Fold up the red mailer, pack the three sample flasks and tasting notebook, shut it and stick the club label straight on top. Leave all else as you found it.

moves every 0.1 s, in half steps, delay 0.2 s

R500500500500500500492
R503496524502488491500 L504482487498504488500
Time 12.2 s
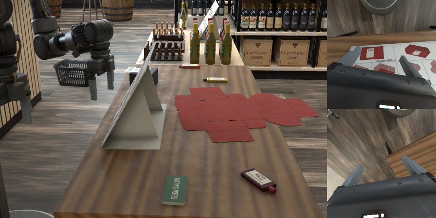C522 R411598460500600500535500594110e362503437 L446616579500600500535500594110e391583629

R508492560506472478483 L510454467494512469500
R510486588510458467500 L519430451491518453500
R510480598513454465489 L528420445487520446496
R510476598515454464500 L539418441487520446500
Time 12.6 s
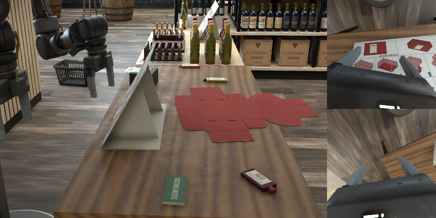C522 R413597470512599505519493598093e358504435 L448608574518598496541496591110e394583633

R512476598517454464488e461512489 L549416437487520444500
R512474598517452464500e466514493 L557414438489522445500
R509472596518452466487e473514495 L560416441489522447500
R508470598516452468500 L560416443492526449500
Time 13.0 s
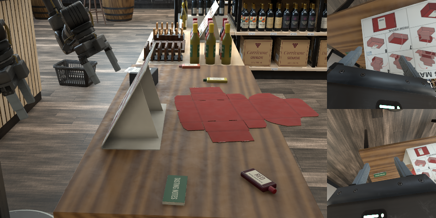C522 R414592489531593521484483597070e351507434 L457592562552584484549486586106e415576641

R505470597513452473488 L559420447492528453497
R503468597507450476500 L558426454495532456500
R503468595502450479486 L555432458500534459500
R503470593497454484500 L549444468505538466500
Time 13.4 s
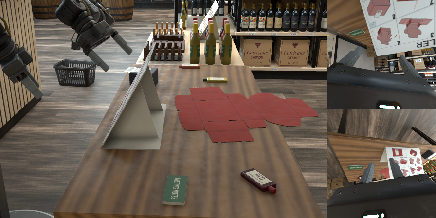C522 R415585511537583542445483582038e352510434 L469574550574558466558469575103e442555643

R500470590492456489485e581492529 L540452474509542474497
R495470589485458495500e606476542 L531462483514546479500
R493468587478462500484e630458559 L523472491519548484500
R491468586469468506500 L516480499524550487500e528420535
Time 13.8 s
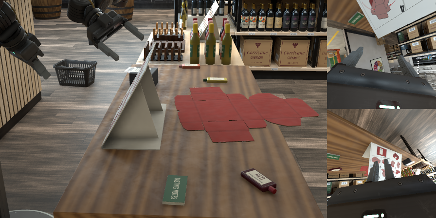C522 R415580526530583547425491565016e367509440 L476566545573548451568454557100e459529645

R489466578462474514500 L509490504527550491500e520434537
R493464575455478519500 L506492509529552492500e517430533
R492466571449478522500 L498498513534554495497e514438530
R496466572451476520500e616390701 L493500516536556495500e510438518
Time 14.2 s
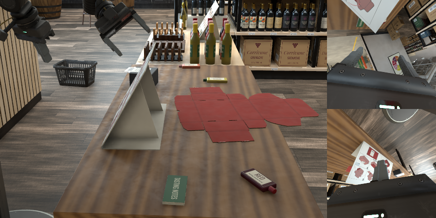C522 R414573542515594530413498550000e399493463 L479563545557553437578441521100e463514652

R498466572455472517500e578394696 L489502518538556496500
R499474557466476513500e545424654 L487504519540556496500
L486502519540554498497
L485504515542554496500
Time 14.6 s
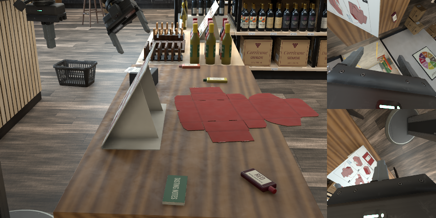C522 R413567557501600502406500534000e416474499 L477564549534568435575439475097e465502655

L484502511542554496500
L484500511540552496500
R500500500 L485496517540550496500
L486494523538550494500
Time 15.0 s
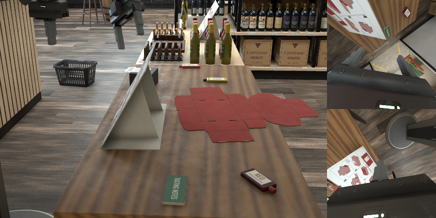C522 R413567556500600500406500533000e417473501 L474564552514584448556450434094e466490649

L487494525538552494496
L488496523535552493500e490446439
L490496520535554493495
L493498524533554493500
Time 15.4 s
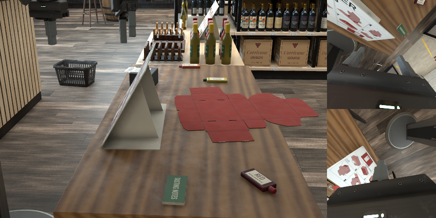C522 R413567557500600500406500533000e417473502 L472563557502595468526468409090e465480638

L494500530533556493500
L496504540531558494500
L499506543529558494500
L501506535522546496500
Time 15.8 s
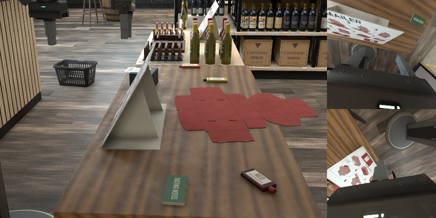C522 R413567557500600500406500533000e417473501 L470563563499599490487490401089e462472627

L499504516
L501502504504506499500
hold
hold
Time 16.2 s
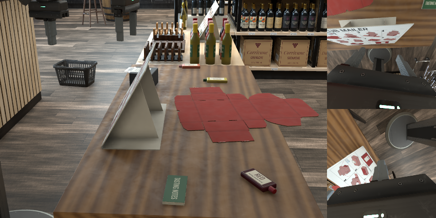C522 R413567557500600500406500533000e417473501 L470564567499600500467500406089e461470623

B500500501
B500500507
B500500518
B501500530
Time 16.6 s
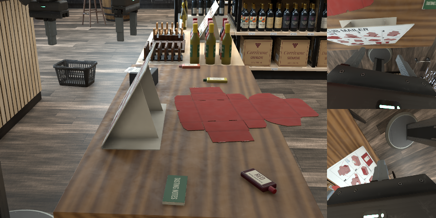C522 R413567557500600500405500532000e417473502 L471564568500600500467500405089e460470623

R501500506 L501500506 B501500541
L502500508 B501500551
B502500561
L499498504 B502500567
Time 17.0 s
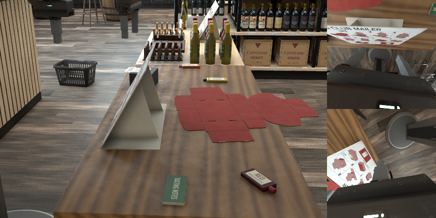C522 R417567567500600501402500521000e427473513 L473564584499600500479500402089e456470638

B502500572
B502500575
B502500578
B502500578
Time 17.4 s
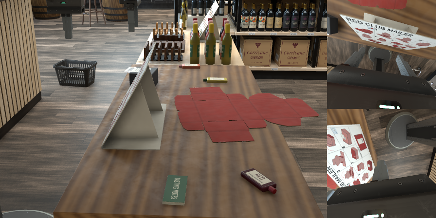C522 R421567586500600501400500500000e443473535 L472564615499600500500500400089e444470664

B502500578
B502500573
B502500567
B501500559
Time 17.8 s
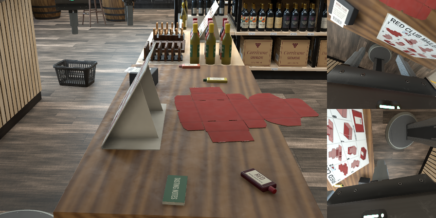C522 R421567606500600500403500477000e454473561 L463564646499600500523500403089e425470687

B501500550
B501500540
L501500496 B501500529
B501500517
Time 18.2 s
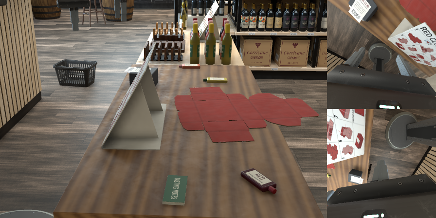C522 R418567621500600500408500461000e457473580 L453564667500600500539500408089e410470700

R501500496 L503500495
B506500497
B515500491
B525500486
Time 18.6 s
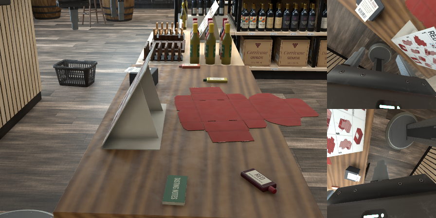C522 R418567622500600501408501460000e459473584 L453564668500600500540500408089e408470702

L509504502500500500500 B534499481
B543499477
B550499475
R504500499 L504502499 B556499471
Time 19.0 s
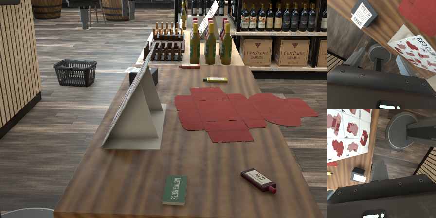C522 R432567622500600501406500465000e471473582 L469564667500600500535500406089e427470703

B560498467
B563498466
B564498466
B564498466
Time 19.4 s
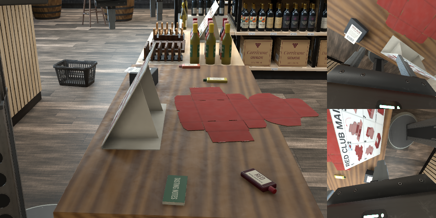C522 R459567622500600500404500474000e494473578 L500564663500600500526500404089e461470703

B563498467
B559498469
B556498470
B549499475
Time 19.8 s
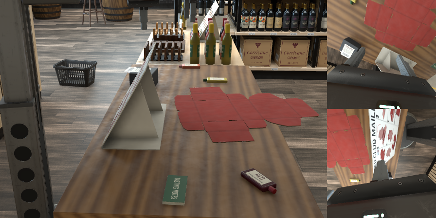C522 R488567619500600500401500484000e517473571 L533565655500600500516500401089e497470699

B543499479
B535499481
B526499485
L494496501 B516500492
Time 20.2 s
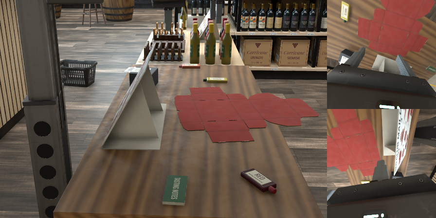C522 R509567614500600500400500491000e533473565 L556565647500600500509500400089e522470694

hold
hold
hold
hold
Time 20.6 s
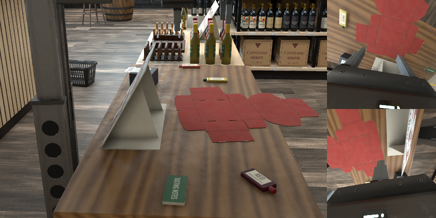C522 R510567614500600501400500492000e536473564 L558564647500600500508500400089e527470693

hold
hold
hold
hold
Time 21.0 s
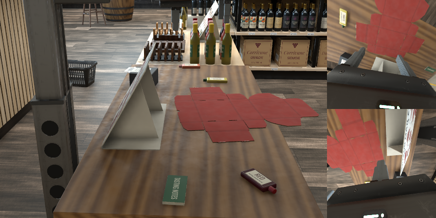C522 R511567613500600501400500492000e536473564 L559564646500600500508500400089e527470693

hold
hold
hold
hold
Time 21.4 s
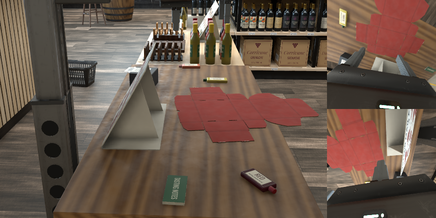C522 R510567614500600500400500492000e536473564 L558564646500600500508500400089e527470693

R502506500e500506500 L502508500e500506500
R500518500e500518500 L500518500e500518500
R498532500e500532500 L498530500e500532500
R498544500e500544500 L498542500e500542500
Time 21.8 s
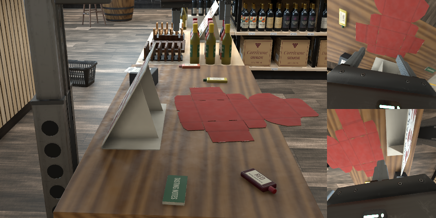C522 R511568613500600501400500492000e536475564 L559566646500600500508500400089e527471693

R500554500e500552502 L500554500e502552500
R500554500e502552502 L502554500e502552500
R500546500e500546500 L502548500e502546500
R500542500e500544500 L500544500e500544500
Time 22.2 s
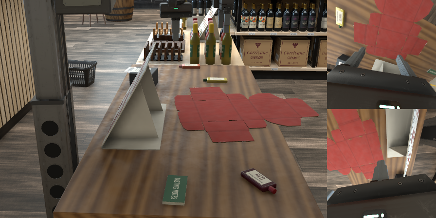C522 R510579613500600500400500492000e536485564 L558576646500600500508500400089e527481693

R500542500e500544500 L498544500e500544500
R500542500e500542500 L498540500e500542500
R500542500e500542500 L498542500e500542500
R500544500e500544500 L500544500e500544500
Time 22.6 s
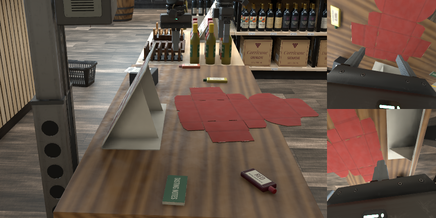C522 R510587614500600500400500492000e536493564 L558585646500600500508500400089e527490693

R500544500e500544500 L500544500e500544500
R500542500e500542500 L500540500e500542500
R498538500e500540500 L498538500e500540500
R498538500e500540500 L498540500e500540500
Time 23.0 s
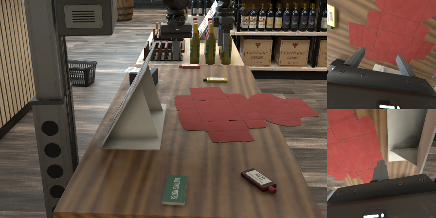C522 R511596614500600500400500492000e536502564 L559593646500600500508500400089e527498693

R498540500e500540500 L500540500e500540500
R500540500e500540500 L500540500e500540500
R500534500e500534498 L500534500e498536500
R500522498e497524496 L500524500e498528500
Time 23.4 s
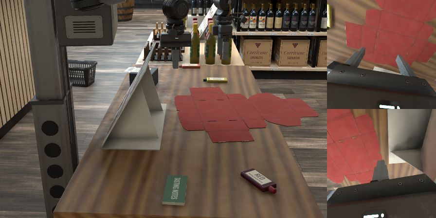C522 R510604614500600500400500492000e536510564 L558602646500600500508500400089e527507693

R500510498
hold
hold
hold
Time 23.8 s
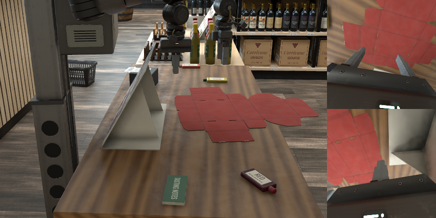C522 R510607613500600501400500492000e536513564 L558604646500600500508500400089e527510693

hold
R500506500 L500506500
R498530500 L502534498
R496556499 L504566497
R496574499 L504586499
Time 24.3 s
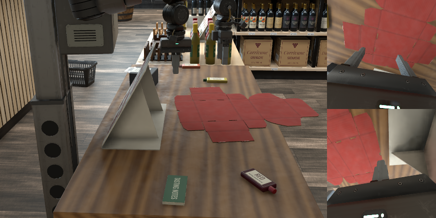C522 R510608613500600501400500492000e536515564 L558605646500600500508500400089e527512693

R496578499 L506590499
R496576499 L504588499
R493574497 L504586497
R493574497 L502586498
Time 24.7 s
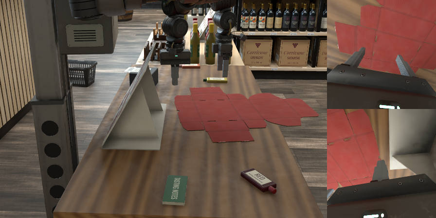C522 R510622613500600500400500492000e537528566 L560622646499600500508500400089e530524690

R496574499e496558509 L504586497
R498568498 L504582499
R500560500 L502576500
R500548500500500500500 L500554500
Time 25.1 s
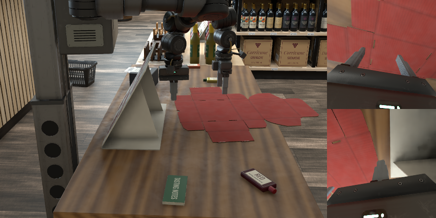C522 R509637613500600500400500492000e537540568 L560639646500600500508500400089e530537687

R500536500 L500532498
R500520500 L500518500
L498516500
hold
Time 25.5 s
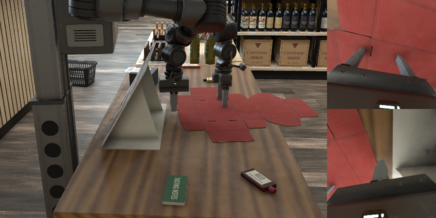C522 R509646613500600500400500492000e536547568 L560649645500600500508500400089e530543685

hold
hold
L498516500
hold
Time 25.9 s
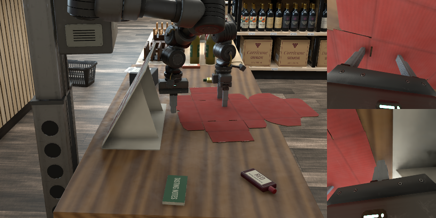C522 R508647613500600500400500492000e536547568 L560649645500600500508500400089e530543685

R504500499
hold
hold
hold
R504508501
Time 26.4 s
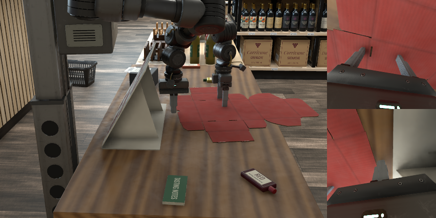C522 R509647613500600500400500492000e536547567 L560649645500600500508500400089e530543685

R506514501
R508516500
R508514500
R510510500
R513504502
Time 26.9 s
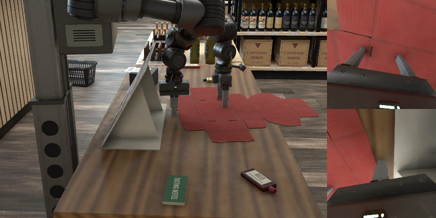C522 R509649613500600500400500492000e536549567 L560649645500600500508500400089e530543685

R519504502
R519500502
R516488501
R517470503 L498516500
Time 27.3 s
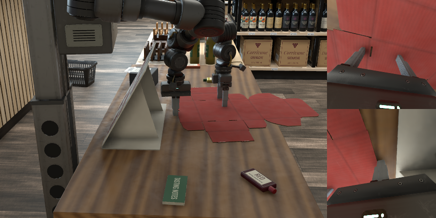C522 R511649613499600500400499492000e536549567 L560649645501600500508500400089e530543685

R519460504
R524458505e506456499
R528458507
R532460506
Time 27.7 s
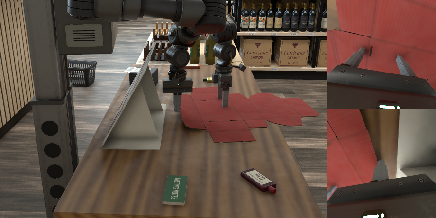C522 R512644613499600499400499492000e537543566 L561649646501600500509500400089e530543685

R534464507
R538466509
R540470508
R544474507
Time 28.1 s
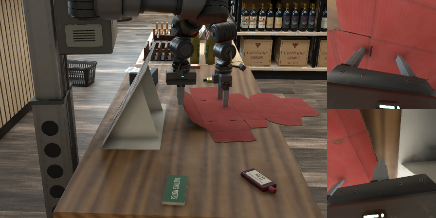C522 R517635613499600499400499492000e538536564 L561649646501600500509500400089e530543685

R546480507
R549484509
R551492508
R551500508
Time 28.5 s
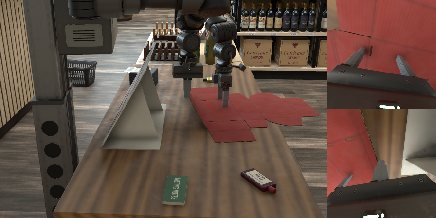C522 R524630614499600499400499492000e538532562 L561649646501600500509500400089e530543685

R551508508501500494500
R550512504502500487500
R550516504503500483500
R550522504502500481500
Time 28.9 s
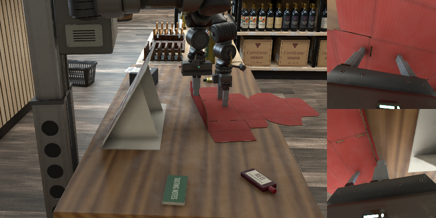C522 R533630615502600500400502492000e538531562 L561649646501600500509500400089e530543685

R546526503500500482500e496508513
R541530502501500484500
R537534503502500487500
R531538502
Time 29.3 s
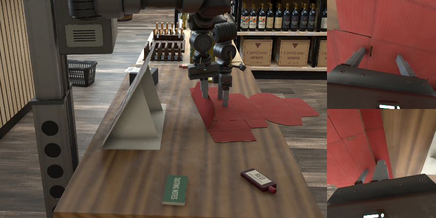C522 R542634615515599501401515492000e538533564 L561649646501600500509500400089e530543685

R527540503500500500500
R523540502
R516534501498500502500
hold
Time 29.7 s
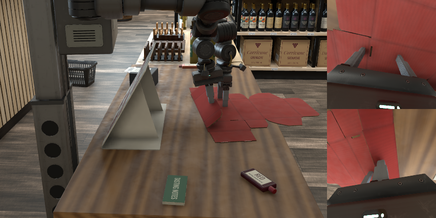C522 R546639616517599502402517492000e538537564 L561649646501600500509500400089e530543685

R510524500
hold
hold
R510534500499502504500
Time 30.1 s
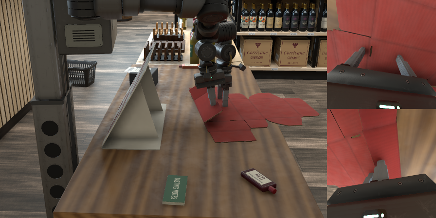C522 R547640616517599501402517492000e538538565 L561649646501600500509500400089e530543685

R515546501499502506500
R512544500
R510540500501500504500
hold
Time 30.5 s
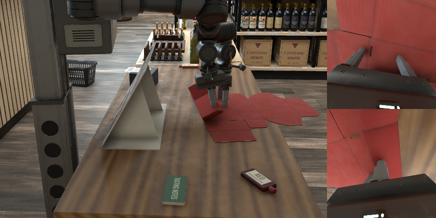C522 R549642616516599501402516492000e537540565 L561649646502600500508500400089e530543685

R502518500
R496502499500500500500
R485482499500500498500
R475468497500500498500e503466495
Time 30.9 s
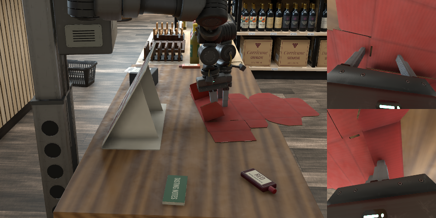C522 R549644616515599501402515492000e537541565 L561649646501600500508500400089e530543685

R467460497500500498500 Le499506496
R460462496
R459468498
R456476497
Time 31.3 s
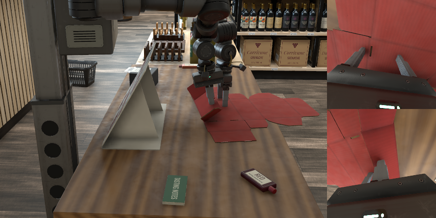C522 R544637616518598501402518492000e538534565 L561649646501600500508500400089e530543685

R451482498
R446490497
R448494494500500502500 L496508501500500502497
R454482483500500508500 L495468503500494502500
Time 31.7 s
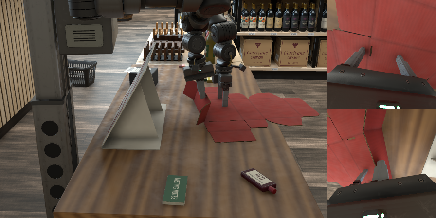C522 R533632615518598501402518492000e538531565 L561649645501600500508500400089e530543685

R463464471499500515500 L493428506500484500493
R483452455498502513500 L490416512498462498500
R496456442499506506513 L479438517498442498493e495462548
R506472429503520504500 L476462523498430498500
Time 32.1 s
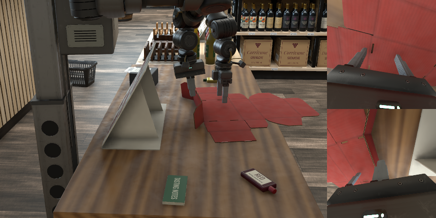C522 R526626609511599501401511493000e538527560 L560638647501600500520499402079e530536690

R509490423503534504526e502488420 L478470525498426498493
R510504420503544504500e500498418 L480474524498426500500
R510510420503548504512e496508419 L478474523498426500492
R507512421505550505500e492512410 L476474523498428498500
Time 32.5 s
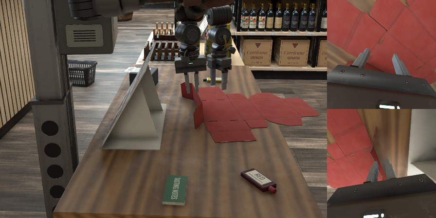C522 R527622595509600501401509513026e539524545 L555631651502600498565497424065e528533700

R505510425505548503500 L476472523498428498494
R504508450502532502500 L476474523498428498500
L470478522498426500495
L453484522498426498500e489488535
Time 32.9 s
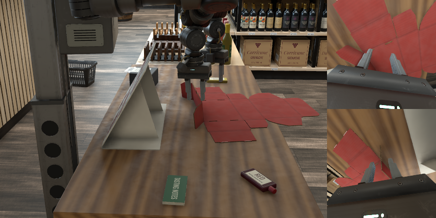C522 R528624581508600501409506541038e537526529 L551626655504600498591496459051e526532708

Re500498502 L433492520496428499496e488484531
Re500500502 L418498519498428498500e487492529
Re500500500 L409502514498426500496e492496520
Re500502502 L407504513498426500500e494494511
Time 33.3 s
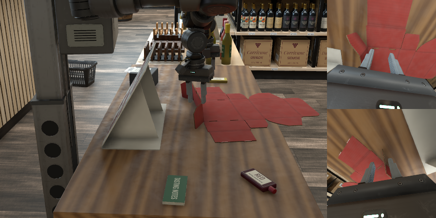C522 R529624581507600501410506543038e537526529 L540624660506600499599494508042e523530715

L413504513498432500500e500480498
L443504510498454500500e501484496
L478500504e501488496
L496500501
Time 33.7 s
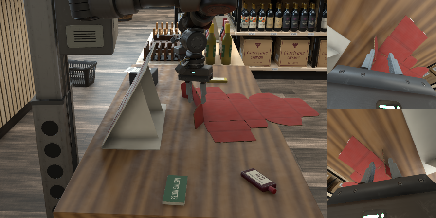C522 R529624581507600501410506543038e537526529 L523624662507600500584494554038e523528716

hold
hold
hold
R498500500
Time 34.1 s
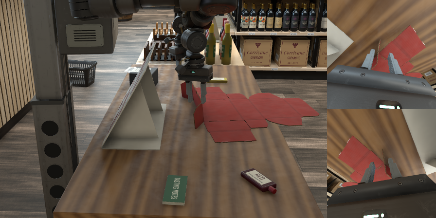C522 R529624580507600501410506543038e537526529 L522624663507600500582494557038e523527716

hold
R498500498
hold
hold
hold
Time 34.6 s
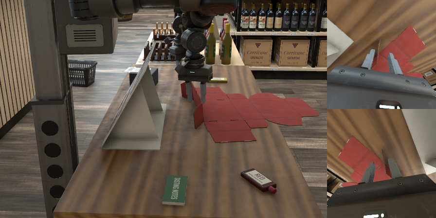C522 R528624580507600501410506543038e537526529 L522624663507600500582494557038e523527716

R498516502500504498500 L498518498500494498500
R498534502502508498500 L495534495499488496500
R498544502501508496500 L493544495499486496500
R500544500501508496497 L494544493499486494500
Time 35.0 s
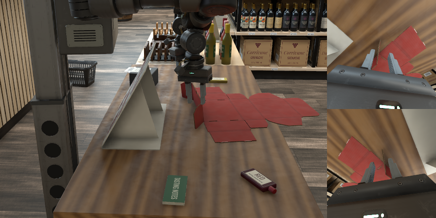C522 R528628581508600501411507546038e537529529 L521628662508600500579493561038e524530715

R498544500501508496497 L493544495499486494500
R496540503501510496500 L493540495499486496462
R498524502502506498465 L495524497500490500500
R500508502500502502500 L500508498499496504500
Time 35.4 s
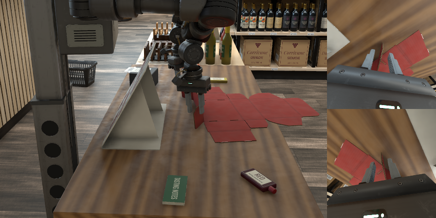C522 R528636581511599501414509550035e537537531 L520636661511599501573491567038e524538713

R502500500501500504500
hold
R502498500501500504500 L502498500500500502500
R506498499499494504500 L502498500499500504500
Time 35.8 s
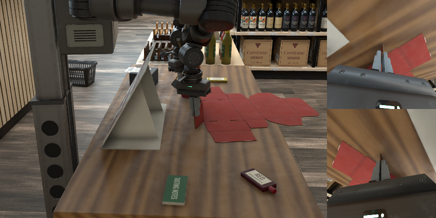C522 R528637581510600501415508551002e537538530 L520637661509600501572493569003e524539713

R519498494497464505500e500486490 L502498500499500504500
R534498489494430501500e500480488
R545498489494410499500e498480488
R546498495494406499500e501480496
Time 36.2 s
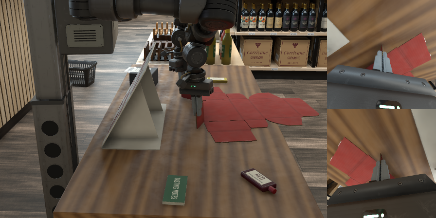C522 R532636580507600500405506530002e537535529 L520637661507600501572494569002e524539713

R546498503494406499500e504482507
R545498511494406499500e503482516
R543498520494404499500e504484522
R540498527496406499500e505484534
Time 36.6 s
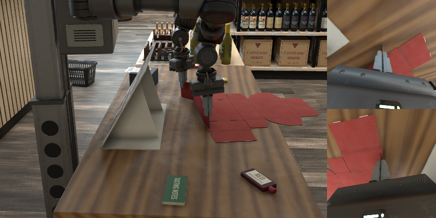C522 R542636580507600500409506458002e537531530 L520637661507600501572495569002e524539713

R535498532494406499500e506482540
R530498537494406499500
R522498540494406499500e504504542
R515500544494406499500 L502500502500506500500
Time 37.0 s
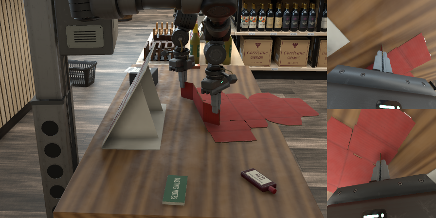C522 R548635586507600501447504415002e538528537 L520637661507600501572494569002e524539713

R508500547494404499500 L516498511502538500500e496488511
R501500547493406497500 L530498518504572501500e493484516
R491500549493406497500e501504545 L541496520506592501500e495478513
R487502546494406499500 L544496516506594501500
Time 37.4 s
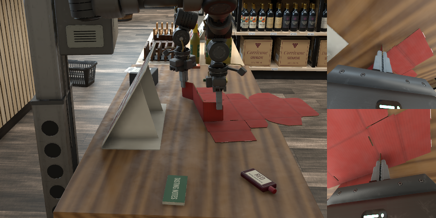C522 R550635595506600501510500401002e539527547 L523637663507600500587494550002e523537715

R478502541494406499500 L548496505508596500500
R473502536494406499500e498496539 L548496496508596500500
R466502531494406499500e498502531 L547496491508596498500
R463504528494406499500e497500533 L544496485508596498500
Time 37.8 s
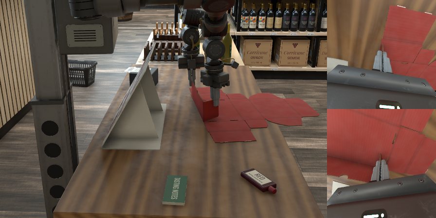C522 R546635603507600501569496427002e539527555 L532636665506600500599494486002e523534715

R459504519494408499500 L540496476508594498500
R458504513492414500500e497494527 L535498471508594500500e515482452
R473504506494444501500e499502515 L531498463508594500500e518476445
R486502503496472501500 L527498462508588498500
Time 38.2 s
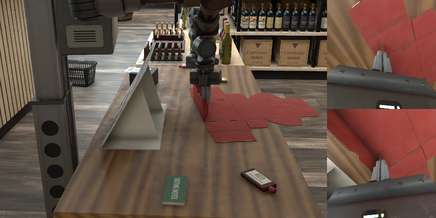C522 R538636608507600501599493486002e538526560 L541635660507600500562496422002e526531709

L517498474504556499500
R494502501 L510500490502522500500
hold
hold
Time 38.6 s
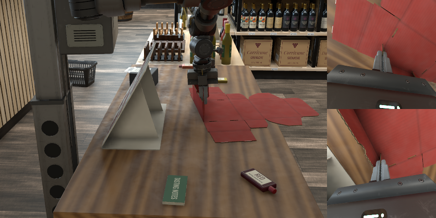C522 R537636608507600501599493490002e538527561 L543635655506600500533498406002e528528702

hold
R513500495502534502500 L509500482504536499500
R534500489506576501500 L509500464506572499500e508508468
R551498478506604501500 L502500451506592501500
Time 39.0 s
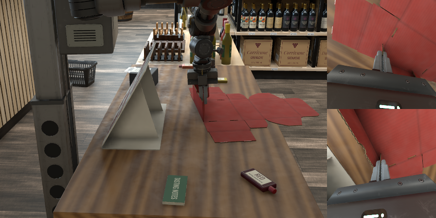C522 R538636608507600501599493485002e538527560 L544635654507600500525499403002e528528701

R553500467508616500500 L492502449506596501500
R541500461508614500500 L487500454506596499500
R532500457508610500500e502518449 L479502457506594499500e506496458
R523502451508610500500 L472502461506594499500e504506471
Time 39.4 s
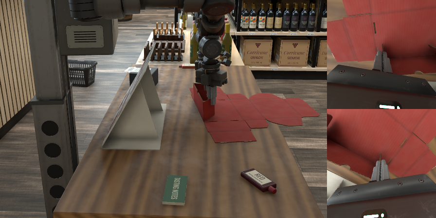C522 R547635603507600501563496423002e539531552 L544635645506600501461503408002e530528691

R515502452506604501500 L466502464504594499500e503502473
R508502468504568501500 L462502471504594501500e502492469
R503502485502528500500 L463502477504588499500
R502502498 L475502487502558500500
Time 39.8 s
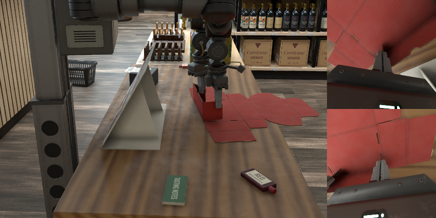C522 R550635594506600501504501400002e539534542 L537636638506600502413506451002e531527684

L489500494498520500500
L511498506496472499500
L532498516492428500500
L545496530492398500500
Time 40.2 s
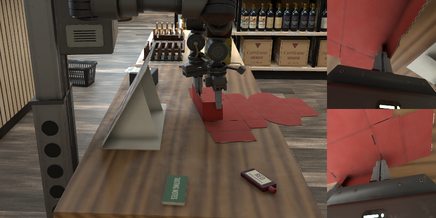C522 R550635593507600501502501400002e539534541 L535636637507600501406507465003e531527683

L545498542493384497500e495516546
L533500544493384497500e495514544
L524500550493386497500
L515500552493390497500
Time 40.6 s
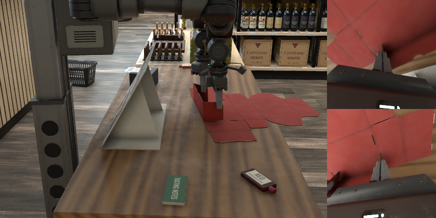C522 R550635593506600501501501400002e539535541 L543635645506600500461503408002e530530692

R498502502500502500526 L506502552494398499526
L501502535496434499500
hold
R502502500500500498500
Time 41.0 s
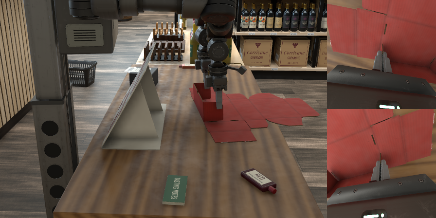C522 R550635594506600501501501400002e539534541 L544635653507600500516499401003e528533703

L502500500502500500500
hold
R498494500 L500494500
R496466501501500496500 L496466501499500496500
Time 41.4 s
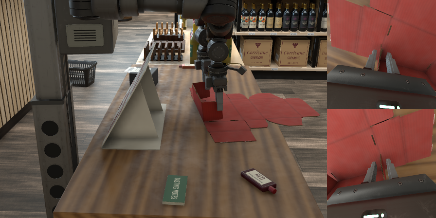C522 R550635594507600501501501400028e539535542 L545635653507600501518499402028e528533703

R500438498501500494494 L498438502501500494494
R517440484501498494500 L513440516501502494500
R535466471500496500487 L529466533500504500487
R555494460499494504500 L547494550499506504500
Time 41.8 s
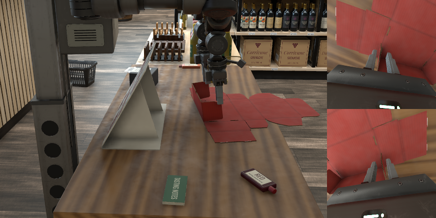C522 R551626593511599501501501400027e539528539 L545626654510599501518499402025e527527705

R567512456498494509494 L559514558500506508494e492500522
R571522455498494511500 L561522559500506510500
R568522454500494508493 L559522558500506508493
R567524456499494506500 L556524554500506508500
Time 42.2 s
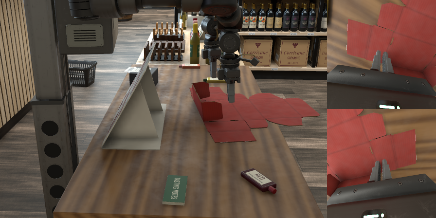C522 R563627584505600500505500400007e538529535 L556627665505600500514499401007e525526710

R565534460499494506500 L557534550499506506500
R564548475499496506500 L559546539501504504500
R562558483 L557560527500502502500
R555566497 L552568514
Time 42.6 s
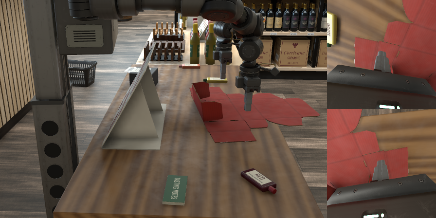C522 R578635576500600500509500400000e539534538 L569635675500600500510500400000e526532708

R546566503 L546564507
R527544505 L529542500
R511518502
L500502500
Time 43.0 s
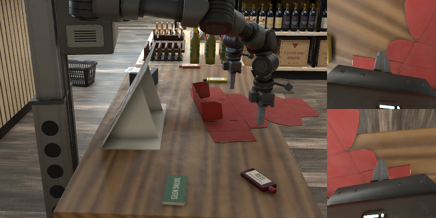C522 R586646576499600500509500400000e538545550 L576646677499600500510500400000e528543698

hold
hold
R500508500 L502508498
R500514500 L501516496
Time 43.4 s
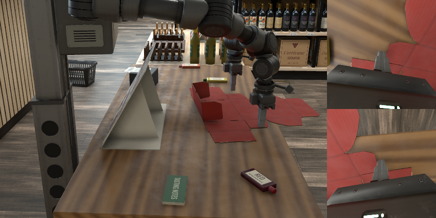C522 R586646576500600500509500400000e538546550 L576646677500600500510500400000e528543698

R500520500 L501520494
R500518502 L501516496
R499510506 L501510494
R498504509 L500504490500502500500
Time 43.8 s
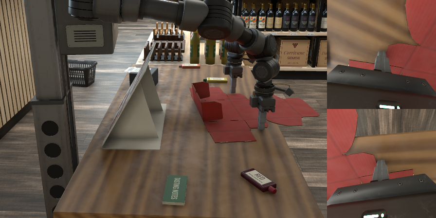C522 R586649576500600500509500400000e538548552 L577649676500600500510500400000e528546696

R498502513 L499504486
R498500511 L501502485
R498486513 L501488485
R499472515 L501472484498500500500
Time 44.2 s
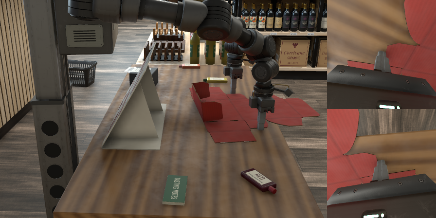C522 R586649577500600499509499400000e538549553 L576649675500600501509501400000e528546695

R498460519 L502460481
R497458523 L502458477
R497462527 L503462473
R498464531 L502466469
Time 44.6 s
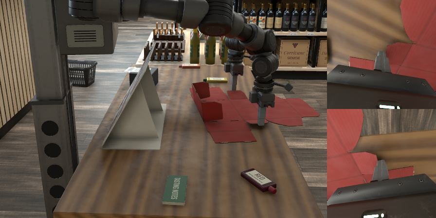C522 R586642579500600499509499400000e538544552 L577642673500600501510501400000e529541695

R497470533 L503470467
R497472535 L503474463
R498478539 L504476460
R496482542 L504482458
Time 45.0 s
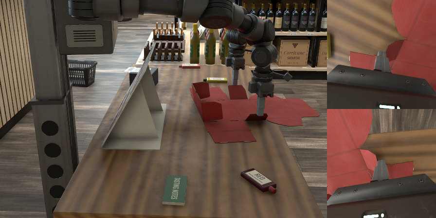C522 R585635584501600499509499400000e539539553 L577635668500600501510501400000e530537694

R496488542 L503490456
R498490539 L503494456
R498496539504500501500 L505500454496500499500
R499502543508500500500 L505508454492502500500
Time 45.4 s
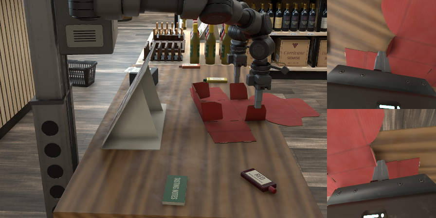C522 R584633592500600500509500400000e539537558 L578632660500600500510500400000e530534689

R499506543513500502500 L505516456485500499500
R499510545517500503500 L503522456482500500500
R499516543519500502500 L504526460480500500500
R498520539521500502500 L504520460479500498500
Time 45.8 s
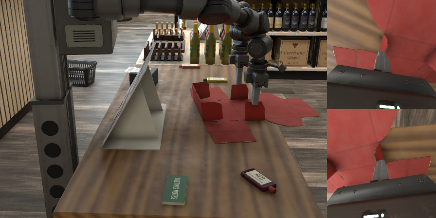C522 R584633600499600508509508401000e538539561 L578633652501600492510492401000e530537687

R495524534521500502500 L503522463481500496500
R496526529521500502500 L502526467481500498500
R497532527518500500500 L502530471481500498500
R499536525518500500500 L503536477481500498500
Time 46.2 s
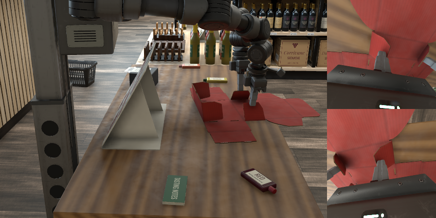C522 R583638607498598521509522403000e538544559 L579638645502598479509479403000e530542689

R498538521516500501500 L502538481483500497500
R499534515515500501500 L501534485485500499500
R498522509 L500522492
R498508500 L500506500
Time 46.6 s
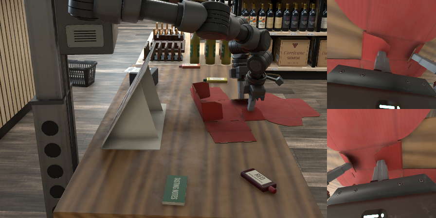C522 R583645611497595533508533406000e537551557 L580645641503594467509467406000e529550691

R501486485496500499500 L499486515504500499500
R502470471488500500500 L498470529512500500500
R503458465481500498500 L497460533519500502500
R502456467477500498500 L497456533523500503500
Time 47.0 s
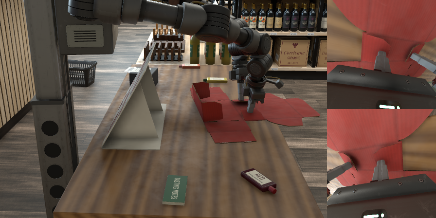C522 R583643609497595531508531405000e537550556 L580643643503595469509469405000e529548692

R503458465477500498500 L495458534523500503500
R504460460479500498500 L495460538521500502500
R503468454482500500500 L495468546519500502500
R501476447484500499500 L495476554516500501500
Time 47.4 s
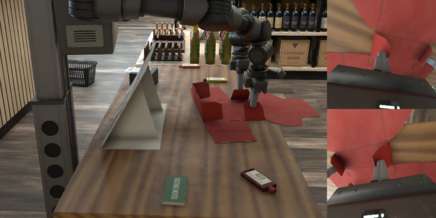C522 R584634601499599515509515401000e538541556 L579634652501599485510485402000e530539691

R494490428487500498500 L482490571513502502500
R483504405490500500500 L467504590511500502500
R467512397492500500500 L446514597
R453516397494500499500 L433516591506500501500e469490598
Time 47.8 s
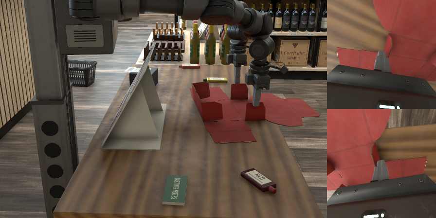C522 R582633587500600507509507401000e539537548 L575633664501600493509493401000e529535699

R445516401496500499500 L428516588e466490597
R443518399494500501500 L426518586506500501500
R443522401494500501500 L428520586506500501500
R444528403 L427526584
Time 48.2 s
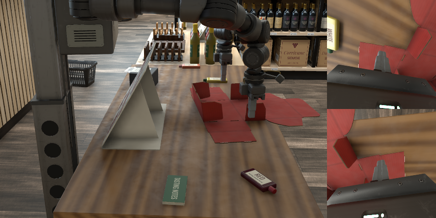C522 R571636565500600502509502400000e536536526 L560637685501600498509498400000e522534718

R446542413496500501500 L431542575502500502500
R448554427 L435556564502500502500
R467540458 L460542537
R486520482
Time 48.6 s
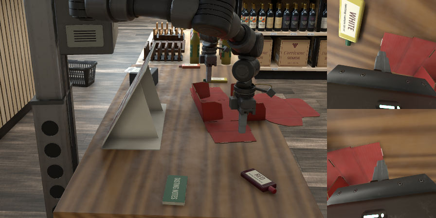C522 R562644550500600500509500400000e531540510 L548644698500600500509500400000e514537732

hold
L500500500
hold
R500502500 L500504500
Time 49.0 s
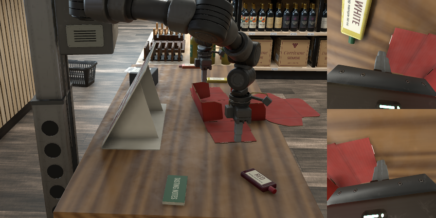C522 R560646547500600500509500400000e530541508 L546646699500600500509500400000e512538734

R500510500 L502510498
R498518498 L501516496
R498520498 L501520494
R500514500 L500516492
R499506506 L500506492
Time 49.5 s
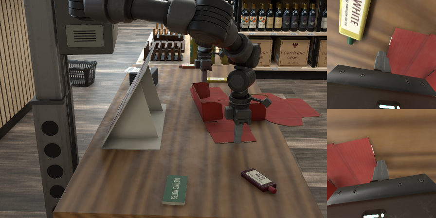C522 R560649547500600500509500400000e530543508 L546649699500600500509500400000e513541733

R500504510 L500504492
R498504513 L500504490
R500494512 L502496489
R500480512 L502480489
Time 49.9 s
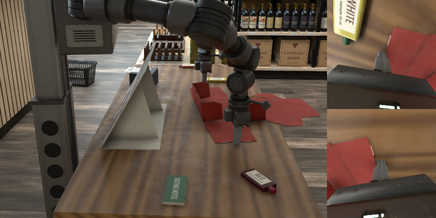C522 R560649548500600499509499400000e530543509 L546649698500600500509500400000e514541732

R500464510 L502464491e500468502
R498456513 L501456485e504468499
R497456517 L500456480e505472497
R498460523 L502460477
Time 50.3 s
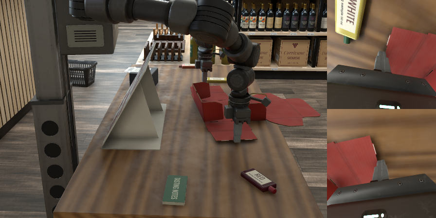C522 R560645549500600499509499400000e530540509 L546645697500600501509501400000e514537732

R498462529 L505462473
R498466533 L504464469
R497468535 L505468464
R497472537 L504472460
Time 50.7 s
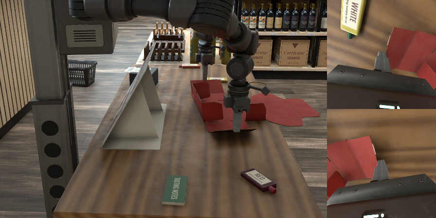C522 R559637552500600499509499400000e531535510 L546637693500600501510501400000e515532731

R498478539 L504478460
R498482541 L506482458
R499490527 L503490473
R501502494 L501502504
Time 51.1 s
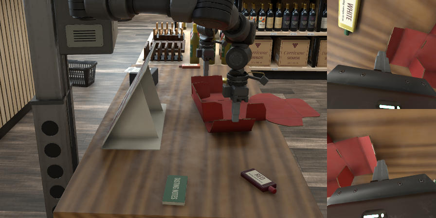C522 R559631559500600499509499400000e533532514 L547631687500600501510501400000e517529727

R504514469 L498514531
R504520460e491504473 L498520541
R504524460 L496522540
R503526463 L495526538
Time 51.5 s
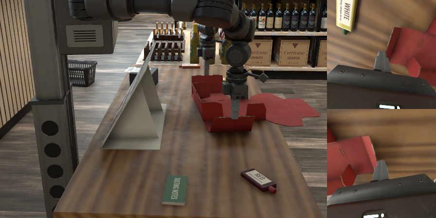C522 R559632557500600500509500400000e532533511 L547632689500600500509500400000e515530730

R503528463 L497530537e489512516
R503530463 L497530537
R517506474 L498498523
R540466494 L498444500
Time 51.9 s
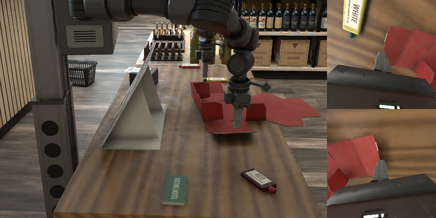C522 R560637550500600500509500400000e530535507 L546637696500600500509500400000e513533734

R558442527501500496510 L499412464500500500522
R560450557500500492500 L493422426500500500500
R557474578500500490517 L490452398500500500540
R557488591500500490500 L491472385500500500529e544480426
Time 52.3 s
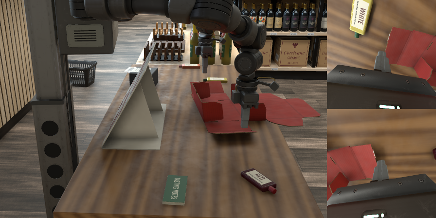C522 R568631551501600500509500400000e532531512 L546627694500600500509500400010e513525733

R556496595502500489509 L492484379500500502535
R552494596502500487500 L494490379
R550494596502500487509 L495496376500500500524
R550494596502500487500 L498500378
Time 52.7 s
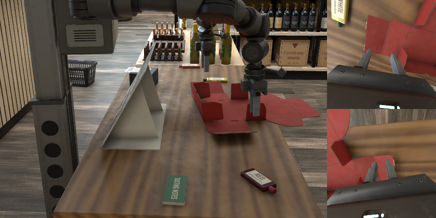C522 R579629569508600501509500400026e537532529 L544622671500600500509500400067e522523717

R542500598500500490500 L500504378500500500522
R530508600500500492500 L500504378e527508391
R516512580501500494500 L501522392500500500511e520518396
R505508544 L501554414
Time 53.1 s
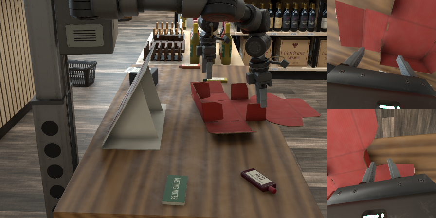C522 R589629591516599501509500400035e539535549 L544622643500600500509500400103e529525695

R500502510500500498503 L501588443
L501608465
L501594484
L502550498
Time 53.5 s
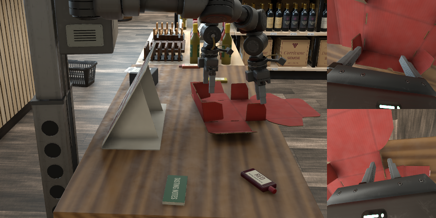C522 R589630596517599502509500400038e539536554 L544634630499600501509501400110e531537680

L500514502
hold
hold
hold
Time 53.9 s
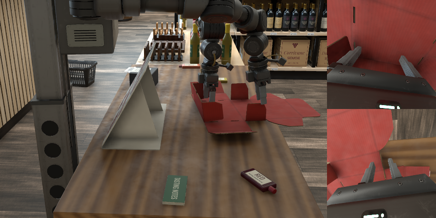C522 R589630596517598502509500400038e539536554 L544643629500600500509500400110e530542679

hold
hold
hold
R504518499 L502520500
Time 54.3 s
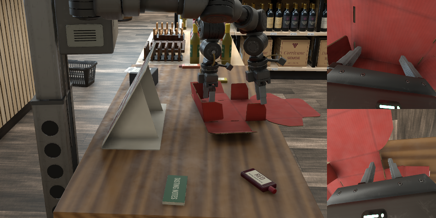C522 R589630596517599502509500400038e539536554 L544643629500600500509500400110e530542679

R510538500500500500495 L504538499
R512554500 L502538500
R513550502500500500462 L502524500
R505532505 L500514500
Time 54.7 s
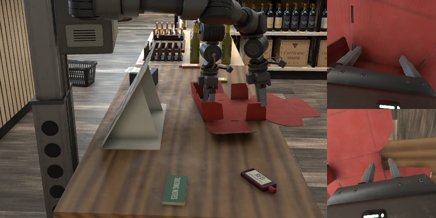C522 R591636596517599502509500400033e538541557 L545649629500600500509500400110e530546678

R502512508 L500518500500500500500
R501502504 L500520500
hold
hold
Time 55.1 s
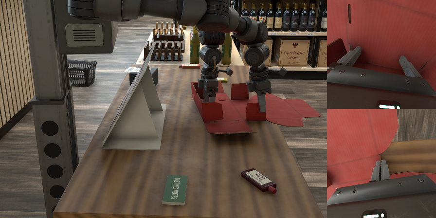C522 R591639597517598502509500400002e538544560 L545649629500600500509500400110e530546678

R496494499499500496500
R487486498501500494506
R479480498501498494500
R475478497501498496500
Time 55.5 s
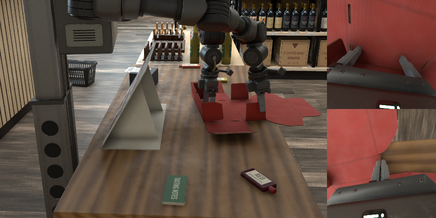C522 R590639597521598502508500400002e538543556 L545649629500600500509500400110e530546678

R473478499501498494500
R473480499501498496500e502472469
R471482500501498496500
R471484500499498496500
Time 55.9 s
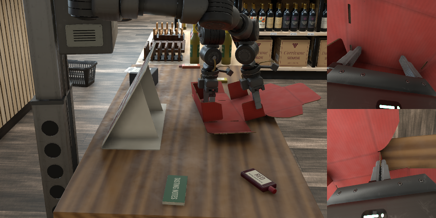C522 R586635596527596502508500400003e539540549 L545649629500600500508500400110e530546678

R469488500499498494500
R467490500499496496500
R467492500501496496500
R467494500501498496500
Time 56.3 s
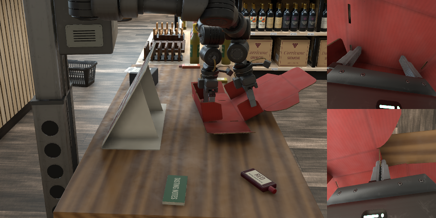C522 R581633596533594502508500400003e539537544 L544649629500600500508500400110e530546678

R465498501501498496500
R465500501499496496500
R465504499499496496500
R467508498499498496500
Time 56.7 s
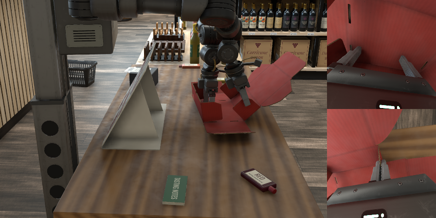C522 R575632595538592503508500400003e539537541 L544649629500600500508500400110e530546678

R467510500501498496500
R467514500499498496500
R467518500499496496500
R469520500499496496500
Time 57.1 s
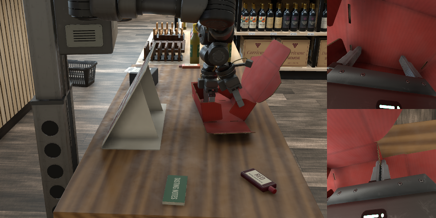C522 R569633595544590504508500400003e539538540 L544649629500600500508500400110e530546678

R471524500499498496500
R473524499499498496500
R482520500
L502514502500498500496
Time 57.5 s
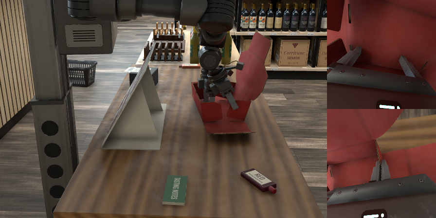C522 R564636594550587504508500400002e538542540 L544649629500600500508500400110e530546678

L501484506
L502448508e505454515
R498508502 L502414508500498500496
L500406510500496500500
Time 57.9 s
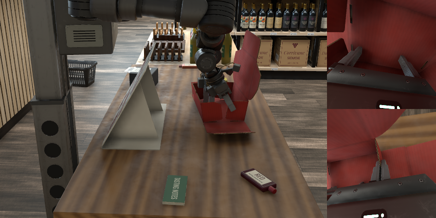C522 R563637594549587504509500400002e538542540 L545645630500600500508500400106e530543679

L500410512500490500496
L504418518500480500500
L505446524500462500496
L506472527500444500500
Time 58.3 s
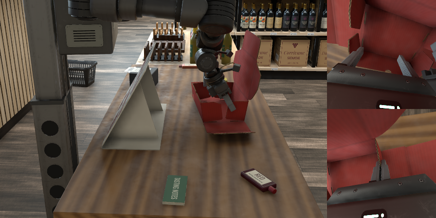C522 R563637594549587504509500400002e538542540 L545625633501600500518500402094e531530685

L506490529498436502496
L508492529498436500500e496494529
L506492529500434500500e496478521
L506490529500434500500e496478519
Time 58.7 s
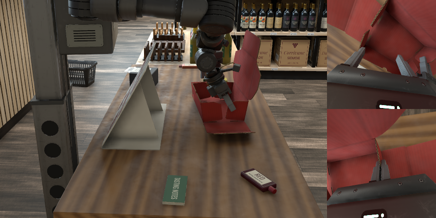C522 R563637594549587504509500400002e538542540 L546622638501600499554499416090e530528692

L506488529500434500500e495492526
L508490531500434500500
L506492531500436500500e493492528
L508490531500434500500e493478526
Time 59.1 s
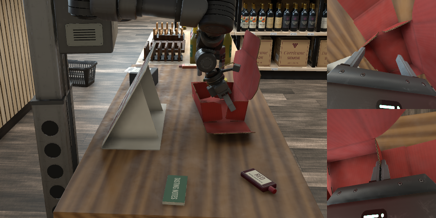C522 R563637594549587504509500400002e538542540 L547620644501600500585499448090e529526697

L506490529500436500500e493484526
L508492529500436500500e493496528
L515512525500448500500
L524530520500460500500
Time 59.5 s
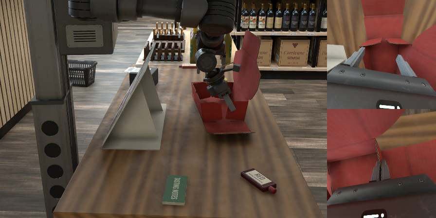C522 R563637594549587504509500400002e538542540 L548618650502600500600498491090e528524702

L521528512500478500500
hold
hold
hold
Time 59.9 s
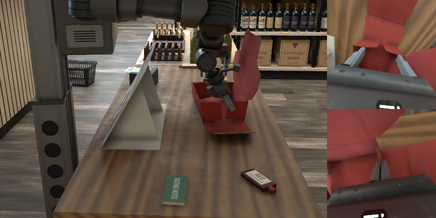C522 R563637594549587504509500400002e538542540 L551622653502600500600498510090e528527703

R498508502500500502490 L502516498500502500500
L501530496500504500500
L502532498
L502522498
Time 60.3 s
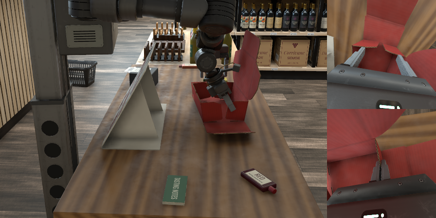C522 R563637594549587504508500400002e538542540 L551625652502600500600498508090e528529702

L502516500
R500506502500498502520 L500514500
hold
hold
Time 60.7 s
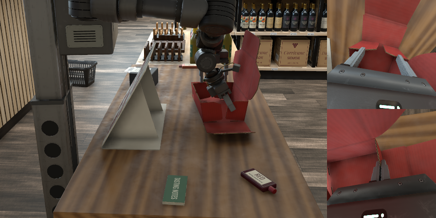C522 R563637594549587504508500400002e538542540 L551628652502600500600498508089e528532701

R500506502
hold
hold
L498506500500500502488
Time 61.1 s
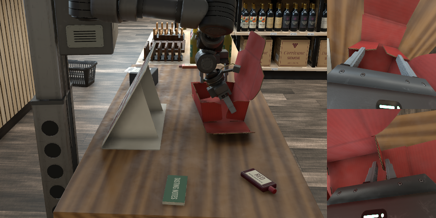C522 R563638594549587505509500400022e538543540 L551628652502600500600498508090e528532702

L498508500
R500494500 L498510500498500502478
R500468500 L498512500
R500440498e502448500 L496510501500500502488
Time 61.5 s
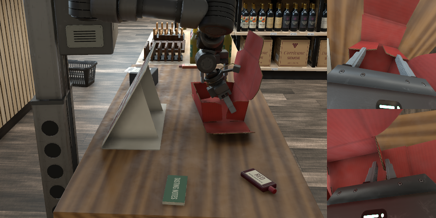C522 R563637594549587505509500400022e538542540 L551629652502600500600498508067e528532701

R496424491503500504500 L496510501
R487432474507500505495 L496508501
R472456444518498511500 L496510501
R459478418527496513492
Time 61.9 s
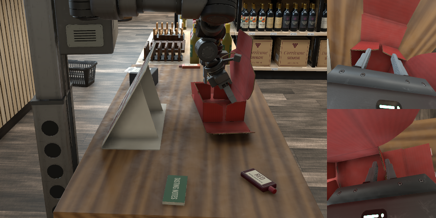C522 R561623591547588508509504401017e538532535 L551629652502600500600498508058e528533701

R454492401534496516500
R455500399536496517496
R469514398538496519500
R485528403538496517500e375542346
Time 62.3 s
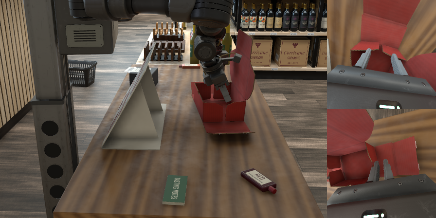C522 R552622572537588529510527404008e526534499 L551629652502600500600498508058e528533701

R503546405538496517500e390540388
R517556413536496515492
R527566413534496516500
R529568421531496512500
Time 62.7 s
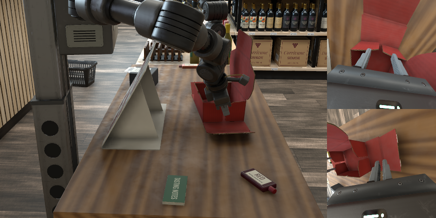C522 R553631554526582551508551414000e505542476 L551629652502600500600498508058e528533701

R521576461524498509500
R511582502516498507500
R504558518
R500524510502500500500
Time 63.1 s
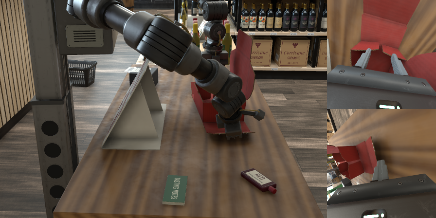C522 R557644547520575563506563423000e502552475 L551629652502600501600498508058e528533701

hold
hold
hold
hold
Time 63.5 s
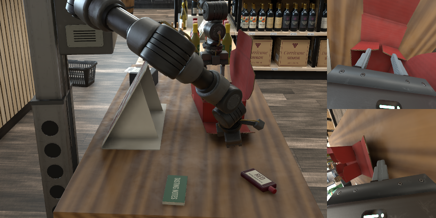C522 R557647548520574564506564424000e502554476 L551629652502600500600498508058e528533701

hold
R502502502
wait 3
R500500508
R499500515
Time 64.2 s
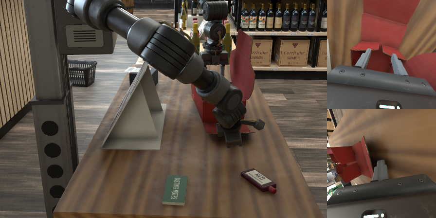C522 R557647548520574564506564424000e503554477 L551629652502600500600498508058e528533701

R498498521
R498496521
R498482521
R498464523
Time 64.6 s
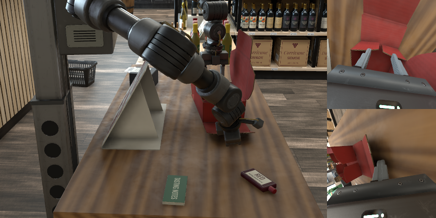C522 R557647552520574564506564424000e504555478 L551629652502600500600498508058e528533701

R499454527e505472497
R500454529
R498456531502500502500
R498456533504500501514
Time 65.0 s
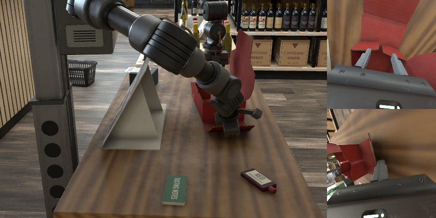C522 R556638557520574564506564424000e504550477 L551629652502600500600498508058e528533701

R499458537506500501500
R498462541510500500536
R497470547515500501500
R498478551517500503529
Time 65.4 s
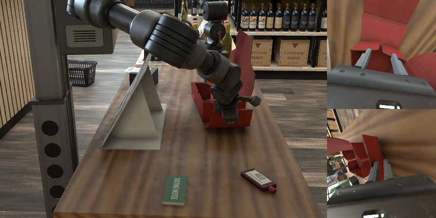C522 R556630563520572567505567426028e505548477 L551629652502600500600498508058e528533701

R497484556519500502500
R497490558518500500518
R497496558516500501500
R497500556515500501507e517522523
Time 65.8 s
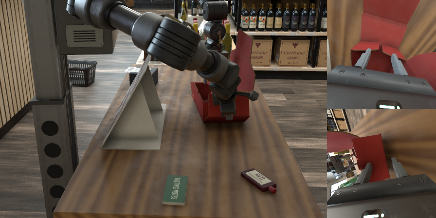C522 R555627574519563575505576435071e507552479 L551629652502600500600498508058e528533701

R497502556511500502500
R497504554
R497504554498500498500
R497506554489498498500
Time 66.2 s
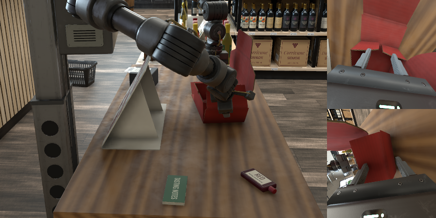C522 R554627586519557580504581441078e510556484 L551629652502600500600498508058e528533701

R496508552484498499500
R498510549479500498497
R498512539479500498500
R497512527478500500500
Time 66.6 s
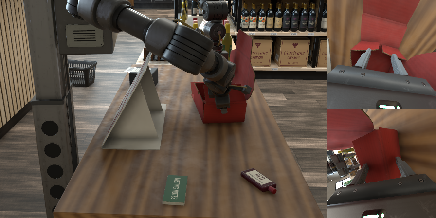C522 R554628595519564574505575434078e517556492 L551629652502600500600498508058e528533701

R499518515473500499496e538476545
R500524508467500498488
R501526504461500498500
R501526506459498498490
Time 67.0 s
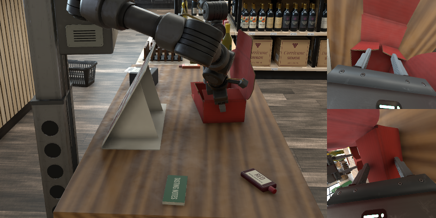C522 R553631598520578559505559420063e524552501 L551629652502600501600498508058e528533701

R502528502458498496500
R502528500461500498490 L498510500
R503532493459500498490
R501534496459500498490
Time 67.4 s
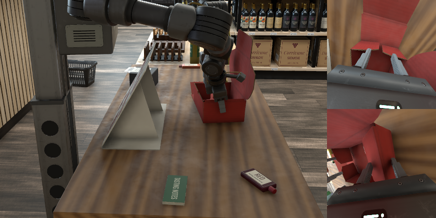C522 R553636598522591535507535406044e532546515 L551629652502600501600498508058e528533701

R502534491458500496490
R502532491463500497480e520488598
R503532485469500498500e512494579
R503532485477500498490e504512552
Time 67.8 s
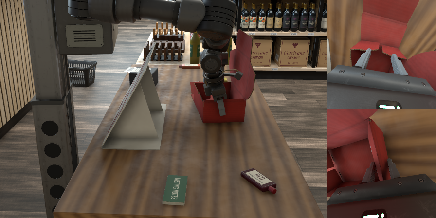C522 R553642595524597509507507401018e538543535 L551629652502600500600498508058e528533701

R502530489488502500492e501518524
R502518489
R501514494
hold
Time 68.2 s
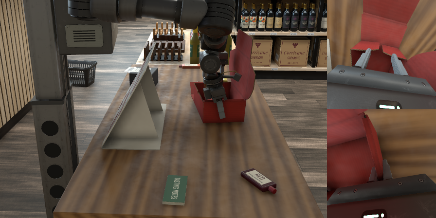C522 R554644594525597502507500400009e538544541 L551629652502600500600498508058e528533701

hold
R501512494500500502496
hold
hold
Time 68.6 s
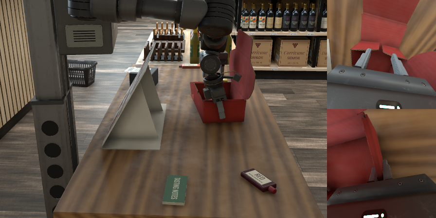C522 R554644594525597502508500400009e538544541 L551629652502600500600498508058e528533701

R501512494500502502509
hold
hold
hold
R502510498
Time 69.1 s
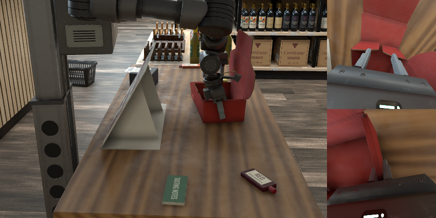C522 R554645594525597502507500400009e538544541 L551629652502600500600498508058e528533701

R502512500
R502516500
R502522500
R500526500
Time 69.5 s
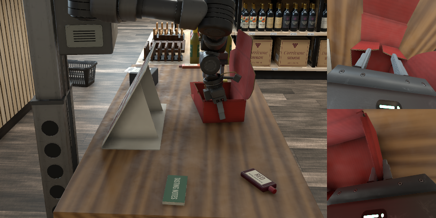C522 R554645594524597502507500400009e538545542 L551629652502600500600498508058e528533701

R500528500
R500532500
R502534500
R502532500
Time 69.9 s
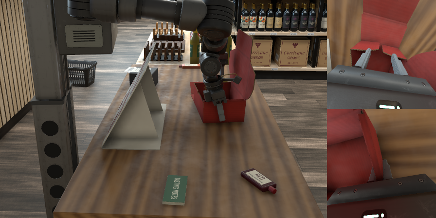C522 R553647594523597502507500400010e538546542 L551629652502600500600498508058e528533701

R504530499
hold
hold
hold
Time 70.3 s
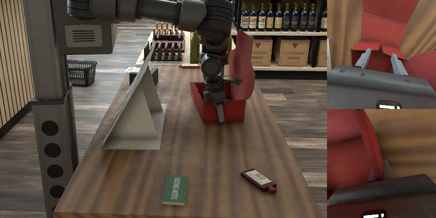C522 R553648594521598501507500400009e538546542 L551629652502600500600498508058e528533701

R504522501501500494490 L498480511498508498497
R504516501 L492456522496518493489
R504514501 L487456546492536481500
L476476562489550474484
L470490573488558472500e440490628
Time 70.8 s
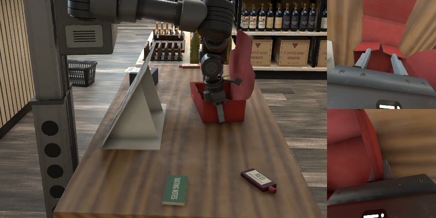C522 R553648594521598501507500400009e538546542 L550624655506600498600494499047e525528710

L470492575488560470491e425500633
L472496573486560470500e407514637
L476504572486560470491
L490520571485562468500
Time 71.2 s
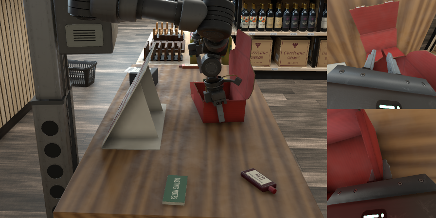C522 R553648594521598501507500400009e538546542 L543621669522596485589473462029e511528736

L504536573487560468492
L513552575487562468500
L517558576487562468494
L519560576485562468500e439536533
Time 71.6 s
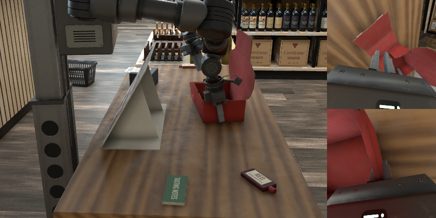C522 R553648594521598501507500400009e538546542 L542626683532588465558452434012e488538757

L518562570485560468495e472534512
L517574533489546476500
L511582494494530483500
L508560478496516493500
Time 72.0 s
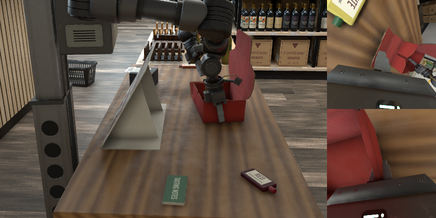C522 R553648594521598501507500400009e538546542 L545637698530577444516438424000e481546760

hold
hold
hold
hold
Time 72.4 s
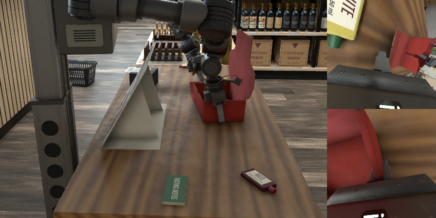C522 R553648594521598501507500400009e538546542 L546647695528574439505435424000e485551757

L502502500
hold
L504504499
hold
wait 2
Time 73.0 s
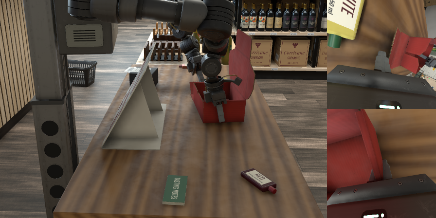C522 R553648594521598501507500400009e538546542 L546647695528574439506435424000e485551757

L499502494500498500500
L497502486
L495500485500498500500
L497498484500498500500
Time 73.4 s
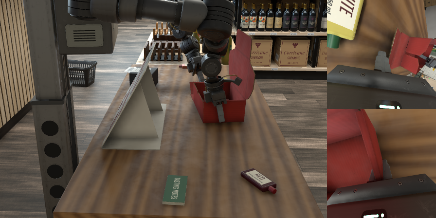C522 R553648594521598501507500400009e538546542 L546647694529574439506435424000e485551757

L498484482500498500500
L502466477
L505456473
L506454470
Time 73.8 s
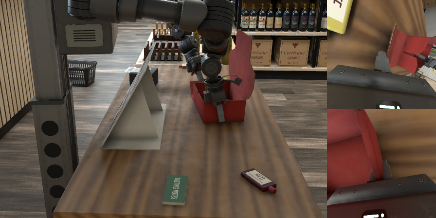C522 R553648594521598501507500400009e538546542 L545642690530574440507435424000e484550758

L504456471
L506458468496500501514
L505460464494500499500
L506462460490500500539e509490496
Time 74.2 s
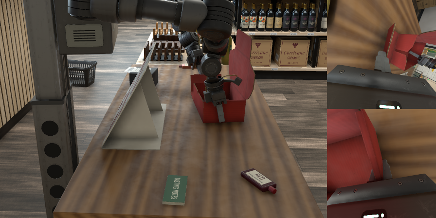C522 R553648594521598501507500400009e538546542 L545635684530574439507435424000e485546758

L507470454485500499500e511498494
L506478450484500499531
L507486445481500498500
L507492444481500498518
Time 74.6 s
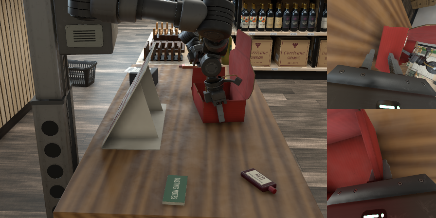C522 R553648594521598501507500400009e538546542 L546628676530568433507429430053e486546757

L507498444484500499500
L507500444485500499507
L507502445490500500500
L506504448
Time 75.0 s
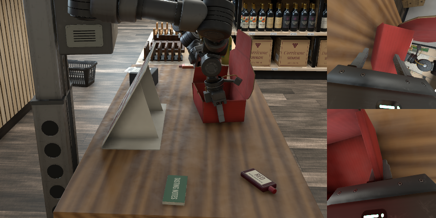C522 R553648594521598501507500400009e538546542 L547626664531559426506421439078e489551755

L508504447502500500500
L506508448510500500500e542496467
L506510448517502503500e549490461
L507510452521502502497e551488457
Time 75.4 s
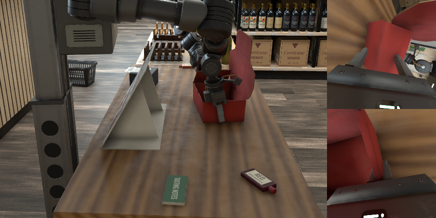C522 R553648594521598501507500400009e538546542 L548627654532559426506421439078e495553749

L505512462521500502500e545488460
L505514474521500502500
L503520485527500503496
L502524489533500503488
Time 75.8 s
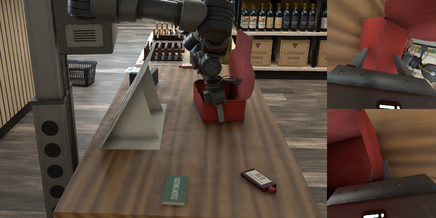C522 R553648594521598501507500400009e538546542 L549629646531569434506430429075e504550742

L502528491538500505500
L502528489538500505490
L503530493540500504500
L503532493538502505490
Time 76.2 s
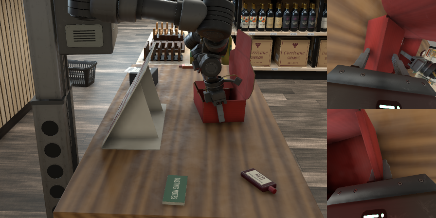C522 R553648594521598501507500400009e538546542 L549633647529584455508451413054e514544731

L502536498538502505490
L502538498536500505490
L500538502538498505490e540492404
L502538502536500505490e535494399
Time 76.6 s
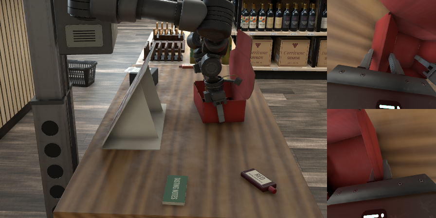C522 R553648594521598501507499400009e538546542 L549639648526595483509480402036e523540714

L502536508529500504479e521508424
L502536510519500502490e511516451
L501532504509500502491e504520479
L501526506e499518496
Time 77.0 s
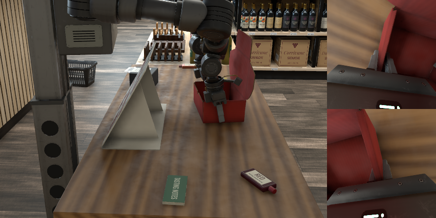C522 R553648594521598501507500400009e538546542 L549643650525597502509500400016e528539699

Le498510502
L501510504498498500493
hold
hold
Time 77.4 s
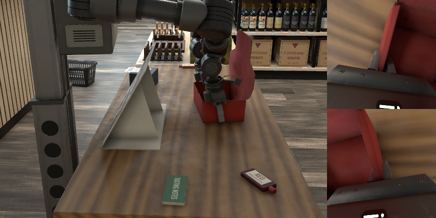C522 R553648594521598501507500400009e538546542 L549645651525597502509500400013e529540698

L500506500500500502500
hold
hold
hold
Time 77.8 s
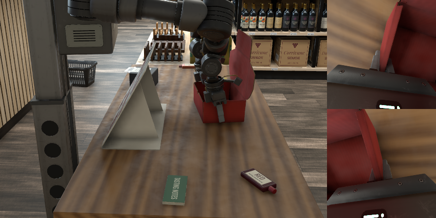C522 R553648594521598501507500400009e538546542 L549645651525597502509500400010e528541698

L502508498
L502514498
L502520498
L502526498
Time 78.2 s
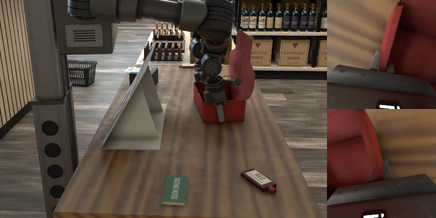C522 R553648594521598501507500400009e538546542 L549645651525597502509500400010e528541698

L500528498
L502532498
L502536498
L502536498
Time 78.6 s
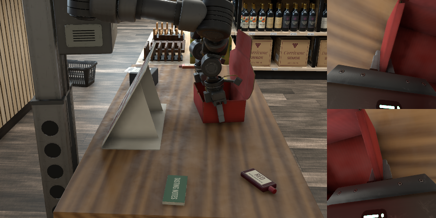C522 R553648594521598501507500400009e538546542 L548647651523597502509500400010e528542698

hold
hold
hold
hold
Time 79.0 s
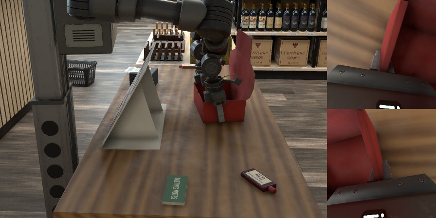C522 R553648594521598501507500400009e538546542 L548648651522598503509500400010e528543698

hold
R505514503503500493513 L506528499499500494512
hold
hold
L506528499
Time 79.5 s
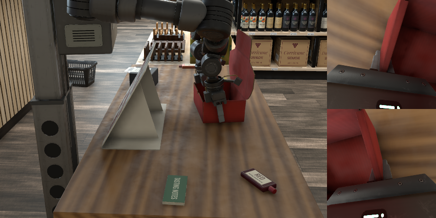C522 R553647594521598502507500400022e538546542 L548648651521598502509500400021e528543698

hold
R504516501499500494500
R500494500499500494503 L500506500503500493503
R490456500 L492468500
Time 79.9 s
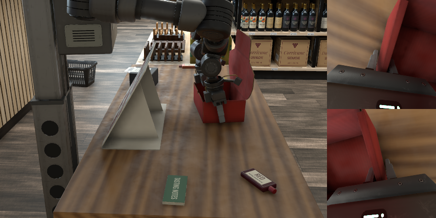C522 R553647594522598502507501400022e538546542 L548648651521598501509499400022e528543699

R482418500501502494506 L483430497503500493503
R473396497e505422493 L475400499e505420503
R479406476502506500510 L478402515500502500519
R496432438503518504500 L496420542498506509500
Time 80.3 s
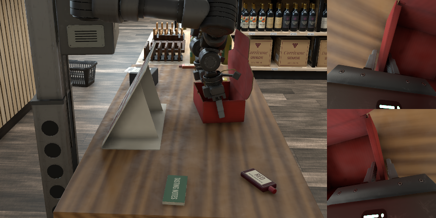C522 R550634594524597502507500400028e539537540 L545636650523597502509500400028e529534699

R514458405504530507507 L514450571495510517524
R522478387504536507500 L521478592498512523500
R519492382504536509508 L521500604502512522513
R517498380504538507500e462490393 L517508607503510516500
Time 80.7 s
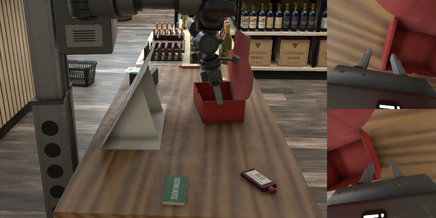C522 R551624581522598501493502400045e536529524 L546625660516599499504499400066e524524713

R517502382504542507515 L519510604502506510505e471498557
R519508384504544507500 L521512606502504508500
R521512383504544509508 L528512607501504506504
R519518384504542509500 L525518605501504506500
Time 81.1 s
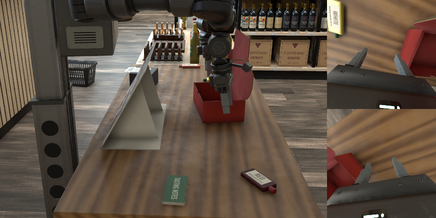C522 R554624557517599498466504406068e528527504 L550626681506600500498500400079e518523726

R517514384504538507505 L525516605501504504500
R515512383504536507500 L525516605499504504500e475524538
R515512381504536507503 L523524602e478528533
R517512382504536507500 L522536598501502504500e489532518
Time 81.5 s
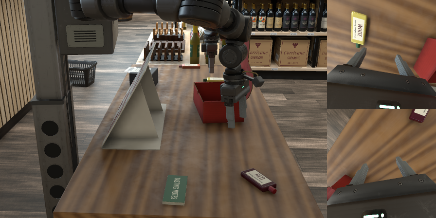C522 R558627534510599497441504420080e519530490 L555629702502600500495500400083e512526734

R517514384503534505500 L517534574500502502500
R517518384503534505500 L509520537
R517524384503532505500
R514534389503530505500 L500500498
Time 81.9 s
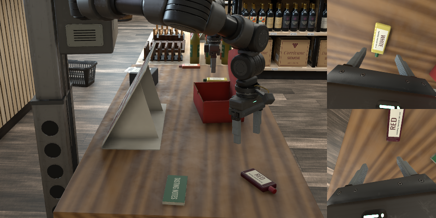C522 R562630507504600499421502439083e512532482 L559635720500600499493499400083e510531737

R511532414501524506500
R505518456
hold
hold
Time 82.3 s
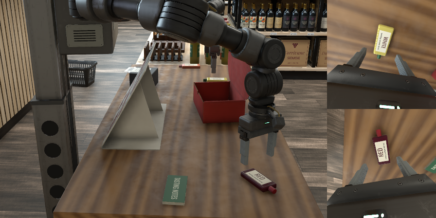C522 R564635490500600501412500452083e512536481 L559635719500600500493500400083e510531737

hold
hold
hold
R500502500 L500500500
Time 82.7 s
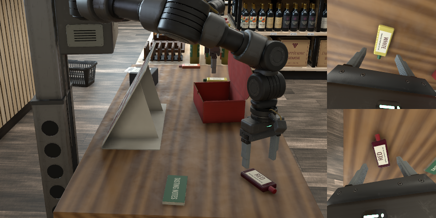C522 R564635490500600500412500452083e512536481 L559635719500600500493500400083e510531737

R498502500 L498498500
L498498500
hold
hold
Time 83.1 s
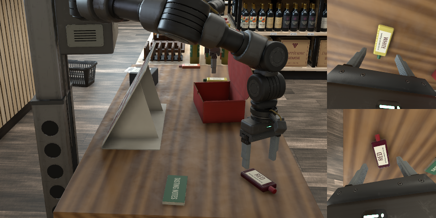C522 R564635490500600500412500452083e511536481 L559635719500600500493500400083e510531737

hold
R495524507500502500497 L492524500500502500497
R491546516 L484548499500502500495e495538505
R492556520500502500500 L480558500e493550507
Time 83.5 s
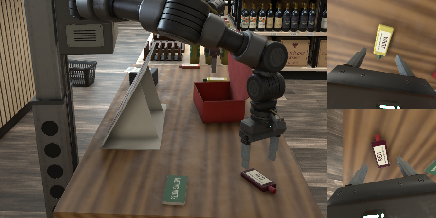C522 R564636490500600500412500453083e511537481 L558636719500600500493500400083e510532737

R493550518500502500491 L486552501
R496540509e504516509 L492540500500502500495
R496530503 L498528498
R500516500 L500516498
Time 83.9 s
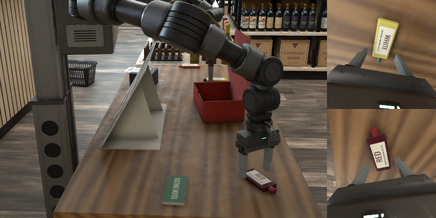C522 R562647494499600500411499454073e513543483 L555647719500600500492500400073e509540738

hold
R500500500
R498500500500500500460 L500500500500500500460
hold
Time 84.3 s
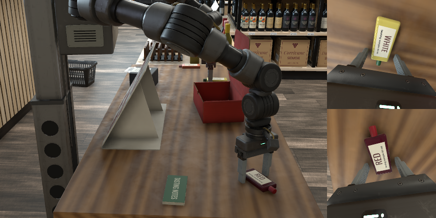C522 R562649494500600500411499454073e514543484 L555649719500600500492500400066e510541737

L500498500
hold
hold
hold
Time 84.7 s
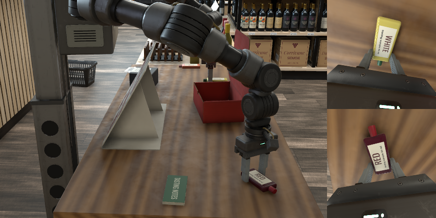C522 R562649494499600500411499454047e513543484 L555649719500600500492500400047e510541737

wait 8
R500498500 L498500500
hold
hold
hold
R493476536500492500500 L491470467500498498500
R486454574500484500500 L484442432
R484446601500478498500 L479434406500498498500
R479456610500476500500 L473444397
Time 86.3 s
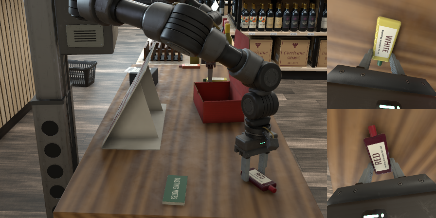C522 R562646498500600500413500451047e513541484 L554645715501600500492500400047e510538738

R480466614500474502500 L472452391498498500500
R482470614500472502500e532480538 L474456391498498500500e525472462
R482472614502470500500e537482543 L472456391498498500500
R480474612502470500500e536484548 L468454394498498500500
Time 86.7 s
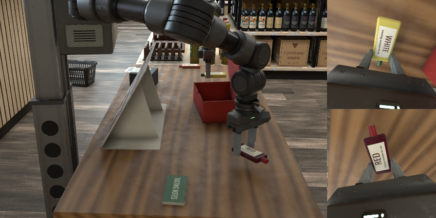C522 R557637523500600500424500435047e518537489 L549633692502600499494499400047e514533733

R480474612502470500500e540488555 L468452394498496500500
R482472614502466498500e541488561 L470454394498494500500
R484472613504462497500 L478460392500490498500
R484472611504460497500 L486470389500488498500
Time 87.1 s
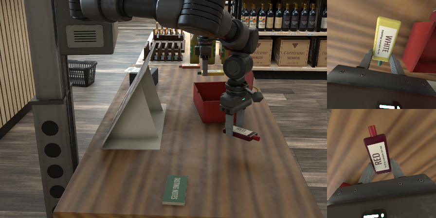C522 R554632543501600500438501422047e526534499 L543625673502600498496498400047e520528722

R484470611500462498500 L495482383500488500500
R484468611496464499500e540474598 L503496381500490500500
R484470613494468501500e538472609 L511508382502492502500
R485474607494470501500 L517518384502494502500
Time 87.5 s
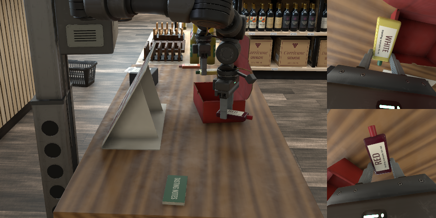C522 R551627565502600501460502408047e533530515 L541620651502600499504499400047e527527703

R491484569496482501500 L524524387500496502500
L521528394500498502500
L516518427
R499500496 L506508468500500500500
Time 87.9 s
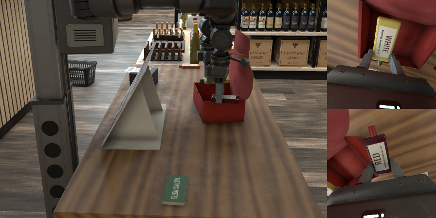C522 R548622583502600498476498403047e537528530 L545624628500600500508500400047e531531679

hold
hold
hold
hold
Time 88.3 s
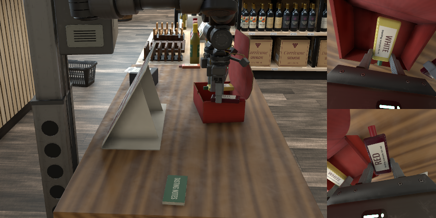C522 R548623582502600498476499403047e537528530 L546625621500600500508500400047e531532675

hold
R501500496 L500498498
L500498500
hold
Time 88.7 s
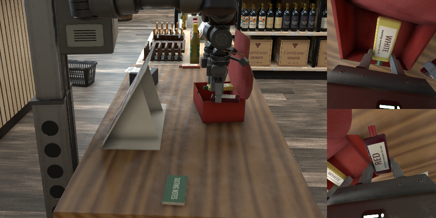C522 R548623582502600498476499403047e537528530 L546626621500600500508500400047e531532675

hold
hold
L500538500
L498576500
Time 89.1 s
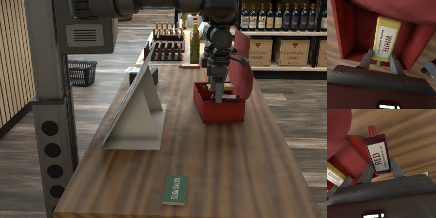C522 R549623582502600498476499403047e537528530 L546625621500600500508500400047e531532675

L496598501
L500588500
L500566500e495540487
L500542500500500498510
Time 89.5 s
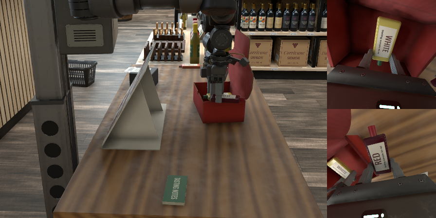C522 R549623582502600498476499403047e537528530 L546640621499600500508500400047e530544672

L498518500500500498508
L498506500
hold
hold
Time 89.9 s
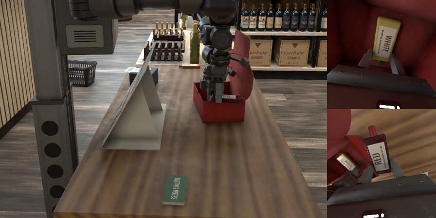C522 R549623582502600498476499403047e537528530 L546647621500600500508500400057e530547671

hold
L500492500
L500452500
L500410500
L500384500
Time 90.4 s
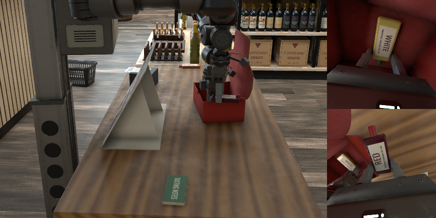C522 R549623582502600498476499403047e537528530 L546646621500600500508500400055e530545672

R499498504500498498500e500500502 L498386509e504408518
R497494533500486500500e506494531 L490416543e499414545
R495492566500474502500e510492559 L484452583e496440580
R493490589502470502500e510494569 L477482611
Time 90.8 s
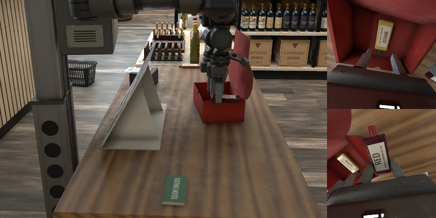C522 R549623583502600498477499403047e538528531 L546625622501600500508500400055e531528678

R494494593504470499500e506496572 L478496623500500500503
R496512580502472500500 L475504621
R498534560500474502500 L476504615502502500505
R498564533500482502500 L476506613
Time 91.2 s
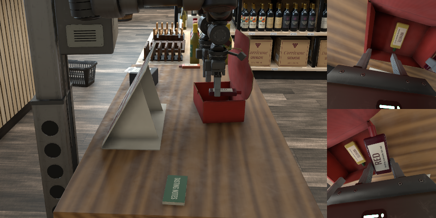C522 R548621600501600500498500400047e539527546 L542621644501600500508500400058e528524699

R500584512 L478508615
R500596502 L479512618
R500592500 L481512618502502500505
R500568498 L481512616e443500593
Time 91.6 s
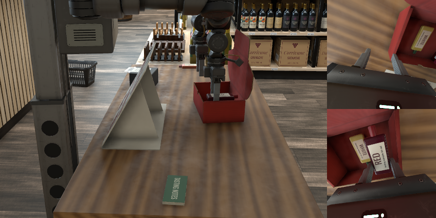C522 R547637606500600500508500400047e539538553 L537623670501600500507500400060e520525721

R500542498500500500510 L483512616500502500505e437498590
R500518498500500500508 L488512615
L495512615500502502505
R500500500 L501512616500504502500
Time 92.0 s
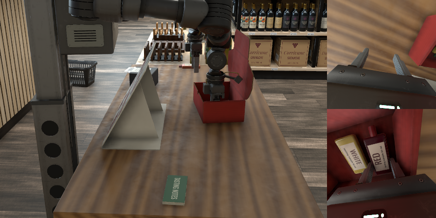C522 R547648605500600500508500400056e538546555 L533625691502600500506500400070e508525740

R500492500 L505510615500504502503
R500454500 L503508616500504502500e434514558
R500410500e508434490 L501506616
R500384500e507414486 L497504619500502500500
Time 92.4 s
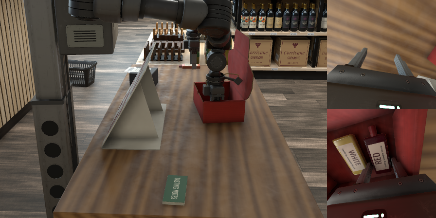C522 R547645606500600500508500400055e538544554 L534628717500600500503500400078e495527752

R496384493500502500500e503414477 L496502621500502500504
R485418458500514500500e500438449 L494504620500504500500
R476456419498526500500e498470417 L495506619
R468488394498534502500e492494398 L497506615e466520521
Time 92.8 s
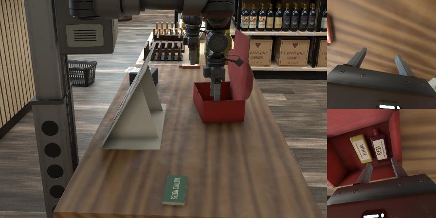C522 R547625605501600500507500400055e539528548 L533628738500600500501500400082e484528760

R467498388500536502503 L497506617502502500500e473522516
R465506387500538502500 L493508618
R465508389500536500500 L491512618502502500500
R465512389498536500500 L493522616502502500500
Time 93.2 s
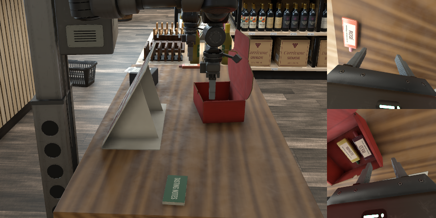C522 R540622582500600500481500402058e537528527 L532630765500600499499499400082e479531763

R465512389498536500504 L494528603e516532489
R465514389500536502500 L499522566502502500500e514530489
R465514389500536502505
R465514389500534500500
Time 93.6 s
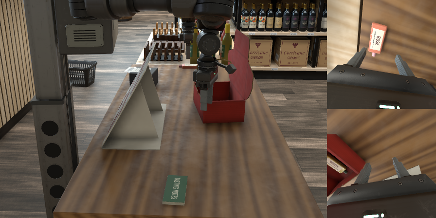C522 R533624559500600500457500410062e529530505 L531635785499600500498500400082e481536761

R463512389500534500509e429504402 L500498498
R466510393500536500500
R467506397502542500503 L500500500
R465506395500546502500
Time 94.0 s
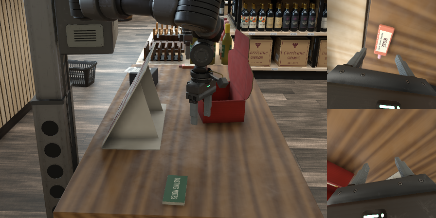C522 R527627540500600500439500421076e514531484 L531635785500600500498500400082e481537761

R464506391500550500500
R465506389500550500500
R465508389500552500504
R466508391498550500500
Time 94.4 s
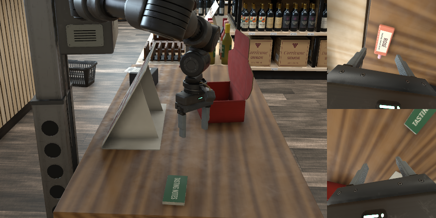C522 R520628518500600501416501445079e493533467 L531635785500600500498500400082e481537761

R466510391498550500500
R468512390498550500500
R468516390500550500500
R466524395500548500500
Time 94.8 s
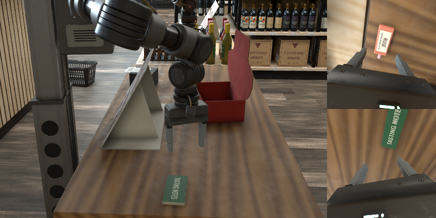C522 R513630496500600500402500478083e472535457 L531635785500600500498500400082e481537761

R469532406498542500500
R482524440498528500500
R493510477
hold
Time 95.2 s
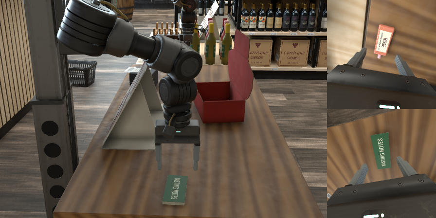C522 R507635476500600500400500509083e459536454 L531635785500600500498500400082e481537761

hold
hold
hold
hold
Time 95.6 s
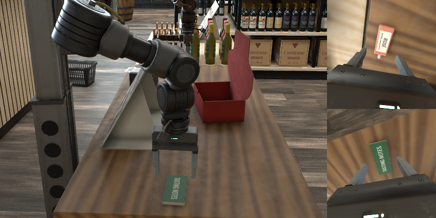C522 R507635475500600500401500512083e458536454 L531635785500600500498500400082e481537761

R500500502
hold
hold
hold
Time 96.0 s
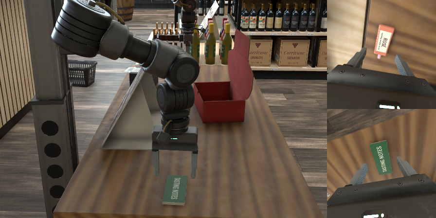C522 R507635475500600500401500512083e459536454 L531635785500600500498500400082e481537761

R502524510500500500497 L491524498
R504546520 L485548497500500500495
R502556522 L483558497
R504550518500500500493 L489552498500500498490
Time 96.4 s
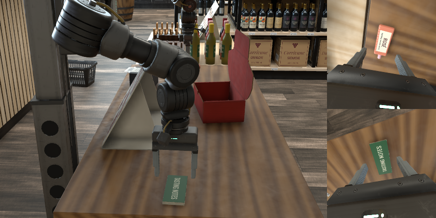C522 R507638476500600500401500512080e462537455 L530637785500600500498500400082e481539761

R502540510 L491540498
R501530504 L496528499
R498516500 L500514500
L500506500
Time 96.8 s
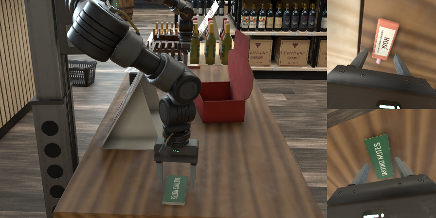C522 R508648479500600500401500512073e467539456 L528647784500600500498500400072e481544761

hold
R500498500500500500467 L500500500500500500461
hold
hold
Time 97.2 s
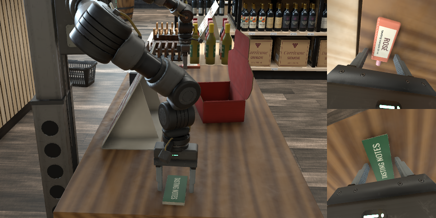C522 R507649479500600500401500512073e468539456 L528649784500600500498500400072e481544761

hold
hold
hold
hold
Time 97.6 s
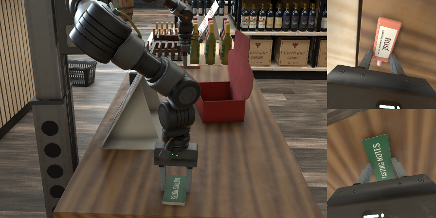C522 R507649479500600500401500512055e468539456 L528649784500600500498500400047e481544761

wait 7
L498498502
hold
hold
L500500500
hold
hold
R513480536 L500478461498502498500
R525460574 L501458422497502496500
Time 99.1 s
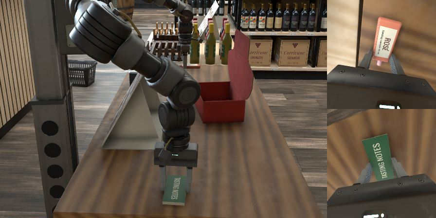C522 R507649480500600500401500512055e468539456 L528648784500600500498500400047e481544761

R535456601500498498500 L501452396497500496500
R534462607e581494529 L500462388497500496500
R536470609500498500500 L501470384495500495500e482482510
R538472609 L501472384495500495500e495484505
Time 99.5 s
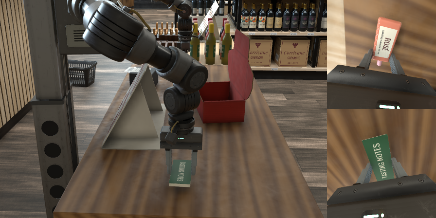C522 R514641499501600500401501511055e478539460 L528640764503600499497499400047e474539765

R535474611502498502500 L501474382495500497500
R535474611502496500500 L501476384495500497500
R534474609 L501476384495500497500
R534474609500498500500 L501478384495500497500
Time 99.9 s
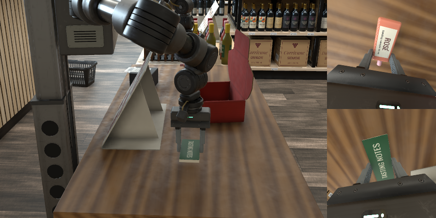C522 R521636519501600500400501509055e498538470 L528635743506600497497497400047e474536765

R535472611500496500500e595484589 L503478381495500497500
R532472608e586484591 L503480385495498497500
R532470608502496500500e575478589 L505480385496498499500
R530468608504496499500 L505480383494496501500
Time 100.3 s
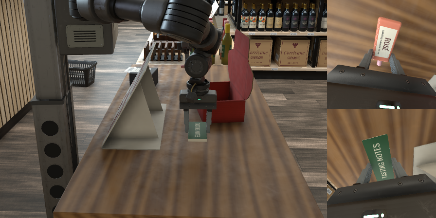C522 R528631541501600500400501507055e517535487 L529631720508599494498494400047e482536761

R528466607504494499500 L510478386495494503500
R528466609502492500500 L512478385497494505500e583488436
R528472611502490502500e548468609 L514480387499494504500
R530478610502492500500e543458610 L518480386499492506500
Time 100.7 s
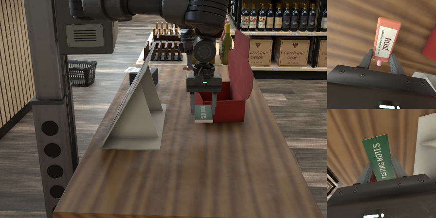C522 R533624563501600502400501503055e529532506 L530627696507599491502491400047e497535751

R534484609500492500500 L520482386501492506500
R534490609500492498500 L522488387503494505500
R535496611500492500500 L524494387505496503500
R531498604 L528496388505496503500
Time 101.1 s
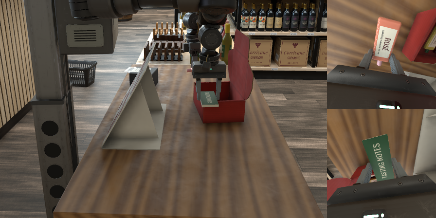C522 R540621585501600502400501498055e537526529 L534624674504600493507492401047e514533732

R520498569 L530500386505498503500
R507498527500498498500 L530504388507500503500e553478369
L531508390507500503500e543478367
R499500496 L534506393506500501500
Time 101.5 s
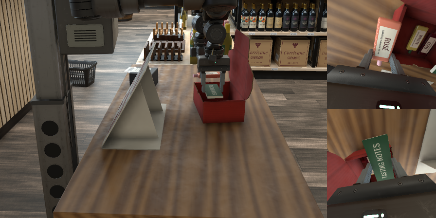C522 R544621600500600501400500495055e539527543 L540624652501600496509496400047e526532708

L519506433504500501500
L509504476
hold
hold
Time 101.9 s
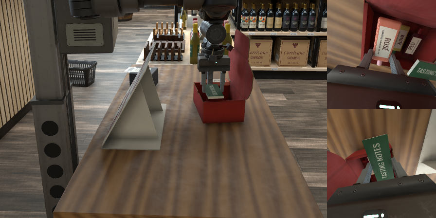C522 R544621599501600502400501495055e539527543 L545625637500600500508500400047e530531690

L498498500
hold
R499500496
R499500496 L500498498
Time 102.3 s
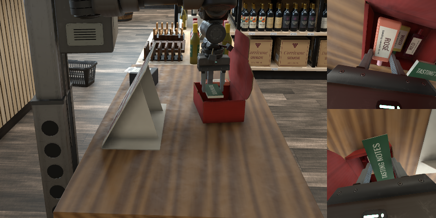C522 R544621599501600502400501495055e539527544 L545625637500600500509500400047e530531691

R500498498
hold
hold
hold
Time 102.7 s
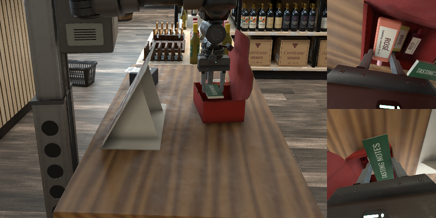C522 R544621599501600502400501495055e539527543 L545625637500600500509500400047e530531690

L500500500
R500500500 L500520500
L500556500
L498586500
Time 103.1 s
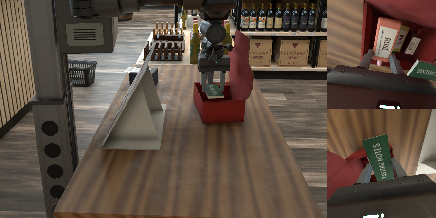C522 R544621599501600502400501495055e539527543 L545628637500600500509500400047e530532690

L498596500
L500580500
L500552500
L500528500500500498510
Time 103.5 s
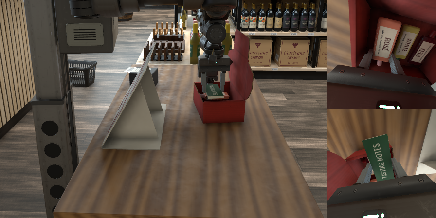C522 R545621599501600502400501495055e539527543 L545644637499600500508500400047e530545688

L498510500500500498508
L500502500
hold
hold
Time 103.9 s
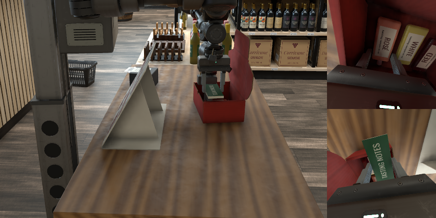C522 R544621599501600502400501495055e539527543 L545647637500600500509500400055e529547687

hold
L500474500
L500430500
L500392500
Re500500498 L498380500e504408511
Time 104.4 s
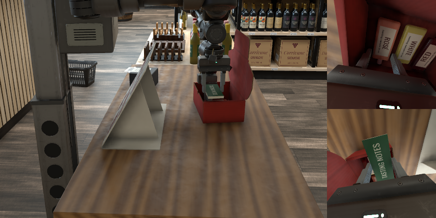C522 R544621599501600502400501495055e539527543 L545642637500600499509499400055e530543688

L496390503500510500500e500404510
L491408508500530498500e495414517
L489428515499546496496
L493442518499554496500
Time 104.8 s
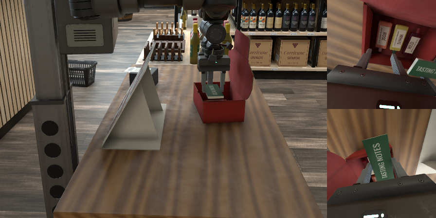C522 R544621599501600502400501495055e539527543 L544620637502600499500499400055e530526692

R504496518 L498448521499558496494
R512486549498498502500 L505444524500558498500
R519480576 L516436529502558500496
R524482587498496500500e494472593 L528428539502556502500
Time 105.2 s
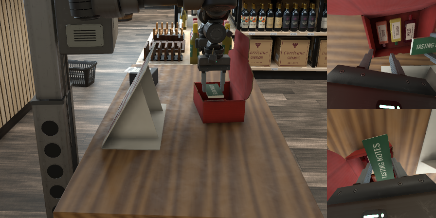C522 R545620603500600501400500494055e539527547 L544608641504600497462499408047e527515698

R524498581e490476592 L540426545502556502496
R524520571 L548426547504558501500
R516550548500498498500 L552438547505558503497
R509578523 L556452544505558503500
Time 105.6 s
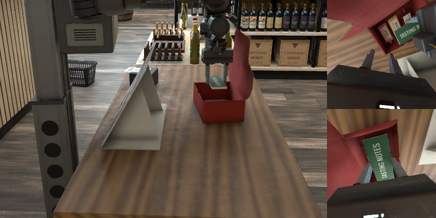C522 R550619619500600500400500492055e537524565 L551594650502600498429500430039e523504702

R503594504 L553470542502558502497
R500598498 L551484543502560502500
R498582498 L545502542502558500500
R498556500 L542520538502554500500
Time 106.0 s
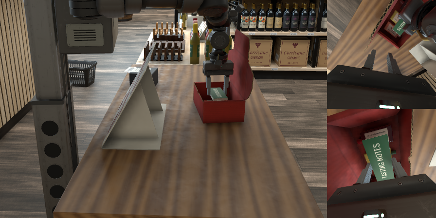C522 R551636622500600500400500491055e536537571 L561587659500600499407500463033e521498702

R500530500500500500513e495516507 L533526530500542500500
L517518515500522500500
hold
hold
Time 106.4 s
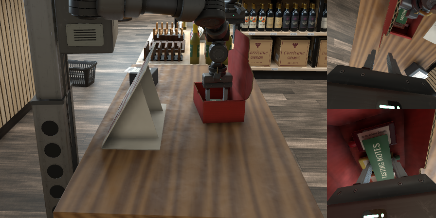C522 R551644622500600500400500491063e535542572 L568591665500600500400500492033e522500701

hold
R500500500
hold
hold
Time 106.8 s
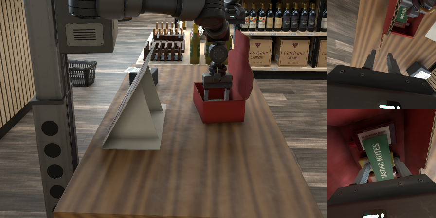C522 R551644622500600500400500491068e535542572 L568591665500600500400500492033e522500701

hold
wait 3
R498500502 L500500502
hold
hold
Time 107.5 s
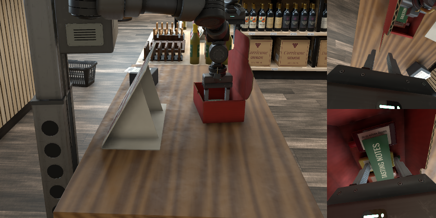C522 R551644622500600500400500491068e535542573 L568591665500600500400500491033e522500702

L498500500
hold
hold
R500452500
R500406500
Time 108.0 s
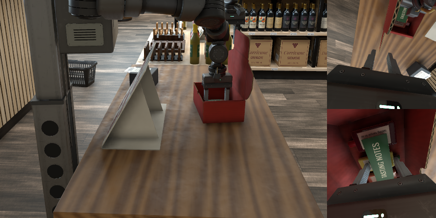C522 R551644622500600500400500491068e535542573 L568591665500600500400500491033e522500702

R502378500
R498384498500496500500e503414483
R498400490500478498500
R498422480498458498500
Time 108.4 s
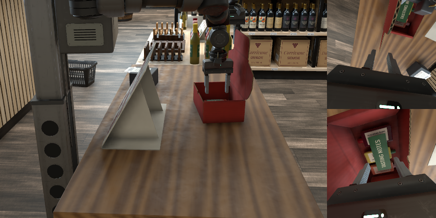C522 R551624622501600500400501491068e537528569 L568591665500600500400500491033e522500702

R498442472495444497500
R498454470497440496497
R498462470497440496500
R498464472497440496500
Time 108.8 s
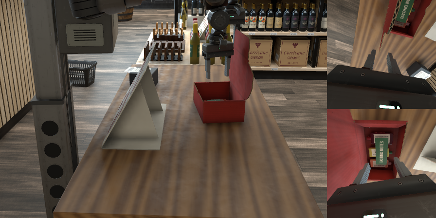C522 R551611617503600499410503457064e536515564 L568591665500600500400500491033e522500702

R500464469497440496500e493452475
R500464469497440496496
R500466469497440495500
R500468471497440495497
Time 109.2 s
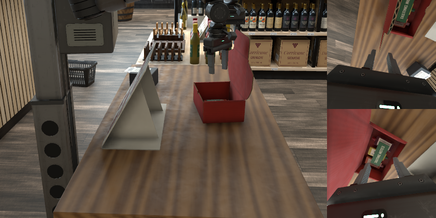C522 R551603611507600500439504421061e535506558 L568591665500600500400500491033e522500702

R504466469495440497500
R505464466495440497497
R507464466497440495500
R509464464497440495495e484458460
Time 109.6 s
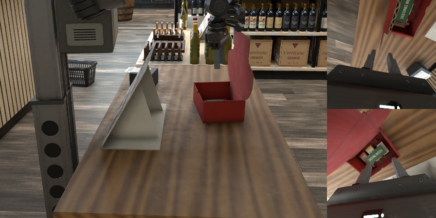C522 R551597605510600500472503404055e533498552 L568591665500600500400500491033e522500702

R515462462495442497500
R520462459495442497495
R527466460496442499500
R531472461496440501496
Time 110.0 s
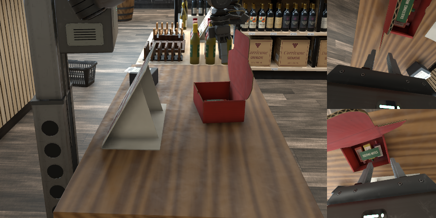C522 R554589598513599503513501401045e530491544 L568591665500600500400500491033e522500702

R536480466494440501500
R535488471495440503497
R534492475495440503500e494490499
R531496480495440503497e498496502
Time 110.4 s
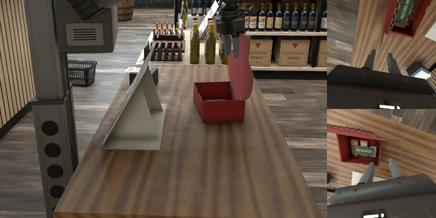C522 R561585590510599504552498415038e528488538 L568591665500600500400500491033e522500702

R529500482495440503500e506512501
R527502484495440505500e510520500
R527504484495440505500e509518506
R527506484495440503500e510518508
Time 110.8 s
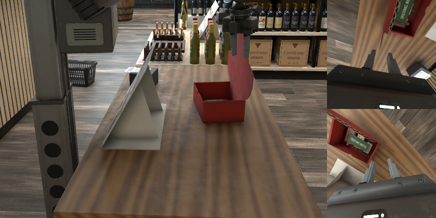C522 R567585587506600504582498443035e529489538 L568591665500600500400500491033e522500702

R525510485495438503500e510520510
R524514487495438503500e512526510
R524522487495440503500e515530513
R522532487496446503500e516536511
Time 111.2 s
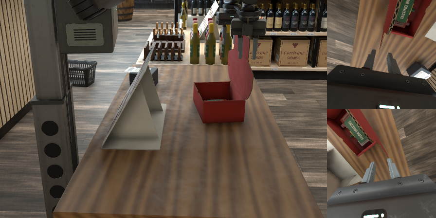C522 R573587583501600501599499487035e531493540 L568591665500600500400500491033e522500702

R514524491496464503500e511528506
R505512497498484500500e505512503
hold
hold
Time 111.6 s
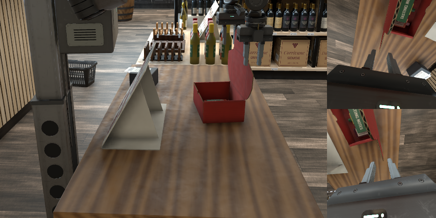C522 R575591582500600500600500509035e533498542 L568591665500600500400500491033e522500702

hold
hold
R500524500500500500497 L500522500
R498546500500500500496 L500544502500500500497
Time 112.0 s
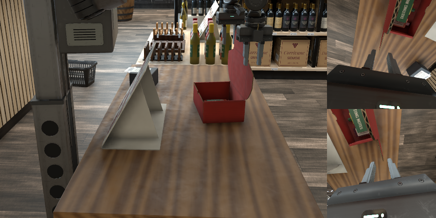C522 R575591582500600500600500508035e533498542 L568591665500600500400500491033e522500702

R498560502 L500560502
R500554502500502500469 L502554502
R498536502 L500536500500502500468
L498514500
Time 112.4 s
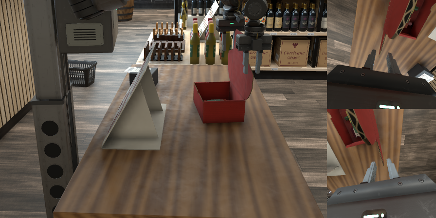C522 R575601582500600500600500508017e535504542 L568601665500600500400500491030e524506702

R498498500
hold
hold
hold
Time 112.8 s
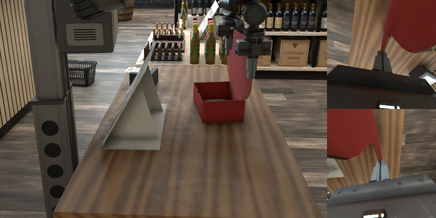C522 R575603582500600500600500507002e535506542 L568603665500600500400500492002e525508702

hold
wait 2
R498498500502504500500 L498498500500496500500
R488500500502524500500 L487498496500474500500e497496507
R474500501502548500500 L474498495500450500500
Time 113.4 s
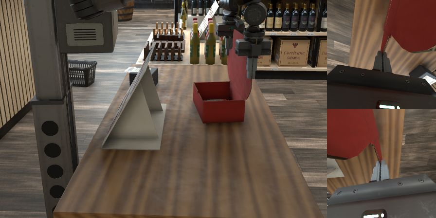C522 R575603582500600500600500507002e535506542 L568603665500600500400500492002e525508702

R466498505502562500500 L467498490500438500500
R465498509502566500500 L467500486500434500500
R466500513500566500500 L470500482498434500500
R469500517500566502500 L471500479498434502500
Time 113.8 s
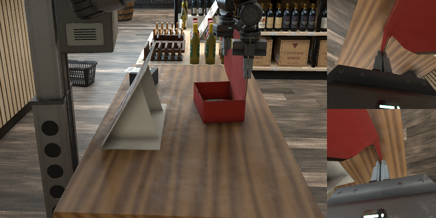C522 R569603583501600500595499469002e535507538 L562602664501600500411501454002e524508705

R471500520502566502500 L474500475498434502500
R474500522502566500500 L476500472500434502500
R477500525500566500500 L480500469500434502500
R479500529500564500500 L481498467498436502500e504496481
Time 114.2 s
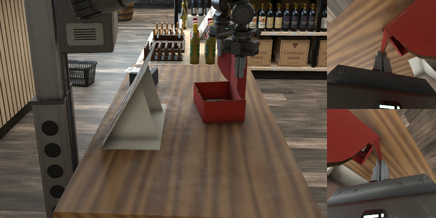C522 R564603586500600500575500434002e536510537 L558603660501600500436500423002e524511706

R482500530500564500500e504508518 L487498468498436500500e503484475
R484500532502566498500e501494524 L489498466500434500500
R484502532502566498500e500492522 L489500464500434498500
R480506533501562496500e502500522 L485506464499438496500e505498476
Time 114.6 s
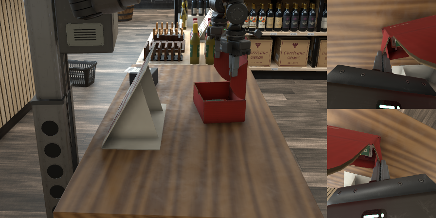C522 R560603592500600500538500408002e537511540 L555603654500600500477500403002e525510702

R472512524502548491500 L478512472498454492500e503498485
R466520513502528489500 L469518480498472490500e501502496
R460528504502512487500 L461528488500486490500
R459536500502504489500 L458534494500496490500
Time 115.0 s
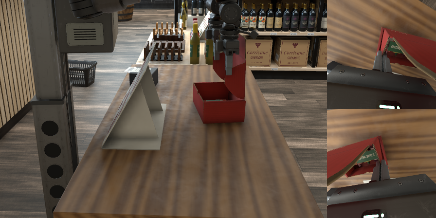C522 R556604597506600501501501400002e537512542 L552604648506600501515500401002e526510699

R461542498500498492500 L461540498500502492500
R463544497498496492500 L463544499500504492500
R464548495496492493500 L465550501503508493500
R468550494496488493500 L468552504503510495500
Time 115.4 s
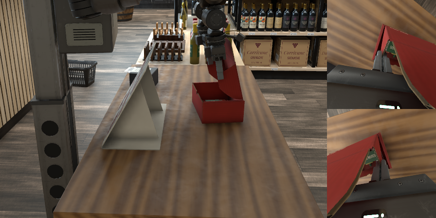C522 R548610597520598503497503400002e538516541 L544610647520598501518498402002e527514699

R474552491495484495500 L473554507505516495500
R480550490493482493500 L479552508505518495500
R487536495493486497500 L487538507504514499500
hold
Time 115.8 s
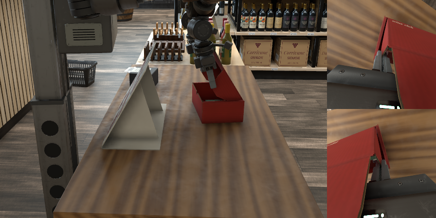C522 R543618595527596503505502400002e539522543 L539617647528596502511499401003e528520697

R498510500
hold
hold
L502502502500500500500
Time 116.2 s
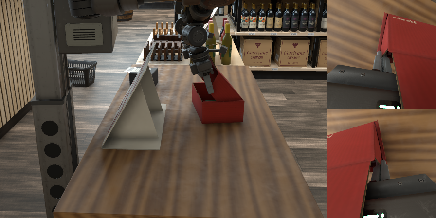C522 R542620594530595503509500400002e539523543 L538619648531595502507500400002e529521696

hold
hold
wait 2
L502502500500500500512
hold
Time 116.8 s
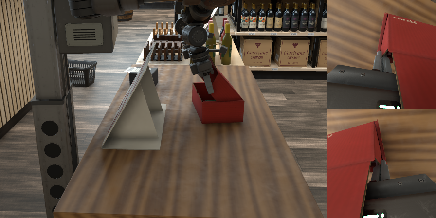C522 R542620594530595503509500400002e539523544 L538619648531595503507500400002e529521696

hold
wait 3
L500498500500500502500
L492490500500500508500
L485480497
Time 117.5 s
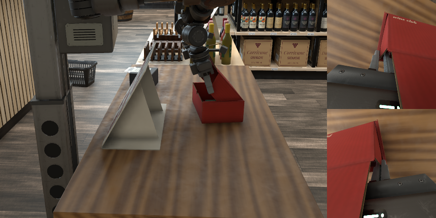C522 R542620595530596502509500400002e539523544 L538620648531595503507500400014e529521696

L483470495
L478468500496498503500
L467466517481494508500
L456468533464490515500
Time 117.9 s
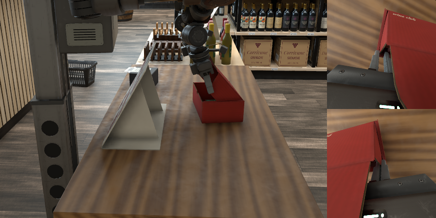C522 R542620595529596502509500400002e539523544 L535615647528596502507500400014e528516696

L455476540453488520500
L464484534449486522505
L478486525450484524500
L490482520451482528508
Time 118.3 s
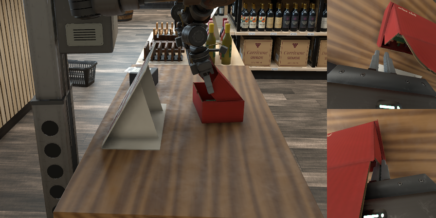C522 R542620595530596502509500400002e539523544 L527609653519596480515477404014e517520726

L500478520453480530500e410536608
L508476519453478532503e419530584
L515474515453478532500
L518474511453480532503
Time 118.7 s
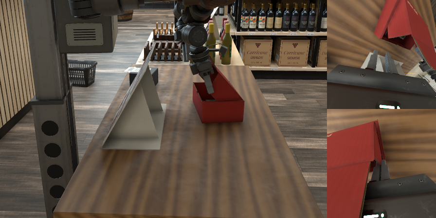C522 R542620595529596502509500400002e539523544 L525605657506587451534452419025e500527748

L520474508453480530500
L519476504453480530500
L520476500453480530500
L520478498453480530505
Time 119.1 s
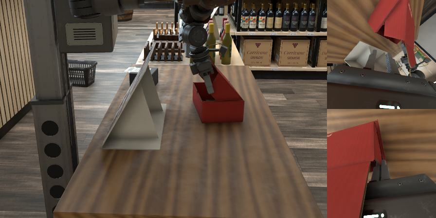C522 R542620595529596502509500400002e539523544 L528599659497565424558439446028e489535757

L519478494451480528500
L519478494450480526500
L520478490450480526500
L520480486452480526500
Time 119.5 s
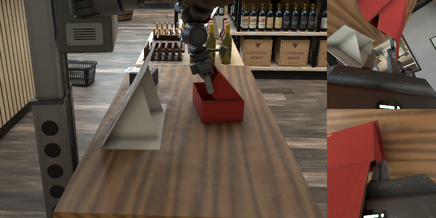C522 R542620595529596502509500400002e539523544 L532595658499535406576440476033e483545760

L519482474452480526500
L520484459456482523497
L516490448472490514500e516548476
L510496439489496506495e529528474
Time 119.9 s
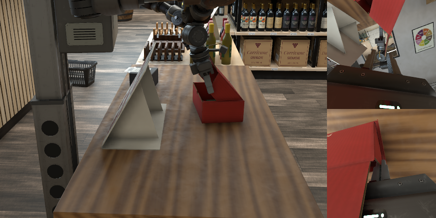C522 R542620595529596502509500400002e539523544 L536591654508505400587451504033e480558758

L507498435498498500500e533518473
L507500442500498500472e529518474
L505500464e519510484
L502500487500500500500
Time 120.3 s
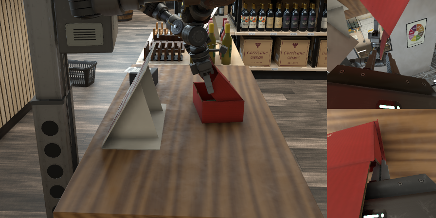C522 R542620595529596502509500400002e539523544 L537590643510500400588453508021e486563752

hold
hold
hold
hold
hold
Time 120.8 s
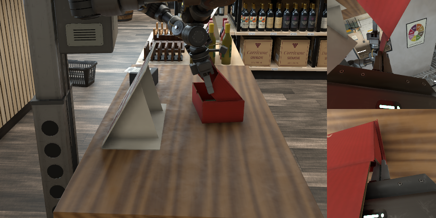C522 R542620595530595503509500400002e539523544 L538590640510500400588453509002e487563752

hold
hold
R502500500500500500500
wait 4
R500500500500500500512
hold
hold
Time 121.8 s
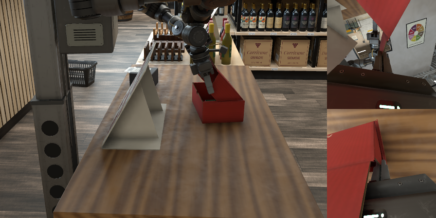C522 R542620595530595503509500400006e539523543 L538590640510500400588453509002e487563752

hold
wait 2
R495486495499502504504
R482452483500508508500
R475424468500520512512e487422474
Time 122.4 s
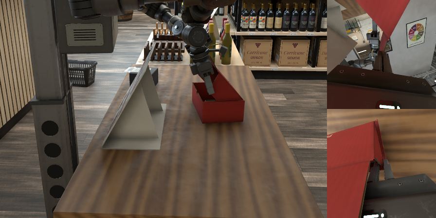C522 R542620595530595503509500400018e539523543 L538590640510500400587452509002e487563752

R480420453504540518500e478406462
R489428443506558521511e474420442
R496432440507566523500e472442424
R498432441509568525511e469454418 L490510500503508493500
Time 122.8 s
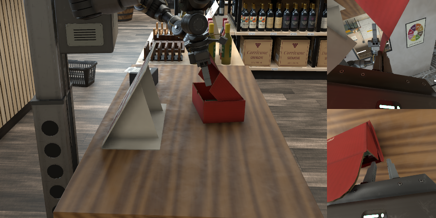C522 R538607588521598500491502400037e535507536 L539589640512500401587452511002e486563752

R496436448509568525500 L490512500504504469500
R499444474506568521509 L481518498506502448500
R505462524505568515500 L479524498506500438500
R513478573504566509506 L482524500507500435500
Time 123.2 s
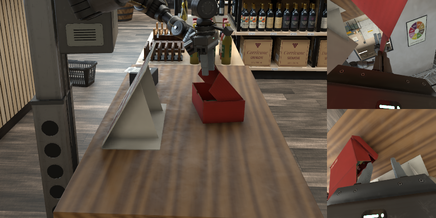C522 R537594577506600499447502415059e530499522 L536591640510500401580440508002e486563752

R515492607501560504500 L486526501507500433500
R516498621500558500506e519502616 L488526500507500433500
R515500624500556500500e506488623 L490528500507500433500e505500495
R517500623500558500507e501492624 L492526500507500431500
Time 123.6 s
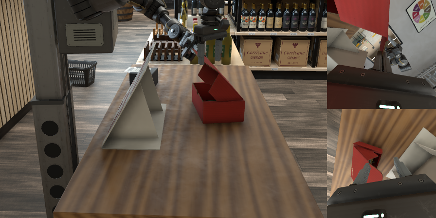C522 R540590595500600500413500450073e533499538 L532596640510500400542409504002e486565752

R516498621500558500500e496502621 L496526501507500431500
R515500603502548498500 L498526500507500431500
R508500562502528498500 L500526500507500431500
L504526499507500431500
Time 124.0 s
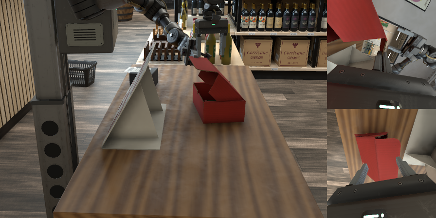C522 R543589616499600499401499483080e532499562 L531601640510500400503400500002e487565751

L506526499507500433500
R499512496 L508526498507500431500
R500544498 L510524500507500433500
R500572500 L513520502505500442500
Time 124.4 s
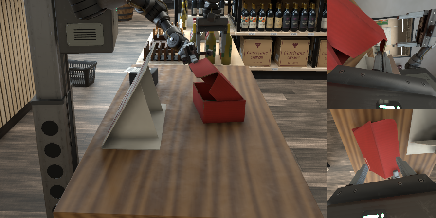C522 R544590621500600500400500491080e532500564 L532606640509500400457410496002e489567749

R502582500 L508510500503500467500
R502576500
R500558500
R498538500 L498498500500500498500
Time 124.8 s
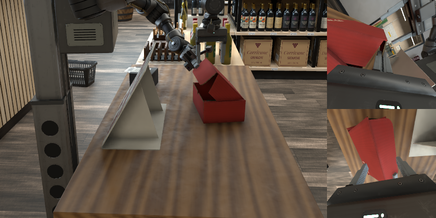C522 R544605621500600500400500491080e535511566 L534609640510500400432427493002e490568747

hold
L500500500
hold
hold
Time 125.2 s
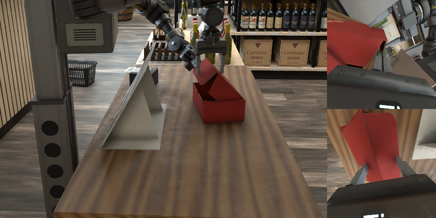C522 R544610621500600500400500491080e536515566 L534609640510500400431427493002e490568747

L500500498500500498510
R500500498 L500500498500500498507
hold
L500500500
R500502500500500500497
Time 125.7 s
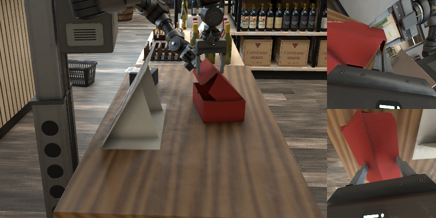C522 R544610621500600500400500491080e536515566 L534609640510500400431428493008e490568747

R500502500500500500509e497494507
L500500502e506494499
L500500518
L498500539500498500500
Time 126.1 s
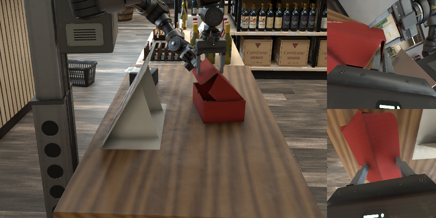C522 R544610621500600500400500491078e536514567 L534609640510500400431428493008e490568747

L499500553
L499500557500498502500
L533512551508496519500
L574526542517492542500
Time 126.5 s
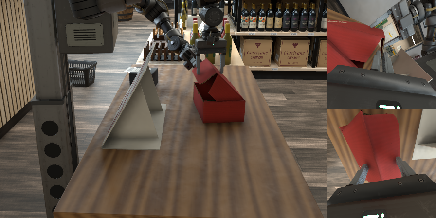C522 R544610621500600500400500491080e536514567 L534609649511500401431428492008e486565751

L600534533523488554500
L608540529526488558500
L607542515526488556500
L605546495523488553503
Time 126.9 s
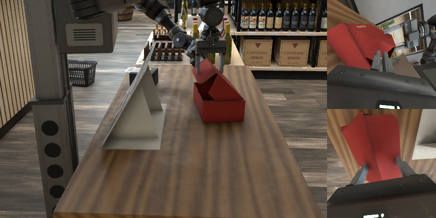C522 R543610621500600500400500490080e536514567 L551616657514518403459412478008e492562749

L606548479522488551503
L604550469522490547503
L579548447517492535497
L548550423511494522500
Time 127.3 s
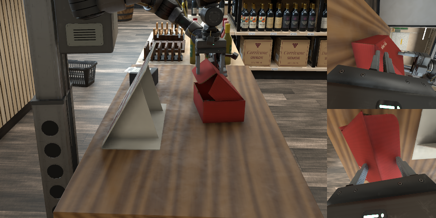C522 R543610621500600500400500490080e536514567 L569624655512534407490407464011e507562733

R506506501 L515544413506496511500
R511510502 L492536420
R515514501500498500500 L477522446
R517516503 L470512471
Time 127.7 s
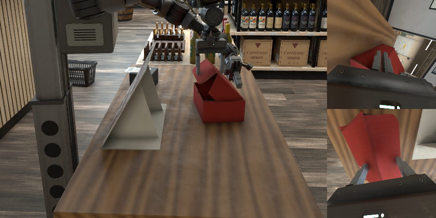C522 R544611621500600500400500490080e536514567 L577633639509542410505409458006e515567718

R517518503 L476504491
R515518503
R513516504
R511516502
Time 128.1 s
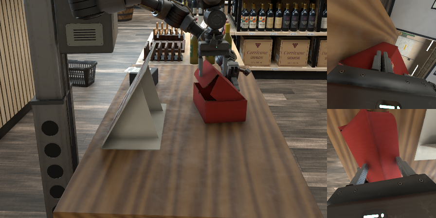C522 R547614622499600500401499489080e536517568 L573635636510542410505409458006e513568720

R504518499
R500520498
R496522499
R494524499
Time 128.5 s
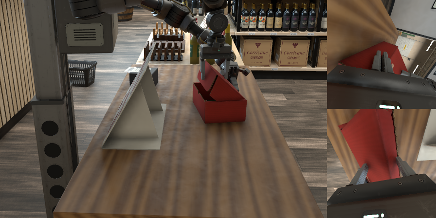C522 R548616622500600500401500489080e536519569 L573634636510542410505409458006e513568719

R491524498
R489524498
R489524498
R489522498500500502515
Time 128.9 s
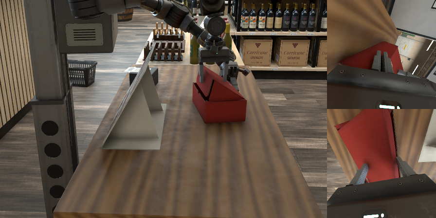C522 R546620622501600500401501489080e536521569 L573634636510542410505409458006e513568719

R483508497
R475490497499500504517
R477490497
R485504499500500502500
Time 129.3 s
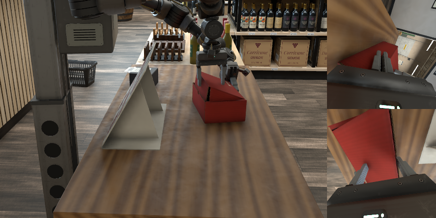C522 R544621621502600500401502489090e537522568 L573635635510542410505409458006e513568719

R493522497
R498530498
R500532498
R500528500
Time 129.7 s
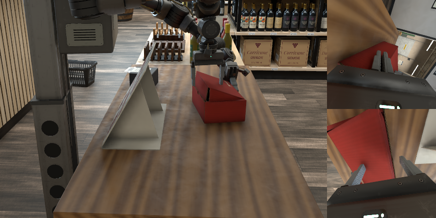C522 R541622621501600500401501489097e537524568 L573635635510542410505409458006e513568720

R502522500
R500518500
R500518500
R500516500
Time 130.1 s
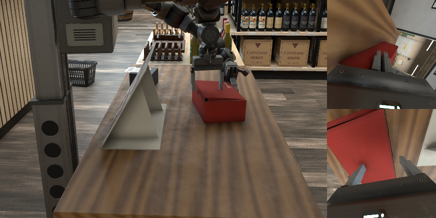C522 R541627621501600500401501489097e537527568 L573635635510542410505409458006e513568720

R500512500
hold
hold
R500474500e498472500 L518482517
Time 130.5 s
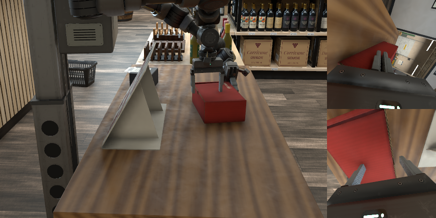C522 R541629621501600500401501490097e537528569 L573635635510542410505409458006e513568719

R502444498500496502493 L532460538
R502434489502478498500 L524440569
R500450482503458493485 L500436590498498498503e479448567
R500462480500446492500 L486440605493496493500
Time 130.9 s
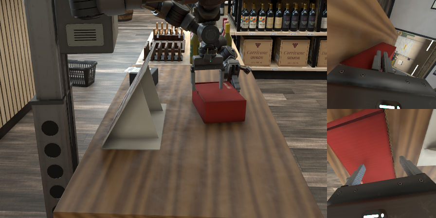C522 R542622621501600501401501487096e537521567 L577630640510542410505409458006e514563723

R501472484498444492491 L478456604485496489506
R504480487497444495500 L460492596481494486500
R506482489497444495490 L442522587476496484500
R508482488497442495500 L427532584477498486500
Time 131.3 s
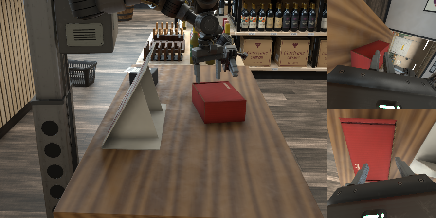C522 R542615617507600502415507448074e536513563 L572620662516534407500406465012e503559739

R508482490497442495488 L421526583482500489503
R513484491495444497500e493472497 L415518584486502493500
R517484493494444499490e492472502 L413514585487504495500
R522486498494444501500e493478506 L413510585489504496500
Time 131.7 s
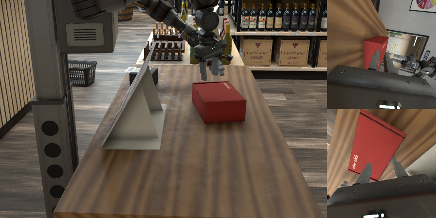C522 R544611615509600503442508419052e535508562 L557625680518521404493403477015e488566750

R527488503495444503497e494484509 L411508583489502496500
R536492507493444507500e494490520 L408504582491502498500
R545492511493444507500e493494528 L406504578491500498503
R563492518496444509500e493504538 L405502574492500500500
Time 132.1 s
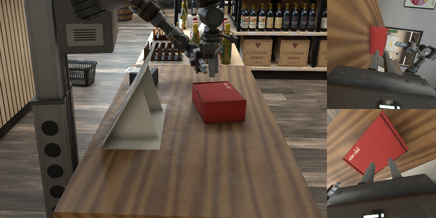C522 R549609615506600502477503403038e534505564 L539627696518514403490402484015e474566758

R571492518495446507500e496518542 L402504571492498500500
R552494514499464504500e500520529 L401502567494496501500
L399502563494494501500
R502500500500498500500 L395500558494492501500
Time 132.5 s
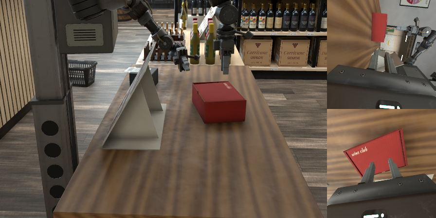C522 R561607618500600500510500400038e533507571 L522627710519509402489401488018e458564765

L392500552494490501503
L395500548496488503500
L398500543496488503500
L399500537495486503500
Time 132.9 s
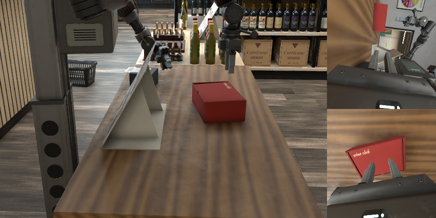C522 R562607618500600500513500401038e533507571 L501627721525507403491401491021e442561768

L400500530495484505500e429512494
L397500525495482505500e428518488
L392500522495480505500
L383502517495478505500
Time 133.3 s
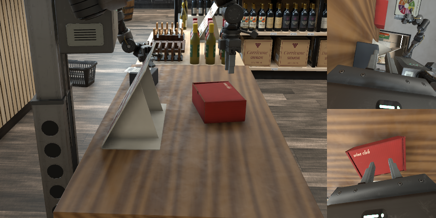C522 R562607619500600500512500401038e533507571 L481627729534506406495400492021e428561768

L380502510495476505500
L393502487495474505500e412490479
L423504454495474507500e448468496
L457504448497480505500
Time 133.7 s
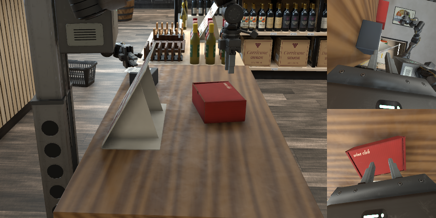C522 R562607619500600500512500401038e533507571 L456627731550505414500400494021e410562764

L481504467
hold
hold
hold
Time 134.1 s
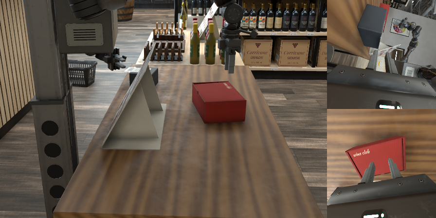C522 R562607618500600500512500401038e533507571 L450628724557505418503400496021e407558764

L511508484
L520514469
L525512464
L522506469
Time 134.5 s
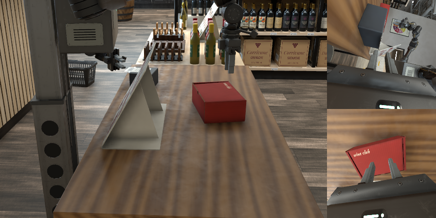C522 R562607619500600500512500401038e533507571 L451629722557505418503400496021e409559765

L519502474
L516502476
L509502484
L505500493
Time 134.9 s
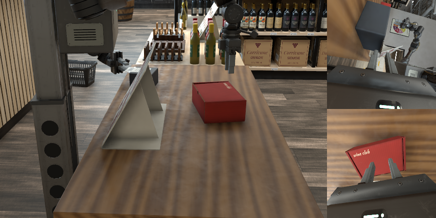C522 R562607619500600500512500401038e533507571 L456630716557505418503400496021e413558766

hold
L500500500500500500479
hold
hold
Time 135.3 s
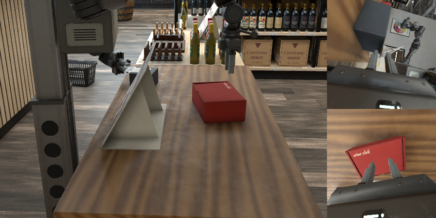C522 R562607619500600500512500401038e533507571 L457631715557505418503400496021e413558766

hold
hold
L500500500500500502500
hold
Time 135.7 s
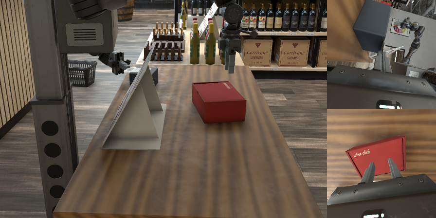C522 R562607619500600500512500401038e533507571 L457630715557505418502400496000e413558766

hold
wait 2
L498500500
L492492502
L484482503500500500500
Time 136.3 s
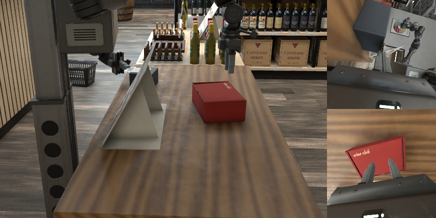C522 R562607619500600500512500401038e533507571 L457630715557505418503400496000e413558766

L480474504
L486470503498500498500
L490468502495500497500
L494466501
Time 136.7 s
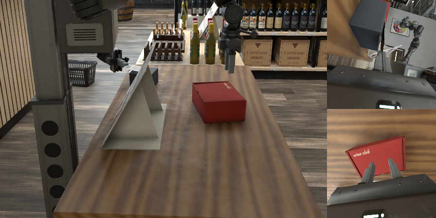C522 R562607619500600500512500401038e533507571 L454626716557505418503400496000e414554767

L496460501497500496500
L500452500497500496500
L504446497
L505446497496500499500
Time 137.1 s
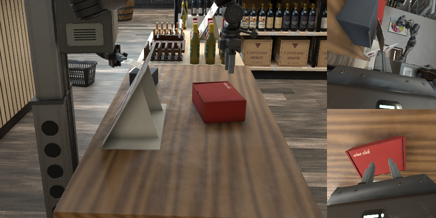C522 R562607619500600500512500401038e533507571 L453618716557502418501400498000e416550769

L505462497
hold
hold
hold
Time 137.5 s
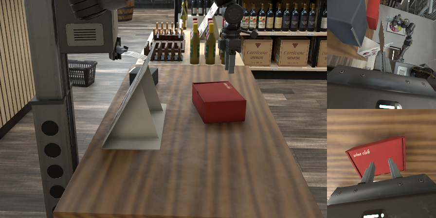C522 R562607619500600500512500401038e533507571 L454610715557500418501400500000e420545771

hold
L520500469507520496500
L541498441513542493500
L553494430515552493500
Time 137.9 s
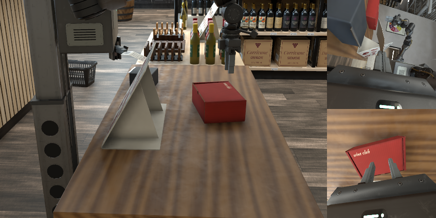C522 R561607619500600500512500401038e533507571 L455611714554501416500400499000e422543771

L550494435515550495500
L548492443513548495500
L543492451510544498500
L539492461506536501500
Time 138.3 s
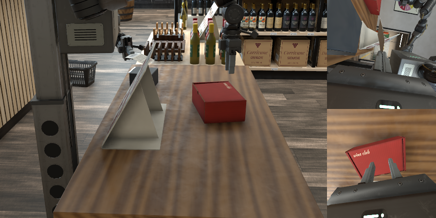C522 R562607619500600500512500401038e533507571 L466610699520508402492401491000e436534773

L538494468504528501500
L538494476502524502500
L536492478500520502500e471580489
L543490479495520505500e494600483
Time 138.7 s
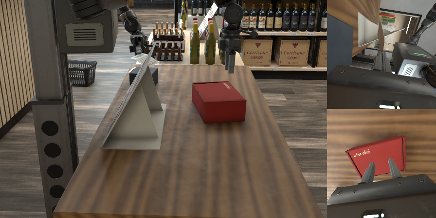C522 R562607619500600500512500401038e533507571 L474608693501509400491401491000e432541772

L552488475490520510500
L574484465480514520500
L592480453471504528500
L597482434469488531500
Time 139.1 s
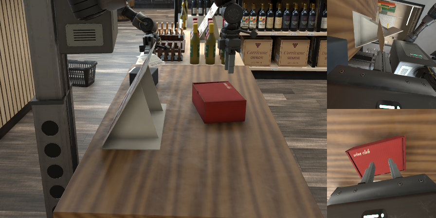C522 R562607619500600500512500401038e533507571 L484606689491501400498400499000e435563768

L592484420473470528500
L583486408484452522500
L577488405495442515500
L570490404506438509500e424590415
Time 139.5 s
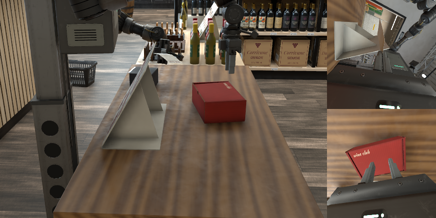C522 R562607619500600500512500401038e533507571 L505603671513483402515403519000e435587755

L568492403513436504500
L566496403518438500500
L564502403520440500500
L561510406520444498500
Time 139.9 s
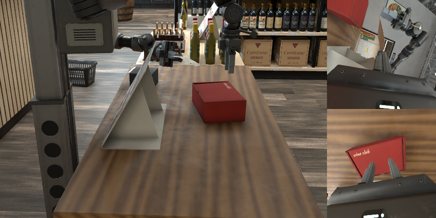C522 R562607619500600500512500401038e533507571 L518602651551491414510402516000e424605737

L561518406520448498500
L561528410520456496500
L564538412518464496500
L563552420513472495500
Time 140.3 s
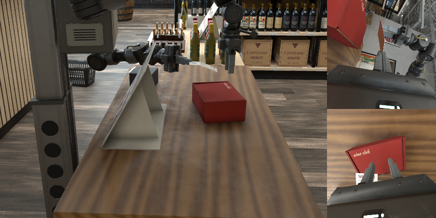C522 R562607619500600500512500401038e533507571 L529605634574498432504400507000e423621708

L560556431509480496500
L538542458505488497500
L515520485
hold
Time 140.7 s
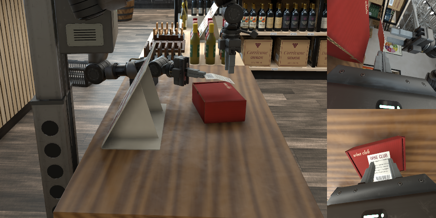C522 R562607618500600500512500401038e533507571 L541613620582499443500400501000e426626684

hold
hold
hold
L500502502
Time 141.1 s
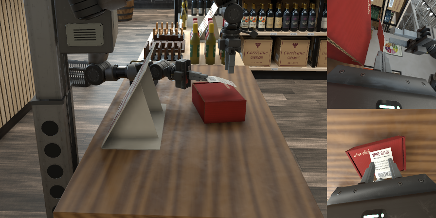C522 R562607619500600500512500401038e533507571 L541614620583500444500400500000e426626683

L501502504
hold
hold
hold
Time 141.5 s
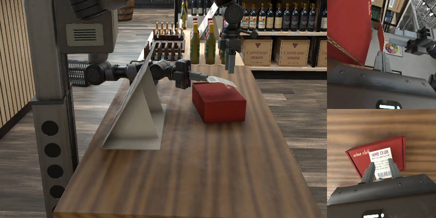C522 R562607619500600500512500401038e533507571 L541615621583500444500400500000e426626683

L498512500
R500504500 L498524500
R500526500 L498530500500502500500
R498552502e511546502 L498528500
R498568502e513564504 L498524500
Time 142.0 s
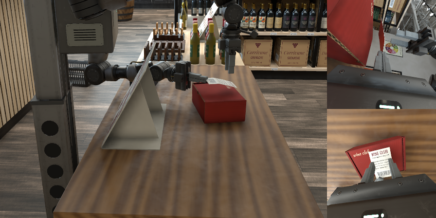C522 R562608619500600500512500401038e533508571 L541618621583500444500400500000e426626684

R498570502 L496520499
R500560502 L496516499
R500550502e505546503 L494516499
R498536502e505540497 L496510501
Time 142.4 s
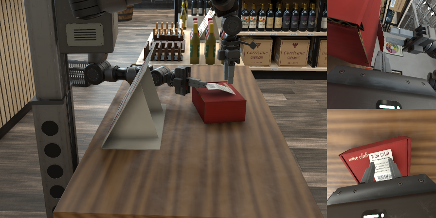C522 R562622619500600500512500401038e535520573 L540622620582500443500400500000e425626684

R500526500e504528497
R500518498e502522498
R500516500e500516502
R500514500
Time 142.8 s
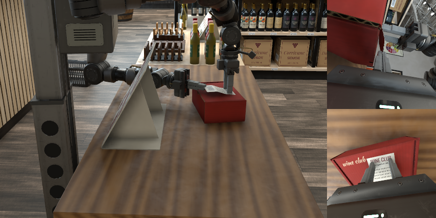C522 R562628619500600500512500401038e536526573 L540624621582500443500400500000e424626684

L500498500500500500510
hold
hold
hold
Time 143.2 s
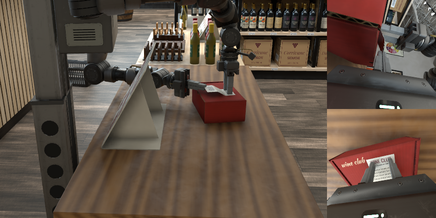C522 R562628619501600500512500401038e536527572 L540624621582500443500400500006e424626684

hold
hold
L498502502
L486502511500500502500
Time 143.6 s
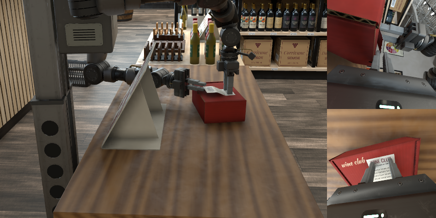C522 R562628619501600500512500401038e536527572 L539623620582500443500400500010e424626684

L472500522503500504500
L461500530503500504500
R500510500 L461496530503500505500e457490521
R500496500 L470482535504500507500
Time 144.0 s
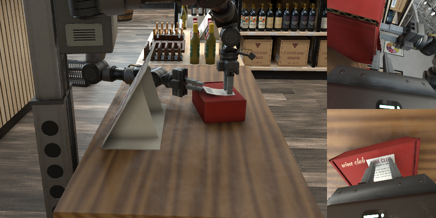C522 R562628619501600500512500401038e536527572 L535623623582502443501400499010e419625688

R494482499 L482466540506500509500
R467482497 L488460549506500509500
R439490492 L488460551506500509500
R447506492 L490460553506500507500
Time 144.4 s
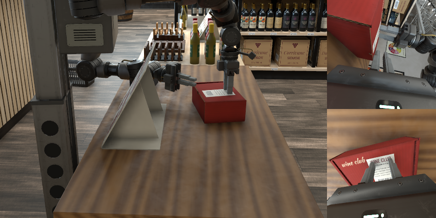C522 R560626619500600500512500401038e536525571 L530618632582509443507400495010e415623695

R477516497 L492462553506500507500
R498522500 L495462556506500507500
R502522502 L496466552503500505500
L497478533503500504500
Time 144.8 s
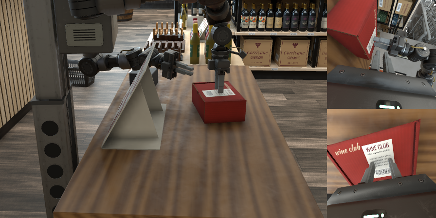C522 R553628618500600500512500401038e537526569 L528611641581515444512401492010e417619709

R500510498 L498492513500500502540
R500496498 L504500501500500500540
R493484497 L504500499500500500540
R462482495 L502500500500500500540
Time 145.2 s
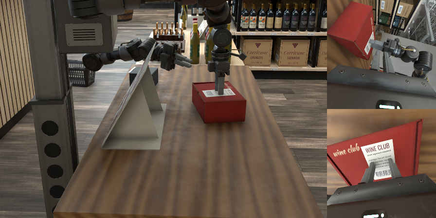C522 R553628618500600500512500401038e537526568 L527608647581517444514402490023e418617715

R433490491 L498498498500500500540
R442506493
R475516497
R498522498
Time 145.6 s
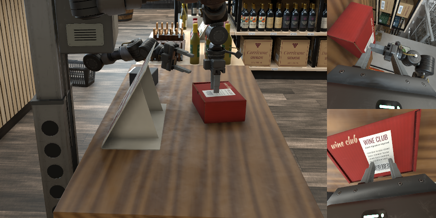C522 R543626617500600500512500401038e537524566 L527607647581517444514402490077e418617714

R502520500e499508506
R500514500
hold
L502502502
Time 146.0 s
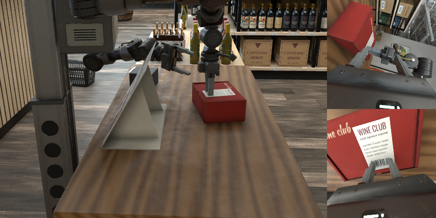C522 R543629617500600500512500401038e537525566 L527607647581517444514402490077e418617714

hold
hold
hold
hold
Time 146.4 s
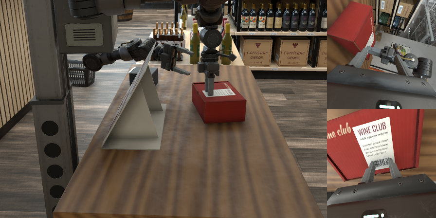C522 R543629617501600500512500401038e537525566 L527607647581517444514402490077e418617714

hold
L504500499
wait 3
R496480493500498502504
R492448479500498502515
R485432458
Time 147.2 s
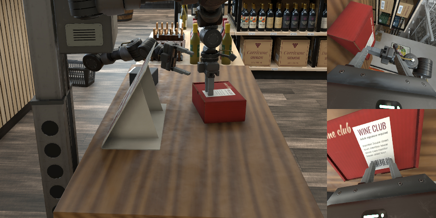C522 R543628616500600500513500401038e537524565 L527607647581518444515402490077e418618714

R473440438500500500518
R467450427
R467452425498500502512 L500500500
R468454425e490454431
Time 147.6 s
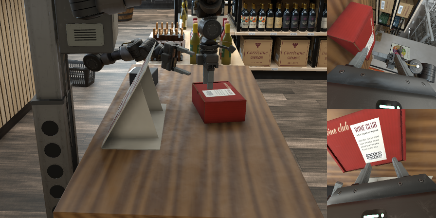C522 R538616606501600500513500401065e537514553 L527607647581517444514402490077e419618714

R471456426498500500511
R468454425500500500500
R470458431
R480472453
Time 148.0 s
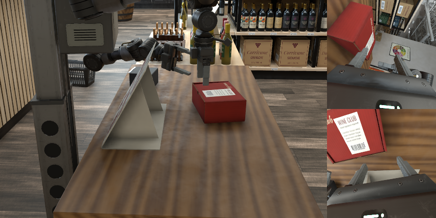C522 R532606591501600500513500401088e535506538 L528607647581517444515402490077e419617715

R492490481
hold
hold
hold
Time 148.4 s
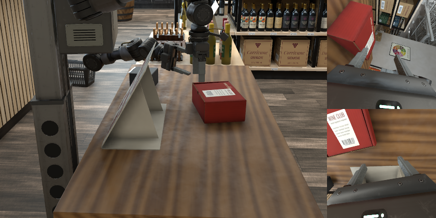C522 R530603585501600501513500401088e533503532 L528607647581518444515402490077e419617715

hold
hold
hold
hold
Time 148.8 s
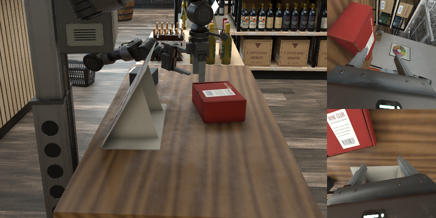C522 R530603585500600500513500401088e533503532 L528607647581518444515402490077e419617715

hold
hold
hold
hold
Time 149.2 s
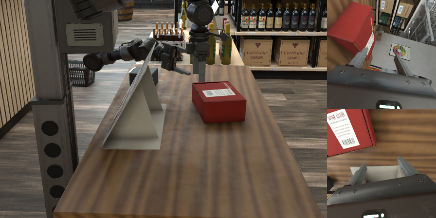C522 R530603585500600500513500401088e533503532 L528607647581518444515402490077e419617715

hold
hold
hold
hold
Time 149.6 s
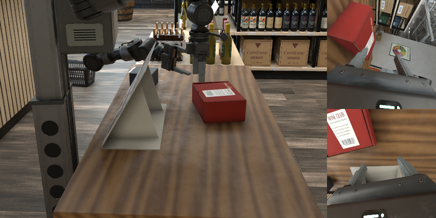C522 R530603585500600500513500401088e533503532 L528607647581518444515402490077e419617715

hold
hold
hold
hold
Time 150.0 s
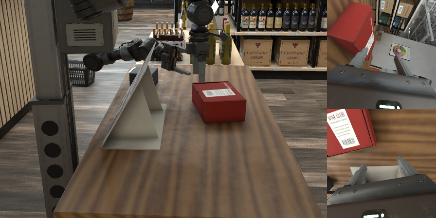C522 R530603585500600500513500401088e533503532 L528607647581518444515402490077e419617715

done
